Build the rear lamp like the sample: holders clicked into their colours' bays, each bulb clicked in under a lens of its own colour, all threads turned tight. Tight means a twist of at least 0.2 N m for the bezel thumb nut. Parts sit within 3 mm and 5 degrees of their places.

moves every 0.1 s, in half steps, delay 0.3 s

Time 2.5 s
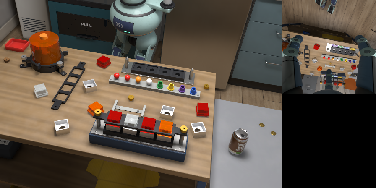C541 R498663615500600500586500450142t500418647i571541647m429541647e491584700

hold
R500502500
Re501488497
R500502500e502474493
Re504464492
Re503466491
R500502500e504470492
R501498502e503478495
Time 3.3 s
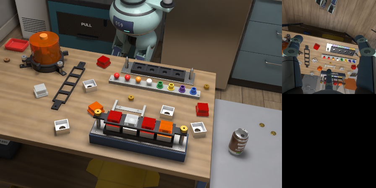C541 R498662615499600499586500450142t500418647i571541647m429541647e491581700

hold
hold
hold
hold
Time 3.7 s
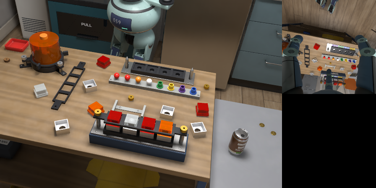C541 R498662615499600499586500450142t500418647i571541647m429541647e491575698

hold
hold
B504500503
B514500509
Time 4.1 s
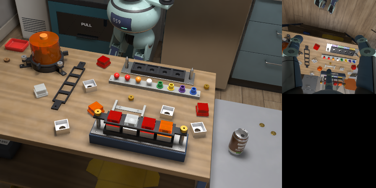C541 R498663615500600500586500450142t500418647i571541647m429541647e491575698

B526499516
B538499523
B548499530
B556500535
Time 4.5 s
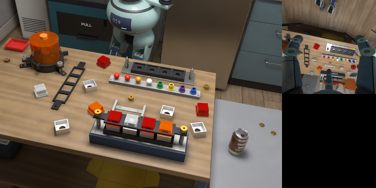C541 R498662614499600499587500451142t500418647i571541647m429541647e490575696

B560500538
B564500540
B565500540
B562500539
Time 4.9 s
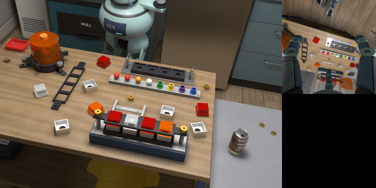C541 R495662597499600499591500458142t500418647i571541647m429541647e481575679

B558500537
B551500532
B540500525
B530500520
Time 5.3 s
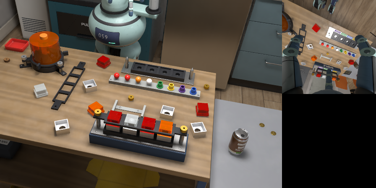C541 R494663573500600500595500470142t500418647i571541647m429541647e470575653

B519499513
hold
hold
hold
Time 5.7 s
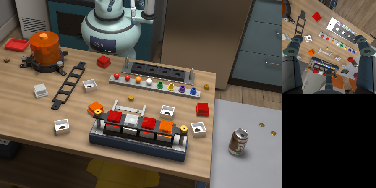C541 R496663557500600500597500478142t500418647i571541647m429541647e465575635

hold
hold
hold
hold
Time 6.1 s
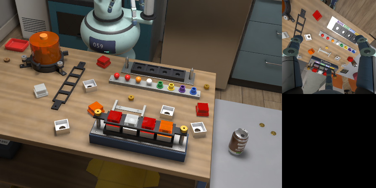C541 R496662557500600499598500478142t500418647i571541647m429541647e465575634

hold
hold
hold
R524518490500508500500t500507500i494497500m506497500
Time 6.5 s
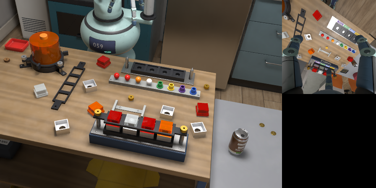C541 R496663556500600500598500478142t500418647i571541647m429541647e465575634

R550538482500514500500t500512500i490494500m510494500
R570552474500520500500t500511500i490494500m510494500
R580558470500522500500t500509499i491495499m509495499
R584562470500524498500t500506500i491495500m509495500
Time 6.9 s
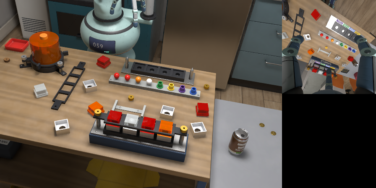C541 R499665555500600500597500474139t500423647i567539647m433539647e466575632

R582562470500524498500t500505500i490495500m510495500
R584564470500524498500t500505500i490494500m510494500
R582562470498524498500t500507500i490494500m510494500
R582560470498524498500t500508500i490494500m510494500
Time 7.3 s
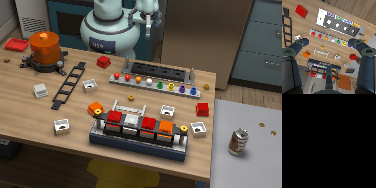C541 R516678549499600500591501459112t500435647i555532647m445532647e474578618

R584562470500524498500t500508500i490494500m510494500
R582562468500524498500t500508500i490494500m510494500
R584564468498524498500t500509500i490494500m510494500
R584562470498524500500t500509500i489494500m511494500
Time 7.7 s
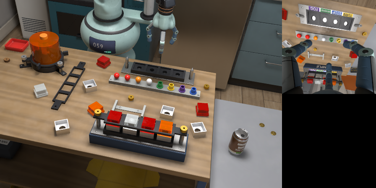C541 R534691542499600500582501443087t500443647i542525647m458524647e487584603

R584562470500524498500t500511500i489494500m511494500
R582562468500524498500t500512500i494496500m506496500
R580562468498524498500t500512500i495497500m505497500
R574564472498522498500t500513500i496498500m504498500
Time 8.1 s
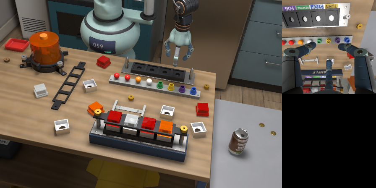C541 R553705535499600500571501429061t500454647i530517647m470517647e501596591

R560564478498518498500t500504499i493496498m507496498
R540564484500512498500t500516494i477487489m523487489
R522554490t500506499i494496498m506496498
R508530496t500514495i487493493m512493493
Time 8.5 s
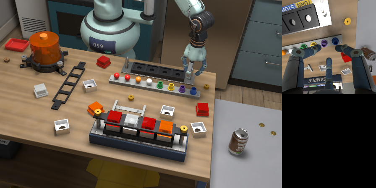C541 R569719529499600500558501418040t500470647i523514647m477514647e515611583

R502510500498500500500t500496503i513507505m487507505
R498500500t500494503i512507505m488507505
hold
hold
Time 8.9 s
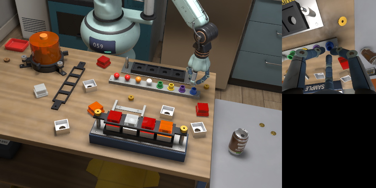C541 R573728527500600500555500416010t500482643i509505641m491505641e520620579

hold
R502520498
R502540496500502500500
R502548496
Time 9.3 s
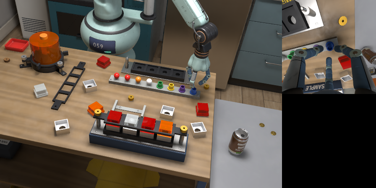C541 R573728527500600500555500416035t500474647i522513647m478513647e520620579

R502540496
R500524500
hold
hold
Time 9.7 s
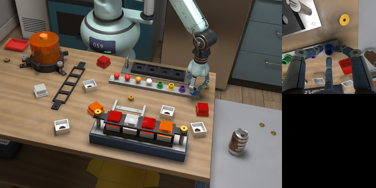C541 R574736527500600500554500416036t500474647i522513647m478513647e522624578

hold
Rt500505500i496497500m504498500
hold
Rt500505500i495497500m504498500
Rt500505500i495498500m504497500
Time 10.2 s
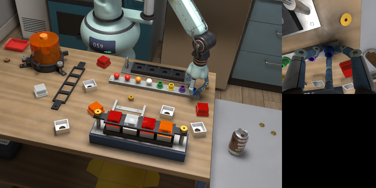C541 R574738527500600500554500416036t500474647i522513647m478513647e523626577

Rt500505500i495498500m504497500
Rt500505500i495497500m505497500
Rt500505500i495497500m505498500
Rt500509495i488493493m512493493
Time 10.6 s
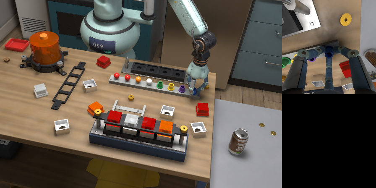C541 R574738527500600500554500416024t500480647i517510647m482510647e523626577

Rt500519489i477486483m524487484
Rt500525483i469482473m532482474
R500496500t500525485i470483476m530483476
R500480500t500524485
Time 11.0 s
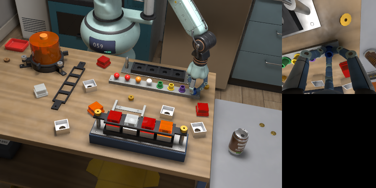C541 R574738527500600500554500416018t500484647i514508648m485509647e523626577

R496462504
R478458522
R458466546
R442480564
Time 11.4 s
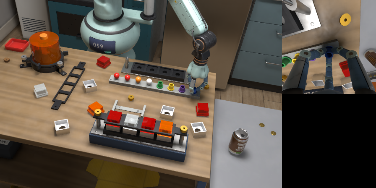C541 R574736527500600500554500416015t500485646i513508646m485508646e522625577

R434494574
R430500578502500500500
R428500580
R430498578
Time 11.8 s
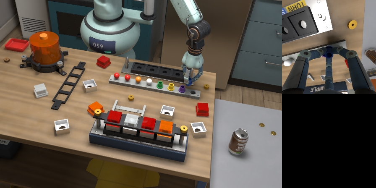C541 R566729536500600499554499416015t500485646i513508646m485508646e516612583

R432500576
R450512558
R468522536
R486516516
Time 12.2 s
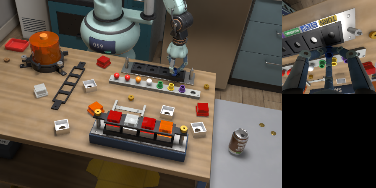C541 R550729553501600500554499416015t500485646i513508646m485508646e508600591

hold
hold
R500500500
hold
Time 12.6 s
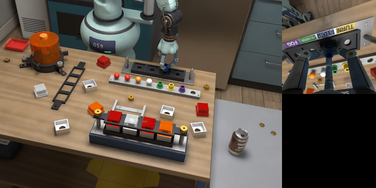C541 R543732562500600500554500416015t500485646i513508646m485508646e506597593

R502502498498500502500
R502504496
R502510498498500502500
R502512500
R500512500
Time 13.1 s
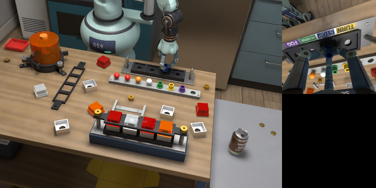C541 R543732562499600500554500416015t500485646i513508646m485508646e506597593

R500508500
R500504500
hold
hold
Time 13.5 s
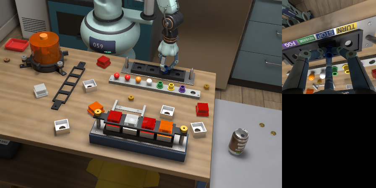C541 R543735562499600499554500416015t500485646i513508646m485508646e508599592

R500512500
R500522500
R500526500
R500528500
hold
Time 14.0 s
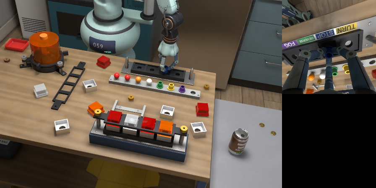C541 R543735562499600499554500416015t500485646i513508646m485508646e508599592

hold
hold
R500504500
R500494500
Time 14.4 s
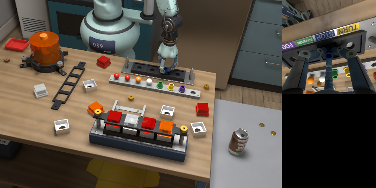C541 R543738562499600499554499416015t500485645i513508645m485508645e509601591

R500494500
hold
hold
Rt500513494i484490491m517491491
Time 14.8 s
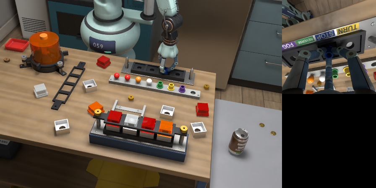C541 R543737562499600499554500416015t500485645i513508645m485508645e509600591

R500494500t500500499i499500500m501500500
Rt500498500i502501500m498501500
R500490500t500496499i503502499m497502499
R500472498t500493500i506504499m494503499
R504452492t500492500i507504500m494504500
R518448470t500495501m496503501
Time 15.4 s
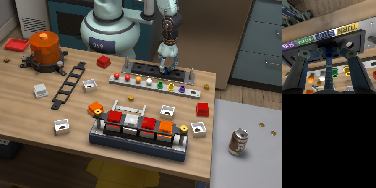C541 R543737562499600499554500416020t500482646i515509646m483509646e509600591

R534454442i503501501
R546474420502500500500
R550492412502500498500
R552500406
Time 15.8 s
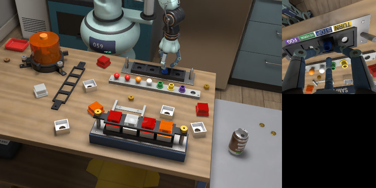C541 R544728559499600499554499416034t500475646i521513646m478512646e505596594

R550504414
R538514434
R524520458
R512516480
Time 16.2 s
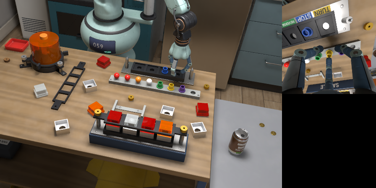C541 R555724540500600500554500416036t500474646i522513646m477513646e509604586

hold
hold
hold
R500522498
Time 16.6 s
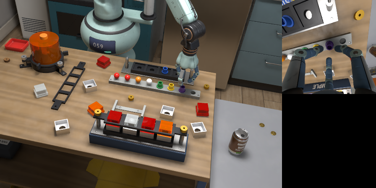C541 R561728530499600500554501416036t500474646i522513646m477513646e514613580

R500542498
R500548498
R500540500
R500524502
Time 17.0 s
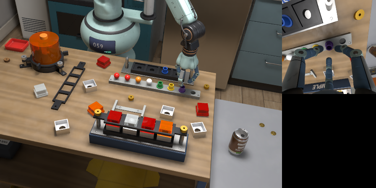C541 R561729530500600500554500416036t500474646i522513646m477513646e514613580

R500508500
hold
hold
Rt500504500i496498500m504498500
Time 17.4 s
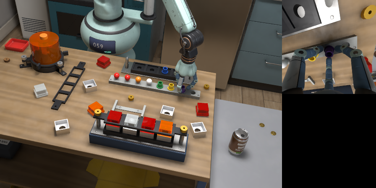C541 R561738530500600500554500416036t500474646i522513646m477513646e516618578

hold
Rt500504500i496497500m504498500
Rt500504500i496497500m504498500
Rt500504500i496497500m504498500
Rt500504500i496498500m504498500
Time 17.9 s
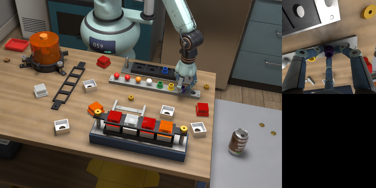C541 R561738529500600500554500416030t500477646i520512647m480512646e516618577

Rt500504500i495498500m504498500
Rt500500501i499500500m500499500
Rt500509496i487493493m512493493
Rt500518489i476486483m524486484
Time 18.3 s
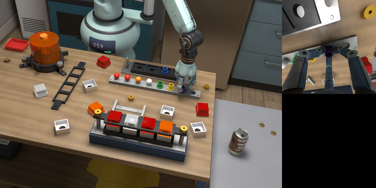C541 R561738529500600500554500416020t500482646i516509647m484510647e516618577

R500498500t500525484i469482475m531483476
R500482500i471483476m530483477
R496462502t500523486i471483477
R482452514
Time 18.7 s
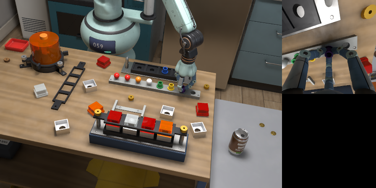C541 R561738529500600500554500416016t500484645i513508646m485508646e516618577

R464452528
R444468544502498500500
R428488556
R422500560
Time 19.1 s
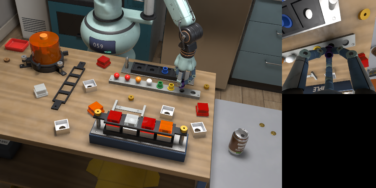C541 R558730531500600499554500416015t500485645i513508645m486508645e514613580

R420502562
R420500562
R420500560
R420500560
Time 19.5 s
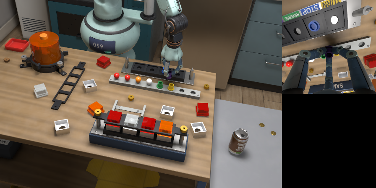C541 R543727544500600500555500416015t500485645i513508645m486508645e505601586

R418500562
R420502562
R428506556
R450520540
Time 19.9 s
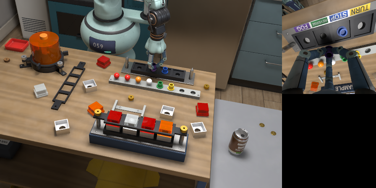C541 R525727557500600500555500416015t500485645i513508645m486508645e496593592

R472530522
R488524508
R498508502500500500500
hold
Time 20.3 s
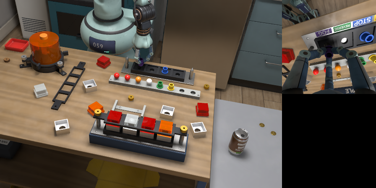C541 R512730568501600500555500416015t500485645i513508645m486508645e489588596

hold
R500502500
R502506498
R502510498498500500500
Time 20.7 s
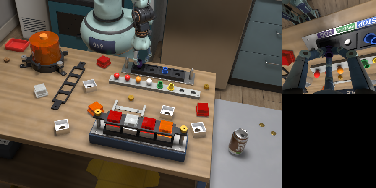C541 R511732568500600500555500416015t500485645i513508645m486508645e490589595

R500512500
R498510502
R500508500
hold
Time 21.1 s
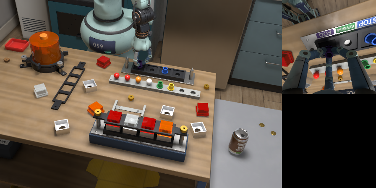C541 R512734568500600499555499416015t500485645i513508645m486508645e491590594

hold
hold
R500512500
R500522500
R500526500t500522487i472482478m530484478
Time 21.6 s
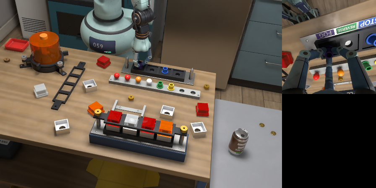C541 R511735568500600499555499416015t500485645i513508645m486508645e491591593

R500528500i471483478m529483479
hold
hold
hold
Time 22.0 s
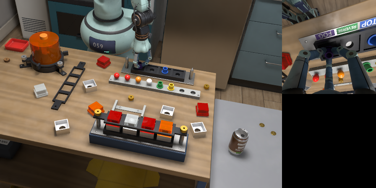C541 R511736568501600499555499416015t500485645i513508645m486508645e492592591

R500516500
R500514500
R500504500
R500494500
R500494500
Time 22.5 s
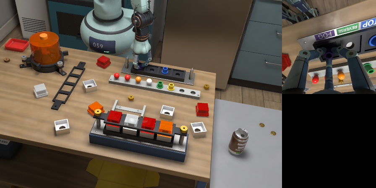C541 R512738568501600499555499416015t500484645i513507645m486508645e493593590

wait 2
R500496500t500512494i484491491m516491491
R500494500t500501500i499500500m501500500
Rt500498500i501501500m498501500
R500492500t500496499i503502499m497502499
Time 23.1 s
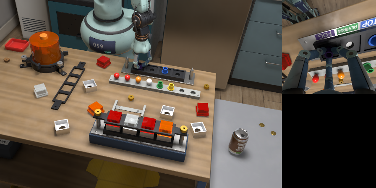C541 R512737568500600499555499416016t500484645i513507645m486508645e492592591

R500476500t500494499i506504499m495503499
R504458498t500492500i507504500m494503500
R520448482t500495501m495503501
R538450464t500498501
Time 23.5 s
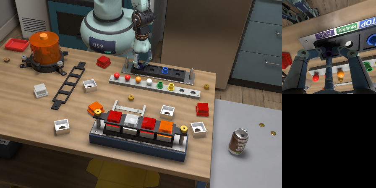C541 R512735568501600499555499416023t500480645i516509646m483510645e492592592

R554470448i501501501m499501501
R564490438
R568500436
R570500434
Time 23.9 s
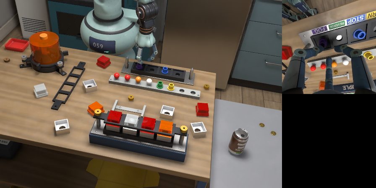C541 R517725563500600499555499416035t500474646i522513646m478513646e489587598

R568500432500500500500
R568502434
R568502434
R562502440
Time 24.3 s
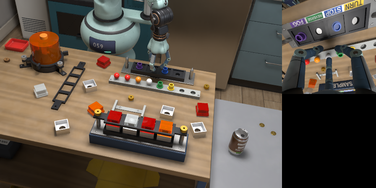C541 R532724548500600500555500416036t500474646i523513647m478513646e496593592

R546512456
R528520474
R512514488
R504506496
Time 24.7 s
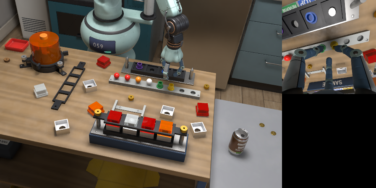C541 R546725535500600500555500416036t500474646i523513647m478513646e504602584

hold
hold
R500522500
R500544500
R500550500
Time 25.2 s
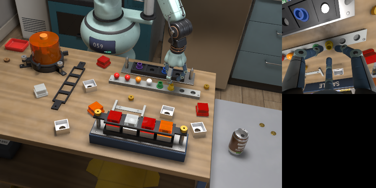C541 R548728532500600500555500416036t500474646i523513647m478513646e507606582

R500542498
R500524500
hold
hold
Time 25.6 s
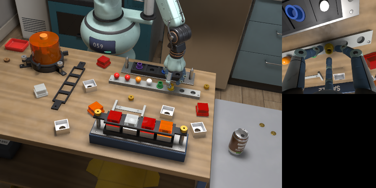C541 R548735532500600500555500416036t500474646i523513647m478513646e509610579

hold
Rt500504500i495497500m504498500
hold
Rt500504500i495497500m504497500
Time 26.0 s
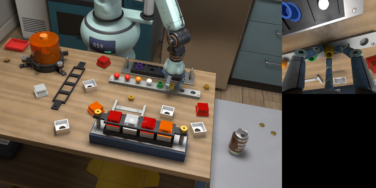C541 R548738532500600500555500416036t500474646i523513647m478513646e510612578

Rt500504500i495497500m504497500
Rt500504500i495497500m504497500
Rt500504500i495497500m504498500
Rt500504500i495497499m504498500
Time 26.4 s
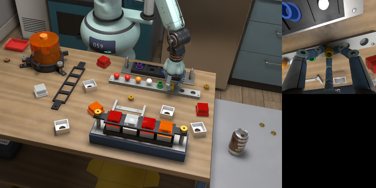C541 R548738532500600500555500416026t500479646i518510647m482511647e510612578

Rt500503499i493497497m506497498
Rt500513493i482490488m518490489
Rt500522487i471484478m529484479
R500498500t500524485i469482475m531482475
R500484500m531483476
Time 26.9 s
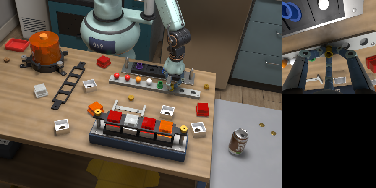C541 R548738532500600500555500416019t500482647i514508647m484509647e510612578

R500466502
R506458518502498500500
R514460538502496500500
R524476560500492500500
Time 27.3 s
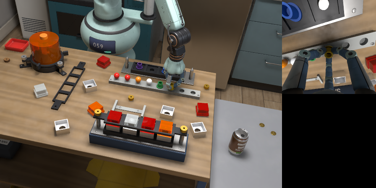C541 R548737532500600500555500416015t500484645i513507646m486508646e509611578

R530492578500488500500
R532498584500488500500
R530502582500490500500
R522512558500492500500
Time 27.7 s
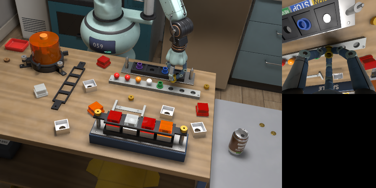C541 R551729540500600500557500418015t500484645i513507646m486508646e509605585

R514520534502494500500
R506516514
hold
R500500502
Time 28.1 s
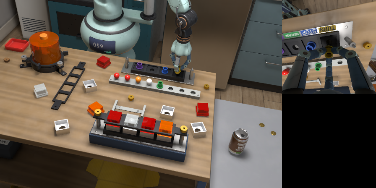C541 R558730556500600499564499423015t500484645i513507646m486508646e513602592

hold
hold
hold
R500504498498500498500
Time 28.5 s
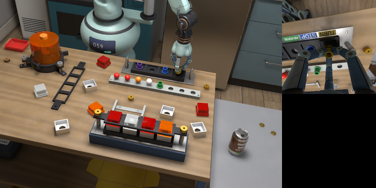C541 R558732558500600500565500424015t500484645i513507646m486508646e514602592

R500508498496500498500
R500510498
R500512500
R500512500
R500508500
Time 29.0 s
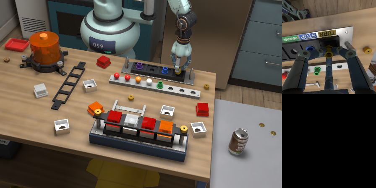C541 R558733558501600499565499424015t500484645i513507646m486508646e514603592

R500504500
R500504500
hold
hold
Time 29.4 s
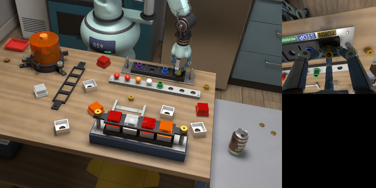C541 R558735558501600499564498424015t500484645i513508646m486508646e515604591

R500512500
R500522500
R500528500t500522487i469483476m530481476
R498528500500500500500
R498526500i469482476m530482477
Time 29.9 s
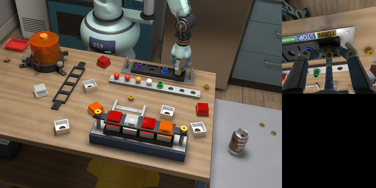C541 R558735558501600498564498424015t500485645i513508646m486509646e515604591

hold
hold
hold
R500506500
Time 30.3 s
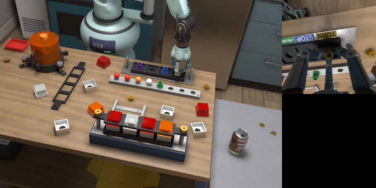C541 R559737558502600498564498424015t500484645i513507645m486508645e516605590

R500496500
R498496500
hold
hold
R500496500t500512494i483490490m516491491
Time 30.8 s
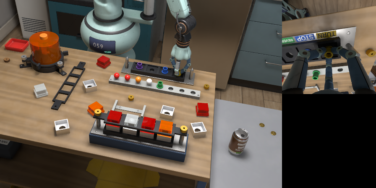C541 R559737558501600498564498424015t500484645i513507646m486508646e516605591

Rt500499500i499500500m500499500
R498494500t500498500i502501500m498501500
R498492500t500496500i503502500m497502500
R498476500t500493500i507504499m494504499
R496458496t500493501i508505499m494504500
R478448478500504500500t500496501i506504500
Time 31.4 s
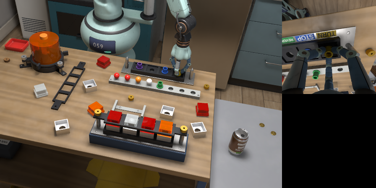C541 R558736558501600498564498424020t500481646i515508647m484509646e515605591

R458452458502508500500i502502501
R444470442502510500500
R434490432502510502500
R432500432502510502500
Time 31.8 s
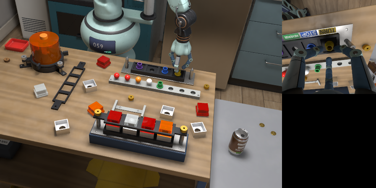C541 R556729556501600498564498423035t500474646i522513646m478512646e511600593

R436504434500510502500
R452512450500508502500
R470520470
R486516486500502500500
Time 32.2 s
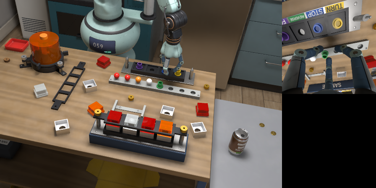C541 R543725543501600500558499418036t500474646i522513647m478513646e503599588

hold
hold
hold
R500522500
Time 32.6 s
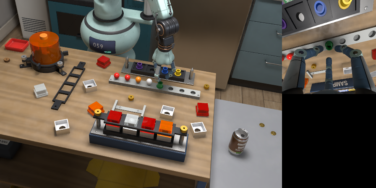C541 R535728535501600501555500416036t500474646i522513647m478513646e500602583

R500544500
R500548500
R500540500
R500524500
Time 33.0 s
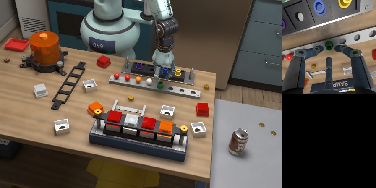C541 R535729535501600500554500416036t500474646i522513647m478513646e500602582

hold
hold
hold
Rt500505500i495497499m503498500
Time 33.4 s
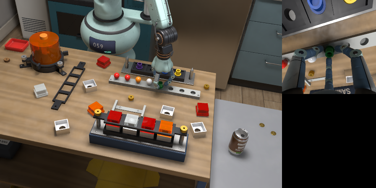C541 R535738535500600500554500416036t500474646i522513647m478513646e503607578

hold
Rt500505500i495497500m503498501
Rt500505500i496498500m503498500
Rt500504500i496498500m504498500
Rt500505500i496497500m505498500
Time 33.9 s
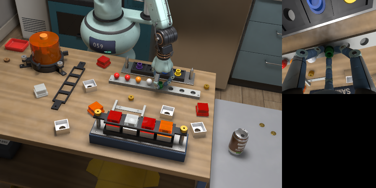C541 R535738535501600500554500416029t500478646i519511646m479512646e503607578

Rt500505500i496497500m504498500
Rt500501499i499499499m501499499
Rt500510495i487492492m513492493
Rt500519489i475486483m524486484
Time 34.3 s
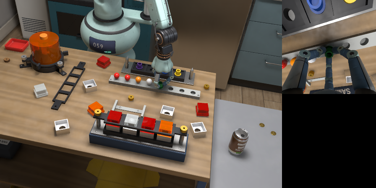C541 R535738535501600500554500416020t500483647i515509647m483510647e503607578

Rt500525485i469482476m531483477
Ri470483477
R500490500
R500472500
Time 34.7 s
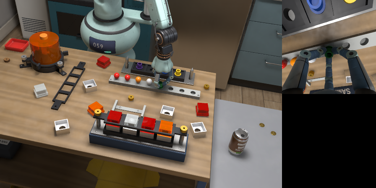C541 R535738535501600500554500416017t500485646i514508646m485508646e503607578

R496460512i471482477
R490460536
R484472560
R478486580500500502500
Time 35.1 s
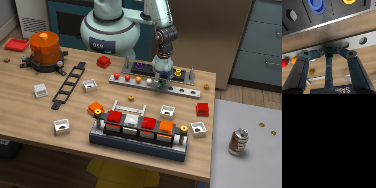C541 R535735535501600500554500416016t500485646i513508646m485508646e502606579

R474496592
R474500592
R478506578
R484518554
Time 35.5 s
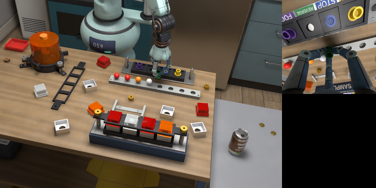C541 R532729547500600500554500416016t500485646i513508646m485508646e499597588

R490520530
hold
R500502502
hold
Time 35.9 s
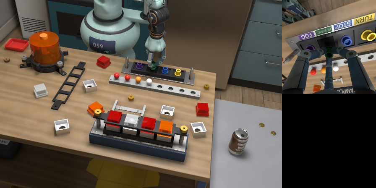C541 R527731564500600500555500416016t500485646i513508646m485508646e498592594

hold
R502502500
R502504500
R500508500
R500512500
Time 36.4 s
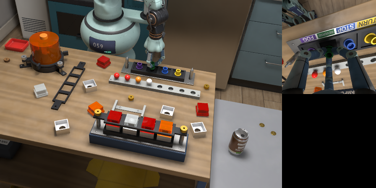C541 R527732565500600500555500416016t500485646i513508646m485508646e498593594

R500512500
R500508500
R500504500
hold
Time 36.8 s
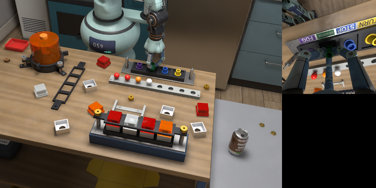C541 R527734565500600500554500416016t500485646i513508646m485508646e499594593

hold
R500512500
R500522500
R500526500
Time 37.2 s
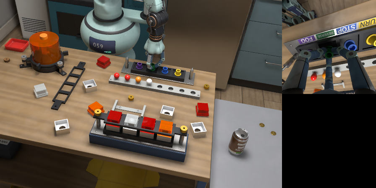C541 R527735565500600500554500416015t500485646i513508646m485508646e499594592

R500526500
R500522500
hold
hold
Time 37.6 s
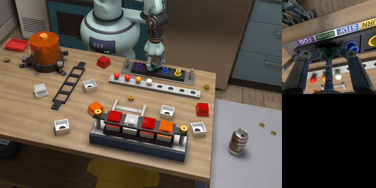C541 R527737565500600500555500416015t500485645i513508645m485508645e501596591

R500506500
R500496500
R500496500
R500496500
hold
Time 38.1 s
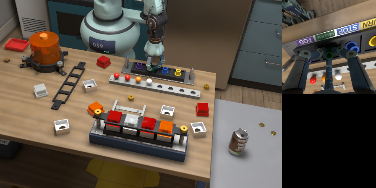C541 R527737565500600500555500416015t500485645i513508645m485508645e501596591

hold
Rt500512494i484490491m516491491
R500496500t500501500i499500500m501500500
R500494500t500498500i502501500m498501500
R500492500t500496499i503502499m497502499
R500482500t500493499i506503499m495503499
R500472502t500493500i506503500m495503500
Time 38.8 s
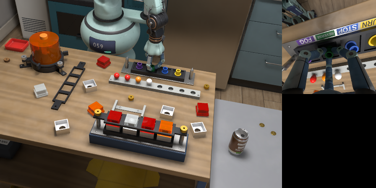C541 R527737565500600500555500416017t500484646i514508646m484509646e500595591

R500470502t500495501m497502501
R500472500i502501501
R500484500
hold
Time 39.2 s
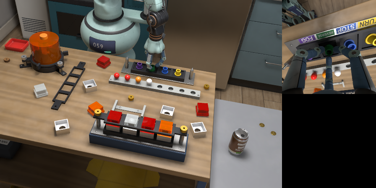C541 R527733565500600500555500416030t500477646i519511646m479512645e499593593

hold
hold
R484488482500496500500t500488500i511506500m489506500
R466478462500492500500t500479500i519511500m481511500
R446484444500488500500
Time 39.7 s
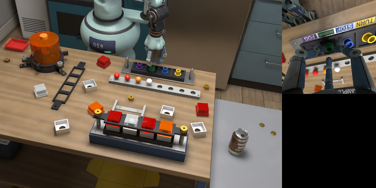C541 R527729565500600500555500416034t500475646i521513647m478512646e497591596

R434496430500484500500m490506500
R428500422500482500500
R428500420500482500500t500499500
R428500422498482502500
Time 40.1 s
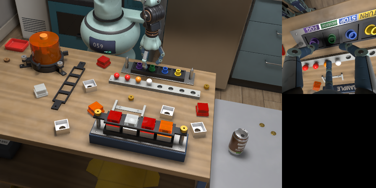C541 R520726558500600500559500419069t500457647i536521647m463521647e492590594

R426500422498482502500
R426500422500484500500
R428500422500484500500
R428502422498482502500
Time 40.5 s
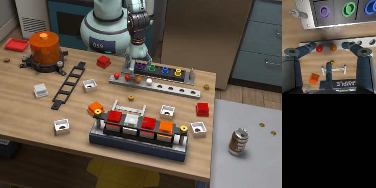C541 R505726541500600501569500428076t500454646i540523647m460523647e484593587

R428502422498482502500
R428500424498482500500
R426500422498482500500
R428500422498482502500
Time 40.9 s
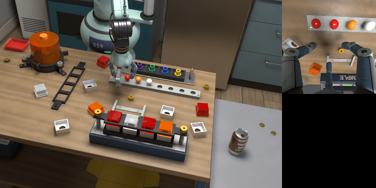C541 R488726524500600501578500438076t500454646i540523647m460523647e476597579

R430500424500484502500
R428500422500484500500
R426500420498482500500
R428502422498482500500
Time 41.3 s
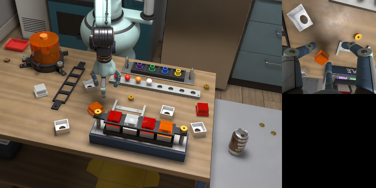C541 R472726507500600500586500449076t500454646i540523647m460523647e469605571

R430502424498482500500
R430500424498482500500
R428500422498482502500
R428502420498484502500
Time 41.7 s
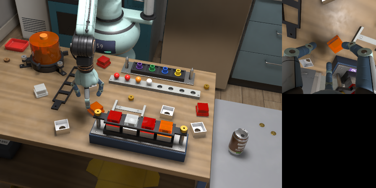C541 R456726490500600501592500461076t500454646i540523647m460523647e461616562

R432504424498484500500
R448518444498488500500
R472530468498494500500
R488522486
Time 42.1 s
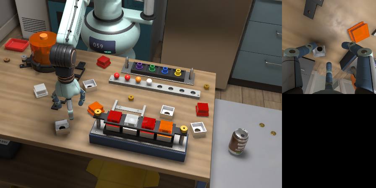C541 R441726474500600501596500473076t500454646i540523647m460523647e454633553

hold
hold
hold
R504520506
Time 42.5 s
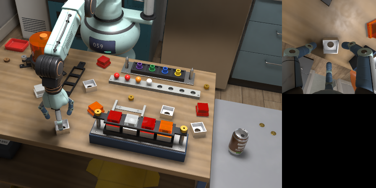C541 R433731466501600501598500479076t500454646i540523647m460523647e449651549

R506540514
R506546512
R502542506
R500526502
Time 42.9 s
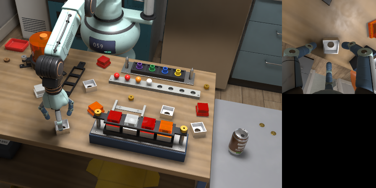C541 R433732466500600500598500479076t500454646i540523647m460523647e449650549

hold
hold
Rt500505500i496497500m504497500
hold
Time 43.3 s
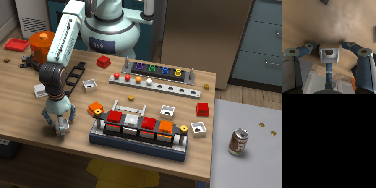C541 R434741468500600500598500479076t500454646i540523647m460523647e450651549

Rt500505500i496497500m504498500
Rt500505500i496498500m505498500
Rt500505500i495498500m505498500
Rt500505500i495498500m504497500
Rt500505500i495497500m504497500
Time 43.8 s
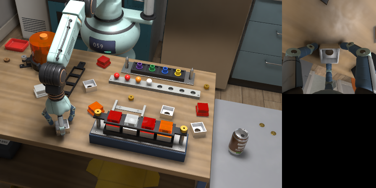C541 R434741468500600500598500479068t500459646i537521647m463521647e450651549

Rt500503499i496497499m504498499
Rt500507498i490494497m511494497
Rt500512496i484490494m517491494
R500496500t500513496i483490494m517490494
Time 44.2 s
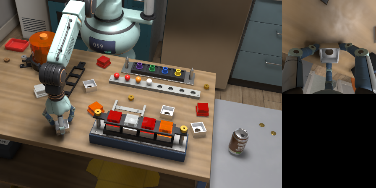C541 R434741468500600500598500479059t500463647i533519647m467519647e450651549

R502470502m515491495
R506442506
R518424524500504500500
R534424544500506500500
R550442566500510500500
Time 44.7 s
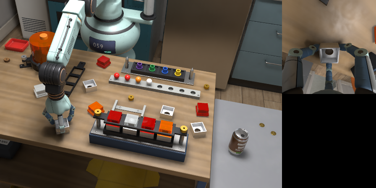C541 R434738468500600500598500479056t500464646i532519646m469518646e450649549

R560468582502512500500
R566488588502512500500
R566498588502512500500
R566500588502514500500i485489495
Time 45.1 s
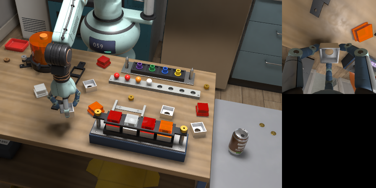C541 R441724477500600499597500474056t500464646i532519646m469518646e454627556

R564500588502514500500
R566500588502512500500
R566500586502512500500
R566500586502512500500
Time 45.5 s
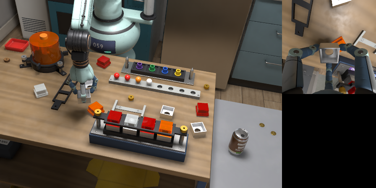C541 R455722496500600499594500465056t500464646i532519646m469518646e461609567

R566500588502512498500
R566500588502512498500
R564500586502514500500
R564500586502514500500
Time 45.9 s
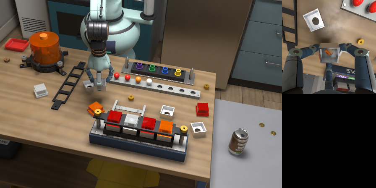C541 R470722515499600499590500456056t500464646i532518646m469518646e468598577

R568500588500512500500i485489495m515493496
R566500588500512498500
R566500588502512498500
R566500588502512500500
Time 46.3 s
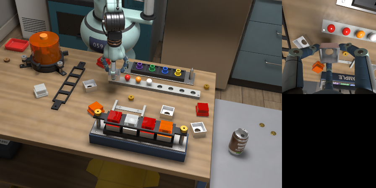C541 R484722534499600500585500448056t500464646i532518646m469518646e474591587

R566500588502514500500
R564506584502512498500
R558514574502510498500
R538528548502508500500
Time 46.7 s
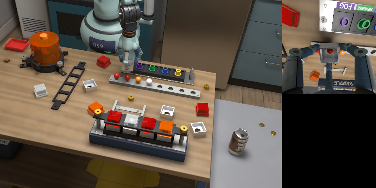C541 R499722553499600499580500440056t500464646i532518646m470518646e480586596

R520540526m514491495
R508530510
R502510502500500498500
hold
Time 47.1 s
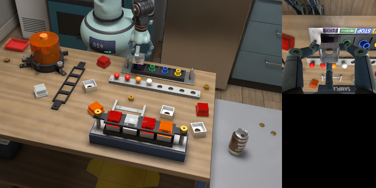C541 R511725568499600500575500434056t500464646i532518646m470518646e486586600

hold
R500500498
R498504496500502500500
R498508494500504498500
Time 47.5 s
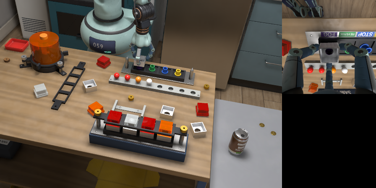C541 R512729570500600500575500433056t500464646i532518646m470518646e489587598

R498510496
R500510498
R500510500
R500512500
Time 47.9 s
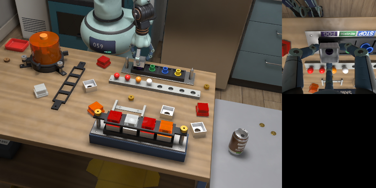C541 R511730569501600500574500432056t500464646i532518646m470518646e489588597

R500512500
R500510500
R500510500
R500512500
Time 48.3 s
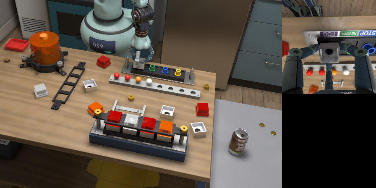C541 R511732569501600500573499432056t500464646i532518646m470518646e490589595

R500512500
hold
hold
Rm513491496
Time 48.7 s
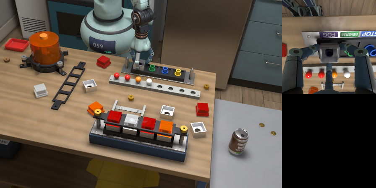C541 R511735569501600500573499432056t500464646i532518646m470518646e491591593

hold
Rt500510497i487492496m510493497
Rt500504499i495497499m504497499
R500502498t500499500i501500500m500501500
Rt500497500i503501500m498502500
R500498498t500496500i504502500m496503500
R498478500t500491500i508505500m491505500
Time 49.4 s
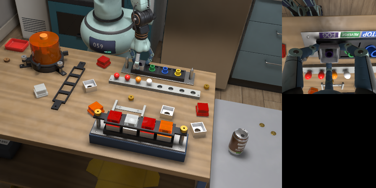C541 R511736569501600500573499432057t500464646i532518646m469518646e491591592

R496454498i506504500
R482434488i503503500
R464428476502498498500
R442448460502496498500
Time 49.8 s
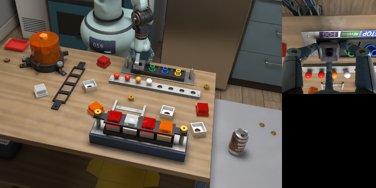C541 R511734569501600500573500432067t500458646i537521646m465521646e490590593

R424474448502496498500
R416492444502496498500
R414500442502496496500
R414502442500494496500
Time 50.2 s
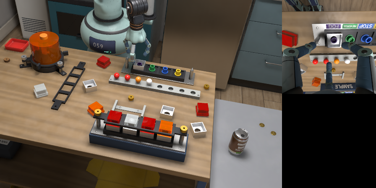C541 R503720564502600501574499433077t500453646i540523646m460523646e480583602

R414502442500494498500
R414500442500496498500
R416500442500496498500
R412502442500494498500
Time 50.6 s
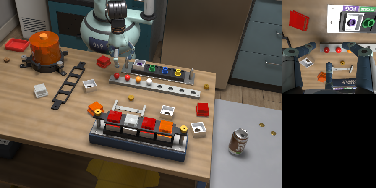C541 R485719551506600502577497436077t500453646i540523646m460523646e472585598

R414506444500494498500
R426522450500496498500
R440538460
R462548474500498500500
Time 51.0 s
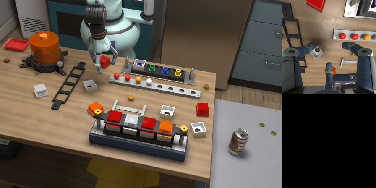C541 R466719539508600503579496439077t500453646i540523646m460523646e463589590

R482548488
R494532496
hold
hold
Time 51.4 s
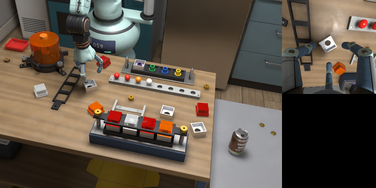C541 R453726530510599504581495441077t500453646i540523646m460523646e456596581

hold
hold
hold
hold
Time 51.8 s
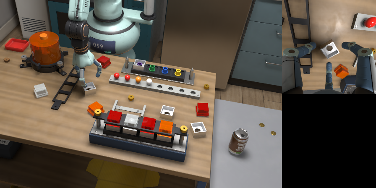C541 R452730530509599504581495441077t500453646i540523646m460523646e456598578

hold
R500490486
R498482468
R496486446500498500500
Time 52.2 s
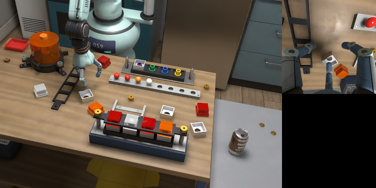C541 R452730530509599504581495441077t500453646i540523646m460523646e456598578

R494498434500496500500
R496512448
R498520470
R500514488
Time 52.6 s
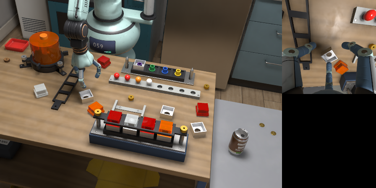C541 R452728523509599504581495441077t500453646i540523646m460523646e456600577

hold
hold
R498520488
R498542478
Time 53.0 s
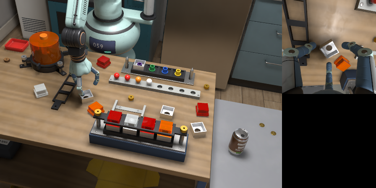C541 R451731516509599504582495442077t500453646i540523646m460523646e455605572

R498550482
R500542492
R500524500
hold
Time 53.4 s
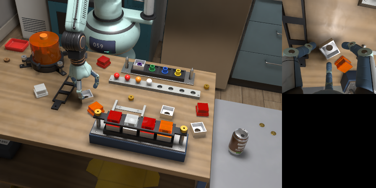C541 R451735513509599504582495442077t500453646i540523646m460523646e455608568

hold
Rt500505500i496497500m504497500
hold
Rt500505500i496497500
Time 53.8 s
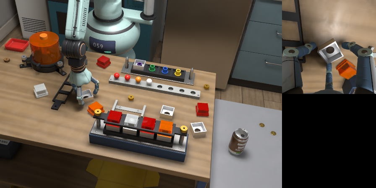C541 R451741512509599504582495442077t500453646i540523646m460523646e454612565

Rt500504500i496498500m504498500
Rt500504500i496498500m504498500
Rt500504500i496498500m504498500
Rt500504500i496498500m504498500
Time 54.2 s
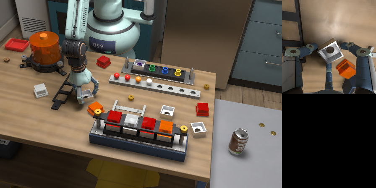C541 R451741512509599504582495442068t500458646i537521646m463521646e454612565

Rt500504500i496498500m504498500
Rt500502499i496498499
Rt500507498i490494497m510494497
Rt500512497i484490495m516490495
Rt500513497i484491495m516490495
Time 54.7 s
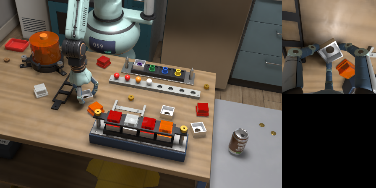C541 R451741512509599504582495442060t500463646i533519647m467519646e454612565

R500496500
R502472500
R508444504
R524424518500506500500
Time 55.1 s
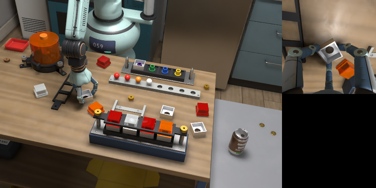C541 R451741512509599504582495442056t500464646i530517646m469518646e454612565

R544422534502512500500
R566444548502516500500
R582468558500520500500
R588488562500522500500
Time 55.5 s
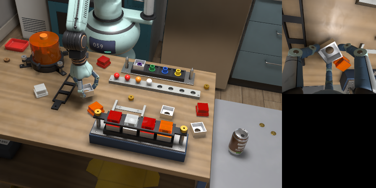C541 R453730514509600504581495441056t500464646i530517646m469518646e456605571

R588496564502522500500
R586500564502522500500
R586500562500522500500
R588500564500522498500
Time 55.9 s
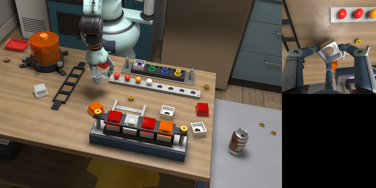C541 R470722526509600502571495430055t500464646i530517646m469518646e465594582

R590500564502522498500
R588500564502522498500i486492496m515489495
R588500564502522498500
R590500564500522500500
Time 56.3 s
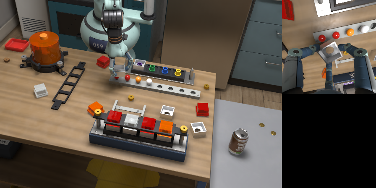C541 R489722539509600500559495419055t500464646i530517646m469518646e473589589

R586500562500520500500
R586506562502520498500
R578514554502520498500
R552530536500514498500
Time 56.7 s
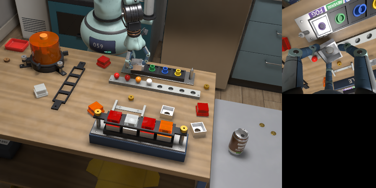C541 R508722553509600499544495411055t500464646i530517646m468518646e482587596

R526540520500508498500
R508528506
hold
hold
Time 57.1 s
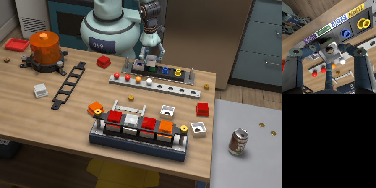C541 R524725564509600498532495405055t500464646i530517646m468518646e490588598

hold
hold
R504504498500498500500
R506508496502496502500
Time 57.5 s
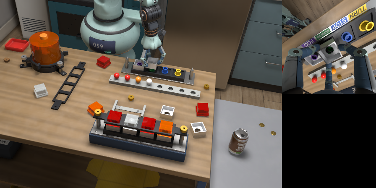C541 R525729565510600498531495405055t500464646i530517646m468518646e493589596

R504510498502496502500
R502510500
R500510500
R500510500
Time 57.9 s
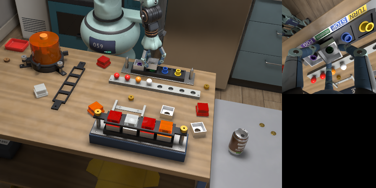C541 R526730565509600498532496405055t500464646i530517646m468518646e494590595

R500512500i487491496
R500512500
R500512500
R500510500
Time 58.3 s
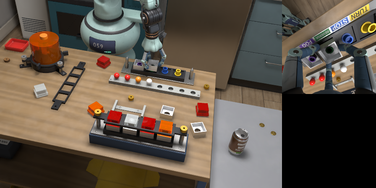C541 R526732565509600499533496406055t500464646i530517646m468518646e495592594

R500510500
hold
R500502500
hold
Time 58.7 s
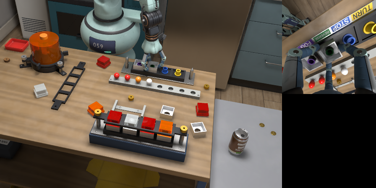C541 R526735565509600499533496406055t500464646i530517646m468518646e496593592

hold
Rt500510497i489494497m512491496
R502502500t500504499i496498499m504497499
R502500500t500499500i501500500m499500500
R500496500t500497500i503501500m498502500
R500474498t500496500i504502500m497502500
R502454490t500491500i510506500m492505500
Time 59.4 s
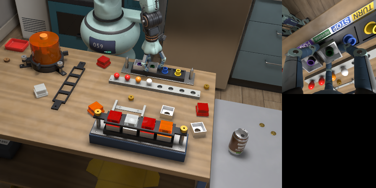C541 R526735565509600499533496406057t500463646i530517646m467518646e497594591

R510452458500502500500t500493500i508505500m494504500
R516466424t500496500i505504500
R520482402500502502500
R522496396500504502500
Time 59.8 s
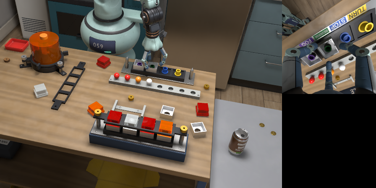C541 R527729563509600499533496406071t500455646i537521646m462521646e494591595

R522500394500504502500
R522500392500504502500
R522500394498504502500
R522502394
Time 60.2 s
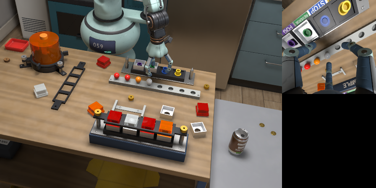C541 R531725542508600499531497405076t500454646i540523646m460523646e494594589

R522502392498504502500
R520500394
R522500398498504500500
R520504402498504500500
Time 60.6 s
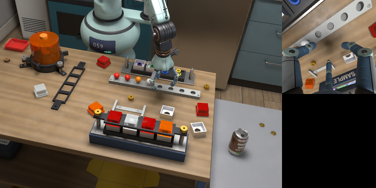C541 R536725519506600499528498404076t500454646i540523646m460523646e498605578

R516520426
R510534458
R504524482498500500500
R502508494
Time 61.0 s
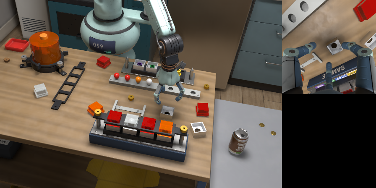C541 R540726497505600499526498403076t500454646i540523646m460523646e501620567

hold
hold
R498522500
R498544498
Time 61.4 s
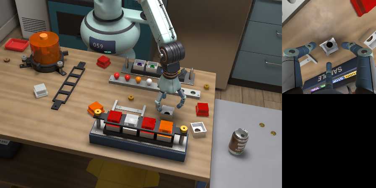C541 R541730493505600499526498403076t500454646i540523646m460523646e502628563

R498550498
R500542498
R500524500
hold
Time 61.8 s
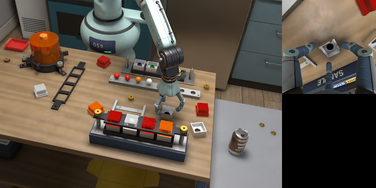C541 R540736493505600499526498403076t500454646i540523646m460523646e503630562

R500500500
hold
Rt500505500i496497500m504498500
hold
Rt500505500i496498500m504498500
Rt500505500i496498500m504498500
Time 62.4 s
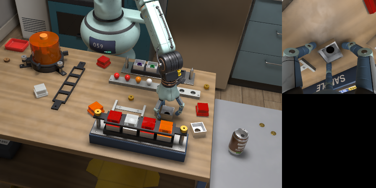C541 R540741493505600499526497403076t500454646i540523646m460523646e503634560

Rt500505500i496498500m504498500
Rt500505500i496498500m504498500
Rt500505500i496498500m504498500
Rt500499500i496498500m499500500
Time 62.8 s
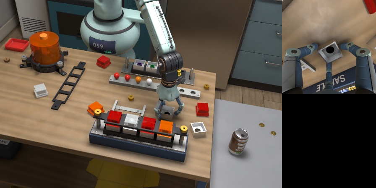C541 R540741493505600498526497403066t500460646i536521646m464521646e503634560

Rt500502499m503497499
Rt500508498i491494497m510493497
Rt500514496i486492495m517490495
Rt500514496i485491495m517490495
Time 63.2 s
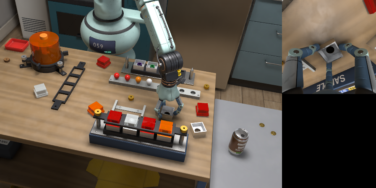C541 R540741493505600498526497403060t500463647i532519647m466520647e503633560

R500496500
R500476502
R500450508i487492496
R500430524
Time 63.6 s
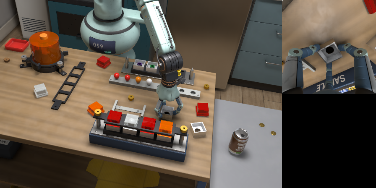C541 R540741493505600499526497403055t500465646i530517646m468519646e503634560

R500424542
R500438566
R502462584502498500500
R502480594502496500500m515489495
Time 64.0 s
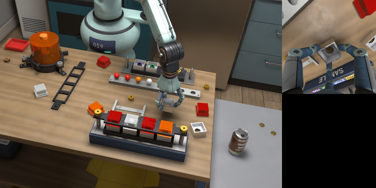C541 R540729496505600498526497403055t500465646i530517646m469519646e502626564

R500494596
R500500598500498502500
R502500598
R502500598502498500500
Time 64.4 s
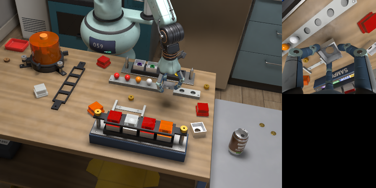C541 R541722515505600498527497404055t500465646i530517646m469519646e500610574

R500500596502496500500
R500500598
R502500598502498500500i486493496m514488495
R502508592502498500500
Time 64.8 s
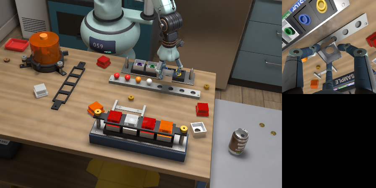C541 R541722536505600498529497404055t500465646i530517646m469519646e500600585

R500518578502498500500
R500530552
R500536524
R500526506
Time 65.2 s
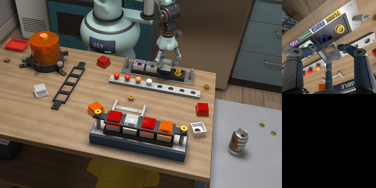C541 R541723557505600498530497405055t500464646i529517646m468518646e500593595

R500510502
hold
hold
hold
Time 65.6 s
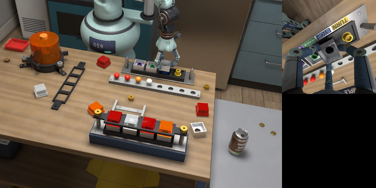C541 R541729562505600499531498405055t500464646i529517646m468518646e502594595

R504502498500498500500
R506506498500496502500
R504510498i488492496
R502512498
R500512500
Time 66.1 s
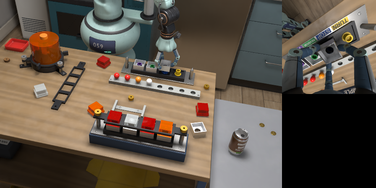C541 R542729562505600499531498405055t500464646i529517646m468518646e503594595

R500510500
R500510500
R500512500
R500512500
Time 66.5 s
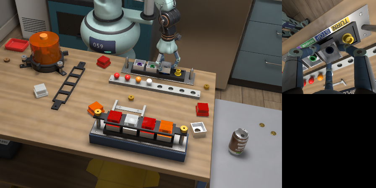C541 R542732562504600499533498405055t500464646i529517646m468518646e504596593

R500512500
R500510500
R500506500
hold
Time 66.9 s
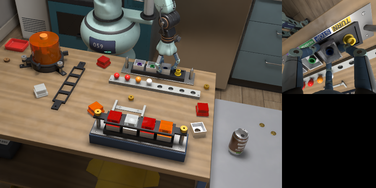C541 R542734562504600499533498405055t500464646i529517646m468518646e506597592

hold
Rt500507498i493495498m509493498
R502502500t500501500i499500500m501499500
R502500500t500498500i502501500m498501500
R502496500t500496500i504502500m497502500
R500478500m497502500
R500456500
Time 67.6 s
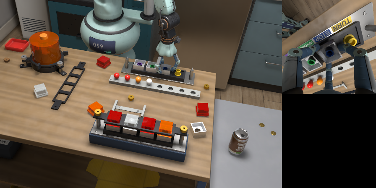C541 R542735562504600499532498405056t500463646i529517646m467518646e506598591

R500442500t500499500i503502500m499501500
R500440500t500499500
R500446500i503502500
R500454500
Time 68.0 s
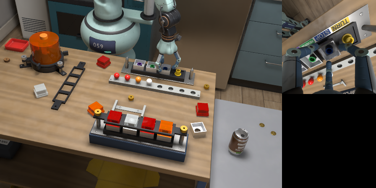C541 R543731562504600499532498405064t500460646i533519646m464520646e504595594

R500474500
hold
hold
hold
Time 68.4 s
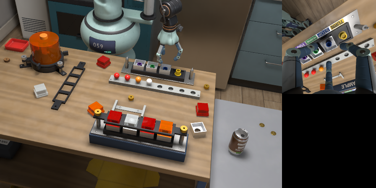C541 R542719562504600499533498405067t500459646i536521646m464521646e498590600

hold
B499503500
B498507500
B496513500
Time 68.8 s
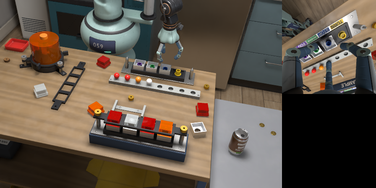C541 R543718562504600499532498405067t500459646i536521646m464521646e498589600

B494518501
B493523501
B492527501
B491530501
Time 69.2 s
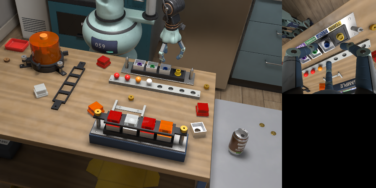C541 R546718562504600499532498405067t500459646i536521646m464521646e501589600

B490532501
B489535501
B489536501
B489536501
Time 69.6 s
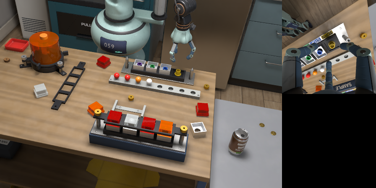C541 R559718563504600499533498406067t500459646i536521646m464521646e513589601

B489536501
B489535501
B490533501
B491530501
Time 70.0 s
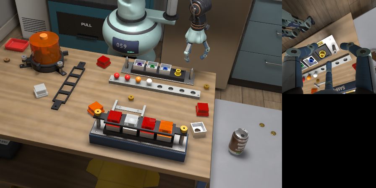C541 R576718565504600499533498406067t500459646i536521646m464521646e529589603

B492527501
B493524501
B494519501
B496514501
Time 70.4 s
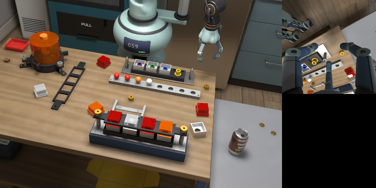C541 R591718566504600499533498406067t500459646i536521646m464521646e544589604

B497509500
hold
hold
hold
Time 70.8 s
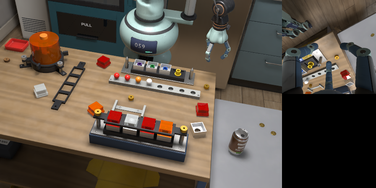C541 R599718567504600499534498406067t500459646i536521646m464521646e553589605

hold
hold
R496488482500510500500t500495500i504502500m496503500
R488478462500520500500
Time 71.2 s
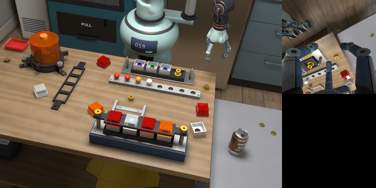C541 R599718567504600499534498406067t500459646i536521646m464521646e554589605

R483484442500528498500
R481494432502534498500
R479500428502538498500
R479502428500538500500
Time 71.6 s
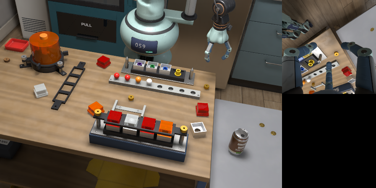C541 R598715562504600499524498403075t500455646i539522646m461523646e553589605

R479500426500538500500
R479500428500536498500
R479500430500536498500
R477500428500536498500
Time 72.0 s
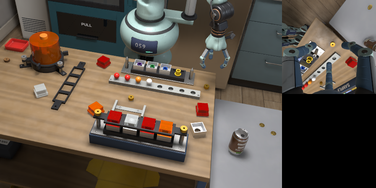C541 R593715546505600499496499400076t500454646i540523646m460523646e551592598

R477500428502536498500
R479500428502538498500
R479500428500538500500
R479500428500536500500
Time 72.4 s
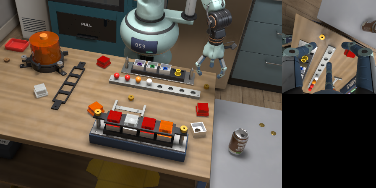C541 R588715530506600499469501405076t500454646i540523646m460523646e550597590

R479500428500536498500
R479500426502538498500
R479500428502538498500
R479502428500536498500
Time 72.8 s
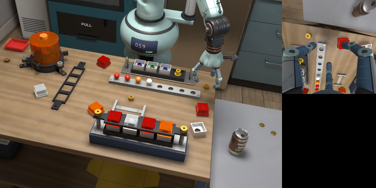C541 R583715514507600498443502418076t500454646i540523646m460523646e548603582

R479500428500536498500
R479500430502536498500
R479500428502538498500
R479502428502538498500
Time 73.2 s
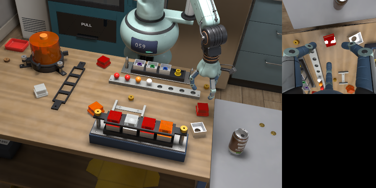C541 R579715498508600498423505437076t500454646i540523646m460523646e547612573

R479510426502538498500
R479520430500534498500
R483542444500528498500
R488562460500520498500
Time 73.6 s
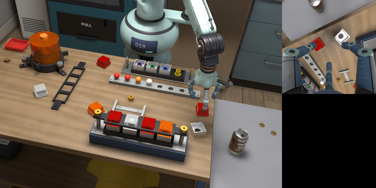C541 R574715483509600498408507462076t500454646i540523646m460523646e545624565

R494568476500512500500
R498554488
R500532496498502500500
hold
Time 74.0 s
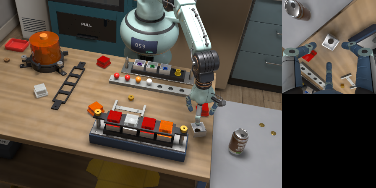C541 R570725472509600497402509480076t500454646i540523646m460523646e544643556

hold
hold
R500500500
R500512498
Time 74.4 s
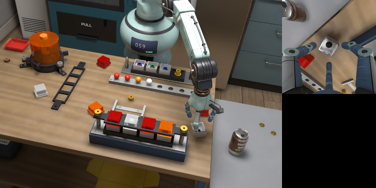C541 R570731471509600497402508482076t500454646i540523646m460523646e544649555

R500532496
R502544494
R502544496
R500532498
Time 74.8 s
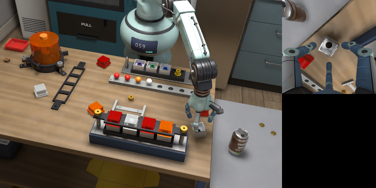C541 R570733471509600497402508481076t500454646i540523646m460523646e544649555

hold
R500502502
hold
hold
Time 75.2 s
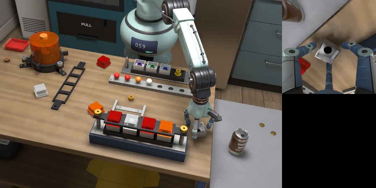C541 R570741470509600497402508481076t500454646i540523646m460523646e545656554

Rt500505500i496498500m504497500
hold
Rm504498500
Rt500504500i496498500m504498500
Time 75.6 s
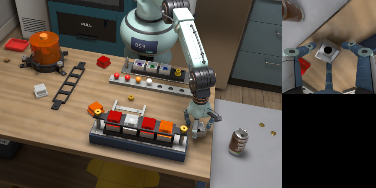C541 R570741470509600496402508481076t500454646i540523646m460523646e545656554

Rt500504500m504498500
Rt500504500i496498500m504498500
Rt500504500i496498500m504498500
Rt500504500m504498500
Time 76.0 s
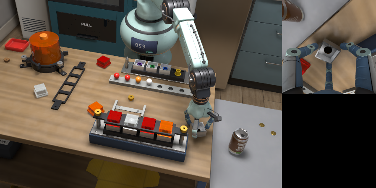C541 R570741470509600496402508481065t500460646i535520646m465520646e545656554

Rt500501500i498499500
Rt500506498i491495498m509494497
Rt500511497i485491496m515491495
Rt500513496i483491494m517491494
R500486500t500512497i484491495
R500458502i484492495
R498432516500502500500
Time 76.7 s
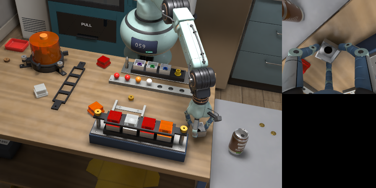C541 R570741470509600496402508481056t500465646i532518646m469518646e545656554

R494420542502504500500
R489432566502508500500
R485456588500512500500
R483478602500512500500
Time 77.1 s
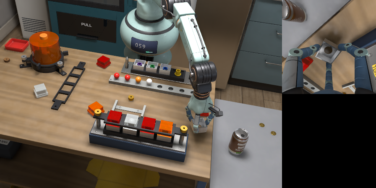C541 R570733471509599496402508482055t500465646i532518646m469518646e544648555

R483492610502514500500
R483500608502514502500
R485502606502514502500
R485502610504514500500
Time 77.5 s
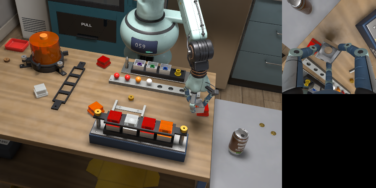C541 R567722489509599495401509489055t500465646i532518646m469518646e541619566

R483502608504514500500
R481500608502514500500
R483500608502512500500
R483500608502512502500
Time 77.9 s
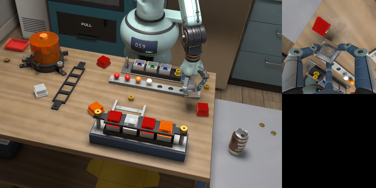C541 R564722512509599494400509500055t500465646i532518646m469518646e539603579

R483500608502514502500
R483504604502514500500
R485510600502512500500
R487522578502510500500
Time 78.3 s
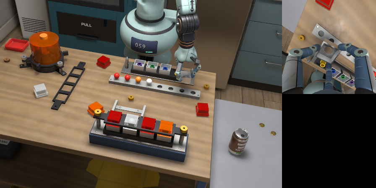C541 R560722536508599494401509510055t500465646i532518646m469518646e537592591

R494536544502506500500
R498534518
R500518504
R500504500
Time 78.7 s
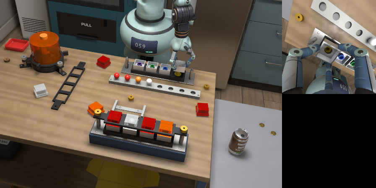C541 R557725556508599493402509519055t500465646i532518646m469518646e535587600

hold
hold
R500502498i484493495m517493495
R502506498500502500500
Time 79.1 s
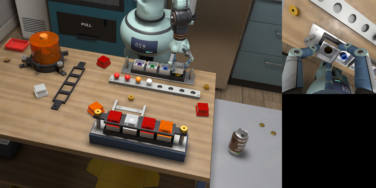C541 R557729559507600494402509520055t500465646i532518646m469518646e537588597

R504510500
R502510500
R500510500
R500512500
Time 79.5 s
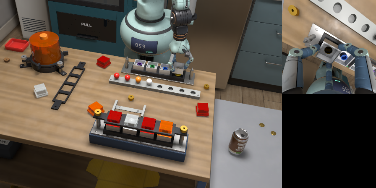C541 R557730559507600494403509521055t500466646i532518646m469518646e537589597

R500512500
R500510500
R500510500
R500512500
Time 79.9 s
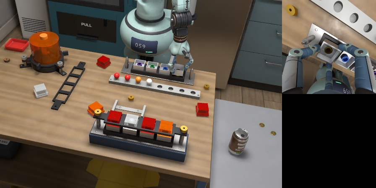C541 R557732559507600494403509521055t500466646i532518646m469518646e538590595

R500512500
R500508500
hold
hold
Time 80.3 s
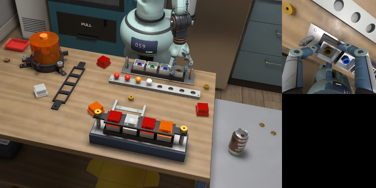C541 R557735559507600494403509521055t500466646i532518646m469518646e539592593

R502502500t500507498i488495497m512495497
Rt500502499i496498499m504498499
Rt500499500i501500500m499501500
R500498500t500497500i503501500m497501500
R500486500t500496500i503502500m497502500
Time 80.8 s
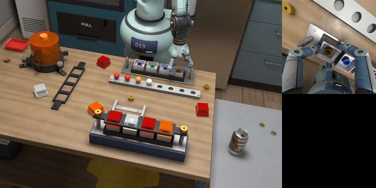C541 R557735559507600493403509521055t500466646i532518646m469518646e539592592

R500472500
R500468500t500497500m498501500
R500470500t500497500
R502482500t500498501
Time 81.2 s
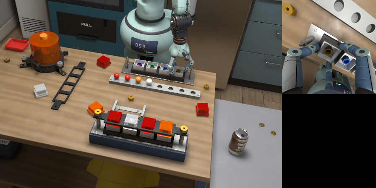C541 R558733559507600494403509521063t500462646i535520646m466520646e538592593

hold
hold
Rt500499500
R496496498t500506500i496498501m505497501
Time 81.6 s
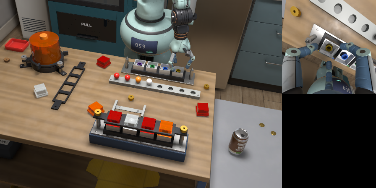C541 R558728559507600494403509521066t500459646i536520646m464521646e537588598

R486480492t500512500i490495501m510494501
R472464484502500502500t500512500i490494500m510494500
R448472467504500504500t500504499i496497499m505497499
R427490453504500504500t500512496i485491494m516491494
R415500447504500506500t500505499i494497499m506496498
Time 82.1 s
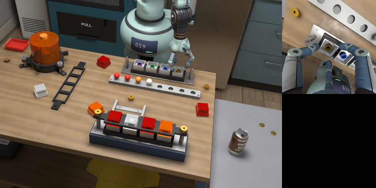C541 R556727558507600494403509521057t500464647i532519647m468518647e535587599

R415500447504500506500t500513496i485491494m515491494
R415500447504500506500t500496502i505503503m494503503
R419502449504500506500
R438512461502500506500
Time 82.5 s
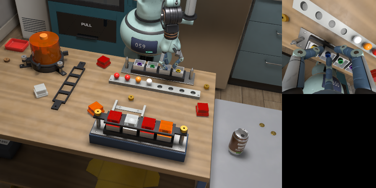C541 R542723549505600497402505521029t500476644i519511644m482511644e529587598

R462520478502500504500t500497501
R482516490
Rm499501500
hold
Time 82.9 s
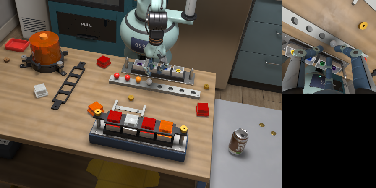C541 R525724539501600500402501521037t500473646i523513646m477513646e523591591

hold
R500522500
R500542500
R500546498
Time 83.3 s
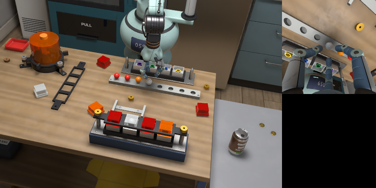C541 R523726538500600500402500521039t500472646i524514647m476514647e522593589

R500540500
R500522500
R500506500
hold
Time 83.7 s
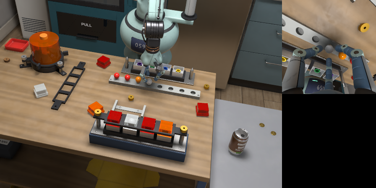C541 R523733537500600500402500521040t500472646i524514647m476514647e522597584

hold
Rt500505500i496498500m504498500
hold
Rt500505500i496498500m504498500
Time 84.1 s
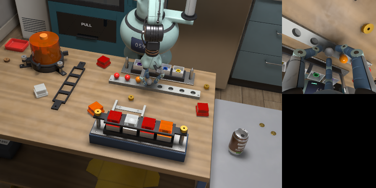C541 R523736538500600500402500521040t500472646i524514647m476514647e522598582

Rt500505500i496497500m504497500
Rt500505500i496497500m504497500
Rt500505500i496497500m504497500
Rt500505500i495498500m505498500
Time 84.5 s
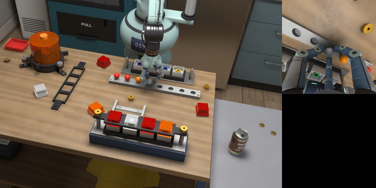C541 R523736538500600500402500521030t500478647i520512647m479512647e522598582

Rt500501499i498499499m502499499
Rt500514492i481489488m519489488
Rt500528482i466480472m534480472
R500498500t500535474i458477459m542476459
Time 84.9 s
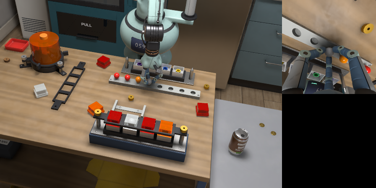C541 R523736538500600500402500521022t500482647i517510647m482510647e522598582

R500482500i459477460m541476460
R500462502t500533476i460478461
R502444510
R504436524
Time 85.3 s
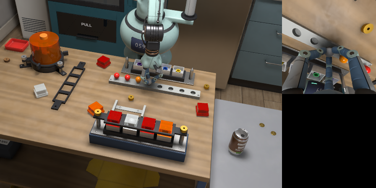C541 R523735538500600500402500521018t500485645i515508645m484509645e522598582

R507450554
R513470580
R515486592500498500500
R515498592
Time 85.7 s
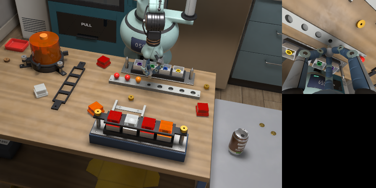C541 R523723542500600500402500521018t500485645i515508645m484509645e522591591

R511512570
R508520544
R502516520
R500506506
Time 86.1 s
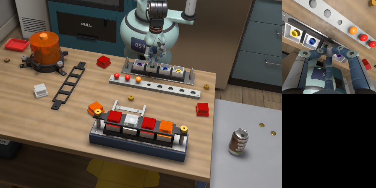C541 R527721561500600499402500520018t500485645i515508645m484509645e523584604

hold
hold
R500502500502500502500
R500506498504500504500
R502510498
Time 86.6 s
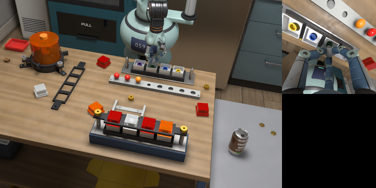C541 R527723565500600500402500520018t500485645i515508645m484509645e523583605

R502512500
R500510500
R500508500
R500506500
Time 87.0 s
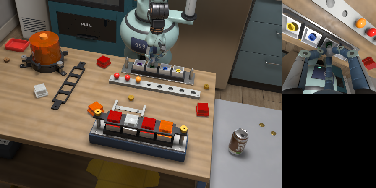C541 R527725565499600502402498520018t500485645i515508645m484509645e524584603

hold
hold
hold
R500510500
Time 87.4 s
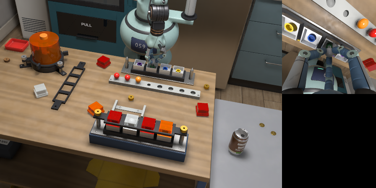C541 R527726565499600502402498520018t500485645i515508645m484509645e524585601

R500522500
R500528500
R500526500
R498524502
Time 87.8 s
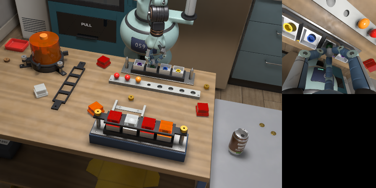C541 R527728565499600501402498520018t500485645i515508645m484509645e524586600

hold
hold
R498516500
R498508500
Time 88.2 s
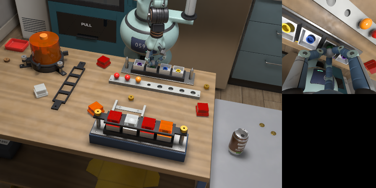C541 R527729565499600501402499521018t500485644i515508645m484510645e524587598

R500502500
R500496500
R498494500
hold
R500496500
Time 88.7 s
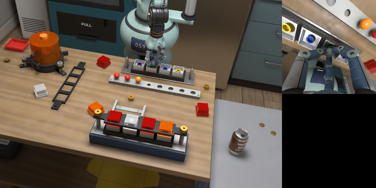C541 R527729565499600501402498521018t500485644i515508645m484509645e524587598

hold
Rt500526484i467482474m533481474
R500494500t500510496i487493494m513492494
Rt500499500i501500500m499500500
R500494500t500497500i502501500m498501500
R500490500t500496499i504502499m497502499
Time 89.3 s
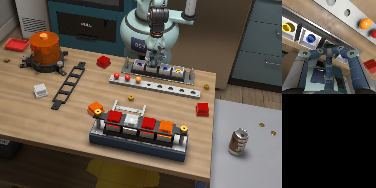C541 R527729565499600501402498520018t500484645i515508645m484509646e524587598

R496472500500498500500t500491500i507505500m494504500
R490456496500494500500t500492501
R466464486500482498500
R442482475500470498500t500498501i502501501
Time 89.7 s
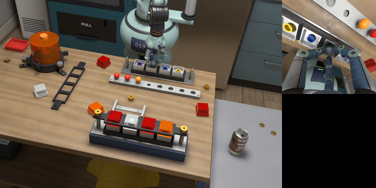C541 R527727565499600501402498520026t500480645i518510645m481511646e524586600

R428494467500464500500t500499501
R426498467500462500500
R428500467500462500500t500499500
R430500469500462500500
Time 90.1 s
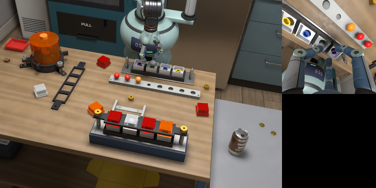C541 R518720561499600501400499504039t500473646i524514646m476514646e521583605

R430500469498462500500
R428500469498462500500
R426500467498460500500
R430504469500462500500
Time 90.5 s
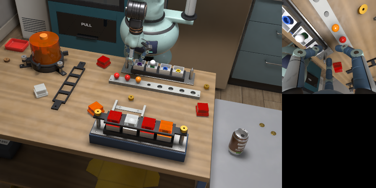C541 R503720554500600501403500476040t500472646i524514647m476514646e514585602

R448520475500472502500
R468534486498484502500
R486526494498492502500
hold
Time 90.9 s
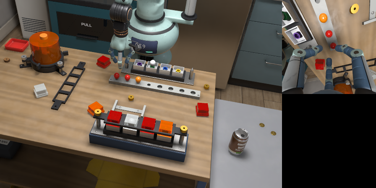C541 R487721547501600500413501450040t500472646i524514647m476514646e507589597

R502500500500500500500
hold
hold
R498524500
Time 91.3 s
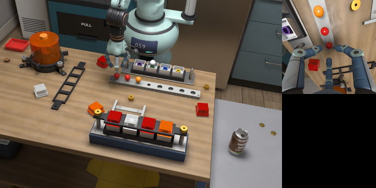C541 R485725546500600500416500446040t500472646i524514647m476514646e504592593

R498546500
R498552500
R500544498
R500526500
R500508500
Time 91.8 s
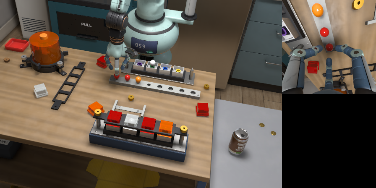C541 R484730546500600500416500446040t500472646i524514647m476514646e503595590

hold
hold
Rt500504500i495498500m504498500
hold
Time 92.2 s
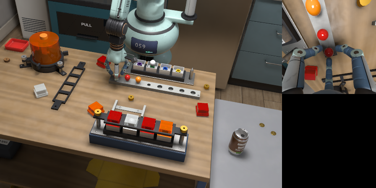C541 R484736546500600500416500446040t500472646i524514647m476514646e501598586

Rt500504500i495497500m504497500
Rt500504500i495497500m504497500
Rt500504500i496497500m504497500
Rt500504500i495497500m504498500
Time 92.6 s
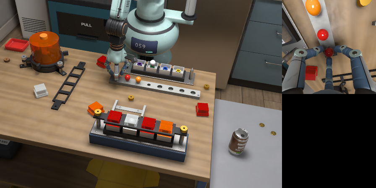C541 R484736546500600500416500446033t500475646i520512647m479513646e501598586

Rt500504500i495497500m504498500
Rt500506497i491495495m509495496
Rt500521489i474485481m526485482
Rt500532478i461478463m539478465
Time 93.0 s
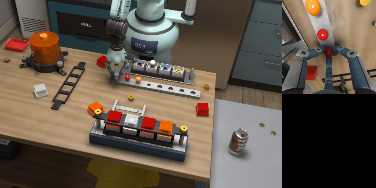C541 R484736546500600500416500446024t500479647i516510647m482510647e501598586

R500496500t500535475i460476459m541477460
R500482500
R502464502t500533477m540476461
R506448506
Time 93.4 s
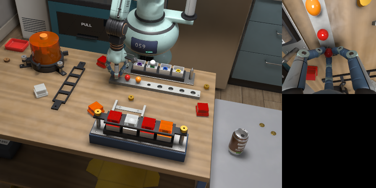C541 R484736546500600500416500446019t500482645i514509646m484509646e501598586

R514440512
R536446528
R555460545
R567478555
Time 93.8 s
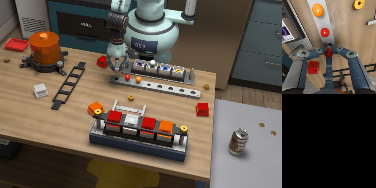C541 R485727547500600500416500446019t500482645i514509646m484509645e503594591

R571494561
R571500561
R569502557
R552512543
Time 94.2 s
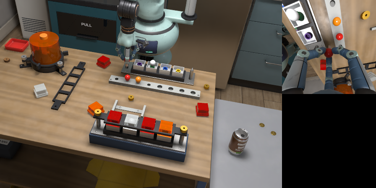C541 R498720557500600500416499446019t500482645i514509646m484509645e511586602

R532522526
R512516510
hold
R500500500500498500500
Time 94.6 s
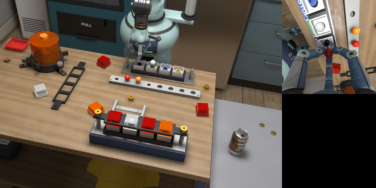C541 R510722567500600500416499446019t500482645i514509646m484509645e517582608

hold
hold
R500504498502500502500
R500510498504500504500
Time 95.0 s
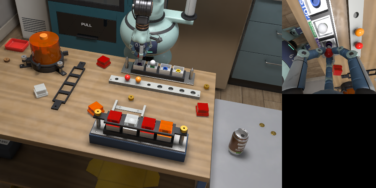C541 R511723568500600500416500445019t500482645i514509646m484509645e517583607

R500514498
R500514500
R500512500
R500508500
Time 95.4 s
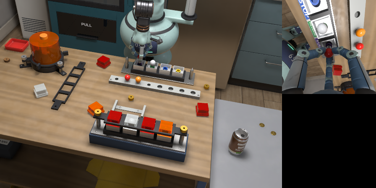C541 R511725568498600502417499445019t500482645i514509646m484509645e517583605

R500504500
hold
hold
R500512500
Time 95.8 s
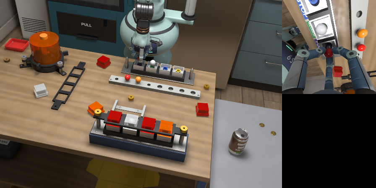C541 R511727568498600502416499445019t500482645i514509646m484509645e517585602

R500524500
R500528500
R500524500
R500526502
hold
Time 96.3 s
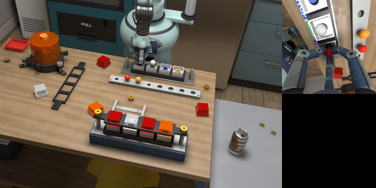C541 R511730568498600502417499445019t500482645i514509645m484509645e517586599

hold
R500516500
R500508500
R500500500
R502496500
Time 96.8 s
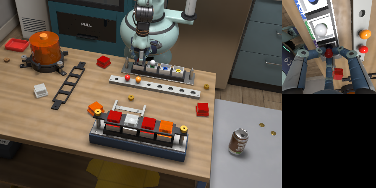C541 R511730568498600501417499445019t500482644i513509645m484510645e516587599

R502494500
hold
hold
Rt500518490i477486484m524486484
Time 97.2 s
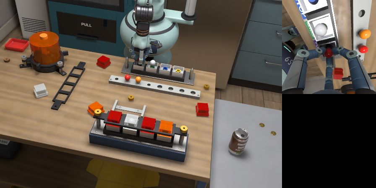C541 R511730568498600502417499445019t500482644i513509645m484509645e517586599

R500494500t500500499i499500500m501500500
R500492500t500498500i502501500m499501500
R502490500t500497500i503502500m497502500
R500478500t500494501i508504500m494503500
R498464494t500493501i508504500m493504500
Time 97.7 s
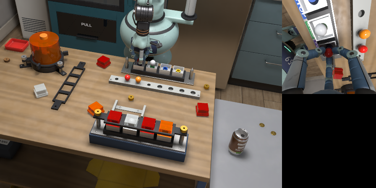C541 R511729568498600502417499445022t500480645i515510646m483510646e517586600

R486462474t500495501m495502500
R473470452i503501500
R461484432500500498500t500499501i502500501
R457496426498502498500
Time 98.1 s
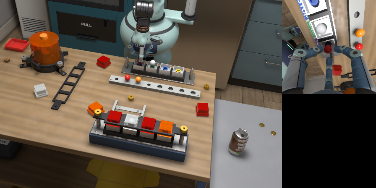C541 R511723567498600501417499445036t500474646i522513646m477513646e517584604

R457504424498502498500
R461510432m500500501
R473522454498500500500
R486530476
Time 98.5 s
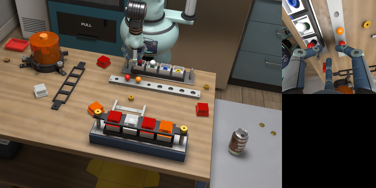C541 R503720552499600501416500446040t500472647i524514647m476514646e514586601

R496520492
R500506498
hold
hold
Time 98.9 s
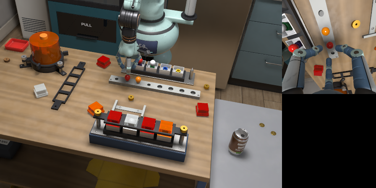C541 R498725544500600501416500446040t500472647i524514647m476514647e510591593

R498524500
R498546498
R498552498
R498542500
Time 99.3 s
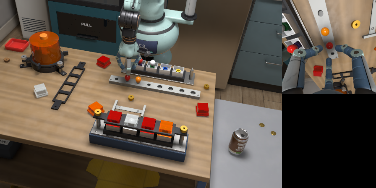C541 R498726543500600500416500446040t500472647i524514647m476514647e510592592

R500524500
hold
R500500500
hold
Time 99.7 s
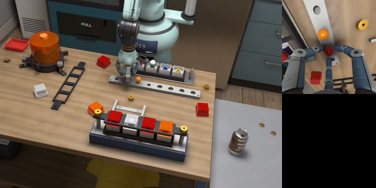C541 R497736543500600500416500446040t500472647i524514647m476514647e508597585

Rt500505500i495497500m505497500
hold
Rt500505500i495497500m505497500
Rt500505500i495497500m506497500
Rt500505500i495497500m505497500
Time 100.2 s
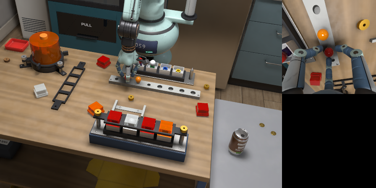C541 R497736543500600500416500446035t500475647i522513647m478512647e508598584

Rt500505500i495497500m506497500
Rt500507497i491495495m510495495
Rt500521488i473485482m527485481
R500502500t500533477i461478464m539477463
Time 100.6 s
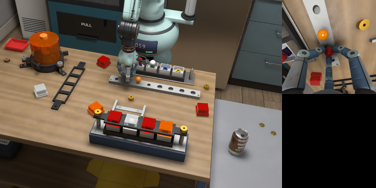C541 R497736543500600500416500446024t500480647i517510647m483510648e508598584

Rt500536474i458476458m542476457
R500496500t500534475m541476458
R500480500i459476459m541475458
R502458500t500533476
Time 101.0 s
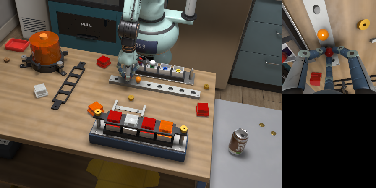C541 R497736543500600500416500446019t500483646i515509646m485509646e508598584

R510436504
R522424510
R550434521
R576450531
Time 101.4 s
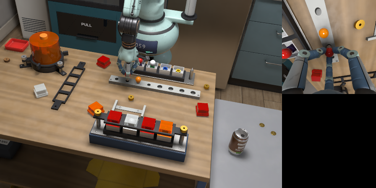C541 R497730543500600500416500446019t500483645i515510646m486509646e509595588

R594472539
R598492541
R600500539
R600502541
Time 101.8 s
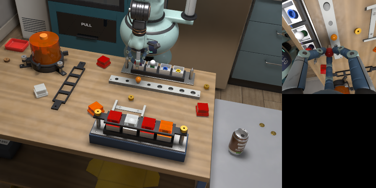C541 R510717548499600500416499446019t500483645i515510646m486509646e516586600

R598506541500498498500
R588514537
R558530525
R530542512
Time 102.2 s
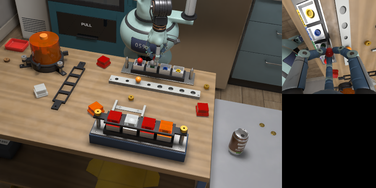C541 R532717557499600500416499446019t500483645i515510646m486509646e524583606

R512530502
hold
hold
hold
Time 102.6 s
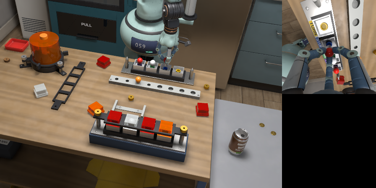C541 R543723562499600500416499445019t500483645i515510646m486509646e530584604

R498504500500500502500
R500508500500500506500
R500512500
R500514500
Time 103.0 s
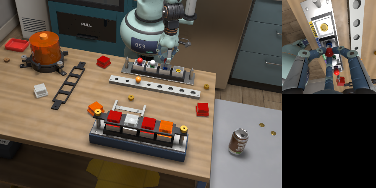C541 R543723562500600500416500445019t500483645i515510646m486509646e530585603

R500512500
R500508500
hold
hold
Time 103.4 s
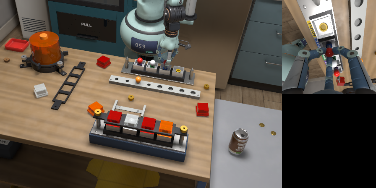C541 R543726562497600500416498445019t500483645i515510646m486509646e532586600

R500500500
hold
R500502500
R500512500
R500522500
R500526500
R500526500
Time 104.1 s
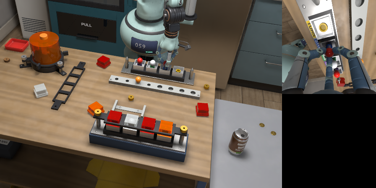C541 R543727562497600500416498445019t500483645i515510646m486509646e532587599

R500526500
R500524500
hold
hold
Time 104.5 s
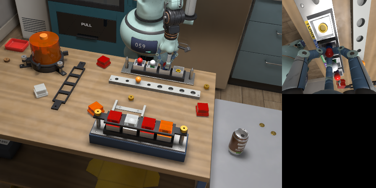C541 R543730562497600499416497445019t500483644i515510645m486509646e533588596

R500516500
R500508500
R500502500
R500496500
R500496502
hold
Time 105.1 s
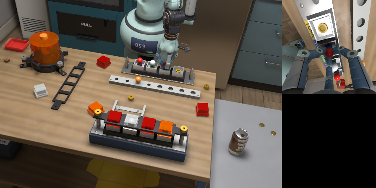C541 R543730562497600499416497445018t500483644i515510645m486509646e533588597

hold
R500494500t500519490i476486484m524485483
Rt500501500i499500500m501500500
Rt500498500i501501500m499501500
R500490502t500496500i503502500m497502500
R500476502t500493499i506503499m492504499
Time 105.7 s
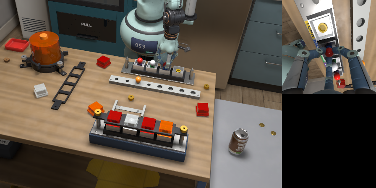C541 R543729562497600500416498445019t500482645i516510646m485509646e532588597

R498464498t500492501i507503500m492504500
R484464488t500495501
R464472478
R442484461500500498500m499500500
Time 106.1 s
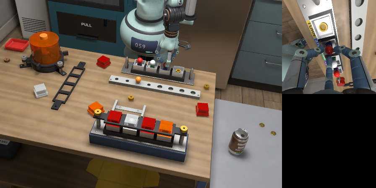C541 R543725562497600500417498445031t500476645i520512646m480512646e532586600

R427496451
R421502447t500499500
R419502447500502500500
R421502449500502498500
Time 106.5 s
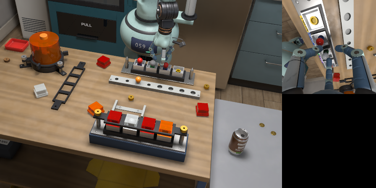C541 R533720556499600499416498445039t500473646i524514646m476514646e527584603

R427506453
R448520465
R474532482
R490524494
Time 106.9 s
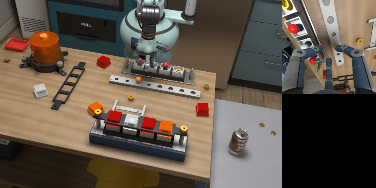C541 R516721544500600500416500446040t500472646i524514646m476514646e520588597

R498508498
hold
hold
R500522500
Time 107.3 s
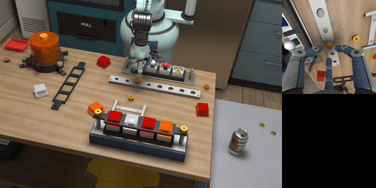C541 R510726541500600500416500446040t500472646i524514646m476514646e516592591

R500542498
R500548498
R500540500
R500524502
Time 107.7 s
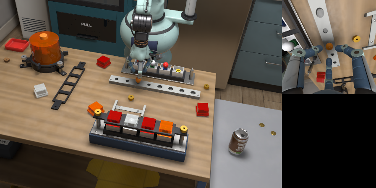C541 R510729541500600500416500446040t500472646i524514646m476514646e516593589

hold
hold
hold
Rt500504500i496498500m504498500
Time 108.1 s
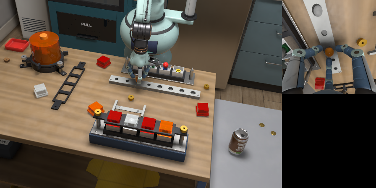C541 R510736541500600500416500446040t500472646i524514646m476514646e515597584

hold
Rm504498500
Rt500504500i496498500m504498500
Rm504497500
Rt500504500i496498500m504497500
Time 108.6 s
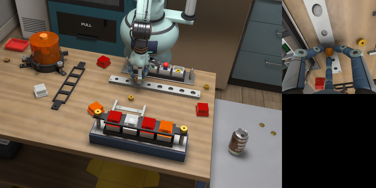C541 R510736541500600500416500446033t500475646i521512646m479512646e515597584

Rt500504500i496498500m504497500
Ri496498500m504498500
Rt500504501i501500500m500501500
Rt500512494i483490490m518490489
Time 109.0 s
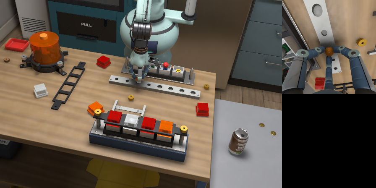C541 R510736541500600500416500446024t500480646i518510646m483510647e515597584

Rt500526484i467481474m534481473
Rt500534474i458476458m542475458
R500490498i459476460m541476460
R500472500t500532476
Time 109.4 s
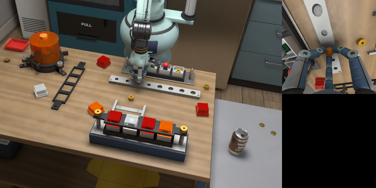C541 R510735541500600500416500446020t500483646i516509646m485509646e515597584

R502454502t500531477
R508438504m540476460
R526432508
R550438519
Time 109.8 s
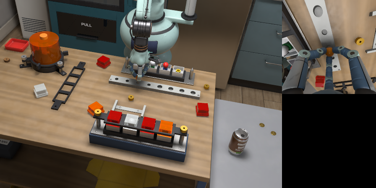C541 R510732541500600500416499446018t500485645i516509645m486509645e515596585

R570456527
R582478531
R590492533
R592500533
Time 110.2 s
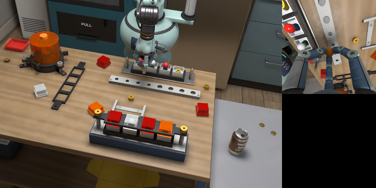C541 R518718543499600499416499446018t500484644i516509645m486509645e519588596

R590502533i458477460
R590500533
R586504533
R582514531
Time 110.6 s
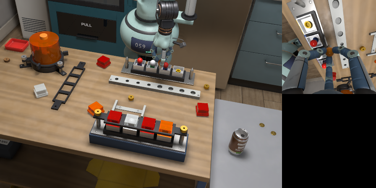C541 R537716550499600499416499446018t500484644i516509645m486509645e527585602

R564526525
R534536512
R512532504
hold
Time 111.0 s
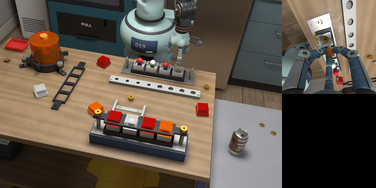C541 R556718557499600499416499446018t500485644i516510645m486509645e534585604

hold
R500500500
hold
R500502500
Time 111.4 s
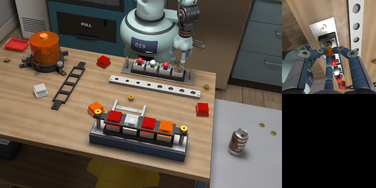C541 R558723558500600500416499446018t500485644i516510645m486509645e538587600

R498504502498500500500
R498508504496500500500
R500510502
R500512500
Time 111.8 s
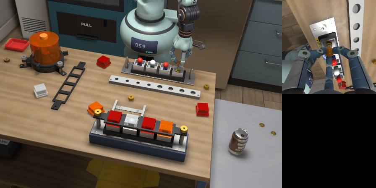C541 R558724558500600500416500446018t500485644i516510645m486509645e538587600

R500510500
R500506500
hold
hold
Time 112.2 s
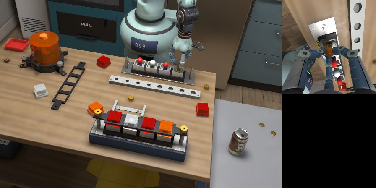C541 R558726559500600498416499446018t500485644i516510645m486509645e538588599

hold
R500512500
R500524500
R500528500
R500526500i459476461
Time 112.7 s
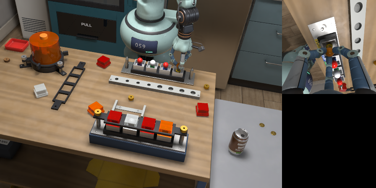C541 R558726559500600498416499446018t500485644i516510645m486509645e539588598

R500528500
R500526500502500502500
hold
hold
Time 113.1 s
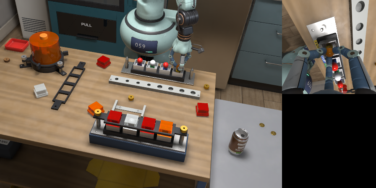C541 R558729559500600497416499446018t500484644i516510645m486508645e540590596

R500518500
R500510500
R500502500
R500498500
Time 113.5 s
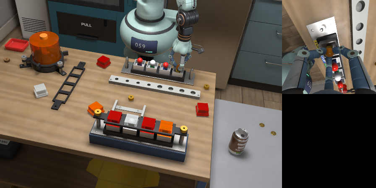C541 R558729559499600497416498446018t500484644i516509645m486508645e540590596

R500496500
hold
hold
Rt500518490i476486484m524486484
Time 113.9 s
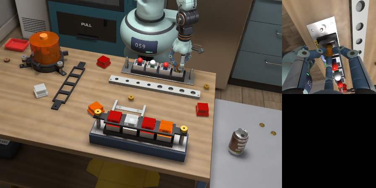C541 R558729559499600498416498446017t500484644i516509645m486508645e540590596

R500496500t500501500i499500500m501500500
R500494500t500498500i501501500m499501500
R500492500t500496500i503502500m497502500
R500484502t500497499m498501499
R500474502t500499500
R500470502t500498501i503501500m496502500
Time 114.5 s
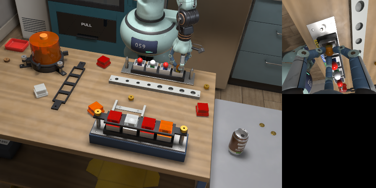C541 R558728559499600498416498446022t500481645i518510646m484509646e540589597

R502472500t500497502i503501501m496503501
R500484500t500496502i502501501m496502501
Rt500497501
Rt500498500i501501500
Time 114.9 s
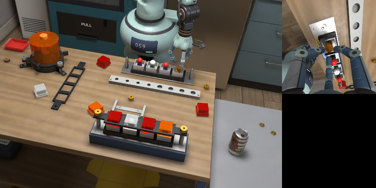C541 R558723559499600498416498446028t500479645i520511646m481511645e538587601

hold
R502498496t500494500i505503500m495503500
R510488478t500483500i514508500m486509500
R519480454500502500500i513508500
R527486428t500490500
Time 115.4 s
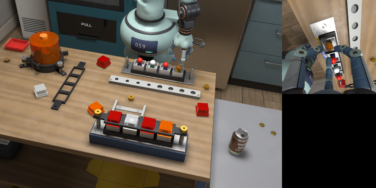C541 R558721559499600498416498446034t500475646i522513646m478512646e537586602

R535496408500504498500m496502500
R537502402502504498500
R539502398502506500500
R539500400
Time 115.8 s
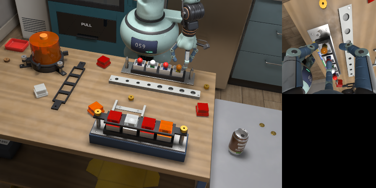C541 R562718549499600498415498447065t500459646i535520647m465520646e538588599

R539500400498504500500
R537500400498504498500
R537504402500504498500
R533520412500504498500
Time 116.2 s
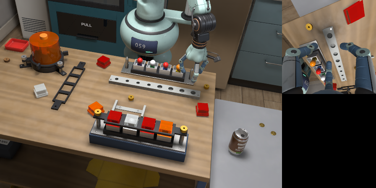C541 R570718528499600500414499450067t500458646i536521647m464521646e544598587

R529538426498504500500
R519548454
R508548480
R502530494498500498500
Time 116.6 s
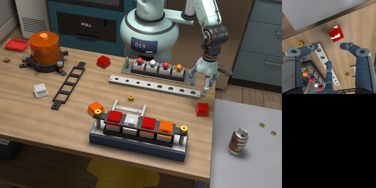C541 R578720507500600501412500452067t500458646i536521647m464521646e549612574

R500510500
hold
hold
R500522498
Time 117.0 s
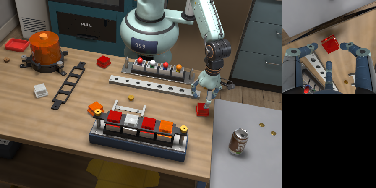C541 R580729500500600500412500453067t500458646i536521647m464521646e551621569

R500544498
R500550498
R502542500
R500524500
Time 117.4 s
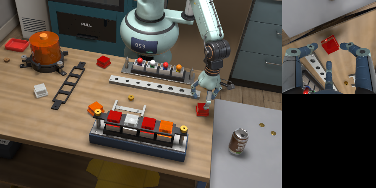C541 R580731500500600500412500453067t500458646i536521647m464521646e551622568

hold
hold
hold
Rt500505500i496497500m504498500
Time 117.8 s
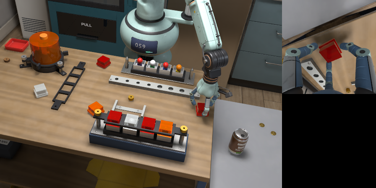C541 R581739500500600500412500453067t500458646i536521647m464521646e552627566

hold
Rt500505500i496497500m504498500
Rt500505500i496498500m504498500
Rt500505500i495498500m504498500
Rt500505500i496498500m504498500
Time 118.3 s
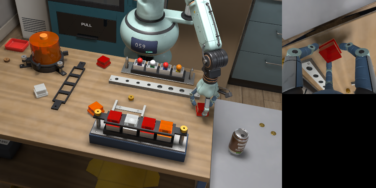C541 R580739500500600500412500453061t500462646i534519647m467519646e552627566

Rt500505500i496498500m504497500
Rt500502499i497498499m502498499
Rt500506498i491495497m509495497
Rt500511496i485491494m515491494
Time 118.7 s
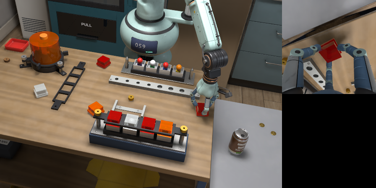C541 R580739500500600500412500453051t500468647i529517647m471517647e552627566

R500496500t500513496i483490494m517490494
R500474502i485491494m516491494
R498446504
R494422510
R490410520500502500500m515491495
R480410534
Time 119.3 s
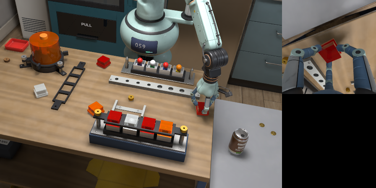C541 R580737500500600500412500453047t500469646i527515646m472516646e552625566

R471418548502504500500
R461434564502506502500
R455454573502506502500
R451472579502506500500
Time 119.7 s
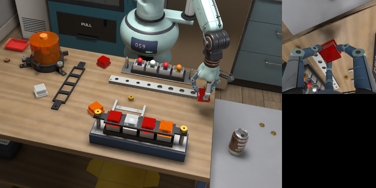C541 R578719505500600499411500454047t500469646i527515646m472517646e549612574

R449484583502506500500m514490494
R447494585502506500500
R447498585500508500500
R447500587500508502500
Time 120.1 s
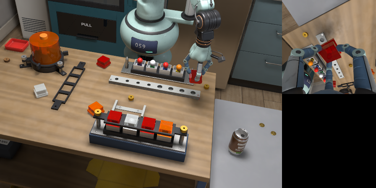C541 R569708520500600500409500458047t500469646i527515646m472517646e541597587

R447500587502506502500
R449504585502506500500
R451510579502506500500
R457524568502506502500
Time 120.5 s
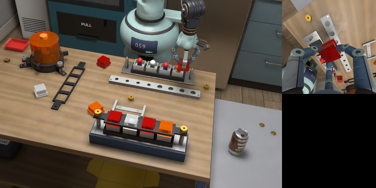C541 R557707539500600499407500463047t500469646i527515646m472516646e534587600

R467538556
R478548538500504500500
R486554524
R492552512
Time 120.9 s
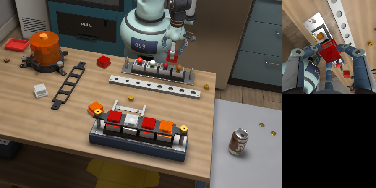C541 R547710556500600500406500467047t500469646i527515646m472516646e529581610

R496544506
R500526502
R500508500
hold
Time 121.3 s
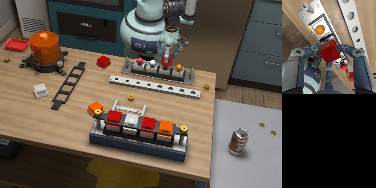C541 R543721562500600500405500469047t500469646i527515646m472516646e530584605

hold
hold
R500504498502500500500
R498508496504498498500
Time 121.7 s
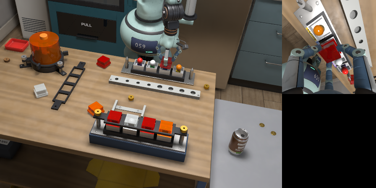C541 R543724563500600500405500469047t500469646i527515646m472516646e531585602

R498512496i486492495m514489494
R500512500
R500510502
R500508500
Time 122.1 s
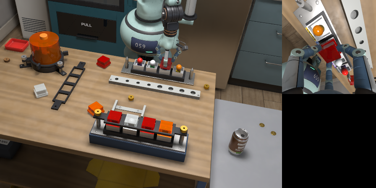C541 R543726562501600501405501468047t500469646i527515646m472516646e531586601

R500508498
R500500500
Rt500513495i489493497m516491494
hold
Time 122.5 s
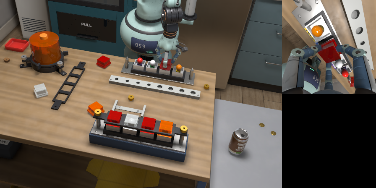C541 R543727562501600501405501468046t500468646i525515645m471515646e531587599

hold
hold
hold
hold
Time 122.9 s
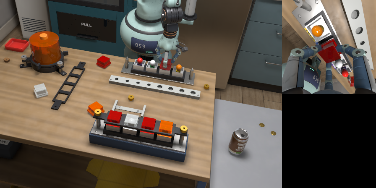C541 R543727562501600501405501468046t500469646i526515645m471516646e531587599

R500500500504500498500
R500500498508500498500
R500502496
R500502498
R500504500
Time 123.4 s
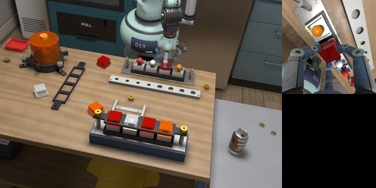C541 R543727562502600503405502468047t500469646i526515646m472516646e531587599

R500506500
R498506498
R498504498i487493495m515488494
hold
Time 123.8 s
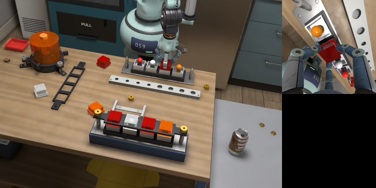C541 R543728562502600505405503468047t500469646i526515646m472516646e531588597

R500504500
hold
hold
R500500500i489494497m516490494
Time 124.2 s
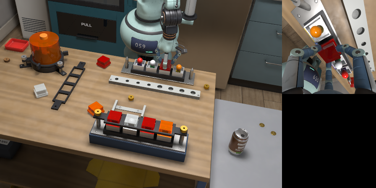C541 R543728562502600504405503468046t500468646i526514645m471515646e531588597

hold
hold
hold
R500500500
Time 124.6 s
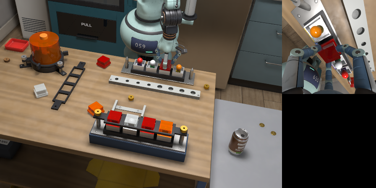C541 R543728562502600504405503468046t500468646i526515645m471515646e531588597

hold
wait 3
R500502500t500507498i494496498m508495497
Rt500499500i499500500m501500500
R500504500t500498500i502501500m498501500
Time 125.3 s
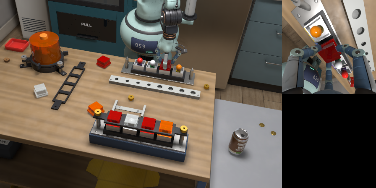C541 R543728562502600504405503468047t500468646i526515646m472515646e531588597

Rt500496500i504502500m497502500
Rt500492500i509505500m493504500
Rt500492500m493504500
Rt500495500m496503500
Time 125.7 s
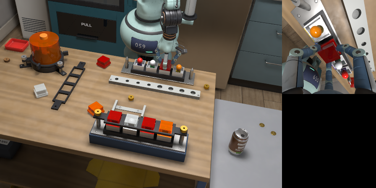C541 R543728562502600505405503468050t500466646i527515646m470517646e531588597

Ri503502501
hold
hold
R500488500
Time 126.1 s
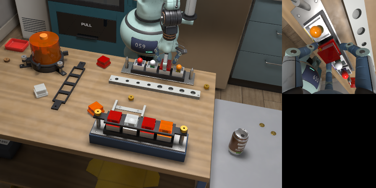C541 R543729562502600505405503468067t500458646i535520646m464521646e531588596

R500466500
R488454498500502500500
R470458492
R442472481500504500500
R416488471500508500500
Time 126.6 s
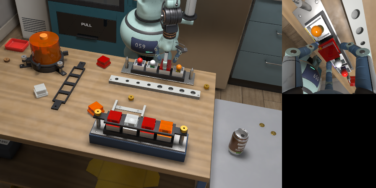C541 R543725562502600505405503468068t500458646i537521647m464521646e530587599

R400498467500508502500
R396502467500508502500
R394500467500508502500
R396500467498506502500
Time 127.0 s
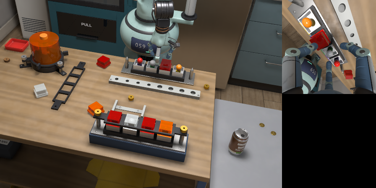C541 R531719558502600504404503472068t500458646i537521647m464521646e524584603

R396502467498508502500
R396502467498508502500
R394500467500508504500
R394500467500508504500
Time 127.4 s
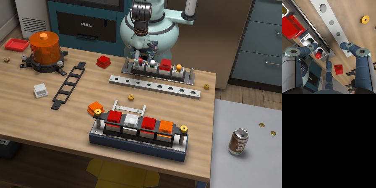C541 R508719551502600504403503477068t500458646i537521647m464521646e515586600

R396502467498508502500
R396502467498508502500
R396500467498508502500
R398500467498506502500
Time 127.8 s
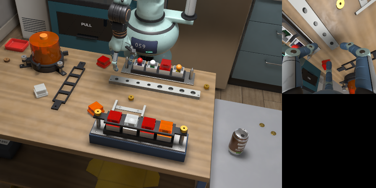C541 R485719544502600503401502483068t500458646i537521647m464521646e505591595

R396500467498506502500
R396500467500508502500
R396500467500508502500
R398502467498508502500
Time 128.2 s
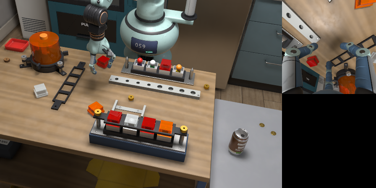C541 R463719537502600502401502489068t500458646i537521647m464521646e494597590

R396502467498508502500
R398500467498508502500
R398500467498508502500
R396500467498508502500
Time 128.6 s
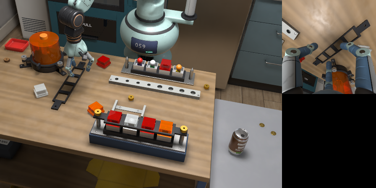C541 R440719529501600502400502495068t500458646i537521647m464521646e483607585

R402508469498506502500
R410524471498506502500
R432538477
R464548486498502502500
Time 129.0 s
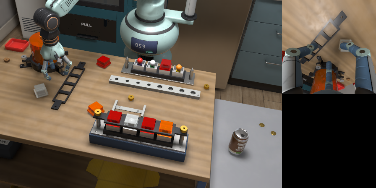C541 R417719523501600501400501501068t500458646i537521647m464521646e470623581

R484540494
R496518498
hold
hold
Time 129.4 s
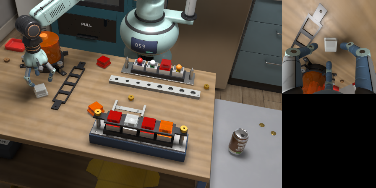C541 R403726518501600501400501504068t500458646i537521647m464521646e461643578

hold
R498522498
R498544498
R498550498
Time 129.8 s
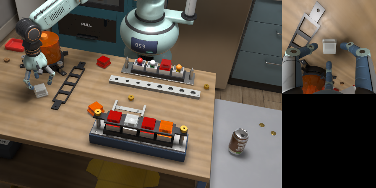C541 R402729518500600500400500504068t500458646i537521647m464521646e461644578

R498540498
R500524500
hold
hold
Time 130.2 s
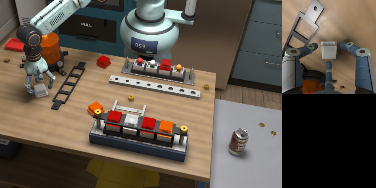C541 R402736517500600500400500504068t500458646i537521647m464521646e460649577

hold
Rt500504501i495497500m504498501
hold
Rt500504500i495497500m504498500
Rt500505500i495497500m505497500
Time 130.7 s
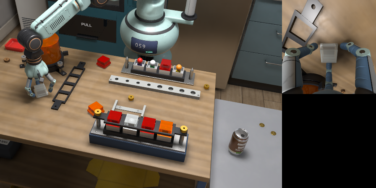C541 R402739517500600500400500504068t500458646i537521647m464521646e460651577

Rt500505500i495497500m505497500
Rt500505500i495497500
Rt500505500i495497500m502499500
Rt500505499i494496498m506496498
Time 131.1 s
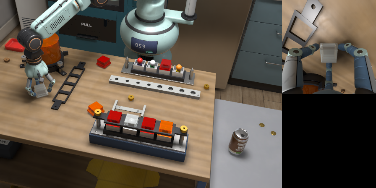C541 R402739517500600500400500504057t500463647i531518647m468518647e460651577

Rt500509497i488493495m513492495
Rt500514495i482490492m518489493
R500486500i483490493m517491493
R502458502m517491494
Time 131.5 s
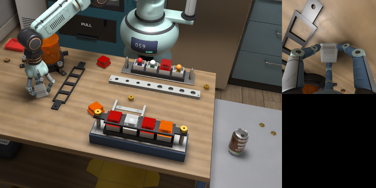C541 R402739517500600500400500504050t500467647i528516647m471517647e460651577

R508430504
R516412506500498500500
R532408512500494500500
R550412519500490500500
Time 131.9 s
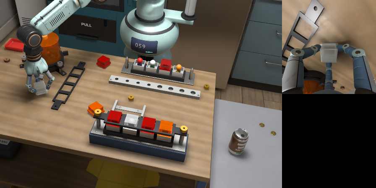C541 R402733518500600500400500504048t500468646i527516646m472516646e460648577

R568428525500486500500
R582448531502484500500
R592466535502482500500
R596480535500480498500
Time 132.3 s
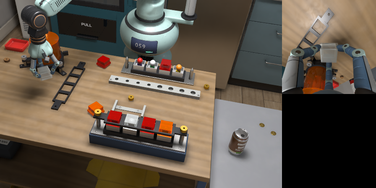C541 R411714521500600499400500498048t500468646i527516646m472516646e466628581

R600490537500480498500
R598498537502480500500i485489493
R596500537502480500500
R600500537502480498500
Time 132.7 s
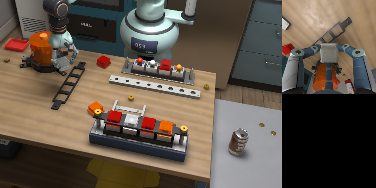C541 R431707528500600499401499484048t500468646i527516646m472516646e479608588

R600500537502482498500
R600500537500480498500
R598500537500480498500
R596500537502480498500
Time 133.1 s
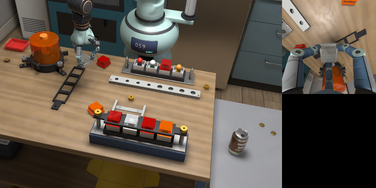C541 R452707536499600500405499470047t500468646i527515646m473516646e491596594

R596500535502480498500
R598500537500480498500
R600500537500480500500
R600500537500480500500
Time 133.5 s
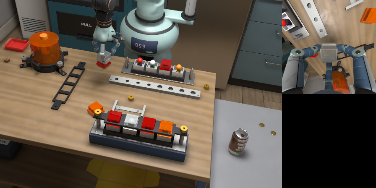C541 R474708544499600500410500455047t500468646i527515646m473516646e503588601

R600500537502482498500
R598500537502482498500
R598500537500480498500
R596502537500480498500
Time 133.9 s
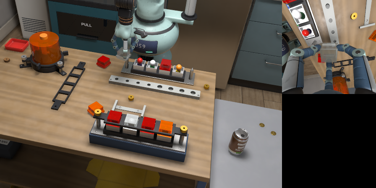C541 R495708552499600500418499442047t500468646i527515646m473516646e512582609

R588514533500482498500
R574530527502486498500
R556544519502490498500
R538554512500492498500
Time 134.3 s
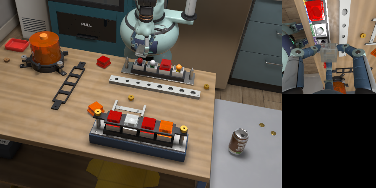C541 R516708560499600500427499431047t500468646i527515646m473516646e519579616

R522556508
R510550504
R504536502500498500500
hold
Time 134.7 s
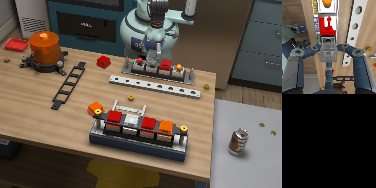C541 R527718564500600500433500426047t500468646i527515646m473516646e523581611

Ri484490493m515491494
R500500500
hold
R498502500500500498500
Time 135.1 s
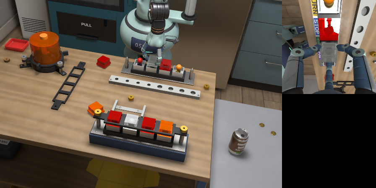C541 R528725565500600500434500425047t500468646i527515646m473516646e524584603

R496504498502500496500
R496508498
R496512500
R498512502
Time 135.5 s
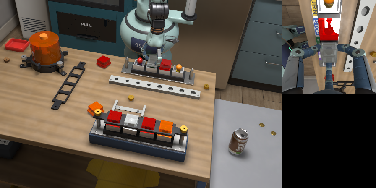C541 R528725565501600500433501425047t500468646i527515646m473516646e524584603

R500510500
R500510500502500500500
R500498500500500500500t500514495i486491495m514492495
hold
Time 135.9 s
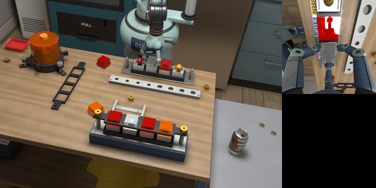C541 R527727564501600501433501425047t500467647i527515646m473515646e523585601

hold
hold
hold
hold
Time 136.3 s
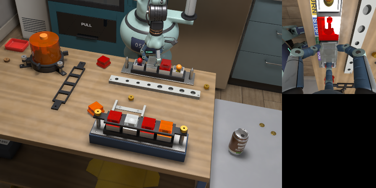C541 R527727565501600500433501425047t500467646i527515646m473516646e523585601

R500500498504500500500
R500498498508500498500
R500498498508500498500
R500504500
R500508500502500500500
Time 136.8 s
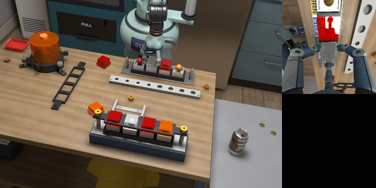C541 R527727564501600503433503425047t500467646i527515646m473516646e523585601

R500510502
R500500500500500500500
R498500500
Ri486489495m513491496
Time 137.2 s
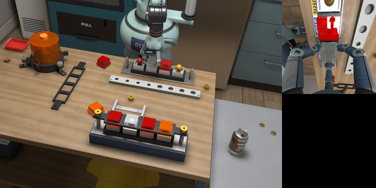C541 R527727564502600505433505426047t500467646i527515645m473515646e523586599

hold
hold
hold
hold
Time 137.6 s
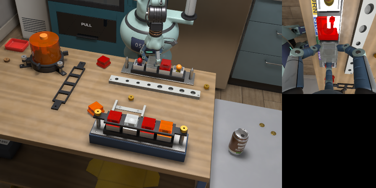C541 R527727564502600505433505426047t500467646i527515646m473515646e523586599

R500500500502500500500
R500498502
R500502502502500498500
R500506500
R500508500
R500508500
R502508500
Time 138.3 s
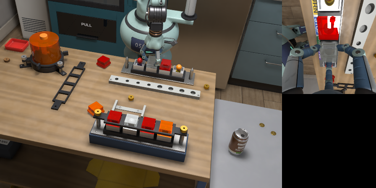C541 R527727565502600506433506426047t500467646i527515646m473515646e523586599

R502506500500502500500
hold
R500500500
R500500500500498500500
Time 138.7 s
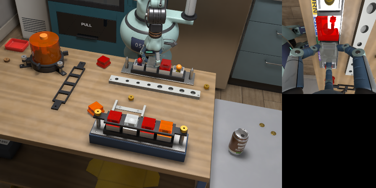C541 R527728564502600506433506426047t500467646i527515646m473515646e523587598

hold
hold
hold
Rt500515495i486489494m512490495
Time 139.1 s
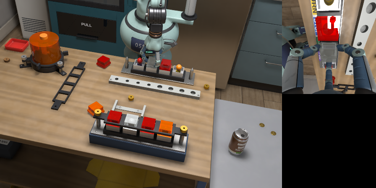C541 R527728564502600506433506426047t500467646i527515646m473515646e523587598

R500502500502500500500t500508498i492494498m507495498
Rt500501500i499499500m501500500
Rt500498500i502501500m498501500
Rt500497500i503502500m497502500
Rt500492500i508505500m492505500
R500500500t500492500i510506500m492505500
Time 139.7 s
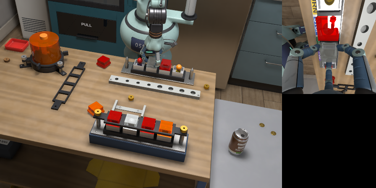C541 R527728564502600506433506426049t500465647i528515646m473515646e523587598

Rt500496500i507504500
Ri503502500
hold
Ri499500500
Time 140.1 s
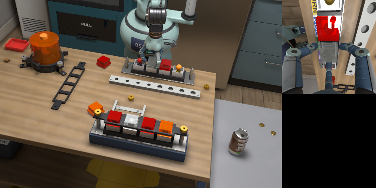C541 R527728564502600507433506426066t500458647i536520646m465520646e523587598

R498488500
R494464500500502500500
R472456506498506500500
R434472515498512502500
R404488521498516502500
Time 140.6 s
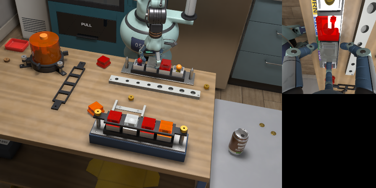C541 R527727564502600507433506426068t500458647i537521646m464521646e523587599

R394496521498518502500
R392500523498520504500
R392502523498520504500
R390500523496520504500
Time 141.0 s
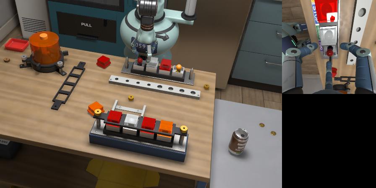C541 R514721567502600505428505431068t500458647i536521646m463521646e518583607

R392500523496520504500
R394506523498520504500
R398516521498518502500
R418528517498514502500
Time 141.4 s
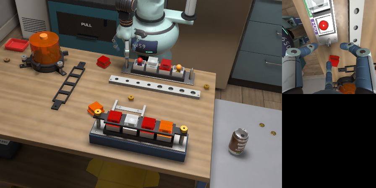C541 R491720572502600502418503442068t500458647i536521646m463521646e509582610

R450542509500510504500
R478542504
R494522502
hold
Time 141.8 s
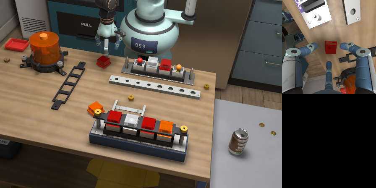C541 R470723577501600500411501454068t500458647i536521646m463521646e498585609

R500500500
hold
R500510498
R498532498
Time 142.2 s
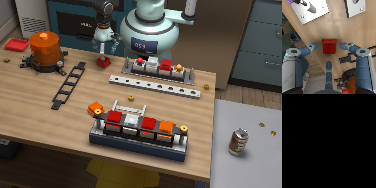C541 R467729577500600500411500455068t500458647i536521646m463521646e494588605

R498546500
R498546500
R500534500498500500500
R502516500
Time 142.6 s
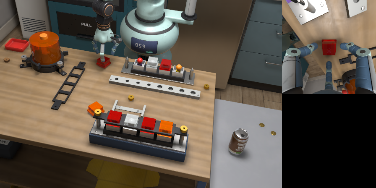C541 R467732577500600500411500455068t500458647i536521646m463521646e492590603

hold
hold
hold
Rt500505500i496498500m504498500
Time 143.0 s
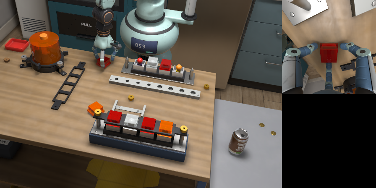C541 R467739577500600500411500455068t500458647i536521646m463521646e488595598

hold
Rt500505500i496498500m504498500
Rt500505500i496498500m504498500
Rt500505500i496498500m504498500
Rt500505500i496498500m504498500
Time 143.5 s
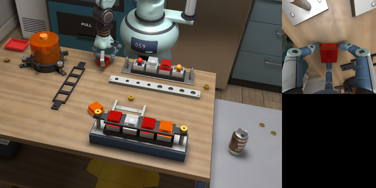C541 R467739577500600500411500455062t500461647i534520646m466520646e488595598

Rt500505500i496498500m504498500
Rt500501500i500499500m500499500
Rt500505498i494496498m506496498
Rt500510496i487492495m513492495
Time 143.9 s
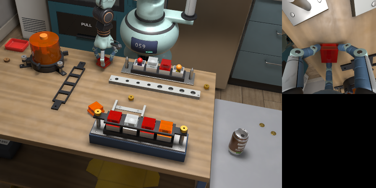C541 R467739577500600500411500455052t500467647i530518646m470518646e488595598

Rt500514495i483490494m517490494
hold
R500492500
R500472500m515492495
R500458500
R500452500
R500450500
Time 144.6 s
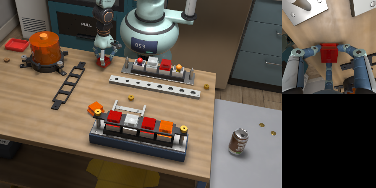C541 R467738577500600500411500455048t500469646i528517646m472516646e489594598

R500448500
R506442500
R516428496500496500500
R536422492500490500500
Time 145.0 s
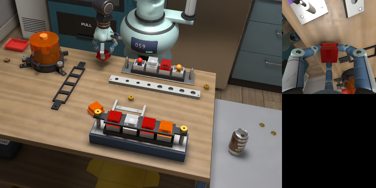C541 R467727577500600500411499455048t500469646i528517646m472516646e494588605

R564434489502484498500
R586456483502480498500
R598478481500478500500
R602494479500476500500
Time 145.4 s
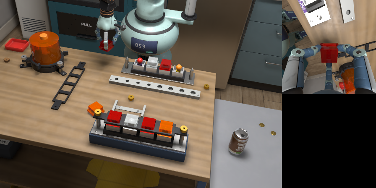C541 R473712576499600499413499451048t500469646i528517646m472516646e505581616

R600504481500476498500
R594514481500476498500
R580530483500480498500
R562546487500486498500
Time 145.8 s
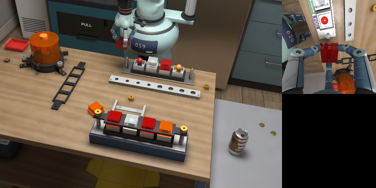C541 R494707572499600500423499437048t500469646i528517646m472516646e515578623

R542556490500490498500
R526558496500494498500
R514552498
R506538500498498498500i485490494
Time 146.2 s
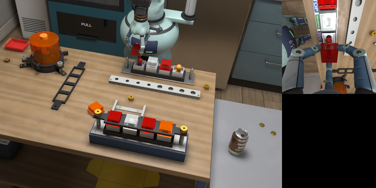C541 R510715568499600500432499427048t500469646i528517646m472516646e518579617

R502520500
hold
hold
hold
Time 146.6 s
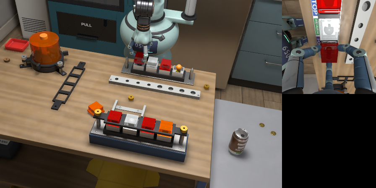C541 R513724568500600500433500425048t500469646i528517646m472516646e517583606

R498504500
R496508500498500500500
R498510500
R500510500
R500510500
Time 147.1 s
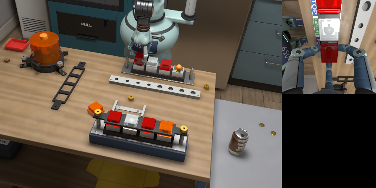C541 R512725568500600500433500425048t500469646i528516646m472516646e517583605

R500508500
R500508502
R500500500
hold
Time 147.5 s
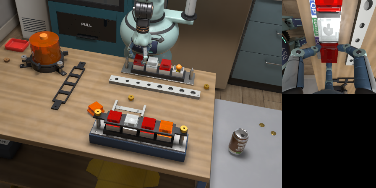C541 R512727568500600499433499425047t500469646i528516646m472516646e517584603

hold
hold
hold
Ri487489495m514492495
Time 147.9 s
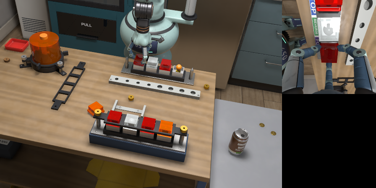C541 R512727568500600499433499425047t500469646i527517645m473516646e517584603

R502502498
R502500500506500498500
R500498502510500498500
R498500502508500498500
R500504500
R500506500
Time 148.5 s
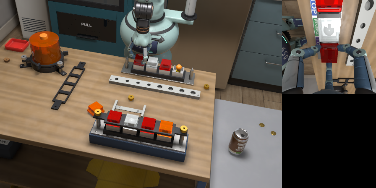C541 R512727568501600501433501425047t500469646i528516646m473516646e517585603

R500508500
hold
R500504502
hold
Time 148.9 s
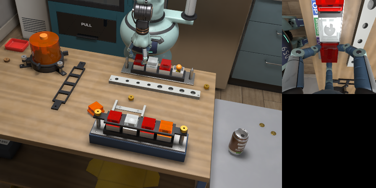C541 R512728568501600504434504425047t500469646i528516646m473516646e516585601

hold
R498502500i485490495m512491496
R498500500
hold
hold
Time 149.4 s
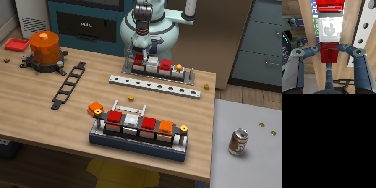C541 R512728568501600504433503425047t500469646i528516646m473516645e516586601

Rt500510497i489492496m509493497
Rt500503499i496497499m503498499
Rt500499500i501501500m499501500
Rt500497500i503502500m497502500
Rt500496500i504502500m496502500
Rt500491500i508504500m492504500
Rt500493500i505503501m494503501
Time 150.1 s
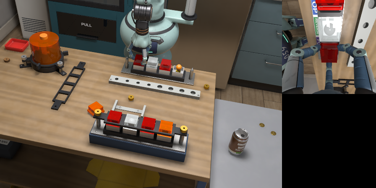C541 R512728568501600504434503425050t500467647i529517646m472517646e516586601

hold
Ri501501500
Rm499500500
R500496498
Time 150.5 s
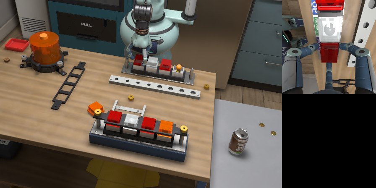C541 R512728568501600504433504425065t500459647i535520646m466520646e516586600

R498476498
R494456492
R478456466500494500500
R461466438500490500500
R449482417500486500500
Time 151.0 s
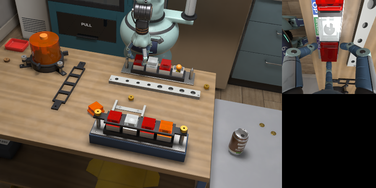C541 R512726568501600504433504425067t500458647i536521646m464521647e516585603

R447496411498484500500
R445500411498486500500
R445500413498486500500
R445500413498484500500
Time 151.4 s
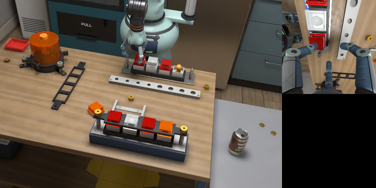C541 R504718556501600504439504421068t500458646i536521646m464521647e514585603

R443502411496484502500
R445502411496484502500
R447500413498484500500
R445500411498484500500
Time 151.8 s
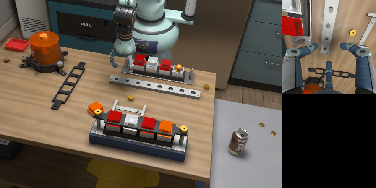C541 R492718537501600503448503415068t500458646i536521646m464521647e508592592

R443500411496486502500
R445500411496486502500
R447504413496486500500
R451520423498486500500
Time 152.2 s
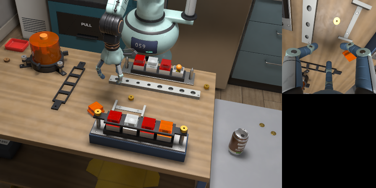C541 R480718518501600502459503409068t500458646i536521646m464521647e502602581

R459534438498488502500
R474546458
R490546480496498502500
R498530494
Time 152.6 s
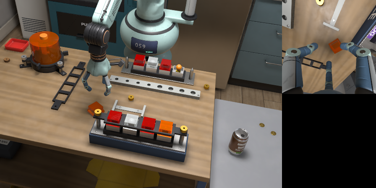C541 R468720500501600501469502405068t500458647i536521646m464521647e496617571

hold
R500500500500500500500
R500500500
hold
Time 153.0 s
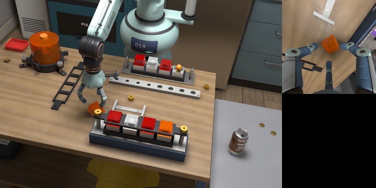C541 R465729494500600500472500404068t500458646i536521646m464521647e493626566

R500504500
R500524498500498500500
R498544498
R498548498500498500500
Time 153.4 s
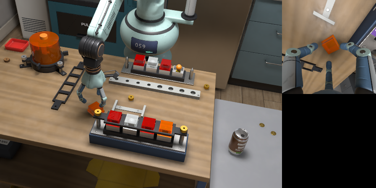C541 R465729494500600500472500404068t500458647i536521646m464521647e493626566

R500542498
R500526500
hold
hold
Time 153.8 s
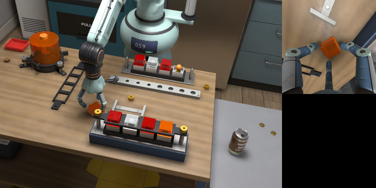C541 R464736494500600500473500404068t500458647i536521646m464521647e492631564

hold
Rt500505500i496498500m504498500
hold
Rt500505500i496498500m504498500
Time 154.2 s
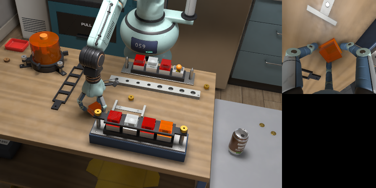C541 R464740494500600500473500404068t500458647i536521646m464521647e492633563

Rt500505500i496498500m504498500
Rt500505500i496497500m504498500
Rt500505500i496497500m504498500
Rt500505500i496498500m504497500
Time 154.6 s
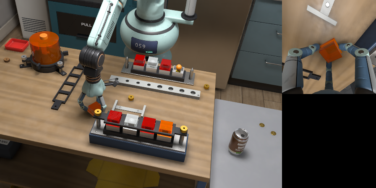C541 R464740494500600500473500404058t500463647i533519646m468519647e492633563

Rt500502499i497499499m503498499
Rt500507498i491495497m509494497
Rt500512496i485491495m516491494
R500496500t500513495i484490494m517490493
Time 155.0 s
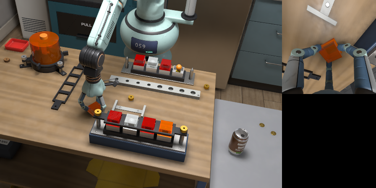C541 R464739494500600500473500404051t500468647i529517647m470517647e492633563

R502472500i486491495
R504446502i487492495m515490494
R512422508500498500500
R520408514500496500500m514489494
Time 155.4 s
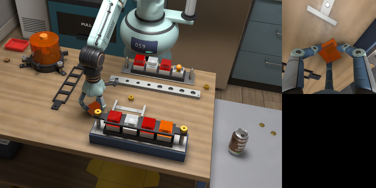C541 R464739494500600500473500404047t500469646i527516646m473517646e492633563

R536412526500494500500
R552424537500490500500
R565440547500488500500
R575460553502486500500
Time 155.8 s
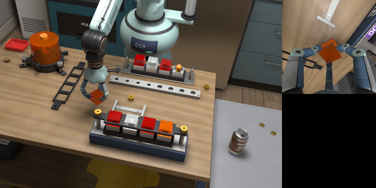C541 R468721496500600500475500403047t500469646i527516646m473517646e495622568

R581478557502484498500
R583490559502484498500
R585496561502486500500
R587498561502486500500m513488494
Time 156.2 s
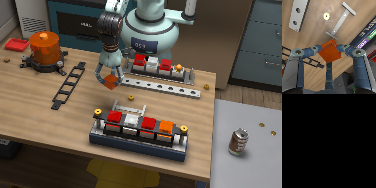C541 R483710506499600499485499401047t500469646i527516646m473517646e503605578

R587500561500484498500
R583500559500484498500
R585500561502484500500
R583500559502486500500
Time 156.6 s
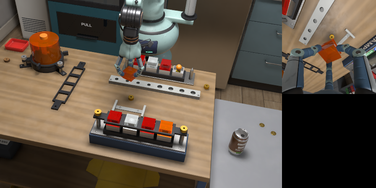C541 R501709519499600500496500400047t500469646i527515646m472516646e512595587

R585500561500484498500
R585500559500484498500
R583500559502486498500
R583500559502486498500
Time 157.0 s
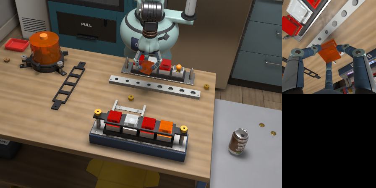C541 R520709532499600499508500400047t500468646i526515646m472516646e520588596

R583500559502484500500
R583502559500484500500
R577514555500486498500
R563526545502488498500
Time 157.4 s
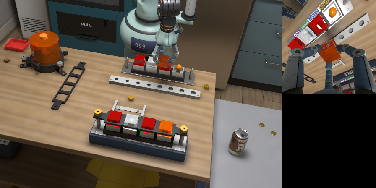C541 R538709545500600499519500402047t500468646i526515646m472516646e526584604

R548544533502492498500
R530552520500494498500t500513496i489491495m514488494
R516552512
R508544506
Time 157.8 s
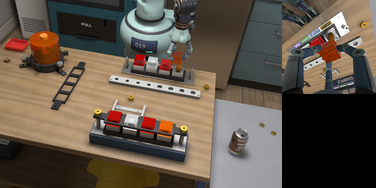C541 R554713556499600500529500404047t500468646i526515646m472516646e532583607

R502526502
R500508500500500500500
hold
hold
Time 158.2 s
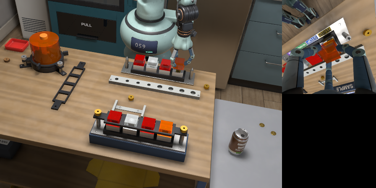C541 R557724559500600500531500405047t500468646i526515645m472515646e537587600

R500500498
R502504498
R502510498502500502500
R502512498502498504500
R500510498
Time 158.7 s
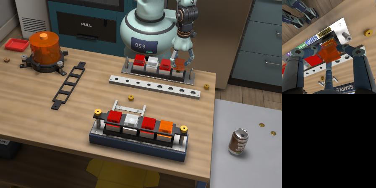C541 R557724559500600500531500405047t500468646i526515645m472515646e537587600

R500510500
R500510500
R500508500t500514495i490493496m513488494
R500500500
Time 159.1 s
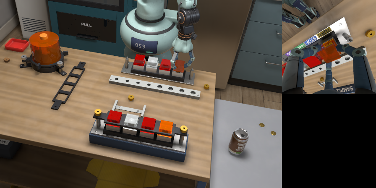C541 R558726558498600501532501405047t500468646i526515645m472515646e539589597

R498500500
hold
hold
hold
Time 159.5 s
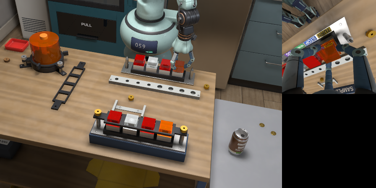C541 R558727558498600500532501405047t500468646i526514645m472515645e539589597

hold
hold
R500500500504502500500
R502498500506502500500
R502502500504500500500
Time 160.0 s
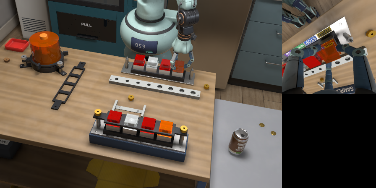C541 R557727558498600500532501405047t500468646i526514645m472515645e539589597

R500504500
R500506500
R500506500i491493497m513488495
R502506500
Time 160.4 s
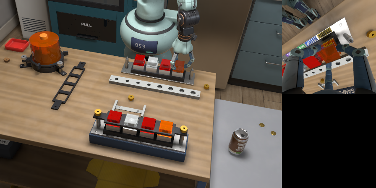C541 R558727558498600503531504405047t500468646i526514645m472515645e539590596

hold
hold
Rt500513496i492494497m512489495
Rt500506498i496497499m505495498
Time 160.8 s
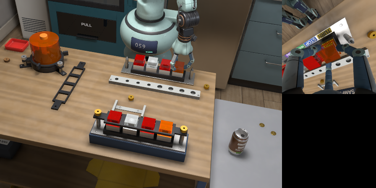C541 R558728558498600503531504405047t500468646i526514645m472515646e540590595

Rt500499500i501500500m499500500
Rt500497500i502501500m498501500
Rt500497500i503502500m497502500
hold
Ri502501500
Rt500499500i503502500m499501500
Rt500499500i503502501m499502501
hold
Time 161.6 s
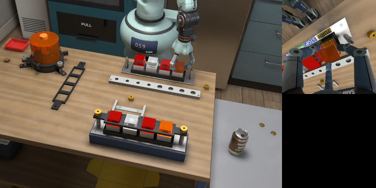C541 R558729558498600503531504405055t500464646i529516645m468517646e540590595

Rt500499500
R500490500
R500474500i500501500
R500466500
R500468500
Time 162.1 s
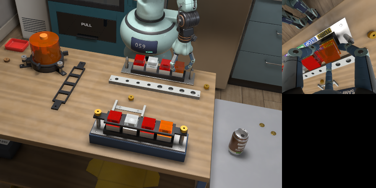C541 R558729558498600503531504405059t500463646i532518646m467519647e540590595

R500478500
hold
hold
R478490496500496500500t500497500i503501500m498501500
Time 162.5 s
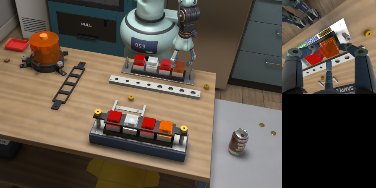C541 R558722558498600503531504405060t500462646i532519646m467519647e538587600

R454478491500490502500t500485500i513507500m488507500
R426484487500482502500t500474500i523513500m478513500
R404496483500478502500t500466500i530517500m470518500
R396500481502476502500t500473500i527516499m473516499
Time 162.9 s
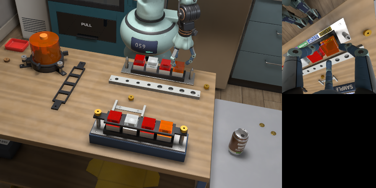C541 R556721558498600503532504405061t500461646i533519646m467519647e536586601

R394500481502474502500i517510499
R392500481500476502500t500492499
R392500481500476504500t500496500
R392500479500476504500t500498500
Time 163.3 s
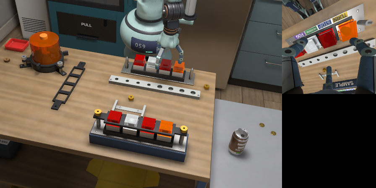C541 R537718555497600503546504411131t500426647i564537647m437537648e528585602

R392500479500474504500
R394500481502474504500
R392500481502476504500
R394502481500476504500
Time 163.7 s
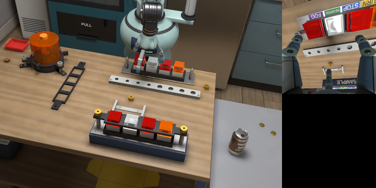C541 R514718551495600503562505422142t500418647i571541646m429541646e519586600

R392500479500474504500
R394500481502476504500
R396500481502476504500
R394502479502476502500
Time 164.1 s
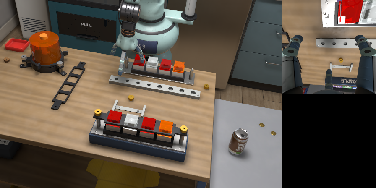C541 R491718547493600503575507435142t500418647i571541646m429541646e510588597

R394502479502476502500
R394500481502476504500
R392500481500476504500
R394502481500476504500
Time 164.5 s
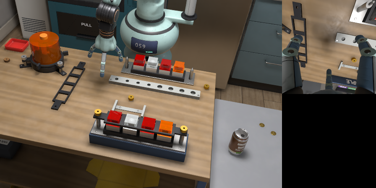C541 R468718542492600503586509450142t500418647i571541646m429541646e500593594

R400508481502476504500
R418528485502480502500
R436548487500486502500
R460556492500492502500
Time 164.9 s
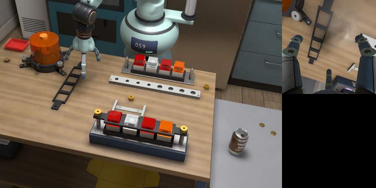C541 R444718538490599503594511467142t500418647i571541646m429541646e489600590

R484552496500496502500
R496532500
hold
hold
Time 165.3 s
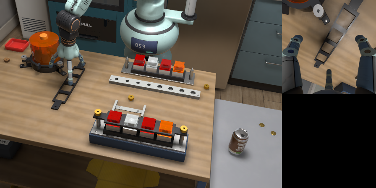C541 R430727536489599503597511478142t500418647i571541646m429541646e480609585

hold
Rt500503499
Rt500505501
Rt500507502
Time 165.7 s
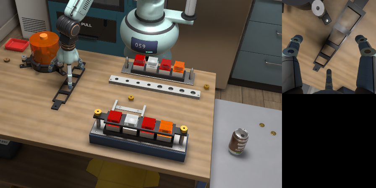C541 R429731536488599503597512478142t500418647i571541646m429541646e478612584

Rt500508502
hold
Rt500505500
Rt500505500
Rt500505500
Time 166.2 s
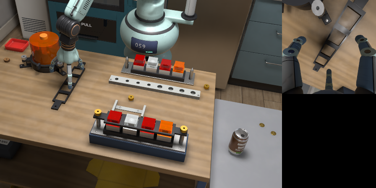C541 R429731536488599503597512478142t500427648i571541646m429541646e479611584

Rt500506500
Rt500506500
Rt500506500
Rt500505499
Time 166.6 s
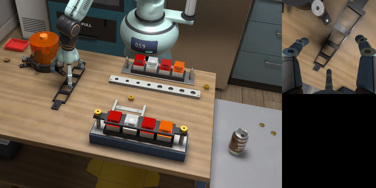C541 R429731536488599503597512478137t500433648i571541646m429541646e479611584

R500502500t500502499
R500518502t500502499
R502536506500500498500t500503499
R502544506500500496500t500504500
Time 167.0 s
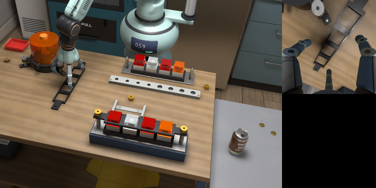C541 R429731536488599503597512478133t500441648i571541646m429541646e479611584

R502544506498498496500t500504499
R502538504t500504499
R500528502t500504499
R500514500t500504499
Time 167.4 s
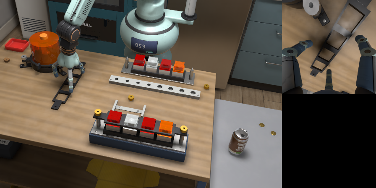C541 R430739537490599503597510478130t500444647i571541646m429541646e477615583

Rt500504499
R500502500t500504499
Rt500503499m500500501
Rt500505499i499500501m501499501
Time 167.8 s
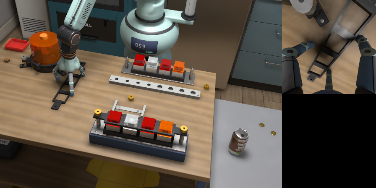C541 R430743537491600502597510479127t500449646i571541646m429541646e475618581

Rt500512500
Rt500502504i498499501m501499501
Rt500503504
Rt500505502
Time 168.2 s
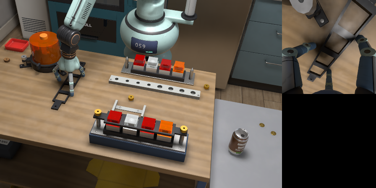C541 R430743537491600502597509479123t500455644i571541647m429541647e475618581

Rt500509500m500500499
Rt500510500i499500500m498502498
Rt500509500m497502497
Rt500509500
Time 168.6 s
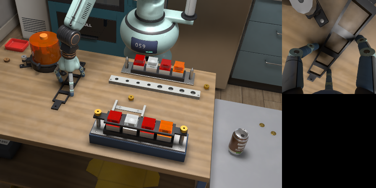C541 R430743537491600502597509479118t500462648i571541647m429541647e475618581

Rt500510499i500499500m501499501
Rt500511498m503497503
Rt500513497
Rt500514496i499496502m502494503
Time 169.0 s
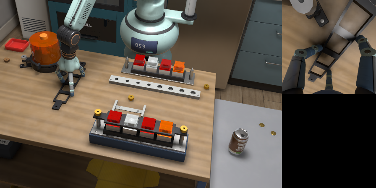C541 R430743537491600502597510479114t500472648i571542646m427543645e475618581

Ri499493502m504491503
R500498500t500513495i498490503m504488503
R500490500
R500478500
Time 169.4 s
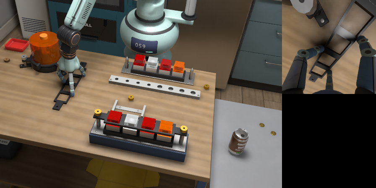C541 R430743537490600502597510479113t500477649i572544646m427545646e475618581

R500464500500502498500i499499500m501500500
R506440502i501501499
R514424504500506500500i502501498m502501500
R534414508500514500500i501498499m502497501
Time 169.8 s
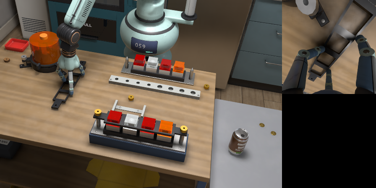C541 R430740537490600502597510479108t500479648i571541647m428540647e476616582

R552418515498522498500t500509497i500495501m503493502
R568442519498528498500i498492502m503490503
R580466523498534498500
R586486523498536498500
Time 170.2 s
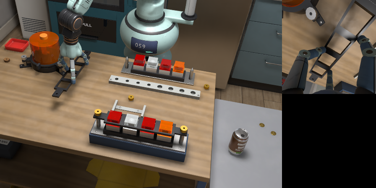C541 R435724538491600502595509471109t500482647i572544645m429545645e481606587

R586496523498536498500
R586500525498536496500
R584500525498536496500
R586500525498536498500
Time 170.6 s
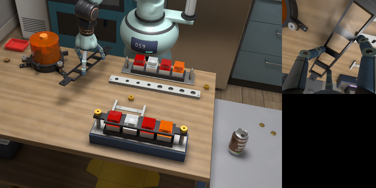C541 R452717543492600501585508448108t500480648i572542645m429542646e492596594

R588500523498536498500
R586498523498536498500
R584500525498536496500
R586500525498538496500
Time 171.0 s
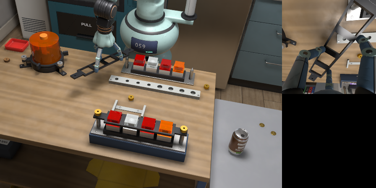C541 R471717549493600501568505427108t500480648i572542646m429542646e501590598

R586500523498538496500
R584500523498536498500
R584500525500536498500
R586498525500536496500
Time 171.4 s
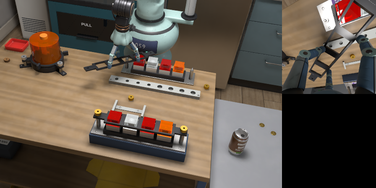C541 R490717554495600501545503411108t500480648i572542646m429542646e509586602

R586500523498536496500
R584500523498536496500
R588500525500538496500
R584498523500536496500
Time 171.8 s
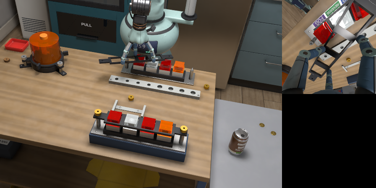C541 R509717559497600501519501402108t500480648i572542646m429542646e516583606

R580502521500534498500
R564512517500528498500
R544520512500518498500
R522516506500510498500
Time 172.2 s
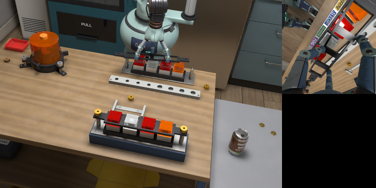C541 R527717564498600500492500400108t500480648i572542646m429542646e523581610

hold
R500500500500500498500
hold
hold
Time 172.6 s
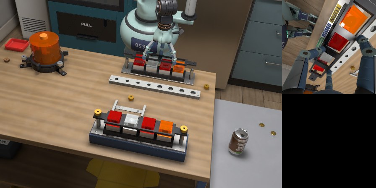C541 R535720566499600500479500402108t500480648i572542646m429542646e527582608

R500500494508500498500
R498500490516500498500
R498504492512500500500
R500506498
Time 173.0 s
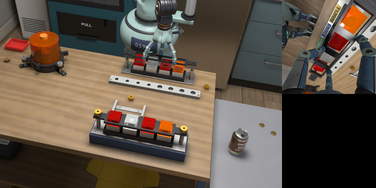C541 R535720566500600501480501402108t500480648i572542646m429542646e526582608

hold
hold
hold
hold
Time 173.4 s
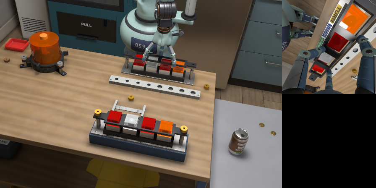C541 R535721565500600508480508402108t500480648i572542646m429542646e527584604

hold
R498500500
hold
hold
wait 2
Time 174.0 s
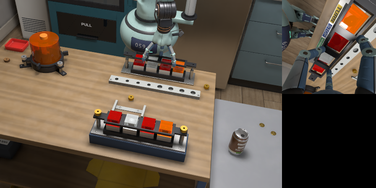C541 R535721565500600508480508402108t500480648i572542646m429542646e527584604

R500502500
R500504500
R500504500
R500504500
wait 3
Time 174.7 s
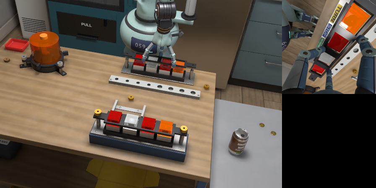C541 R535722565500600508480508402108t500480648i572542646m429542646e527584603

hold
R500498498502500500500
R500500496504500498500
R498502496508500498500
R498502496512500498500
R500502496512500498500
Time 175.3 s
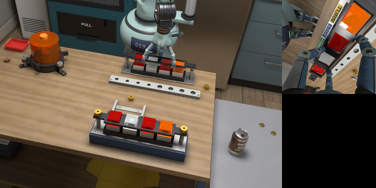C541 R535722565500600509480508402108t500480648i572542646m429542646e527584603

R500502498508500498500
hold
hold
hold
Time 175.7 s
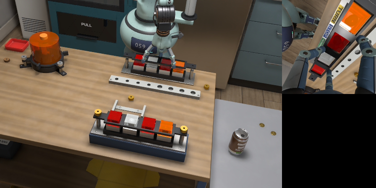C541 R535722564502599516480516403108t500480648i572542646m429542646e526586599

hold
R502502500
hold
R500502500
R500504500
R500506500
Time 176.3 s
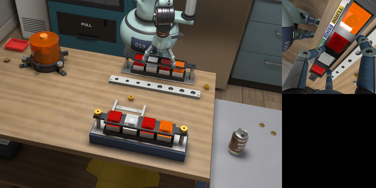C541 R535723564502598517480517404108t500480648i572542646m429542646e526587598

R500504500
R500504500
R500504500
hold
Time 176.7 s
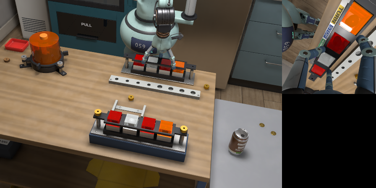C541 R535724564502598517480517404108t500480648i572542646m429542646e527587597

hold
hold
R500502500
R500506500
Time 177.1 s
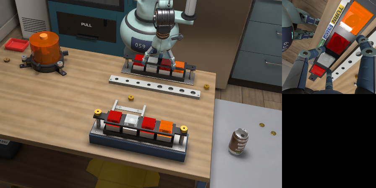C541 R535725564502598517480517404108t500480648i572542646m429542646e527588597

R500508500
R500508500
R500508500
R500508500498500500500
R500508500
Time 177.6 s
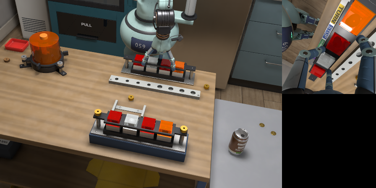C541 R535726564502598517480518404108t500480648i572542646m429542646e527588596

hold
R500500500i499499502m500499501
Ri497498503
Rm501497501
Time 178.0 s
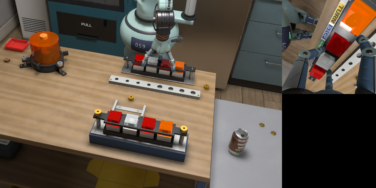C541 R535727564502599517480517404108t500480648i572542645m429542646e527589595

Ri495494503m502495501
Rt500510496i497493502m500494500
Ri501493501m500493501
hold
Rt500508497i499499500m501499501
Rt500503499i499500500m501500500
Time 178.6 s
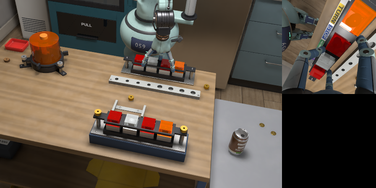C541 R535727564502599517480517403108t500481648i572542647m428542646e527589595

R500500498t500499500m499500500
R498502496t500496500
R498502496t500495500
R500500496t500472497m501499500
R500496498t500448495i499499500
R500482500t500440493m501499500
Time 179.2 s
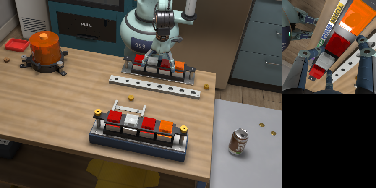C541 R535727564502599517480517404110t500478648i572543646m427543646e527589594

R500466500t500467499i500499500m500499501
R500460500t500491502
R500466500t500501502
R500480500
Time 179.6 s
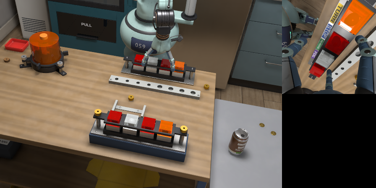C541 R535725564502599517480517404142t500421644i571542646m429542646e527588596

Rt500499500
Rm501500500
hold
R504498498t500506500i494497500m505497499
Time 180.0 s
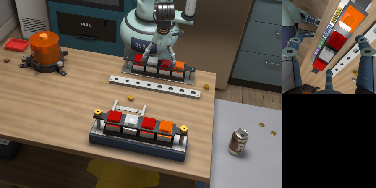C541 R535719564502599516480516403142t500418646i571541646m428541647e526585602

R520488492t500512500i489493500m510494500
R540480484498500500500t500512500i490494500m509494500
R566486475494500500500t500509500i491494500m510494500
R586494467492500502500t500506500i490494500m509495500
R592500463492500502500t500505500i490494500m509495500
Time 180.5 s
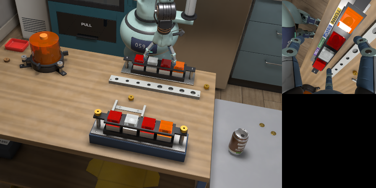C541 R536718563502599517480517404135t500424647i565538647m435538647e527585602

R596500463492500500500t500505500i490494500m509495500
R594500463492500500500t500507500i490494500m509495500
R592500463490500500500t500508500i490494500m510495500
R594504463490500498500t500509500i490494500m510494500
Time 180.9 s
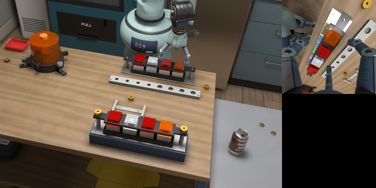C541 R553716556500599512479511403109t500435647i552530647m446531647e534586600

R592510465492502498500t500508500i490494500m510494500
R582524469492502500500t500508500i489494500m510494500
R570538473492500500500t500508500i489494500m511494500
R550554481t500511500i489494500m511494500
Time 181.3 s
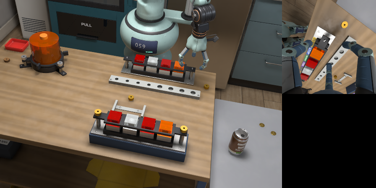C541 R574716548500600505479505402085t500444647i541523647m458525647e544591596

R534564486t500512500i495497500m510494500
R518560492498500500500t500512500i495497500m505497500
R508550496t500513500m503498500
R500528500498500498500t500504499i494497498m506496498
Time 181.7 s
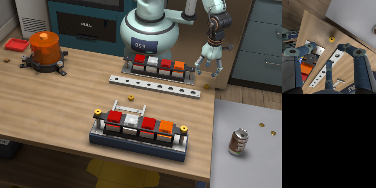C541 R589724542500600501479501402058t500455647i528516647m470517647e554599590

Rt500511496i484491493m516491493
Rt500504499i496498499m504498499
Rt500511497i492495496m509495496
R500502500t500498502i509505503m491505503
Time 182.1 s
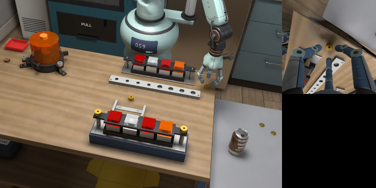C541 R592734541500600500479500402040t500469647i523513647m477513647e558605585

R502518500t500497502
R502536498
R502540498
R500536500
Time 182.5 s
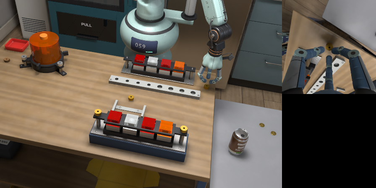C541 R591734541500600500479500402022t500478644i515509643m485509643e558605585

R500520500
hold
hold
Rt500505500i497498501m503498501
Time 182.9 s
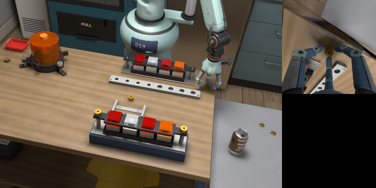C541 R592742541500600500479500402037t500473647i523513646m477513646e560610582

hold
Rt500505500i496498500m504498500
Rt500505500i495497500m505497500
Rt500505500i495497500m505497500
Rt500505500i495497500m505497500
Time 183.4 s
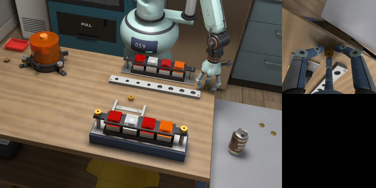C541 R592743541500600500479500402033t500477647i521512647m478512647e561610581

Rt500505500i495497500
Rt500503499i496498498m505497498
Rt500507496i490494494m511494494
Rt500512493i484491490m517490490
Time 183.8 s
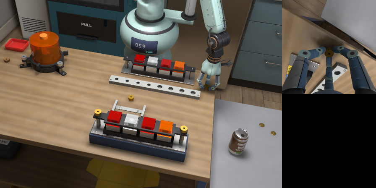C541 R592743541500600500479500402022t500482647i517510647m483510647e561610581

R500496500t500513493i484490490m517490490
R498472502i484491491
R498444502500498500500
R494416506500494500500t500508496i489494494m512494494
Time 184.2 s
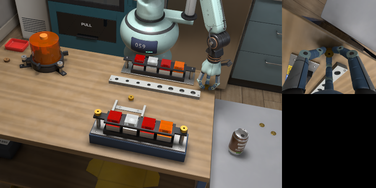C541 R592743541500600500479500402019t500483646i515509646m484509647e561610581

R486404512500488500500
R476408520500478500500t500509496i488493494m512493494
R466424528500470500500t500511496i486492493m514492493
R458448534502466502500t500512495i484491492m515491492
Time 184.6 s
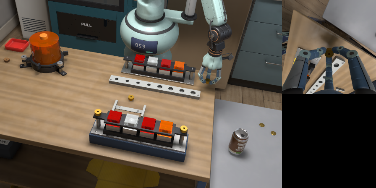C541 R591732541500600500481500402019t500483646i515509646m484509646e557603586

R456472536502464502500t500513494i484491491m516491491
R458490536500462500500
R460498534500464500500t500512494
R466510528502472502500
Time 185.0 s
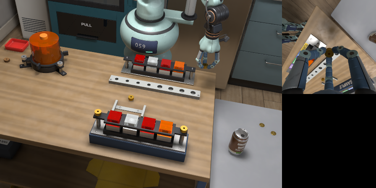C541 R584715547500600499501499400019t500483646i516509646m484509646e548591597

R476520518502480502500
R488518510
R496506502500498500500
hold
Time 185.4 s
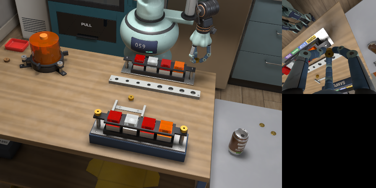C541 R576715554500600500526500403019t500484646i516509646m484509646e543587602

hold
R500516500
R500532500
R500532500
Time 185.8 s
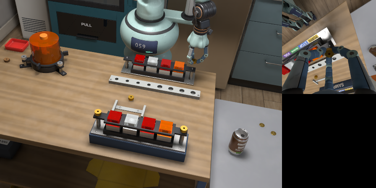C541 R574717555500600500531500405019t500484646i516509646m484509646e543588601

R500524500
R500518500
R500512502
R500506500
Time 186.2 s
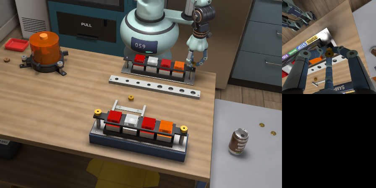C541 R574722555500600500531500405019t500484646i516509646m484509646e545590598

hold
hold
R500502500500542500500
R500502500500584500500
R500502502500600500500
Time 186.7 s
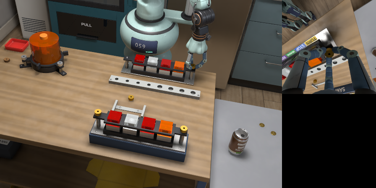C541 R574725555500600500531500405019t500484646i515509646m484509646e546591597

R500502502500602500500
R500502500500604500500
R500500500500604500500
R500500502500604502500
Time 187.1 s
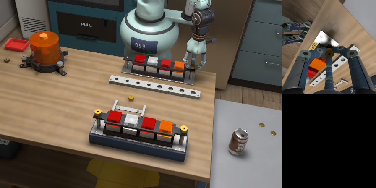C541 R574725555500600500483500401019t500484646i516509646m485509646e546591597

R500502502500602502500
R500502500500602500500i482492490m514490492
R500500500500602500500
R500500502500600500500
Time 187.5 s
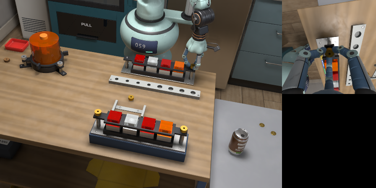C541 R574725555500600500419500441019t500484646i517508646m485510646e546591597

R500502502500600500500
R500500502500600500500
R500500502500594500500
R500500502502558500500
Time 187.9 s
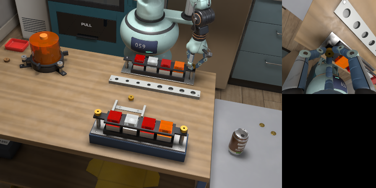C541 R574725555500600500401500513019t500484646i516508646m485509646e546591597

R500500502502524502500
R500500502500504502500
hold
Rt500510496i486495494m510493495
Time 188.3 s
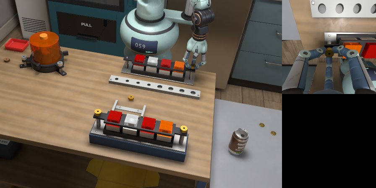C541 R574725555501600500427501568019t500483646i516508646m485509646e546591597

R498500502500496500500t500503498i495498498m504498498
R498498502500488500500t500499500i501500500m499500500
R498500502500452500500t500497500i503502500m497501500
R500500500500414500500t500496500i504503500m496502500
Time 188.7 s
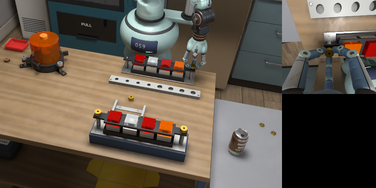C541 R574725555500600500429500570019t500483646i516508646m485509646e546591597

R500500500500398500500
R500500500502396500500i501501500m498502500
R500500500502394500500t500499500i500501500m499501500
R500500498500394498500t500499500m499501500
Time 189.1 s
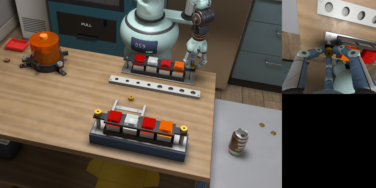C541 R574725555500600499409500542026t500479647i519510646m482510646e546591597

R500500500500396498500t500499500
R500500500500398500500t500499500
R500500500500396500500
R500500500500396500500
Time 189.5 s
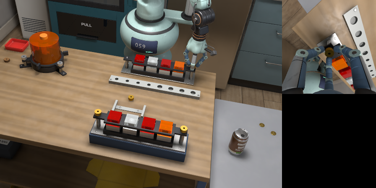C541 R574725555500600500406500465030t500477646i520511647m480511646e546591597

R500500500500394500500
R500500500500394500500
R500500500500394500500
R500500500500396500500
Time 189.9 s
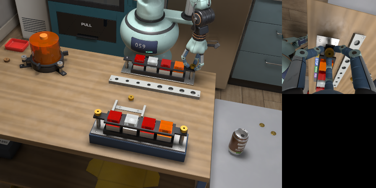C541 R574725555500600500458500409031t500476647i520511647m480512646e546591597

R500500500500396500500
R500500500500396500500
R500500500500396500500
R500500500502396500500
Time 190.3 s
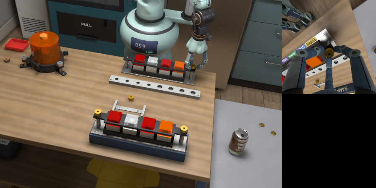C541 R574725555500600500535500406031t500476647i520511647m480512646e546591597

R500500500502396500500
R500500500500394500500
R500500500500396500500
R500500500500396500500
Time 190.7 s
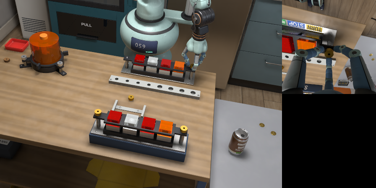C541 R574725555500600500591500458031t500476647i520511647m480512646e546591597

R500500500500394498500
R500500500500396498500
R500500500500396500500
R500500500500396500500
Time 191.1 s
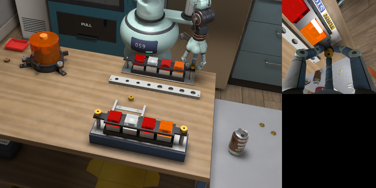C541 R574725555500600500594500535031t500476647i520511647m480512646e546591597

R500500500500394500500
R500500500500394500500
R500500500500394500500
R500500500500402498500
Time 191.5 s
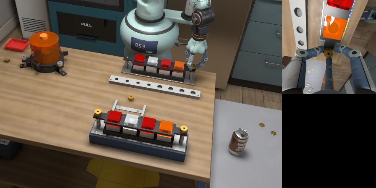C541 R574725555500600500542500591031t500476647i520511647m480512646e546591597

R500500500500438498500
hold
hold
hold
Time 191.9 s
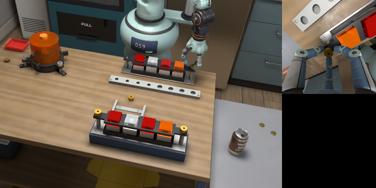C541 R574725555500600500467500594031t500476647i520511647m480512646e546591597

R500500498500502500500t500505500i496498500m504498500
R500500498500504500500
R500500498500506500500t500505500i496498500m504498500
R500500500500512500500t500505500i496498500m504497500
R500500500500546500500t500499500i499500500m504497500
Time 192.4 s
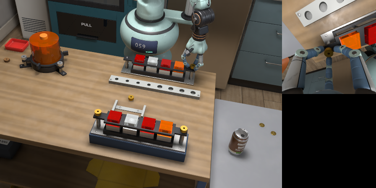C541 R574725555500600500458500591029t500477647i520511647m480512646e546591597

R500500500500584502500t500503498i496498498m503498498
R500500500500602502500t500508496i490494495m508494495
R500500500500604500500t500513494i485491492m513490491
R500500500500606500500t500515493i483490490m516488490
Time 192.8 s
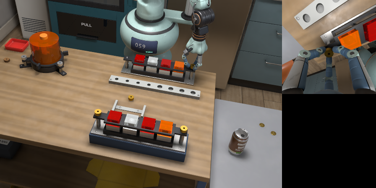C541 R574725555500600500473500596022t500481647i517510647m484510647e546591597

R500498498500606500500i484491491m515488491
R500498498500604500500
R500498500500604500500
R500498500500602502500i485490491m514487491
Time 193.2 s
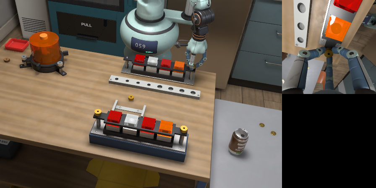C541 R574725555500600500549500587019t500482646i514509646m486510646e546591597

R500498500500606502500
R500498500500604500500
R498498500500604500500
R498498500500606500500
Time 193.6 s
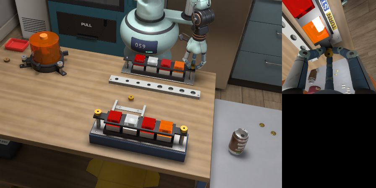C541 R574725555500600500596500527018t500483646i514509646m486510646e546591597

R500498500500606500500
R498498500500606500500
R498498500500604500500
R500498500500604500500m513486490
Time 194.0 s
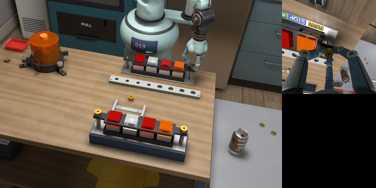C541 R574725555500600500588500452018t500482646i514509646m486510646e546591597

R500498500500606500500
R500498502500604500500
R500498502500606500500
R500498502500606500500
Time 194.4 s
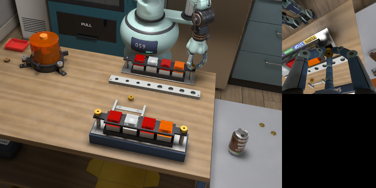C541 R574725555500600500527500404018t500482646i514509646m486510646e546591597

R500498502500604500500
R500498502500606500500
R500498502500604500500
R500498502500604500500i486489491m514486490
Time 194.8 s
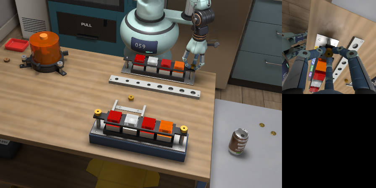C541 R574725555500600500452500412018t500482646i514509646m485509646e546591597

R500498502500604500500
R502498500500604500500
R502498500500606500500
R502498500500604500500
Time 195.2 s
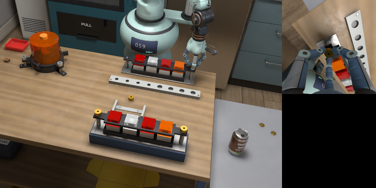C541 R574725555500600500404500473018t500482646i514509646m485509646e546591597

R502498500500598500500
R502498500500560500500m513485490
hold
R502498500500504500500
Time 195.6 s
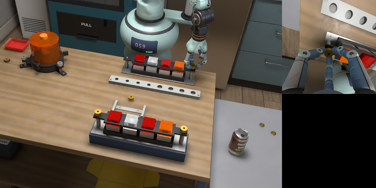C541 R574725555500600500413500549018t500482646i514509646m485509646e546591597

hold
hold
R502498500500496500500t500511495i490492494m511490493
R502498500500488500500t500504498i496497498m503496498
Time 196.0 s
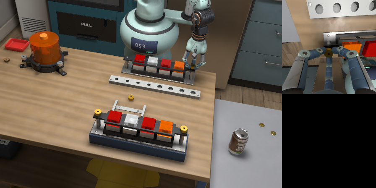C541 R574725555500600500429500571018t500482646i514509646m485509646e546591597

R502500500500452500500t500499500i501500500m499500500
R502500500500414500500t500497500i503501500m497502500
R502500500500398500500t500496500i504501500m496502500
R500500500500394500500m497502500
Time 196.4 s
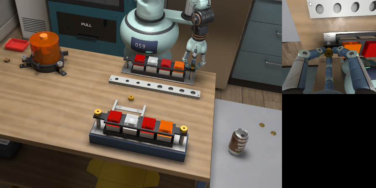C541 R574725555500600500427500569019t500482646i515509646m485509646e546591597

R500500500500396500500i502501500
R500500500500396500500t500499500i502501500
R500500500500396500500t500499500m499500500
R500500500500396500500
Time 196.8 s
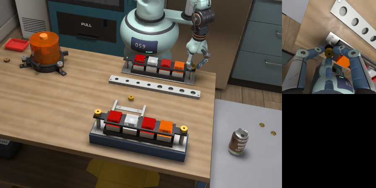C541 R574725555500600500400500505027t500478646i518511646m481511646e546591597

R500500500500396500500m499500500
R500500500500396500500
R500500500502394500500
R500500500502396500500
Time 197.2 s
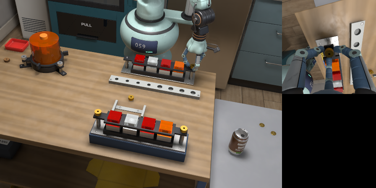C541 R574725555500600500426500433030t500477646i520512646m480512646e546591597

R500500498500396500500
R500500500500394498500
R500500500500396500500
R498500500500396500500
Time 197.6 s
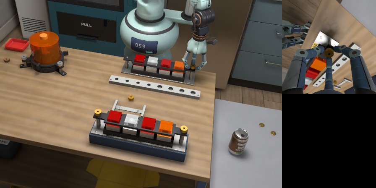C541 R574725555500600500495500400031t500477646i520512646m480512646e546591597

R500500500500394500500
R500500500500396500500
R500500500500394500500
R500500500500396500500
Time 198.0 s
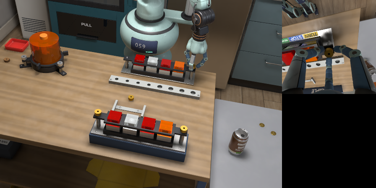C541 R574725555500600500567500426031t500477646i520512646m480512646e546591597

R500500500500398500500
R500500500500394500500
R500500500500394500500
R500500500500394500500
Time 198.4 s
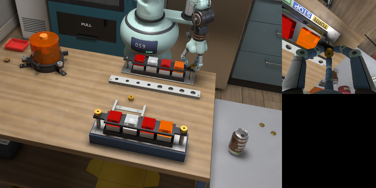C541 R574725555500600500600500495031t500477646i520512646m480512646e546591597

R500500500500394500500
R500500500500394500500
R500500500500396500500
R500500500500394500500
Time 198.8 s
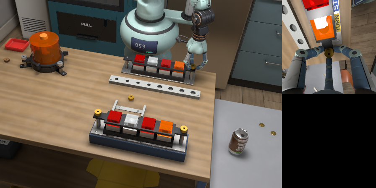C541 R574725555500600500574500567031t500477646i520512646m480512646e546591597

R500500500500396500500
R500500500500404498500
R500500500500440498500
R500500500500478500500
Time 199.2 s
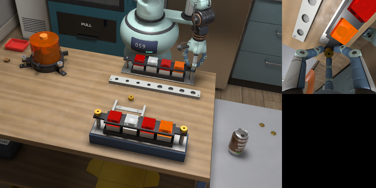C541 R574725555500600500504500600031t500477646i520512646m480512646e546591597

hold
hold
R500500500500502500500t500504500i496498500m504498500
R500500500500504500500
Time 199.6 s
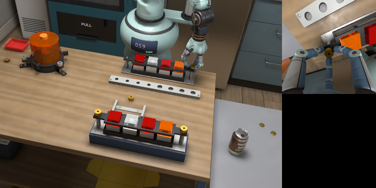C541 R574725555500600500459500591031t500477646i520512646m480512646e546591597

R500500498500506500500t500504500i496498500
R500500498500512500500t500504500i496498500m504498500
R500500500500546500500t500505500i501500500m504498500
R500500500500584500500t500501500i499499500m500499500
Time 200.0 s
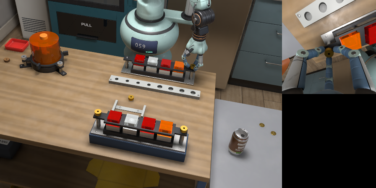C541 R574725555500600500460500592025t500479646i518510646m482510646e546591597

R500500500500602500500t500504497i492496496m506495496
R500500500500606500500t500510495i484492492m512491493
R500500500500604500500t500514493i481490489m517488489
R500498500500604500500t500513494i482491490m516488490
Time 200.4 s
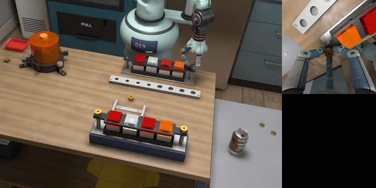C541 R574725555500600500493500600022t500482647i518510647m484511647e546591596

R500498500500604500500
R500498500500606500500i483491491m515489491
R500498500502604500500
R500498500502606500500
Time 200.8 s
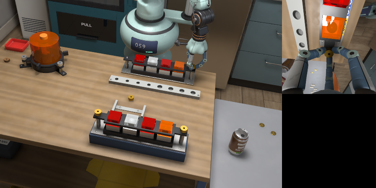C541 R574725555500600500565500576019t500483646i515509646m486510646e546591596

R500498500500606502500
R500498500500604502500
R500498500500602500500
R498498500500606500500
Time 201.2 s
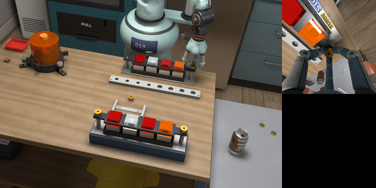C541 R574725555500600500600500508019t500483646i515509646m485510646e546591596

R498498500500604500500
R500498500500604500500m515488491
R500498500500604500500
R500498500500604500500
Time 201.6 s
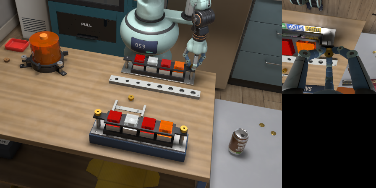C541 R574725555500600500576500435019t500483646i515509646m485510646e546591596

R500498500500604500500
R500498500500604500500
R500498500500606500500
R500498500500606500500
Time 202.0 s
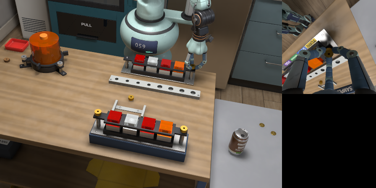C541 R574725555500600500508500400019t500483646i515509646m485509646e546591596

R500498500500606500500
R500498500500604502500
R500498500500602502500
R500498500500604500500
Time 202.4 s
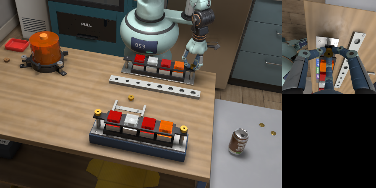C541 R574725555500600500435500424019t500483646i514509646m485509646e546591596

R500498500500606500500
R500498500500606500500
R500498500500606500500
R500496500500598502500
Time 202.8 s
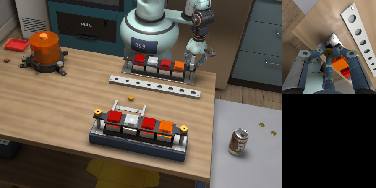C541 R574725555500600500400500491019t500483646i514509646m485509646e546591596

R500498500500562502500i485491491m515488490
hold
Rt500509496i491493495m510491494
hold
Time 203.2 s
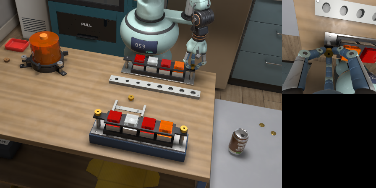C541 R574725555500600500422500563019t500483646i514509646m485509646e546591596

R500498500500500500500
hold
Rt500505498i495497498m506495497
R500498500500496500500t500501500i499500500m501500500
R500500500500472500500t500498500i502501500m498501500
R500500500500434500500t500496500i503502500m497502500
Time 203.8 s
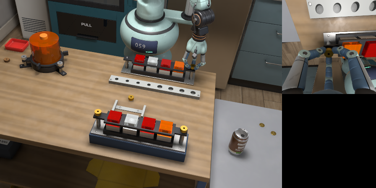C541 R574725555500600500429500570019t500482646i515509646m484509646e546591596

R500500500500406500500t500496499i504501499m497502499
R500500500500396500500
R500500500500394498500t500498500i503501500m498501500
R500500500500394498500
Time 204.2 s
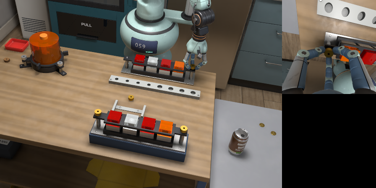C541 R574725555500600500410500543025t500479647i517511647m482510647e546591596

R500500500500396500500
R500500500500396500500
R500500500500396500500
R500500500500394500500
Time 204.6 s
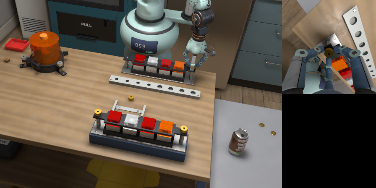C541 R574725555500600500406500466031t500476646i520512646m480511646e546591596

R500500500500396500500
R500500500500398500500
R500500500500396500500
R500500500500394500500
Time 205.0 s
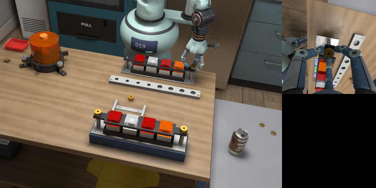C541 R574725555500600500458500409031t500476646i520512646m480511646e546591596

R500500500500396500500
R500500500500394500500
R500500500500396500500
R500500500500394500500
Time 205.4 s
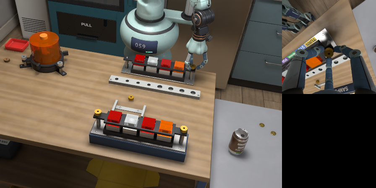C541 R574725555500600499534500406031t500476646i520512646m480511646e546591596

R500500500500396500500
R500500500500396500500
R500500500500396500500
R500500500500394500500
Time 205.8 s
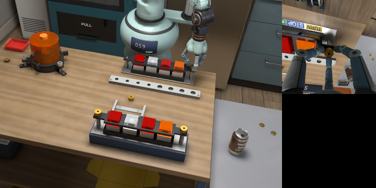C541 R574725555500600499591500458031t500476646i520512646m480511646e546591597

R500500500500396500500
R500500500500394500500
R500500500500394500500
R500500500500394500500
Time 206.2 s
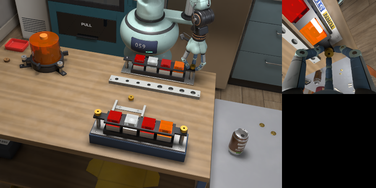C541 R574725555500600500594500534031t500476646i520512646m480511646e546591596

R500500500500394500500
R500500500500398500500
R500500500500396500500
R500500500500396500500
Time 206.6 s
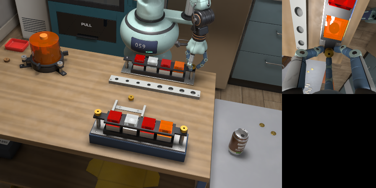C541 R574725555500600500542500591031t500476646i520512646m480511646e546591596

R500500500500418500500
R500500500500462500500
hold
R500500500500498498500
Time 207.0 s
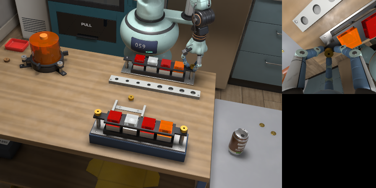C541 R574725555500600500467500594031t500476646i520512646m480511646e546591596

hold
hold
hold
R500500500500504500500t500504500i496498500m504498500
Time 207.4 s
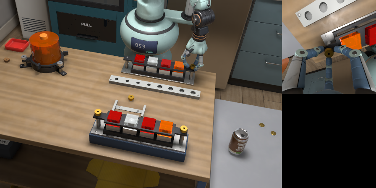C541 R574725555500600500458500591031t500476646i520512646m480511646e546591596

hold
R500500500500506500500t500505500i496498500m504498500
R500500500500512502500t500504500i496497500m504498500
R500500500500546502500t500499500i496497500m504498500
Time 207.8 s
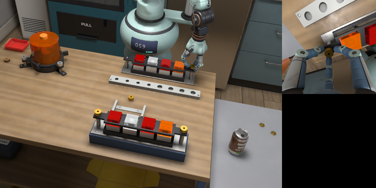C541 R574725555500600500459500591027t500478646i519511646m481511646e546591596

R500500500500584500500t500501499i499499499m501499499
R500500500500602500500t500507497i492497496m507495496
R500500500500604500500t500512495i486493492m513491492
R500500500500606500500t500514494i482491490m517489490
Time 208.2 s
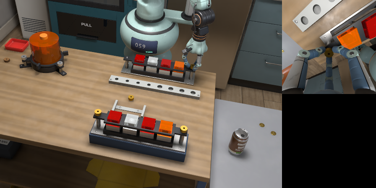C541 R574725555500600500483500599022t500480647i517508647m484510647e546591596

R500500500500606500500
R502498498500606502500i483493491
R502498498500606502500
R500498498500606500500
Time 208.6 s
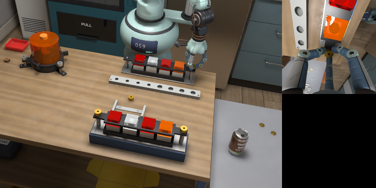C541 R574725555500600500557500582018t500483646i516507646m485510646e546591596

R500498498500604500500
R500498498500604500500
R500498498500604500500
R500498498500606500500
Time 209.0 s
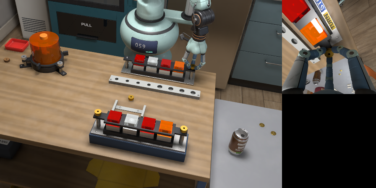C541 R574725555500600500599500517018t500483646i516507646m486510646e546591596

R500498498500604500500i482494490
R500498498500604500500
R500498498500604500500
R500498498500606500500
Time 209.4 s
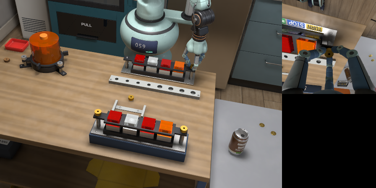C541 R574725555500600500582500442018t500483646i516507646m486510646e546591596

R500498498500604500500
R498498498500604500500
R498498500500606502500
R498498500500604502500i482495491
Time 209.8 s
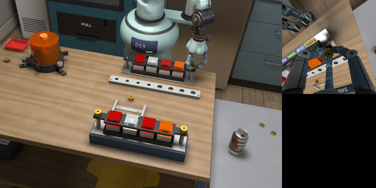C541 R574725555500600500518500402018t500483646i516507646m485510646e546591596

R498498500500604500500
R498498500498604500500
R498498500500606500500
R498498500500604500500
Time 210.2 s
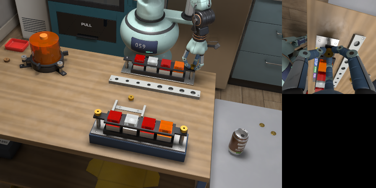C541 R574725555500600500443500418018t500483646i515507646m485510646e546591596

R498498500500604500500
R500498502500604502500
R500498502500606502500
R500498500500604500500
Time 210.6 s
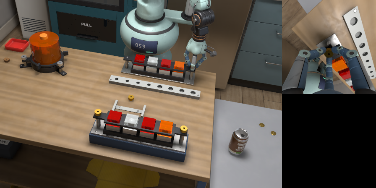C541 R574725555500600500401500483018t500483646i515507646m485510646e546591596

R500498500500598500500
R500498502500560500500
hold
hold
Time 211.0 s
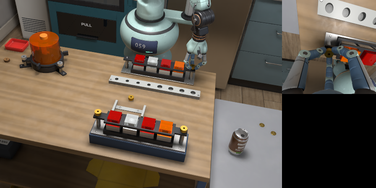C541 R574725555500600500418500557018t500483646i515508646m485510646e546591596

hold
R500498500500498500500t500506497i491497496m509494496
R500500500500490500500t500501500i499500500m501500500
R500500502500452500500t500498500i502501500m498501500
R500500502500416500500t500496500i503502500m497502500
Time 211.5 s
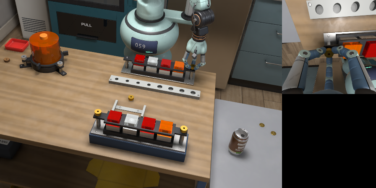C541 R574725555500600500429500571018t500483646i515508646m485510646e546591596

R500500500500400500500t500496499i503502499m497502499
R500500500500396500500
R500500500500394500500t500498500i502501500m498501500
R500500500500394500500i502501501
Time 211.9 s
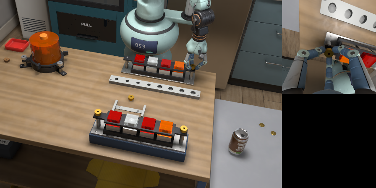C541 R574725555500600500406500535025t500479646i518509646m482511647e546591596

R500500500500398500500t500499501i501501501
R500500500500394500500t500499501i501501501
R500500500500396498500
R500500500500396498500i500501500
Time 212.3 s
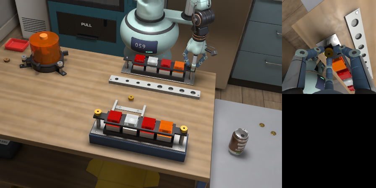C541 R574725555500600500409500458030t500477646i520511646m480512646e546591596

R500500500500398500500m499500500
R500500500500396500500
R500500500500396500500
R500500500500396500500
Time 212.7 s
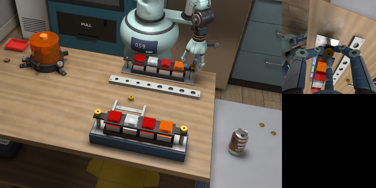C541 R574725555500600500466500406031t500476647i521512647m480512646e546591596

R500500500500394500500
R500500500500394500500
R500500500500394500500
R500500500500396500500
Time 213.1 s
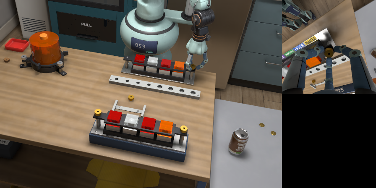C541 R574725555500600500542500409032t500476647i520512647m479513646e546591596

R500500500500396500500
R500500500500396500500
R500500500500394500500
R500500500500394500500
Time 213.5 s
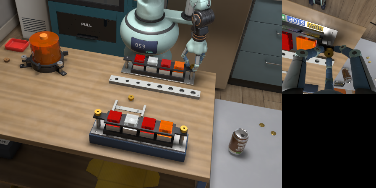C541 R574725555500600500594500465032t500476647i520512647m479513646e546591596

R500500500500394500500
R500500500500396500500
R500500500500396500500
R500500500500394500500
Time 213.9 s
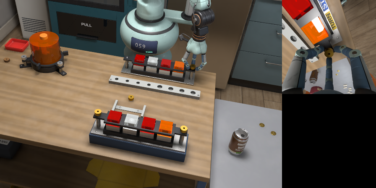C541 R574725555500600500590500543032t500476647i520512647m479513646e546591596

R500500500500394500500
R500500500500394500500
R500500500500396498500
R500500500500402498500
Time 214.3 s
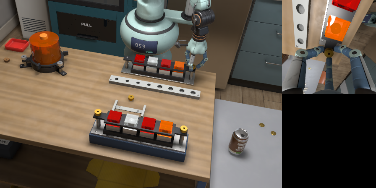C541 R574725555500600500534500594032t500476647i520512647m479513646e546591596

R500500500500440500500
hold
hold
R500500500500500500500
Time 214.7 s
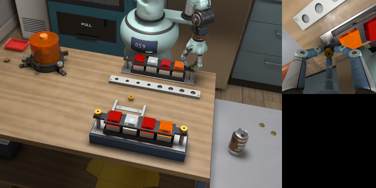C541 R574725555500600500463500593032t500476647i520512647m479513646e546591596

hold
Rt500505500i496497500m504497500
R500500498500502500500
R500500498500504500500t500506500i496497500
R500500500500506500500t500505500i495498500m504498500
R500500500500512500500t500501500i495498500m504498500
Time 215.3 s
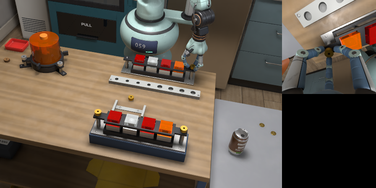C541 R574725555500600500459500591027t500479647i519511647m481511646e546591596

R498500502500546500500t500504498i495498498m504498498
R498500502500584500500t500511494i487493492m512493493
R500500500500602500500t500518491i479489487m519488488
R500500500500604500500t500520489i478488485m521487486
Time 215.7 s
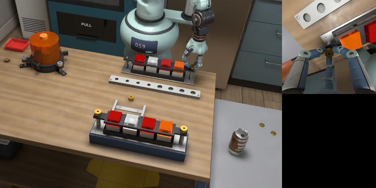C541 R574725555500600500468500595021t500481647i516509648m484510647e546591596

R500498500500604500500t500519490i478489486
R500498500500606502500m520486487
R502498500500604502500t500518491
R502498500500604500500i477491486m519485487
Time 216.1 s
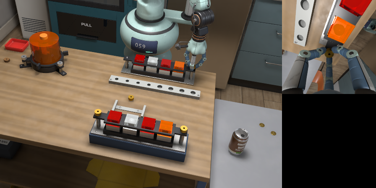C541 R574726555500600500541500591018t500483646i515507646m485510646e546591596

R500498500500604500500
R500498500500604500500
R502498500500604500500
R502498500500606500500i476492486m518484487
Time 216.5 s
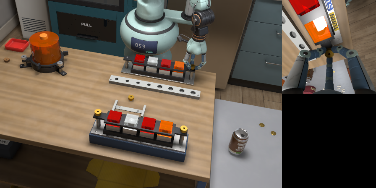C541 R574726555500600500593500536018t500483646i516506646m486510646e546591596

R502498498500604500500
R500498498500606500500
R500498498500604500500
R500498498500602500500
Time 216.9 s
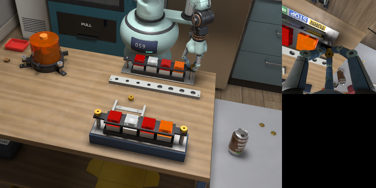C541 R574726555500600500591500459018t500483646i515507646m485510646e546591596

R500498498500602500500
R500498498500606500500
R500498498500606500500
R500498498500604500500
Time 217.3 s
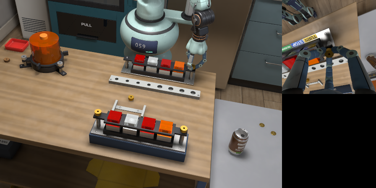C541 R574726555500600500537500407018t500483646i515507646m485509646e546592596

R498498498500604500500
R498498498500604500500
R498498500500602502500i477493487m518484487
R498498500500604502500
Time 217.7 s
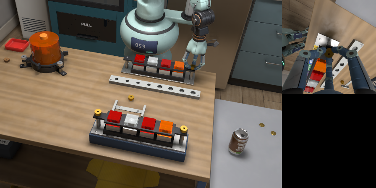C541 R574726555500600500460500408018t500483646i515507646m485509646e546592596

R498498500500606500500
R498498500498604500500
R498498500500604502500i479489487m521487487
R498496502500602500500m522490487
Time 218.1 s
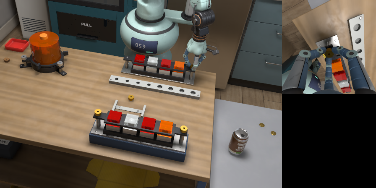C541 R574726555500600500407500463018t500483646i514509646m484508646e546592596

R498496502500604500500i481487487
R500498502500596500500
R500498502500562502500
R500496502500522502500i481487487m522490487
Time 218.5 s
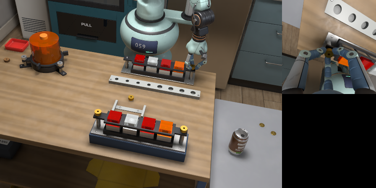C541 R574726555500600500408500538018t500483646i513510646m483506646e546591596

R500496502500504500500
hold
hold
R500498500500498500500t500514493i485489491m517493491
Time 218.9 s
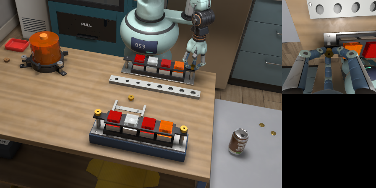C541 R574726555500600500429500570018t500483646i514509646m483507646e546592596

R500498500500488500500t500505498i495496497m506497497
R500498502500452500500t500499500i501500500m499500500
R500498502500414500500t500497500i503501500m498501500
R500500500500396500500t500495500i504502500m496503500
R500500500500392500500t500494500i505501500m496505500
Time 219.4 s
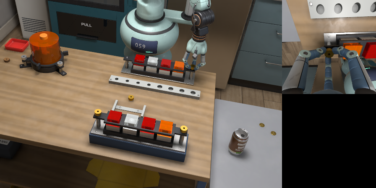C541 R574726555500600500426500568019t500483646i514510646m483507646e546591596

R500500500500392500500t500496500m498504500
R500500500500394500500
R500500500500394500500i501500500
R500500500500392500500
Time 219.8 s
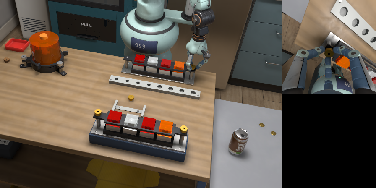C541 R574726555500600500400500503029t500478647i518512646m479509646e546591596

R500500500500394500500
R498500500500396500500
R498500500500394500500
R500500498502392500500
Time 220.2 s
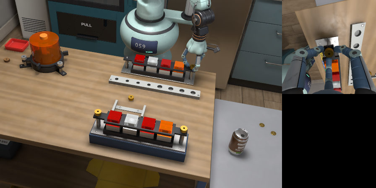C541 R574726555500600500429500430032t500476647i520512647m479512646e546591596

R500500498502392500500
R500500500500392500500
R500500500500394500500
R500500500500392500500
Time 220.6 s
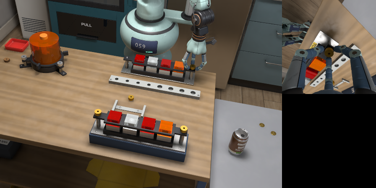C541 R574725555500600500500500400032t500476647i521512647m479512646e546591596

R500500500500392500500
R500500500500392500500
R500500500500392500500
R500500500500392500500
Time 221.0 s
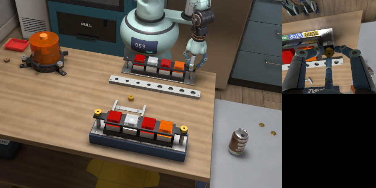C541 R574726555500600500572500430032t500476647i521512647m479512646e546592596

R500500500500392500500
R500500500500394500500
R500500500500394500500
R500500500500402500500
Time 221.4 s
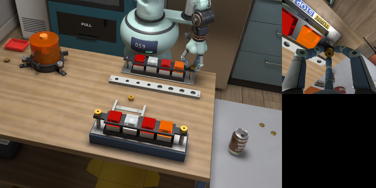C541 R574726555500600500600500503032t500476647i521512647m479512646e546591596

R500500500500438500500
hold
hold
hold
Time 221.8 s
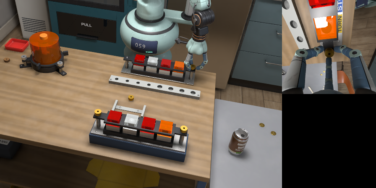C541 R574726555500600500569500573032t500476647i521512647m479512646e546591596

R500500500500502500500t500505500i496497500m504499501
R500500502500504500500
R500500502500506500500t500505500i496497500m504498500
R500500500500512500500t500505500i495497500m505497500
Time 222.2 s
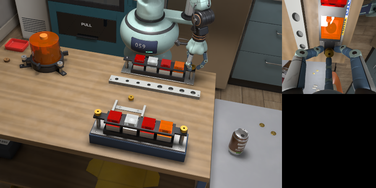C541 R574726555500600500561500579032t500476647i520512647m479512646e546591596

R500500500500548500500t500503500m505497500
R500500500500586500500t500502499i498499499m502499499
R500500500500604500500t500508496i489495494m509494494
R500500500500606500500t500515492i481491489m517489489
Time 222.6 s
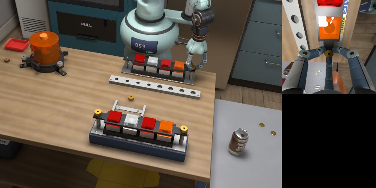C541 R574726555500600500568500573022t500481647i516509647m483510647e546591596

R500500498500606500500t500515492i479492488m518487488
R500498498500606500500t500512494i482495491m514489491
R500498500500606500500i480496490m514487491
R500498500500606500500t500514493i477495488m515485489
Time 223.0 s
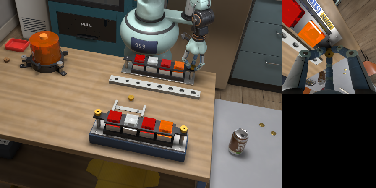C541 R574726555500600500600500505018t500484646i516506646m485511646e546591596

R500498498500606500500t500515492i475495486m517482487
R500500500500478500500t500516492i473496486m517480487
Ri471499485m515479487
Ri472498486
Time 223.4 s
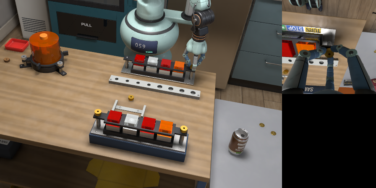C541 R574726555500600500574500432019t500484646i518503646m488513646e546592596

hold
hold
R498500498500514500500m520481486
R498500498500526500500t500517491i474496485m520481485
R498500498500532500500i473496485
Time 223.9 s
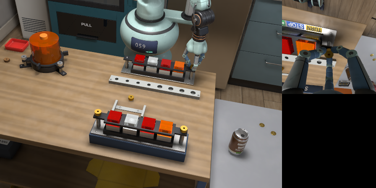C541 R574726555500600500586500449018t500484646i515506646m485510646e546592596

R498500498500532500500m519479485
R498500498500534500500i472498485
R498500498500532500500i471500485m518477485
R498500498500524500500
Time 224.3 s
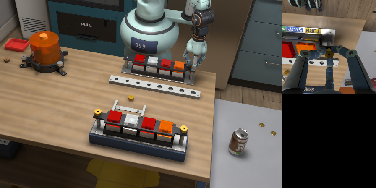C541 R574726555500600500577500437018t500484646i516505646m486512646e546592596

R500500500500500500500t501516491i470501484m516475484
hold
hold
Rt501516491i470502484m516474484
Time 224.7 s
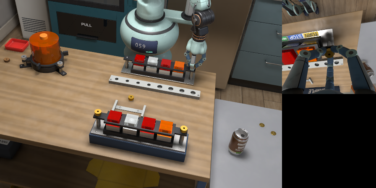C541 R574726555500600500563500422018t500484646i516504646m487513646e546592596

hold
Rt501516492i471500485m517476485
Rt500508497i485499494m510490495
R498498500t500499500i500499500m500501500
Rt500498500i502501500m498501500
R500498498t500496500i503503500m496501500
R498484498t500492500i506507500m492501500
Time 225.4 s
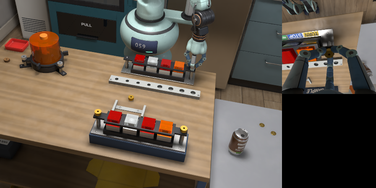C541 R574726555500600500566500425019t500484646i516505646m486513646e546591596

R496462498500500500500t500492500i506508500m492500500
R474458486500494500500i504506500m495500500
R440472469500486500500i501503500m498499500
R421488455500480500500
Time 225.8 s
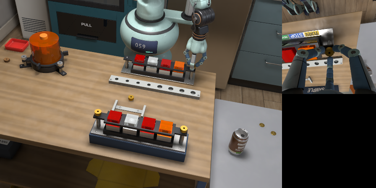C541 R574723555500600500565500424031t500477646i521509646m480515646e546591597

R413496451500478500500
R411500451500476500500
R411500451500476500500t500500501
R413500451500478502500
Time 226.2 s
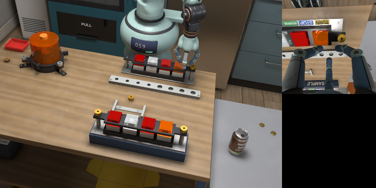C541 R560718548500600500574500432038t500473646i524513646m477514646e538588599

R413500451500478502500
R411500451500476502500
R411500451498476500500
R409502449498476500500
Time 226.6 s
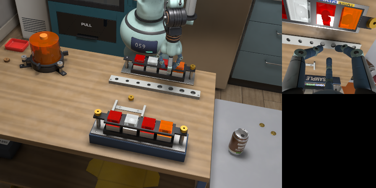C541 R541718537500600500584500446038t500473647i524513646m477514646e530590594

R411502451500478502500
R417508453500480502500
R420518457498480502500
R432536463498482502500
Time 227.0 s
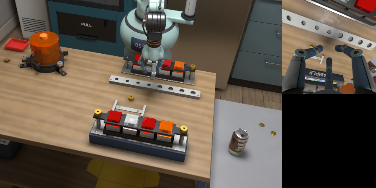C541 R521718527501600500593499462038t500473647i524513646m477514646e522593588

R452554473500488500500
R472560484500492500500
R486556492
R496536498
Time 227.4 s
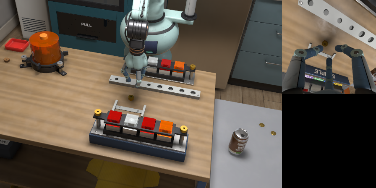C541 R505724518500600501597500476038t500473647i524513646m477514646e514600581

R500516500
hold
hold
R500502500
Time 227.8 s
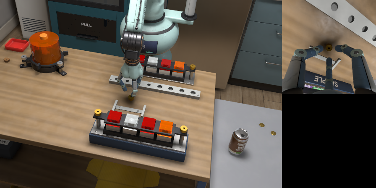C541 R502734516500600501598500478038t500473647i524513646m477514646e511607574

R498520498
R498538496
R498542496
R500536500
R500522500
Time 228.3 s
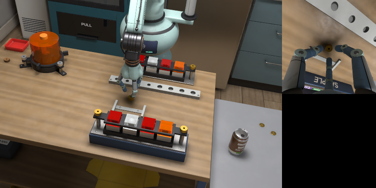C541 R502736516500600500598500478038t500473647i524513646m477514646e511608573

hold
hold
hold
Rt500506500i496498500m504497500
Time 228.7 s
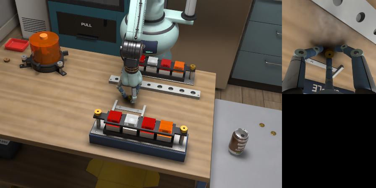C541 R502743516500600501598500478038t500473647i524513646m477514646e510613570

hold
Rt500506500i496498500m504497500
Rt500506500i496498500m504497500
Rt500506500i496498500m504498500
Rt500506500i496498500m505498500
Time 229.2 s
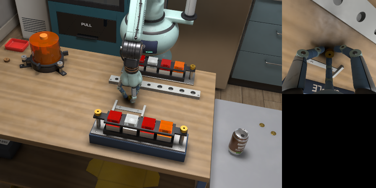C541 R502743516500600500598500478029t500479647i521512646m480511647e510613570

Rt500501500i496498500m501500500
Rt500504498i496497498m505497498
Rt500509495i490494494m511493494
Rt500514493i485491491m517490490
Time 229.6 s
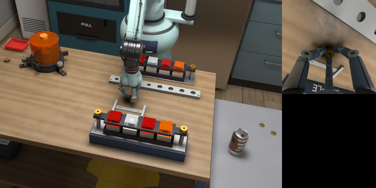C541 R502743516500600500598500478021t500484648i518510647m483510647e510613570

R500486502i484491491
R500462502
R500436508
R498418518m515491492
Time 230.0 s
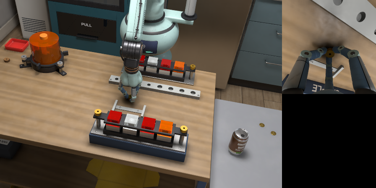C541 R502743516500600500598500478018t500485646i517510646m485509646e510613570

R496412534
R495420552500498500500
R493432568
R491450582
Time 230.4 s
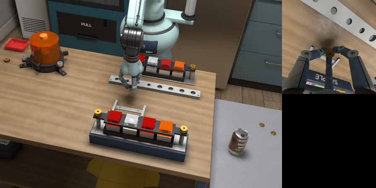C541 R501728519500600500598500478018t500485646i517510646m485509646e511604577

R489472592
R489486596
R489494600
R489500598
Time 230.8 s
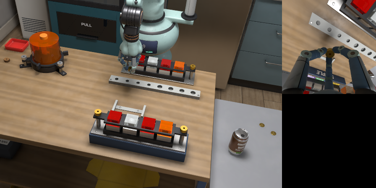C541 R500715534500600499598500479018t500485646i517510646m485509646e512591592

R489500598
R489500598
R491506584
R495518556
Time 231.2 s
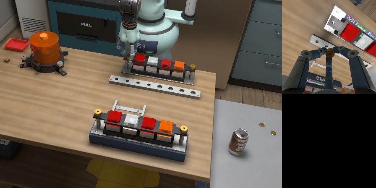C541 R497714556500600499598500479018t500485646i517510646m485509646e513584606

R498518528
R498510510
hold
hold
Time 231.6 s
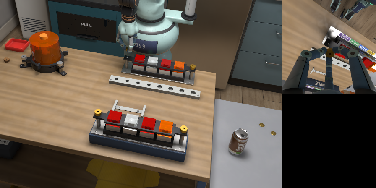C541 R496716572500600500598500479018t500485646i517510646m485509646e513580615

hold
R498516498
R494532498
R494534500
R498526500i484490491m515492492
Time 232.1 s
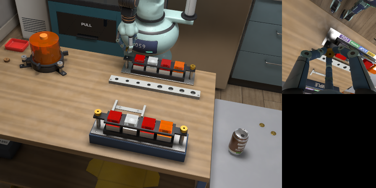C541 R496717572500600500598500479018t500485646i517510646m485509646e513580614

R500520500
R500512500
hold
R500502502t500511495i486492493m514493493
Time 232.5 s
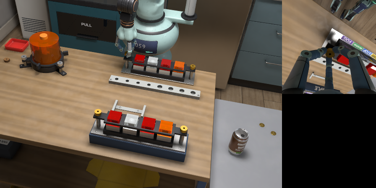C541 R495723572500600500598500479018t500485646i517510646m485509646e510583608

Rt500512494i484491492m516492492
hold
R500502502500508500500
R500502502500544500500
R500502502500582500500
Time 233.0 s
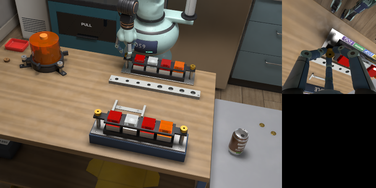C541 R495725572500600500598500479018t500486646i516510646m484509646e509584606

R500502502500602500500
R500502502500608500500
R500502502500608500500
R500502502500604500500
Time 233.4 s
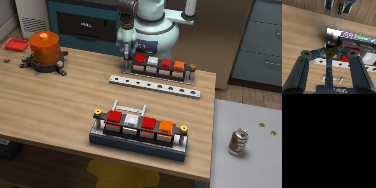C541 R495725572500600500581500442018t500486646i517509646m485510646e509584606

R500502502502606500500
R502502502502606500500
R502502500500604500500i482492491m513490492
R500502500500606500500
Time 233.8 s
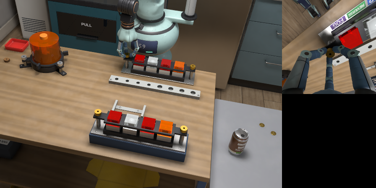C541 R495725572500600500515500401018t500486646i518509646m486510646e509584607

R500502500500608500500
R500502500500606500500
R500502500500606500500
R500502500500606500500
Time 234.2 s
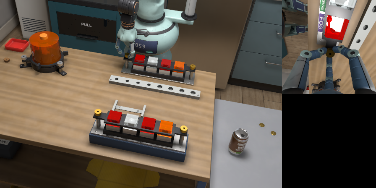C541 R496725572500600500441500419018t500486646i518509646m486509646e509584607

R500502500502608500500
R498502500502608500500t501512494i482494491m513491493
R498502500500608500500
R498502500500608500500
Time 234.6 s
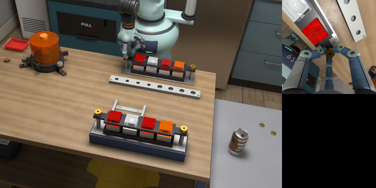C541 R496725572500600499401500484018t500485646i518509646m486509646e510583607

R498502500502606500500
R498502500502606500500
R498502500500604500500
R498502502500606500500
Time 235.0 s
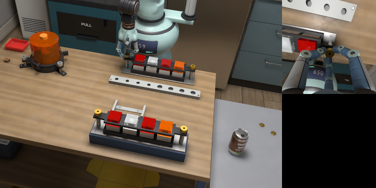C541 R496725572500600499420501560018t500485646i517509646m485508646e510584606

R498502502502606500500
R498502502502598500500
R498500502500562500500
hold
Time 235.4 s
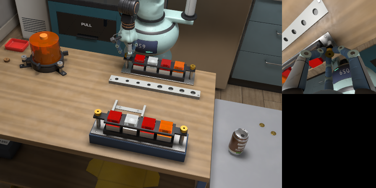C541 R496725571500600499486501599018t500485646i516509645m485508646e510584606

hold
hold
R500500504502498500500t500507497i492496496m508497496
R498500506502490500500t500499500i500499500m501500500
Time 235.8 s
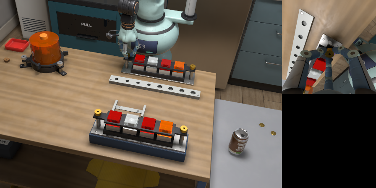C541 R495725571500600499523501597018t500485646i516510645m484508646e510584606

R498500506500454500500t500498500i502501500m498501500
R500500506500416500500t500497500i504502500m497502500
R500500504500398500500t500494499i506503500m497504499
R500500500500394500500t500494499i503502501m498504500
R500500500500396500500
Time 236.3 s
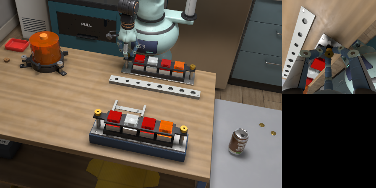C541 R495725572500600500507500600022t500482647i517510646m482507647e509584606

R500500500500394500500t500499500
R500500500500394500500
R500500500500396500500
R500500500500396500500t500501500
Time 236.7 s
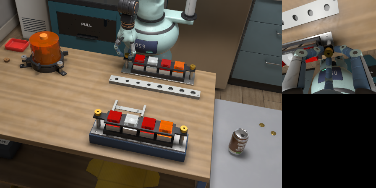C541 R495725572500600500436500577032t500475646i521512646m479512646e510584606

R500500500500396500500
R500500500500396500500
R500500500500396500500
R500500500500394500500
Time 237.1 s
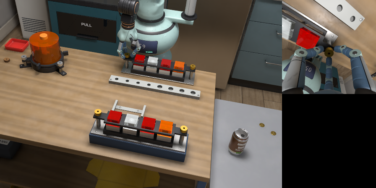C541 R495725572500600500400500508032t500476646i521512646m479512646e510584606

R500500500500396498500
R500500500500394498500
R498500500500394500500
R500500500500394500500
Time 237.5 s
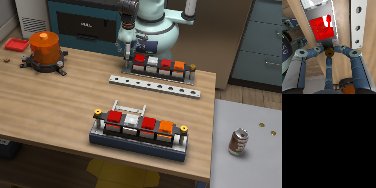C541 R495725572499600500423499436032t500476646i521512646m479512646e510584607

R500500500500396500500
R500500500500396500500
R500500500500394500500
R500500500500394500500
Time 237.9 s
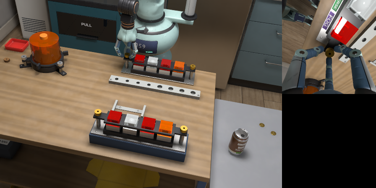C541 R495725572500600500492500400032t500476646i521512646m479512646e509584607

R500500500500396500500
R500500500500396500500
R500500500500394500500
R500500500500394500500
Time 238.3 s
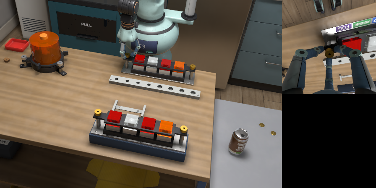C541 R495725572500600500565500424032t500476646i521512646m479512646e509584607

R500500500500396500500
R500500500498396500500
R500500500498396500500
R500500500500396500500
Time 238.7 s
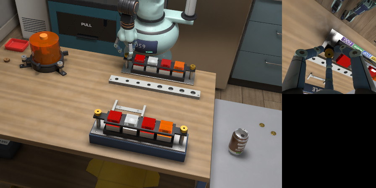C541 R495725572500600500600500492032t500476646i521512646m479512646e510584606

R500500500500404500500
R500500500500438500500
R500500500500478500500
hold
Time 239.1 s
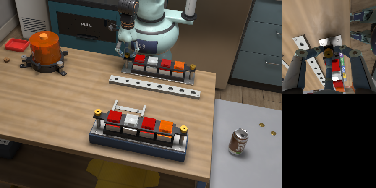C541 R495725572500600500576500564032t500476646i521512646m479512646e510584607

hold
R500500500500502500500t500504500i496498500m504498500
R500500498500504500500
R500500498500506500500t500504500i496498500m504498500
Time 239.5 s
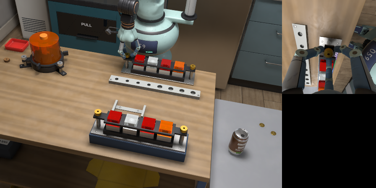C541 R495725572500600500556500583032t500476646i521512646m479512646e509584607

R500500500500514500500t500504500i496497500m504497500
R500500500500548500500t500504500i496497500m504497500
R500500500500584500500t500500501i499500500m501499500
R500500500500600500500t500504498i493497496m507495496
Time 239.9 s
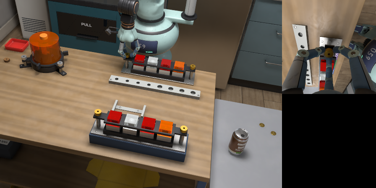C541 R495725572500600500558500582024t500480646i517510646m483510647e509584606

R498502500500602500500t500510495i486493492m513491492
R498500500500604500500t500514493i483491490m517488489
R498500500500606500500m516487490
R498500500500606500500t500512494
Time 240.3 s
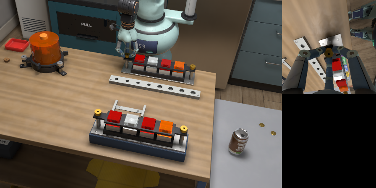C541 R495725572500600500591500541021t500481647i516509647m484511647e510584607

R498498500502606500500
R498498500502604500500
R498498500500606500500m515486490
R498498500500604500500
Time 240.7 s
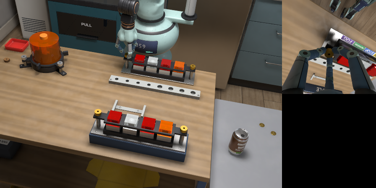C541 R495725572500600499594500465019t500483646i515509646m486511646e509584606

R498498500500606500500
R498498500500604500500
R498498500500606500500
R498498502500604500500
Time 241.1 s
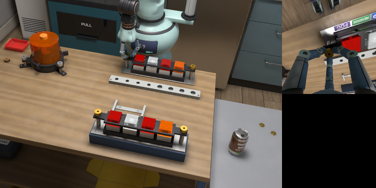C541 R496725572500600500542500409019t500483646i515509646m486511646e510584606

R498498502500604500500
R498498502500604500500m513486490
R498498502500604500500
R498498502500604500500
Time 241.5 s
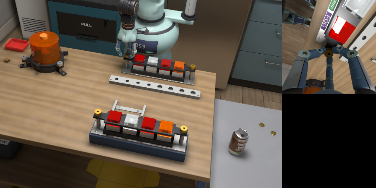C541 R495725572500600500466500406019t500483646i515508646m486510646e510584606

R498498502500606500500
R500498502500604500500
R500498502500604500500
R500498502500606500500
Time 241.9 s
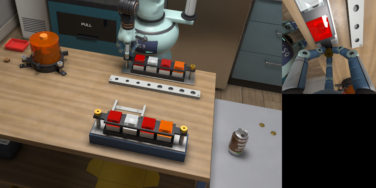C541 R495725572500600500410500457019t500482646i515508646m486509646e509584606

R500498502500604500500
R500498502500604500500
R500498500500604500500t500514493i485493492m513487491
R500498500500604500500
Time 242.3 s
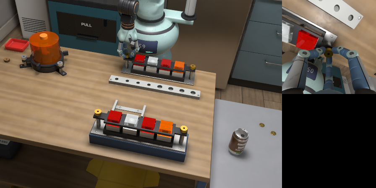C541 R495725572500600500406500534019t500482646i515508646m485509646e509584606

R500498500500604500500
R500498500500606500500
R500498500500598500500
R500498500500562500500
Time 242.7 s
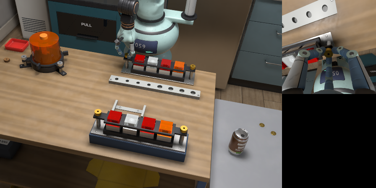C541 R495725572500600500457500590019t500482646i514508646m485509646e509584606

hold
Ri487491492m515487490
hold
hold
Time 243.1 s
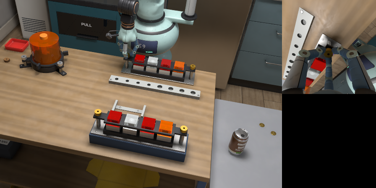C541 R495725572500600499521501598019t500482646i514509646m484508646e509584606

hold
R500496498
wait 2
R500496498500498500500t500511495i490493495m511490493
R500498498500490500500t500504498i497498498m504496498
R500498498500454500500t500499500i501500500m499500500
R500498498500416500500t500497500i503501500m498501500
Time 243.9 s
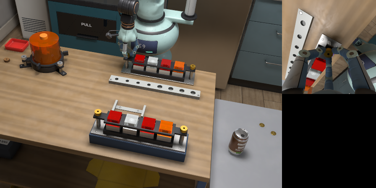C541 R495725572500600500522501598019t500482646i514509646m484508646e509584606

R500498500500400500500t500496500i503501500m497502500
R500500502500396500500
R500500502500394500500
R500500500500394500500t500499500i502501500
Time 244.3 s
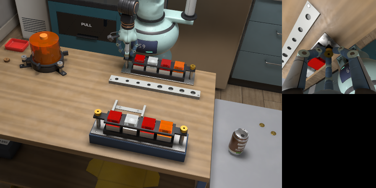C541 R495725572500600500488500599023t500480646i516510646m482509647e509584606

R500500500500396500500i503501500m499501500
R500500500500396500500t500499500
R500500500500398500500
R500500500500394500500
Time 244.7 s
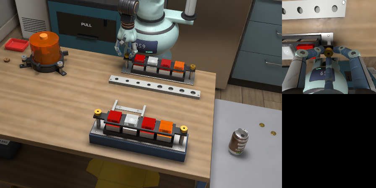C541 R495725572500600500421500562028t500477646i518511646m480511647e510584606

R500500500500396500500
R500500500500396500500
R500500500500394500500
R500500500500394500500
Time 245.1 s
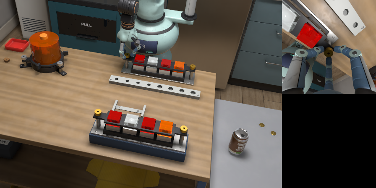C541 R495725572500600500401500488031t500477646i520512646m479512647e510584606

R500500500500396500500
R500500500500394500500
R500500500500394500500
R500500500500394500500
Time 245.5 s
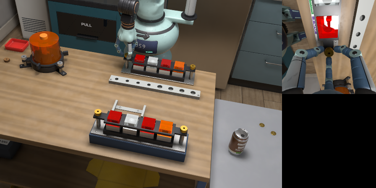C541 R495725572500600500438499422031t500477646i520512646m479512647e510584607

R500500500500394500500
R500500500500394500500
R500500500500396500500
R500500500500396500500
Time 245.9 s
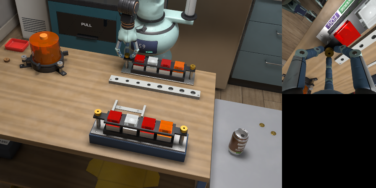C541 R495725572500600499512499401031t500477646i520512646m479512647e510584607

R500500500500396500500
R500500500500394500500
R500500500500394500500
R500500500500396502500
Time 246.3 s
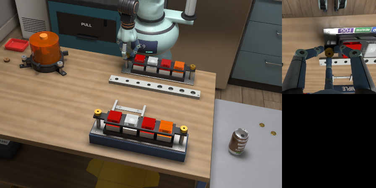C541 R495725572500600500578500438031t500477646i520512646m479512647e509584607

R500500500500396500500
R500500500500394500500
R500500500500394500500
R500500500500402500500
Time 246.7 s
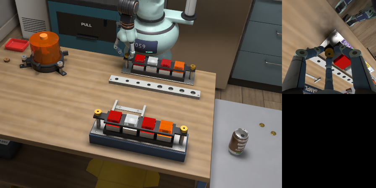C541 R495725572500600500599500512031t500477646i520512646m479512647e510584606

R500500500500440500500
hold
hold
hold
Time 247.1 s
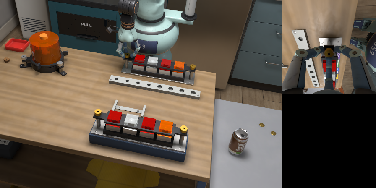C541 R495725572500600500562500578031t500477646i520512646m479512647e510584606

hold
hold
R500502500
hold
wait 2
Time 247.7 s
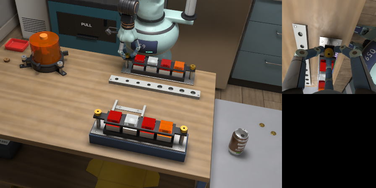C541 R495725572500600500555500583031t500477646i520512646m479512647e510584606

R500500500500502500500t500504501i497498501m505498500
R500500500500504500500
R500500500500504500500t500505500i496497500m505498500
R500500500500512500500t500506500i495497500m505497500
R500500500500546500500t500501500i495497500m500499500
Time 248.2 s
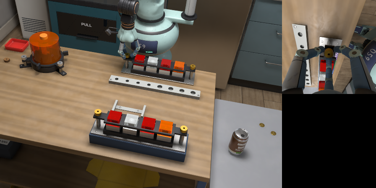C541 R495725572500600500556500583028t500478647i519511647m481511647e509584606

R500500500500584500500i498499499
R500500500500600500500t500506497i492497496m508494496
R500500500500604500500t500512495i487494493m515491493
R500500500500602500500t500515493i481491489m520488488
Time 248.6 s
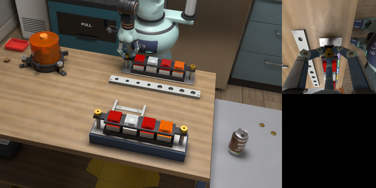C541 R495725572500600500575500566022t500481647i516508648m483511648e509584606

R500500500500604500500
R500500500500604500500
R500498498500606500500
R500498498500604500500m518487489
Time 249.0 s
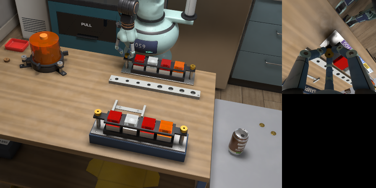C541 R495725572500600500600500496018t500484646i516507646m485510647e509584606

R498498498500604500500
R498498498500606500500
R498498498500606500500
R498498498500604500500i480494489
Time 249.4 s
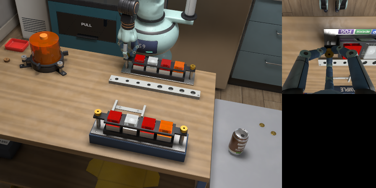C541 R495725572500600500568500427018t500484646i516506646m485510647e509584606

R498498500500604500500
R498498500500606500500
R496498500500606500500
R496498500500602500500
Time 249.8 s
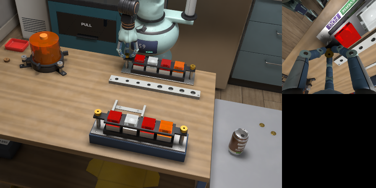C541 R496725572500600500496500400018t500484646i516506646m485510647e509584606

R496498500500602500500
R496498500500604500500
R496498502500604500500
R496498502500604500500
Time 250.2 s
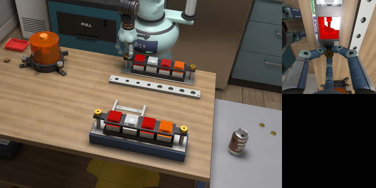C541 R496725572500600500426500432018t500484646i516506646m485510647e509584606

R498498502500604500500
R498498502500604500500i480495490m517488489
R498498502500604500500
R498498502500602500500
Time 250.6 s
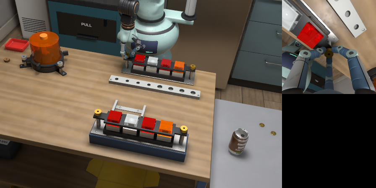C541 R496725571500600500400500503018t500483646i516506646m485509647e509584606

R498498504502604500500
R500498504502604500500
R500498502500606500500
R500498502500604500500
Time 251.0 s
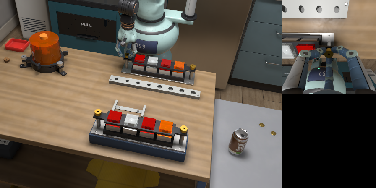C541 R495725571500600499431501572018t500483646i515507646m484509647e509584606

R500498502500596500500
R500498502502562500500
hold
Rt500512495i484496493m517490491
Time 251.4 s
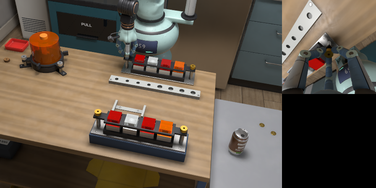C541 R495725572500600499502501600018t500483646i515507646m484509647e509584606

Rt500510496i487497495m514492493
Rt500507497i490498496m511494495
R502498502500498500500t500503499i496499498m504498498
R502500502500490500500t500499500i501500500m499500500
R502500502500454500500t500497500i502501500m497501500
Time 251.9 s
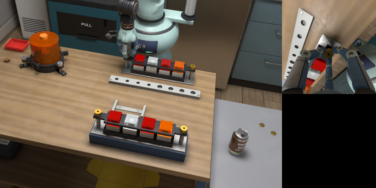C541 R495725572500600500520500598019t500483647i515508647m484509647e509584606

R500500500500416500500t500495499i504502499m496503499
R500500500500398500500t500495499i505504499
R500500500500398500500i504503500
R500500500498396500500
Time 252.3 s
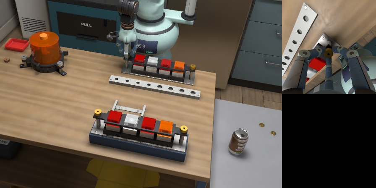C541 R495725572500600500496500600024t500480647i517508647m481510647e509584606

R500500500498394500500
R500500500500394500500
R500500500500396500500
R500500500500394500500m501500500
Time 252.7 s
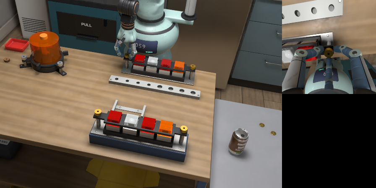C541 R495725572500600500427500568032t500476646i521511646m479512646e509584606

R500500500500396500500
R500500500500394500500
R500500500500398500500
R500500500500398500500
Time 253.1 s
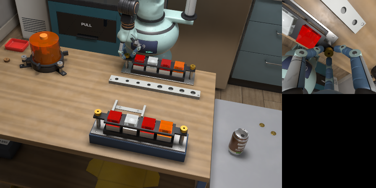C541 R495725572500600500400500496032t500476646i521511646m479512646e509584606

R500500498500396500500
R500500498500396500500
R500500500500398500500
R500500500500394500500
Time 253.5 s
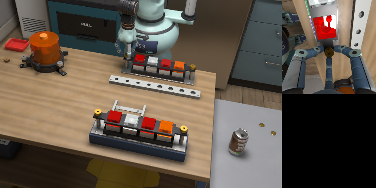C541 R495725572500600500432500427032t500476646i521511646m479512646e509584606

R500500500500394500500
R500500500500396500500
R500500500500398500500
R500500500500396500500
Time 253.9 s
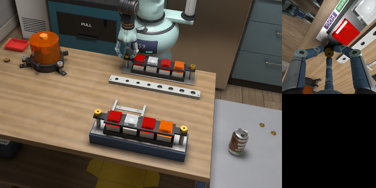C541 R495725572500600500504500400032t500476646i521511646m480512646e509584606

R500500500500396500500
R500500500500398500500
R500500500500396500500
R500500500500396500500
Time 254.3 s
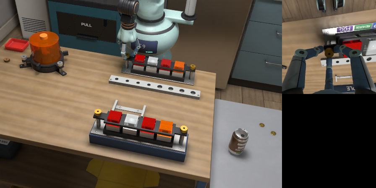C541 R495725572500600500573500431032t500476646i521511646m480512646e509584606

R500500500500394500500
R500500500500396500500
R500500500500396500500
R500500502500396500500
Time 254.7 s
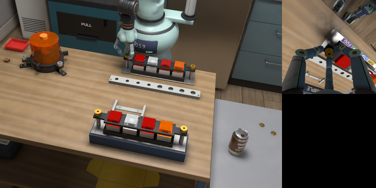C541 R495725572500600500600500503032t500476646i521511646m480512646e509584606

R500500502498402500500
R500500500498440500500
R500500500500478500500
hold
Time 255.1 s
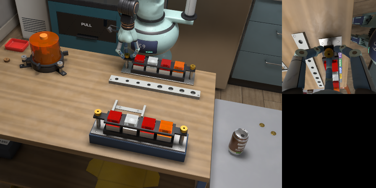C541 R495725572500600500570500572032t500476646i521511646m480512646e509584606

hold
R500500500500502500500t500504500i496498500m504497500
R500500500500504500500
R500500500500506500500t500504500i496498500m504497500
R500500500500512500500t500504500i496498500m504498500
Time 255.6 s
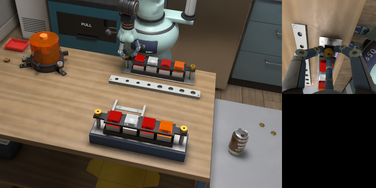C541 R495725572500600500556500583032t500476646i521511646m480512646e509584606

R498500500500546500500t500504500i496498500m499500500
R498500500500584500500t500499500i496498500m499500500
R500500500500602500500t500502499i497499499m505497498
R502500500500604500500t500507497i490496495m512493495
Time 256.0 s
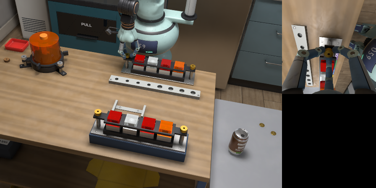C541 R495725572500600500560500580023t500480647i517509646m483510647e509584606

R500500498500606500500t500513494i484493490m518489490
R500500498500604500500t500513494i482492489m519489489
R500500498500604500500
R500498498500604500500m518488490
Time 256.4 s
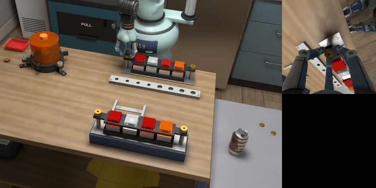C541 R495725572500600500597500523020t500482646i516507647m483510647e509584606

R498498498502606500500m517488490
R498498498500604500500i481494491
R498498498500606500500
R498498498500606500500
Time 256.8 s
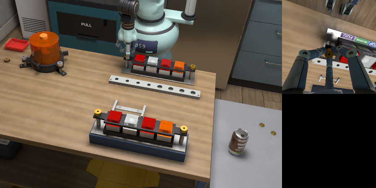C541 R495725572500600499585500448018t500484645i516505646m485511646e509584606

R498498498500604500500
R498498500500604500500t500511495i480495490m516487490
R496498500500604500500
R496498500500604500500
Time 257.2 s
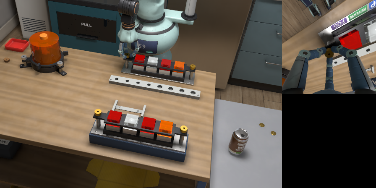C541 R496725572500600500524500403018t500484645i516506646m485511646e509584606

R496498500500604500500
R496498500500606500500
R496498502500606500500
R498498502500604500500
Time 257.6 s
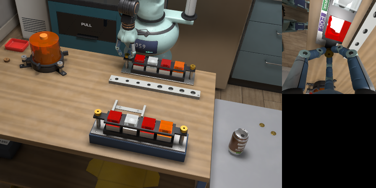C541 R496725572500600500449500414018t500483646i516506646m485510646e509584606

R498498502500604500500
R498498502500606500500
R498498504500606500500
R498498504500606500500
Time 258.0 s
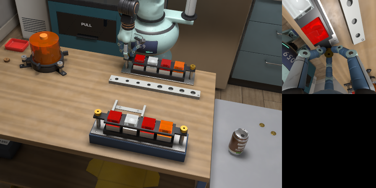C541 R496725571500600500403500475018t500483646i516506646m485509646e509584606

R498498504502606500500t500512494i481496490m517489490
R500498502502602500500
R500498502500602500500
R500498504500604500500
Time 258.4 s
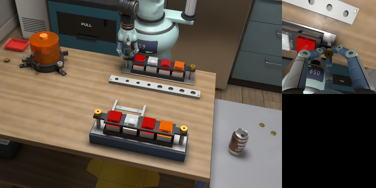C541 R495725571500600499415500552018t500483646i515506646m484509646e509584606

R500498502500606500500
R502498502502596500500
R502498502500562500500
hold
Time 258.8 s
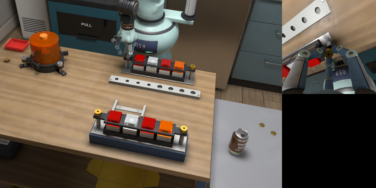C541 R495726572500600499476501597018t500483646i515506646m484509647e509584606

R502498500500504500500
hold
hold
R500498500500496500500t500509496i486496494m514492493
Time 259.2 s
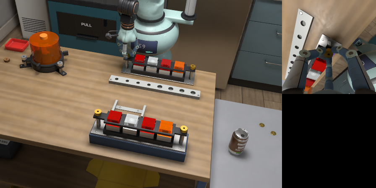C541 R495726572500600499522501598018t500483646i515506646m484509647e509584606

R500500500500488500500t500503499i495499498m505497498
R502500500500452500500t500499500i501500500m499500500
R502500500500414500500t500497500i503501500m498502500
R502500500500398500500t500495500i504502500m497503500
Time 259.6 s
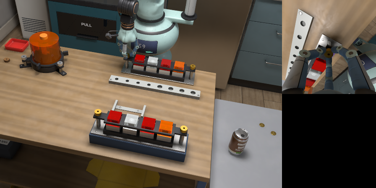C541 R495726572500600500522500598018t500483646i515506646m484509647e509584606

R500500502500398500500
R500500502500398500500t500499500m498501500
R500500500500396500500t500499500i502502500
R500500498500394500500i501503500
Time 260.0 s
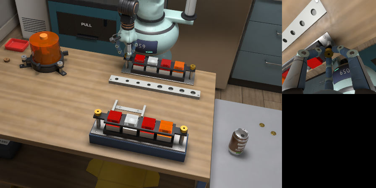C541 R495726572500600500468500595025t500479646i518508646m482511647e509584606

R500500500498394500500
R500500500498396500500t500499500
R498500500500396500500
R500500500500394500500
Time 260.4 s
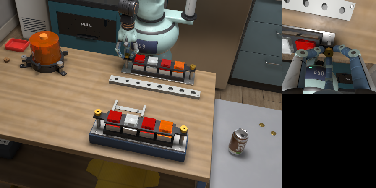C541 R495726572500600500411500545030t500477646i520510647m480512647e509584606

R500500500500394500500
R500500500500394500500
R500500500500398500500
R500500500500396500500
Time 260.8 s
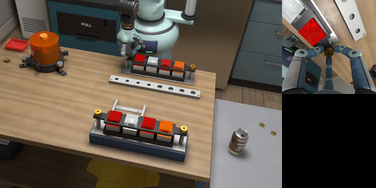C541 R495726572500600500405500469031t500476646i520512647m480512647e509584606

R500500500500394500500
R500500500500396500500
R500500500500394500500
R500500500500396500500
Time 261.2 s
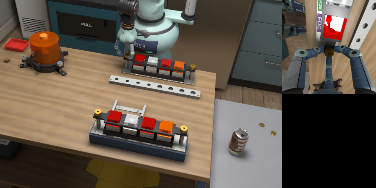C541 R495726572500600500455500411031t500476646i520512647m480512647e509584606

R500500500500394500500
R500500500500396500500
R500500500500394500500
R500500500500398500500
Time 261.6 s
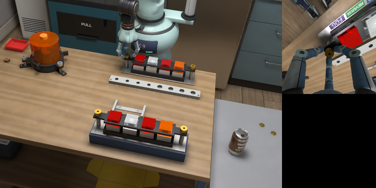C541 R495726572500600500532500405031t500476646i520512647m480512647e509584606

R500500500500398500500
R500500500500394500500
R500500500500394500500
R500500500500396500500
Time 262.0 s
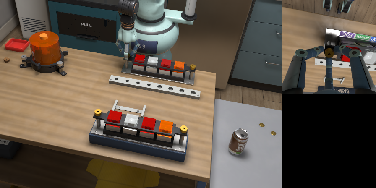C541 R495726572500600500589500454031t500476646i520512647m480512647e509584606

R500500500498396500500
R500500500498398500500
R500500500500402500500
R500500500500440500500
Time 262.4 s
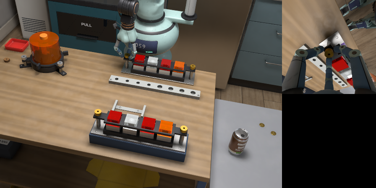C541 R495726572500600500595500532031t500476646i520512647m480512647e509584606

R500500500500478500500
hold
hold
R500500500500504500500t500504500i496498500m505497499
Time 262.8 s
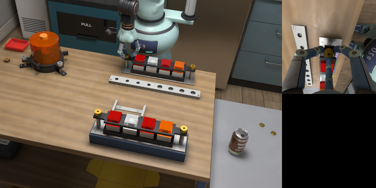C541 R495726572500600500556500583031t500476646i520512647m480512647e509584606

hold
R500500500500504500500t500504500i496498500m505497500
R500500500500512500500t500504500i496497500m500501500
R500500500500548500500t500499500i496497500m499500500
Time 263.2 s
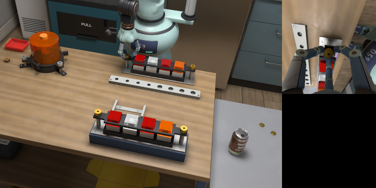C541 R495726572500600500556500583029t500477646i520511647m480511647e509584606

R498500500500584500500i498499500
R500500500500600500500t500507497i491496495m510494495
R500500498500604500500t500514494i483492490m519489490
R500500498500606500500t500518491i477488485m525485485
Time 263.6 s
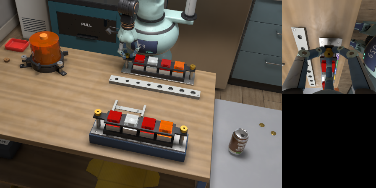C541 R495726572500600500569500572023t500480647i516508647m483511647e509584606

R500500498500606500500t500516492m523485486
R498498498500606500500i477489485
R498498498500604500500m520484486
R498500498500604500500i476490485
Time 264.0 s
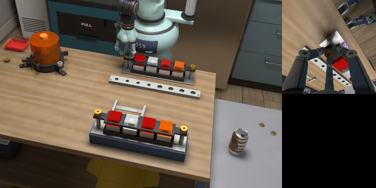C541 R495726572500600500600500504019t500483645i515507646m485511646e509584606

R498498500500604500500m520483486
R498498500500606500500
R498500500500604500500
R496498500500606500500
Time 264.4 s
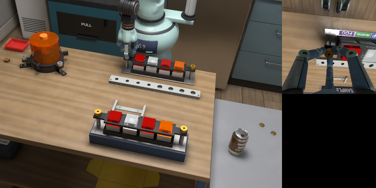C541 R496726572500600500574500433018t500483645i516506646m486511646e509584606

R496498500500604500500
R496498500500604500500
R496498502500604500500
R498498502500604500500
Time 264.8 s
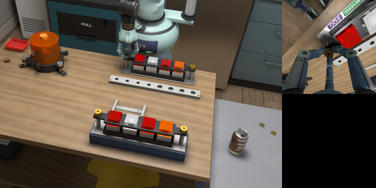C541 R496726572500600500504500400018t500483645i516507646m486511646e509584606

R498498502500604500500i475491485m518483487
R498498502500604500500
R498498502500606500500
R498498502500604500500
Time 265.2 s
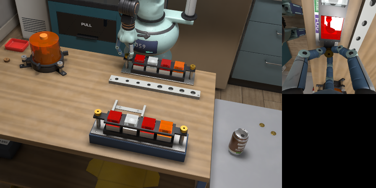C541 R496726572500600500433499426018t500483645i516506646m486511646e509584606

R498498504500606500500
R498498504500604500500
R500498502500604500500
R500498502500604500500
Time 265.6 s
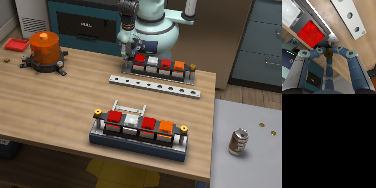C541 R495726571500600500400500495018t500482646i515507646m486510646e509584605

R500498502500606500500
R500498502500604500500t501514493i480492488m516485489
R500498502500606500500t501512495i483495491m512486492
R500498500500606500500t501514493i480494489m514484490
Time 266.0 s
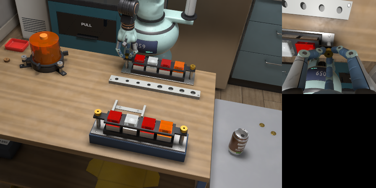C541 R495726572500600500426500567018t500482646i515506646m485510646e509584606

R500500500500464500500i479495488m514483489
Rt501515493i478497489m514480489
Rt501515493i480496490
Rt501515492i482493490m517483488
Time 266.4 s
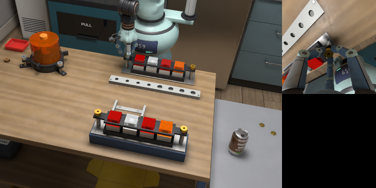C541 R495726572500600500494500600019t500482646i516504646m487513646e509584606

hold
R502500500500504500500t501519491i479490487m521482485
R502500500500518500500t501519490m522482484
R502500502500528500500t501519490
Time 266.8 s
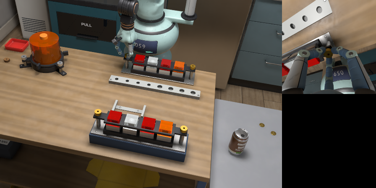C541 R495726572500600500461500592018t500482646i513507646m484510647e509584606

R502500500500530500500t501519490m521480484
R502500500500532500500
R502500500500534500500
R502500500500534500500t501519490i478493487m518477484
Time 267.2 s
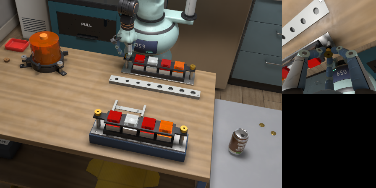C541 R495726572500600500472500596018t500482646i514506646m486511646e509584606

R502500500500532500500t501519490i477495487m517476484
R502498500500532500500
R502498500500532500500t501519490i476498488m516475485
R502500500500526500500
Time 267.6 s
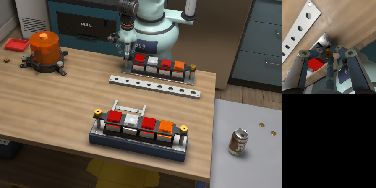C541 R495726572500600500496500600018t500482646i515503645m487513646e509584606

R500498500500514500500t501518490i475500487m517476484
hold
Rt501517490i474501487m517475484
Rt501517491i474502488
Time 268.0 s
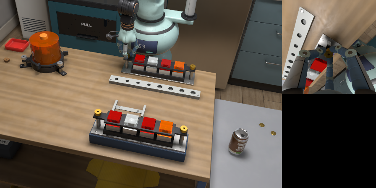C541 R495726572500600499518501598017t500483645i515502645m486511646e509584605

Rt501517491
Rt501517491i473503488m517474484
Rt501517491
Rt501517491i473503487
Rt501517491i473504487
R502498502t501517491m517474483
Rt501517491
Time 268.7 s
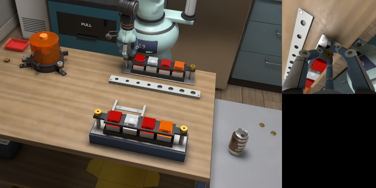C541 R495726572500600500520500598017t500483645i515502645m485511646e509584606

Rt501514493i477502490m516480487
R502496500500500500500t500506497i492500497m507493496
R504496500502494500500t500499500i501500500m500501500
R504498502500464500500t500497500i502502500m498502500
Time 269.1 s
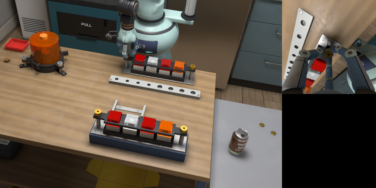C541 R495726572500600499520501598017t500483645i515503645m484509646e509584606

R502498502500432500500t500496500i503503500m496502500
R502498502500414500500
R502500500500410500500i501501499
R500500500500412500500t500501499
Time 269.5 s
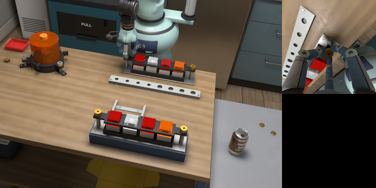C541 R495726572500600500508500600022t500481646i518503646m484511647e509584606

R498500498500412500500
R500500500500410500500t500501500
R500500500500412498500t500499501i501503501m499500500
R500500500500410498500
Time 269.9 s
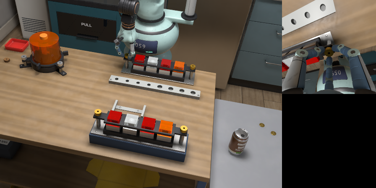C541 R496725572500600500446500584028t500478645i520506646m481512647e510584606

R500500500500416500500i501502500
R500500500500446500500t500499500i501502500
R500500500500480500500i500503500
Rt500498501
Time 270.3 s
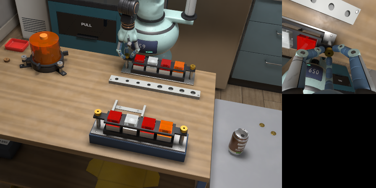C541 R496725572500600500405500532028t500478646i520507646m480512647e509584606

Ri500502501
hold
Ri500501500
hold
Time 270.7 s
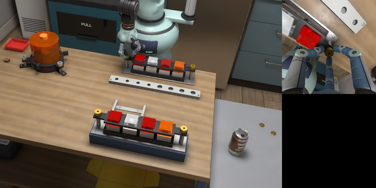C541 R496725572500600500400500507031t500476647i521511646m480512647e510584606

R500502500
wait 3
R502500500500502500500t500506500i496498500m504497500
R502500498500504500500
Rt500506500i496498500m504497500
R500500500500504500500t500506500i496498500m505497500
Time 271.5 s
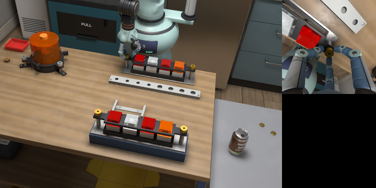C541 R496726572500600500400500508032t500476647i521512646m480512647e509584606

R500500500500516500500t500504500i499500500m501500500
R500500500500528500500t500507496i491495495m509495495
R500500500500532500500t500514492i482490489m518489489
R500500500500534500500t500519489i475487484m524484484
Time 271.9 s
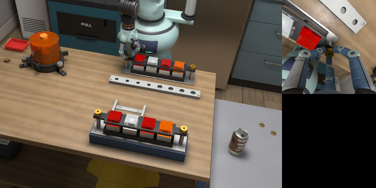C541 R496726572500600500401500510022t500483647i517510647m483510647e510584606

R500500500500534500500i475489485m522484485
R500498500500534500500m520483485
R500498500500536500500i473492485m519482485
R500498500500534500500i472493485m518480485
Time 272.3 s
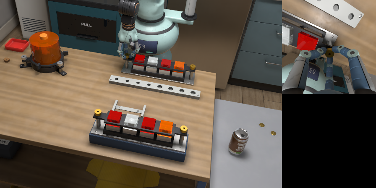C541 R496726572500600500405500532019t500485646i518507646m486511646e509584605

R500498500500526500500i472495485m516479486
R498498500500516500500
R498498498500512500500i471495485m515477486
R500500500500500500500
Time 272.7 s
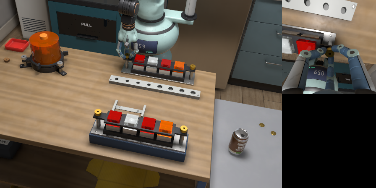C541 R496726572500600500417500555019t500485646i519506646m489513645e509584605

Rt501518490i471496485m514476486
hold
Rt501518490i470497485m514476486
hold
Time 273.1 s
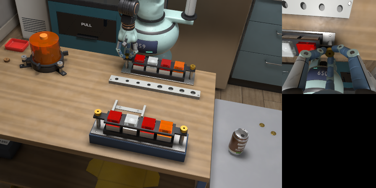C541 R496726572501600500421500561019t500485646i518506646m489513646e509584605

Rt501518490i471496485m517483487
R498500502500510500500t501517491m519489488
R498500502500524500500t501517491i472494485m520491488
R498500502500526500500
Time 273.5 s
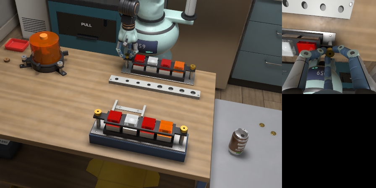C541 R496726572500600500420500560017t500485646i517508646m484503645e509584605

R498500502500520500500
R498500502500514500500
R498500500500496500500t501517490i472493484m519491488
hold
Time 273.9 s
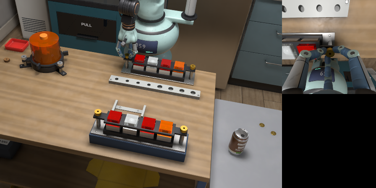C541 R496726572500600500427500569017t500485646i517509646m485504645e509584605

Rt501517491m520491488
hold
Rt501516491i472492484m520493488
R498500502500506500500
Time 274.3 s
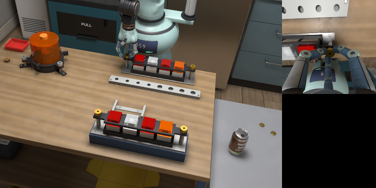C541 R496726572500600500427500569017t500485645i517509646m485504645e509584605

R498500502500514500500
R498500500500522500500t501516491m521493489
R498500500500526500500
R498500500500524500500t501516492
R496500500500516500500t501516492
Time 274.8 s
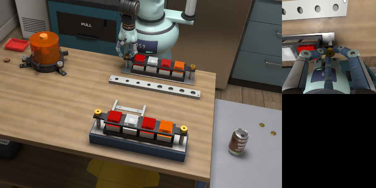C541 R496726572500600500430500572017t500485645i518509646m486505645e510584605

Rt501516491i469494483
Rt502516491
Rt502515492m519490489
R498500500500500500500t502515492i468495483
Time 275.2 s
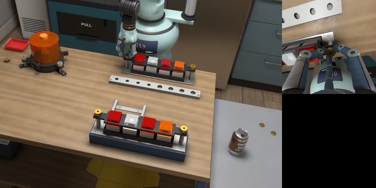C541 R497726572500600500442500581017t500486646i520507646m487508645e510584605

Rt502515492
Rt502515492
Rt502515492
R500500500500500500500t502514492i468495482
Rt502514492i468496482
Rt502514492i467496482
Rt502514493
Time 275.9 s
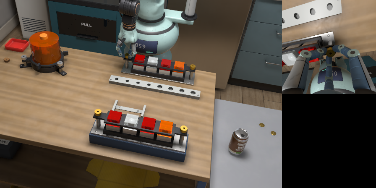C541 R497726572500600500441500581017t500486646i519508646m487508645e510584605

R500500500500500500500t502513493
Rt502513493
Rt502513493
Rt502513494
Rt502512494i468494482m517490489
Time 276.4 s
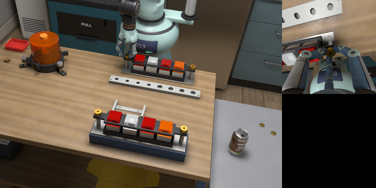C541 R497726572500600500440500580017t500486645i520509646m487508645e510584605

R498500502t501506497i485495493m509495495
R496500502500506498500t500499500i500500501m500500501
Rt500498500i502502500m498501500
R496500500t500497499i502504500m496503500
Rt500488500i508508500m489507500
Rt500477500i514511500m481511501
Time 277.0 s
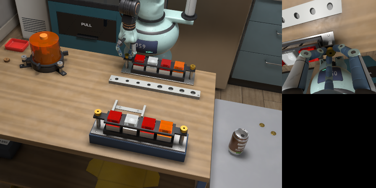C541 R497726572500600500442500581020t500484646i522507647m487508646e510584606

Ri509507500m485508501
Rt500490500
Rt500499500
hold
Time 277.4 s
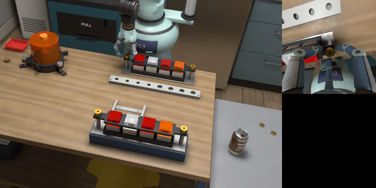C541 R496726572501600500442500582051t500467646i531517647m473516646e509584606

Rm499500500
hold
R500488500
R500472500
R496456502
R488446502500502500500
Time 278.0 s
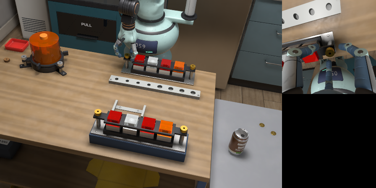C541 R496726572501600500442500582059t500462646i533518647m467519647e509584606

R474438506500504500500
R458430510500504500500
R448426511500506500500
R444422511502508500500
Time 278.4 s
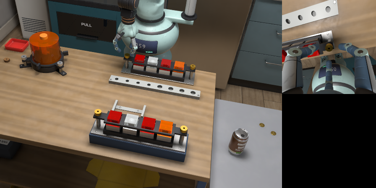C541 R495717572500600500443501582060t500462646i533518647m467519647e512580614

R452432509502506500500
R460446508500504502500
R476468506
R490486502502502500500
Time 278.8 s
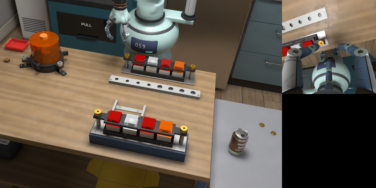C541 R485701574501600499447501585060t500462646i533518647m467519647e515576627

hold
hold
hold
hold
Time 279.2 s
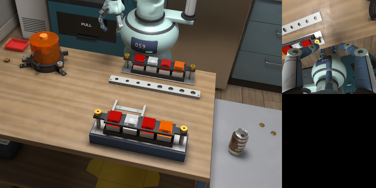C541 R479693576500600500449501586060t500462646i533518647m467519647e517576631

hold
hold
hold
hold
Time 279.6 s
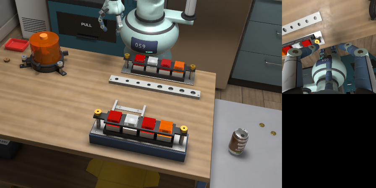C541 R479693576500600500449500586060t500462646i533518647m467519647e517576631

hold
hold
hold
hold
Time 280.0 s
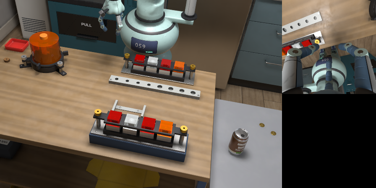C541 R479693576500600500449500586060t500462646i533518647m467519647e517576631

done
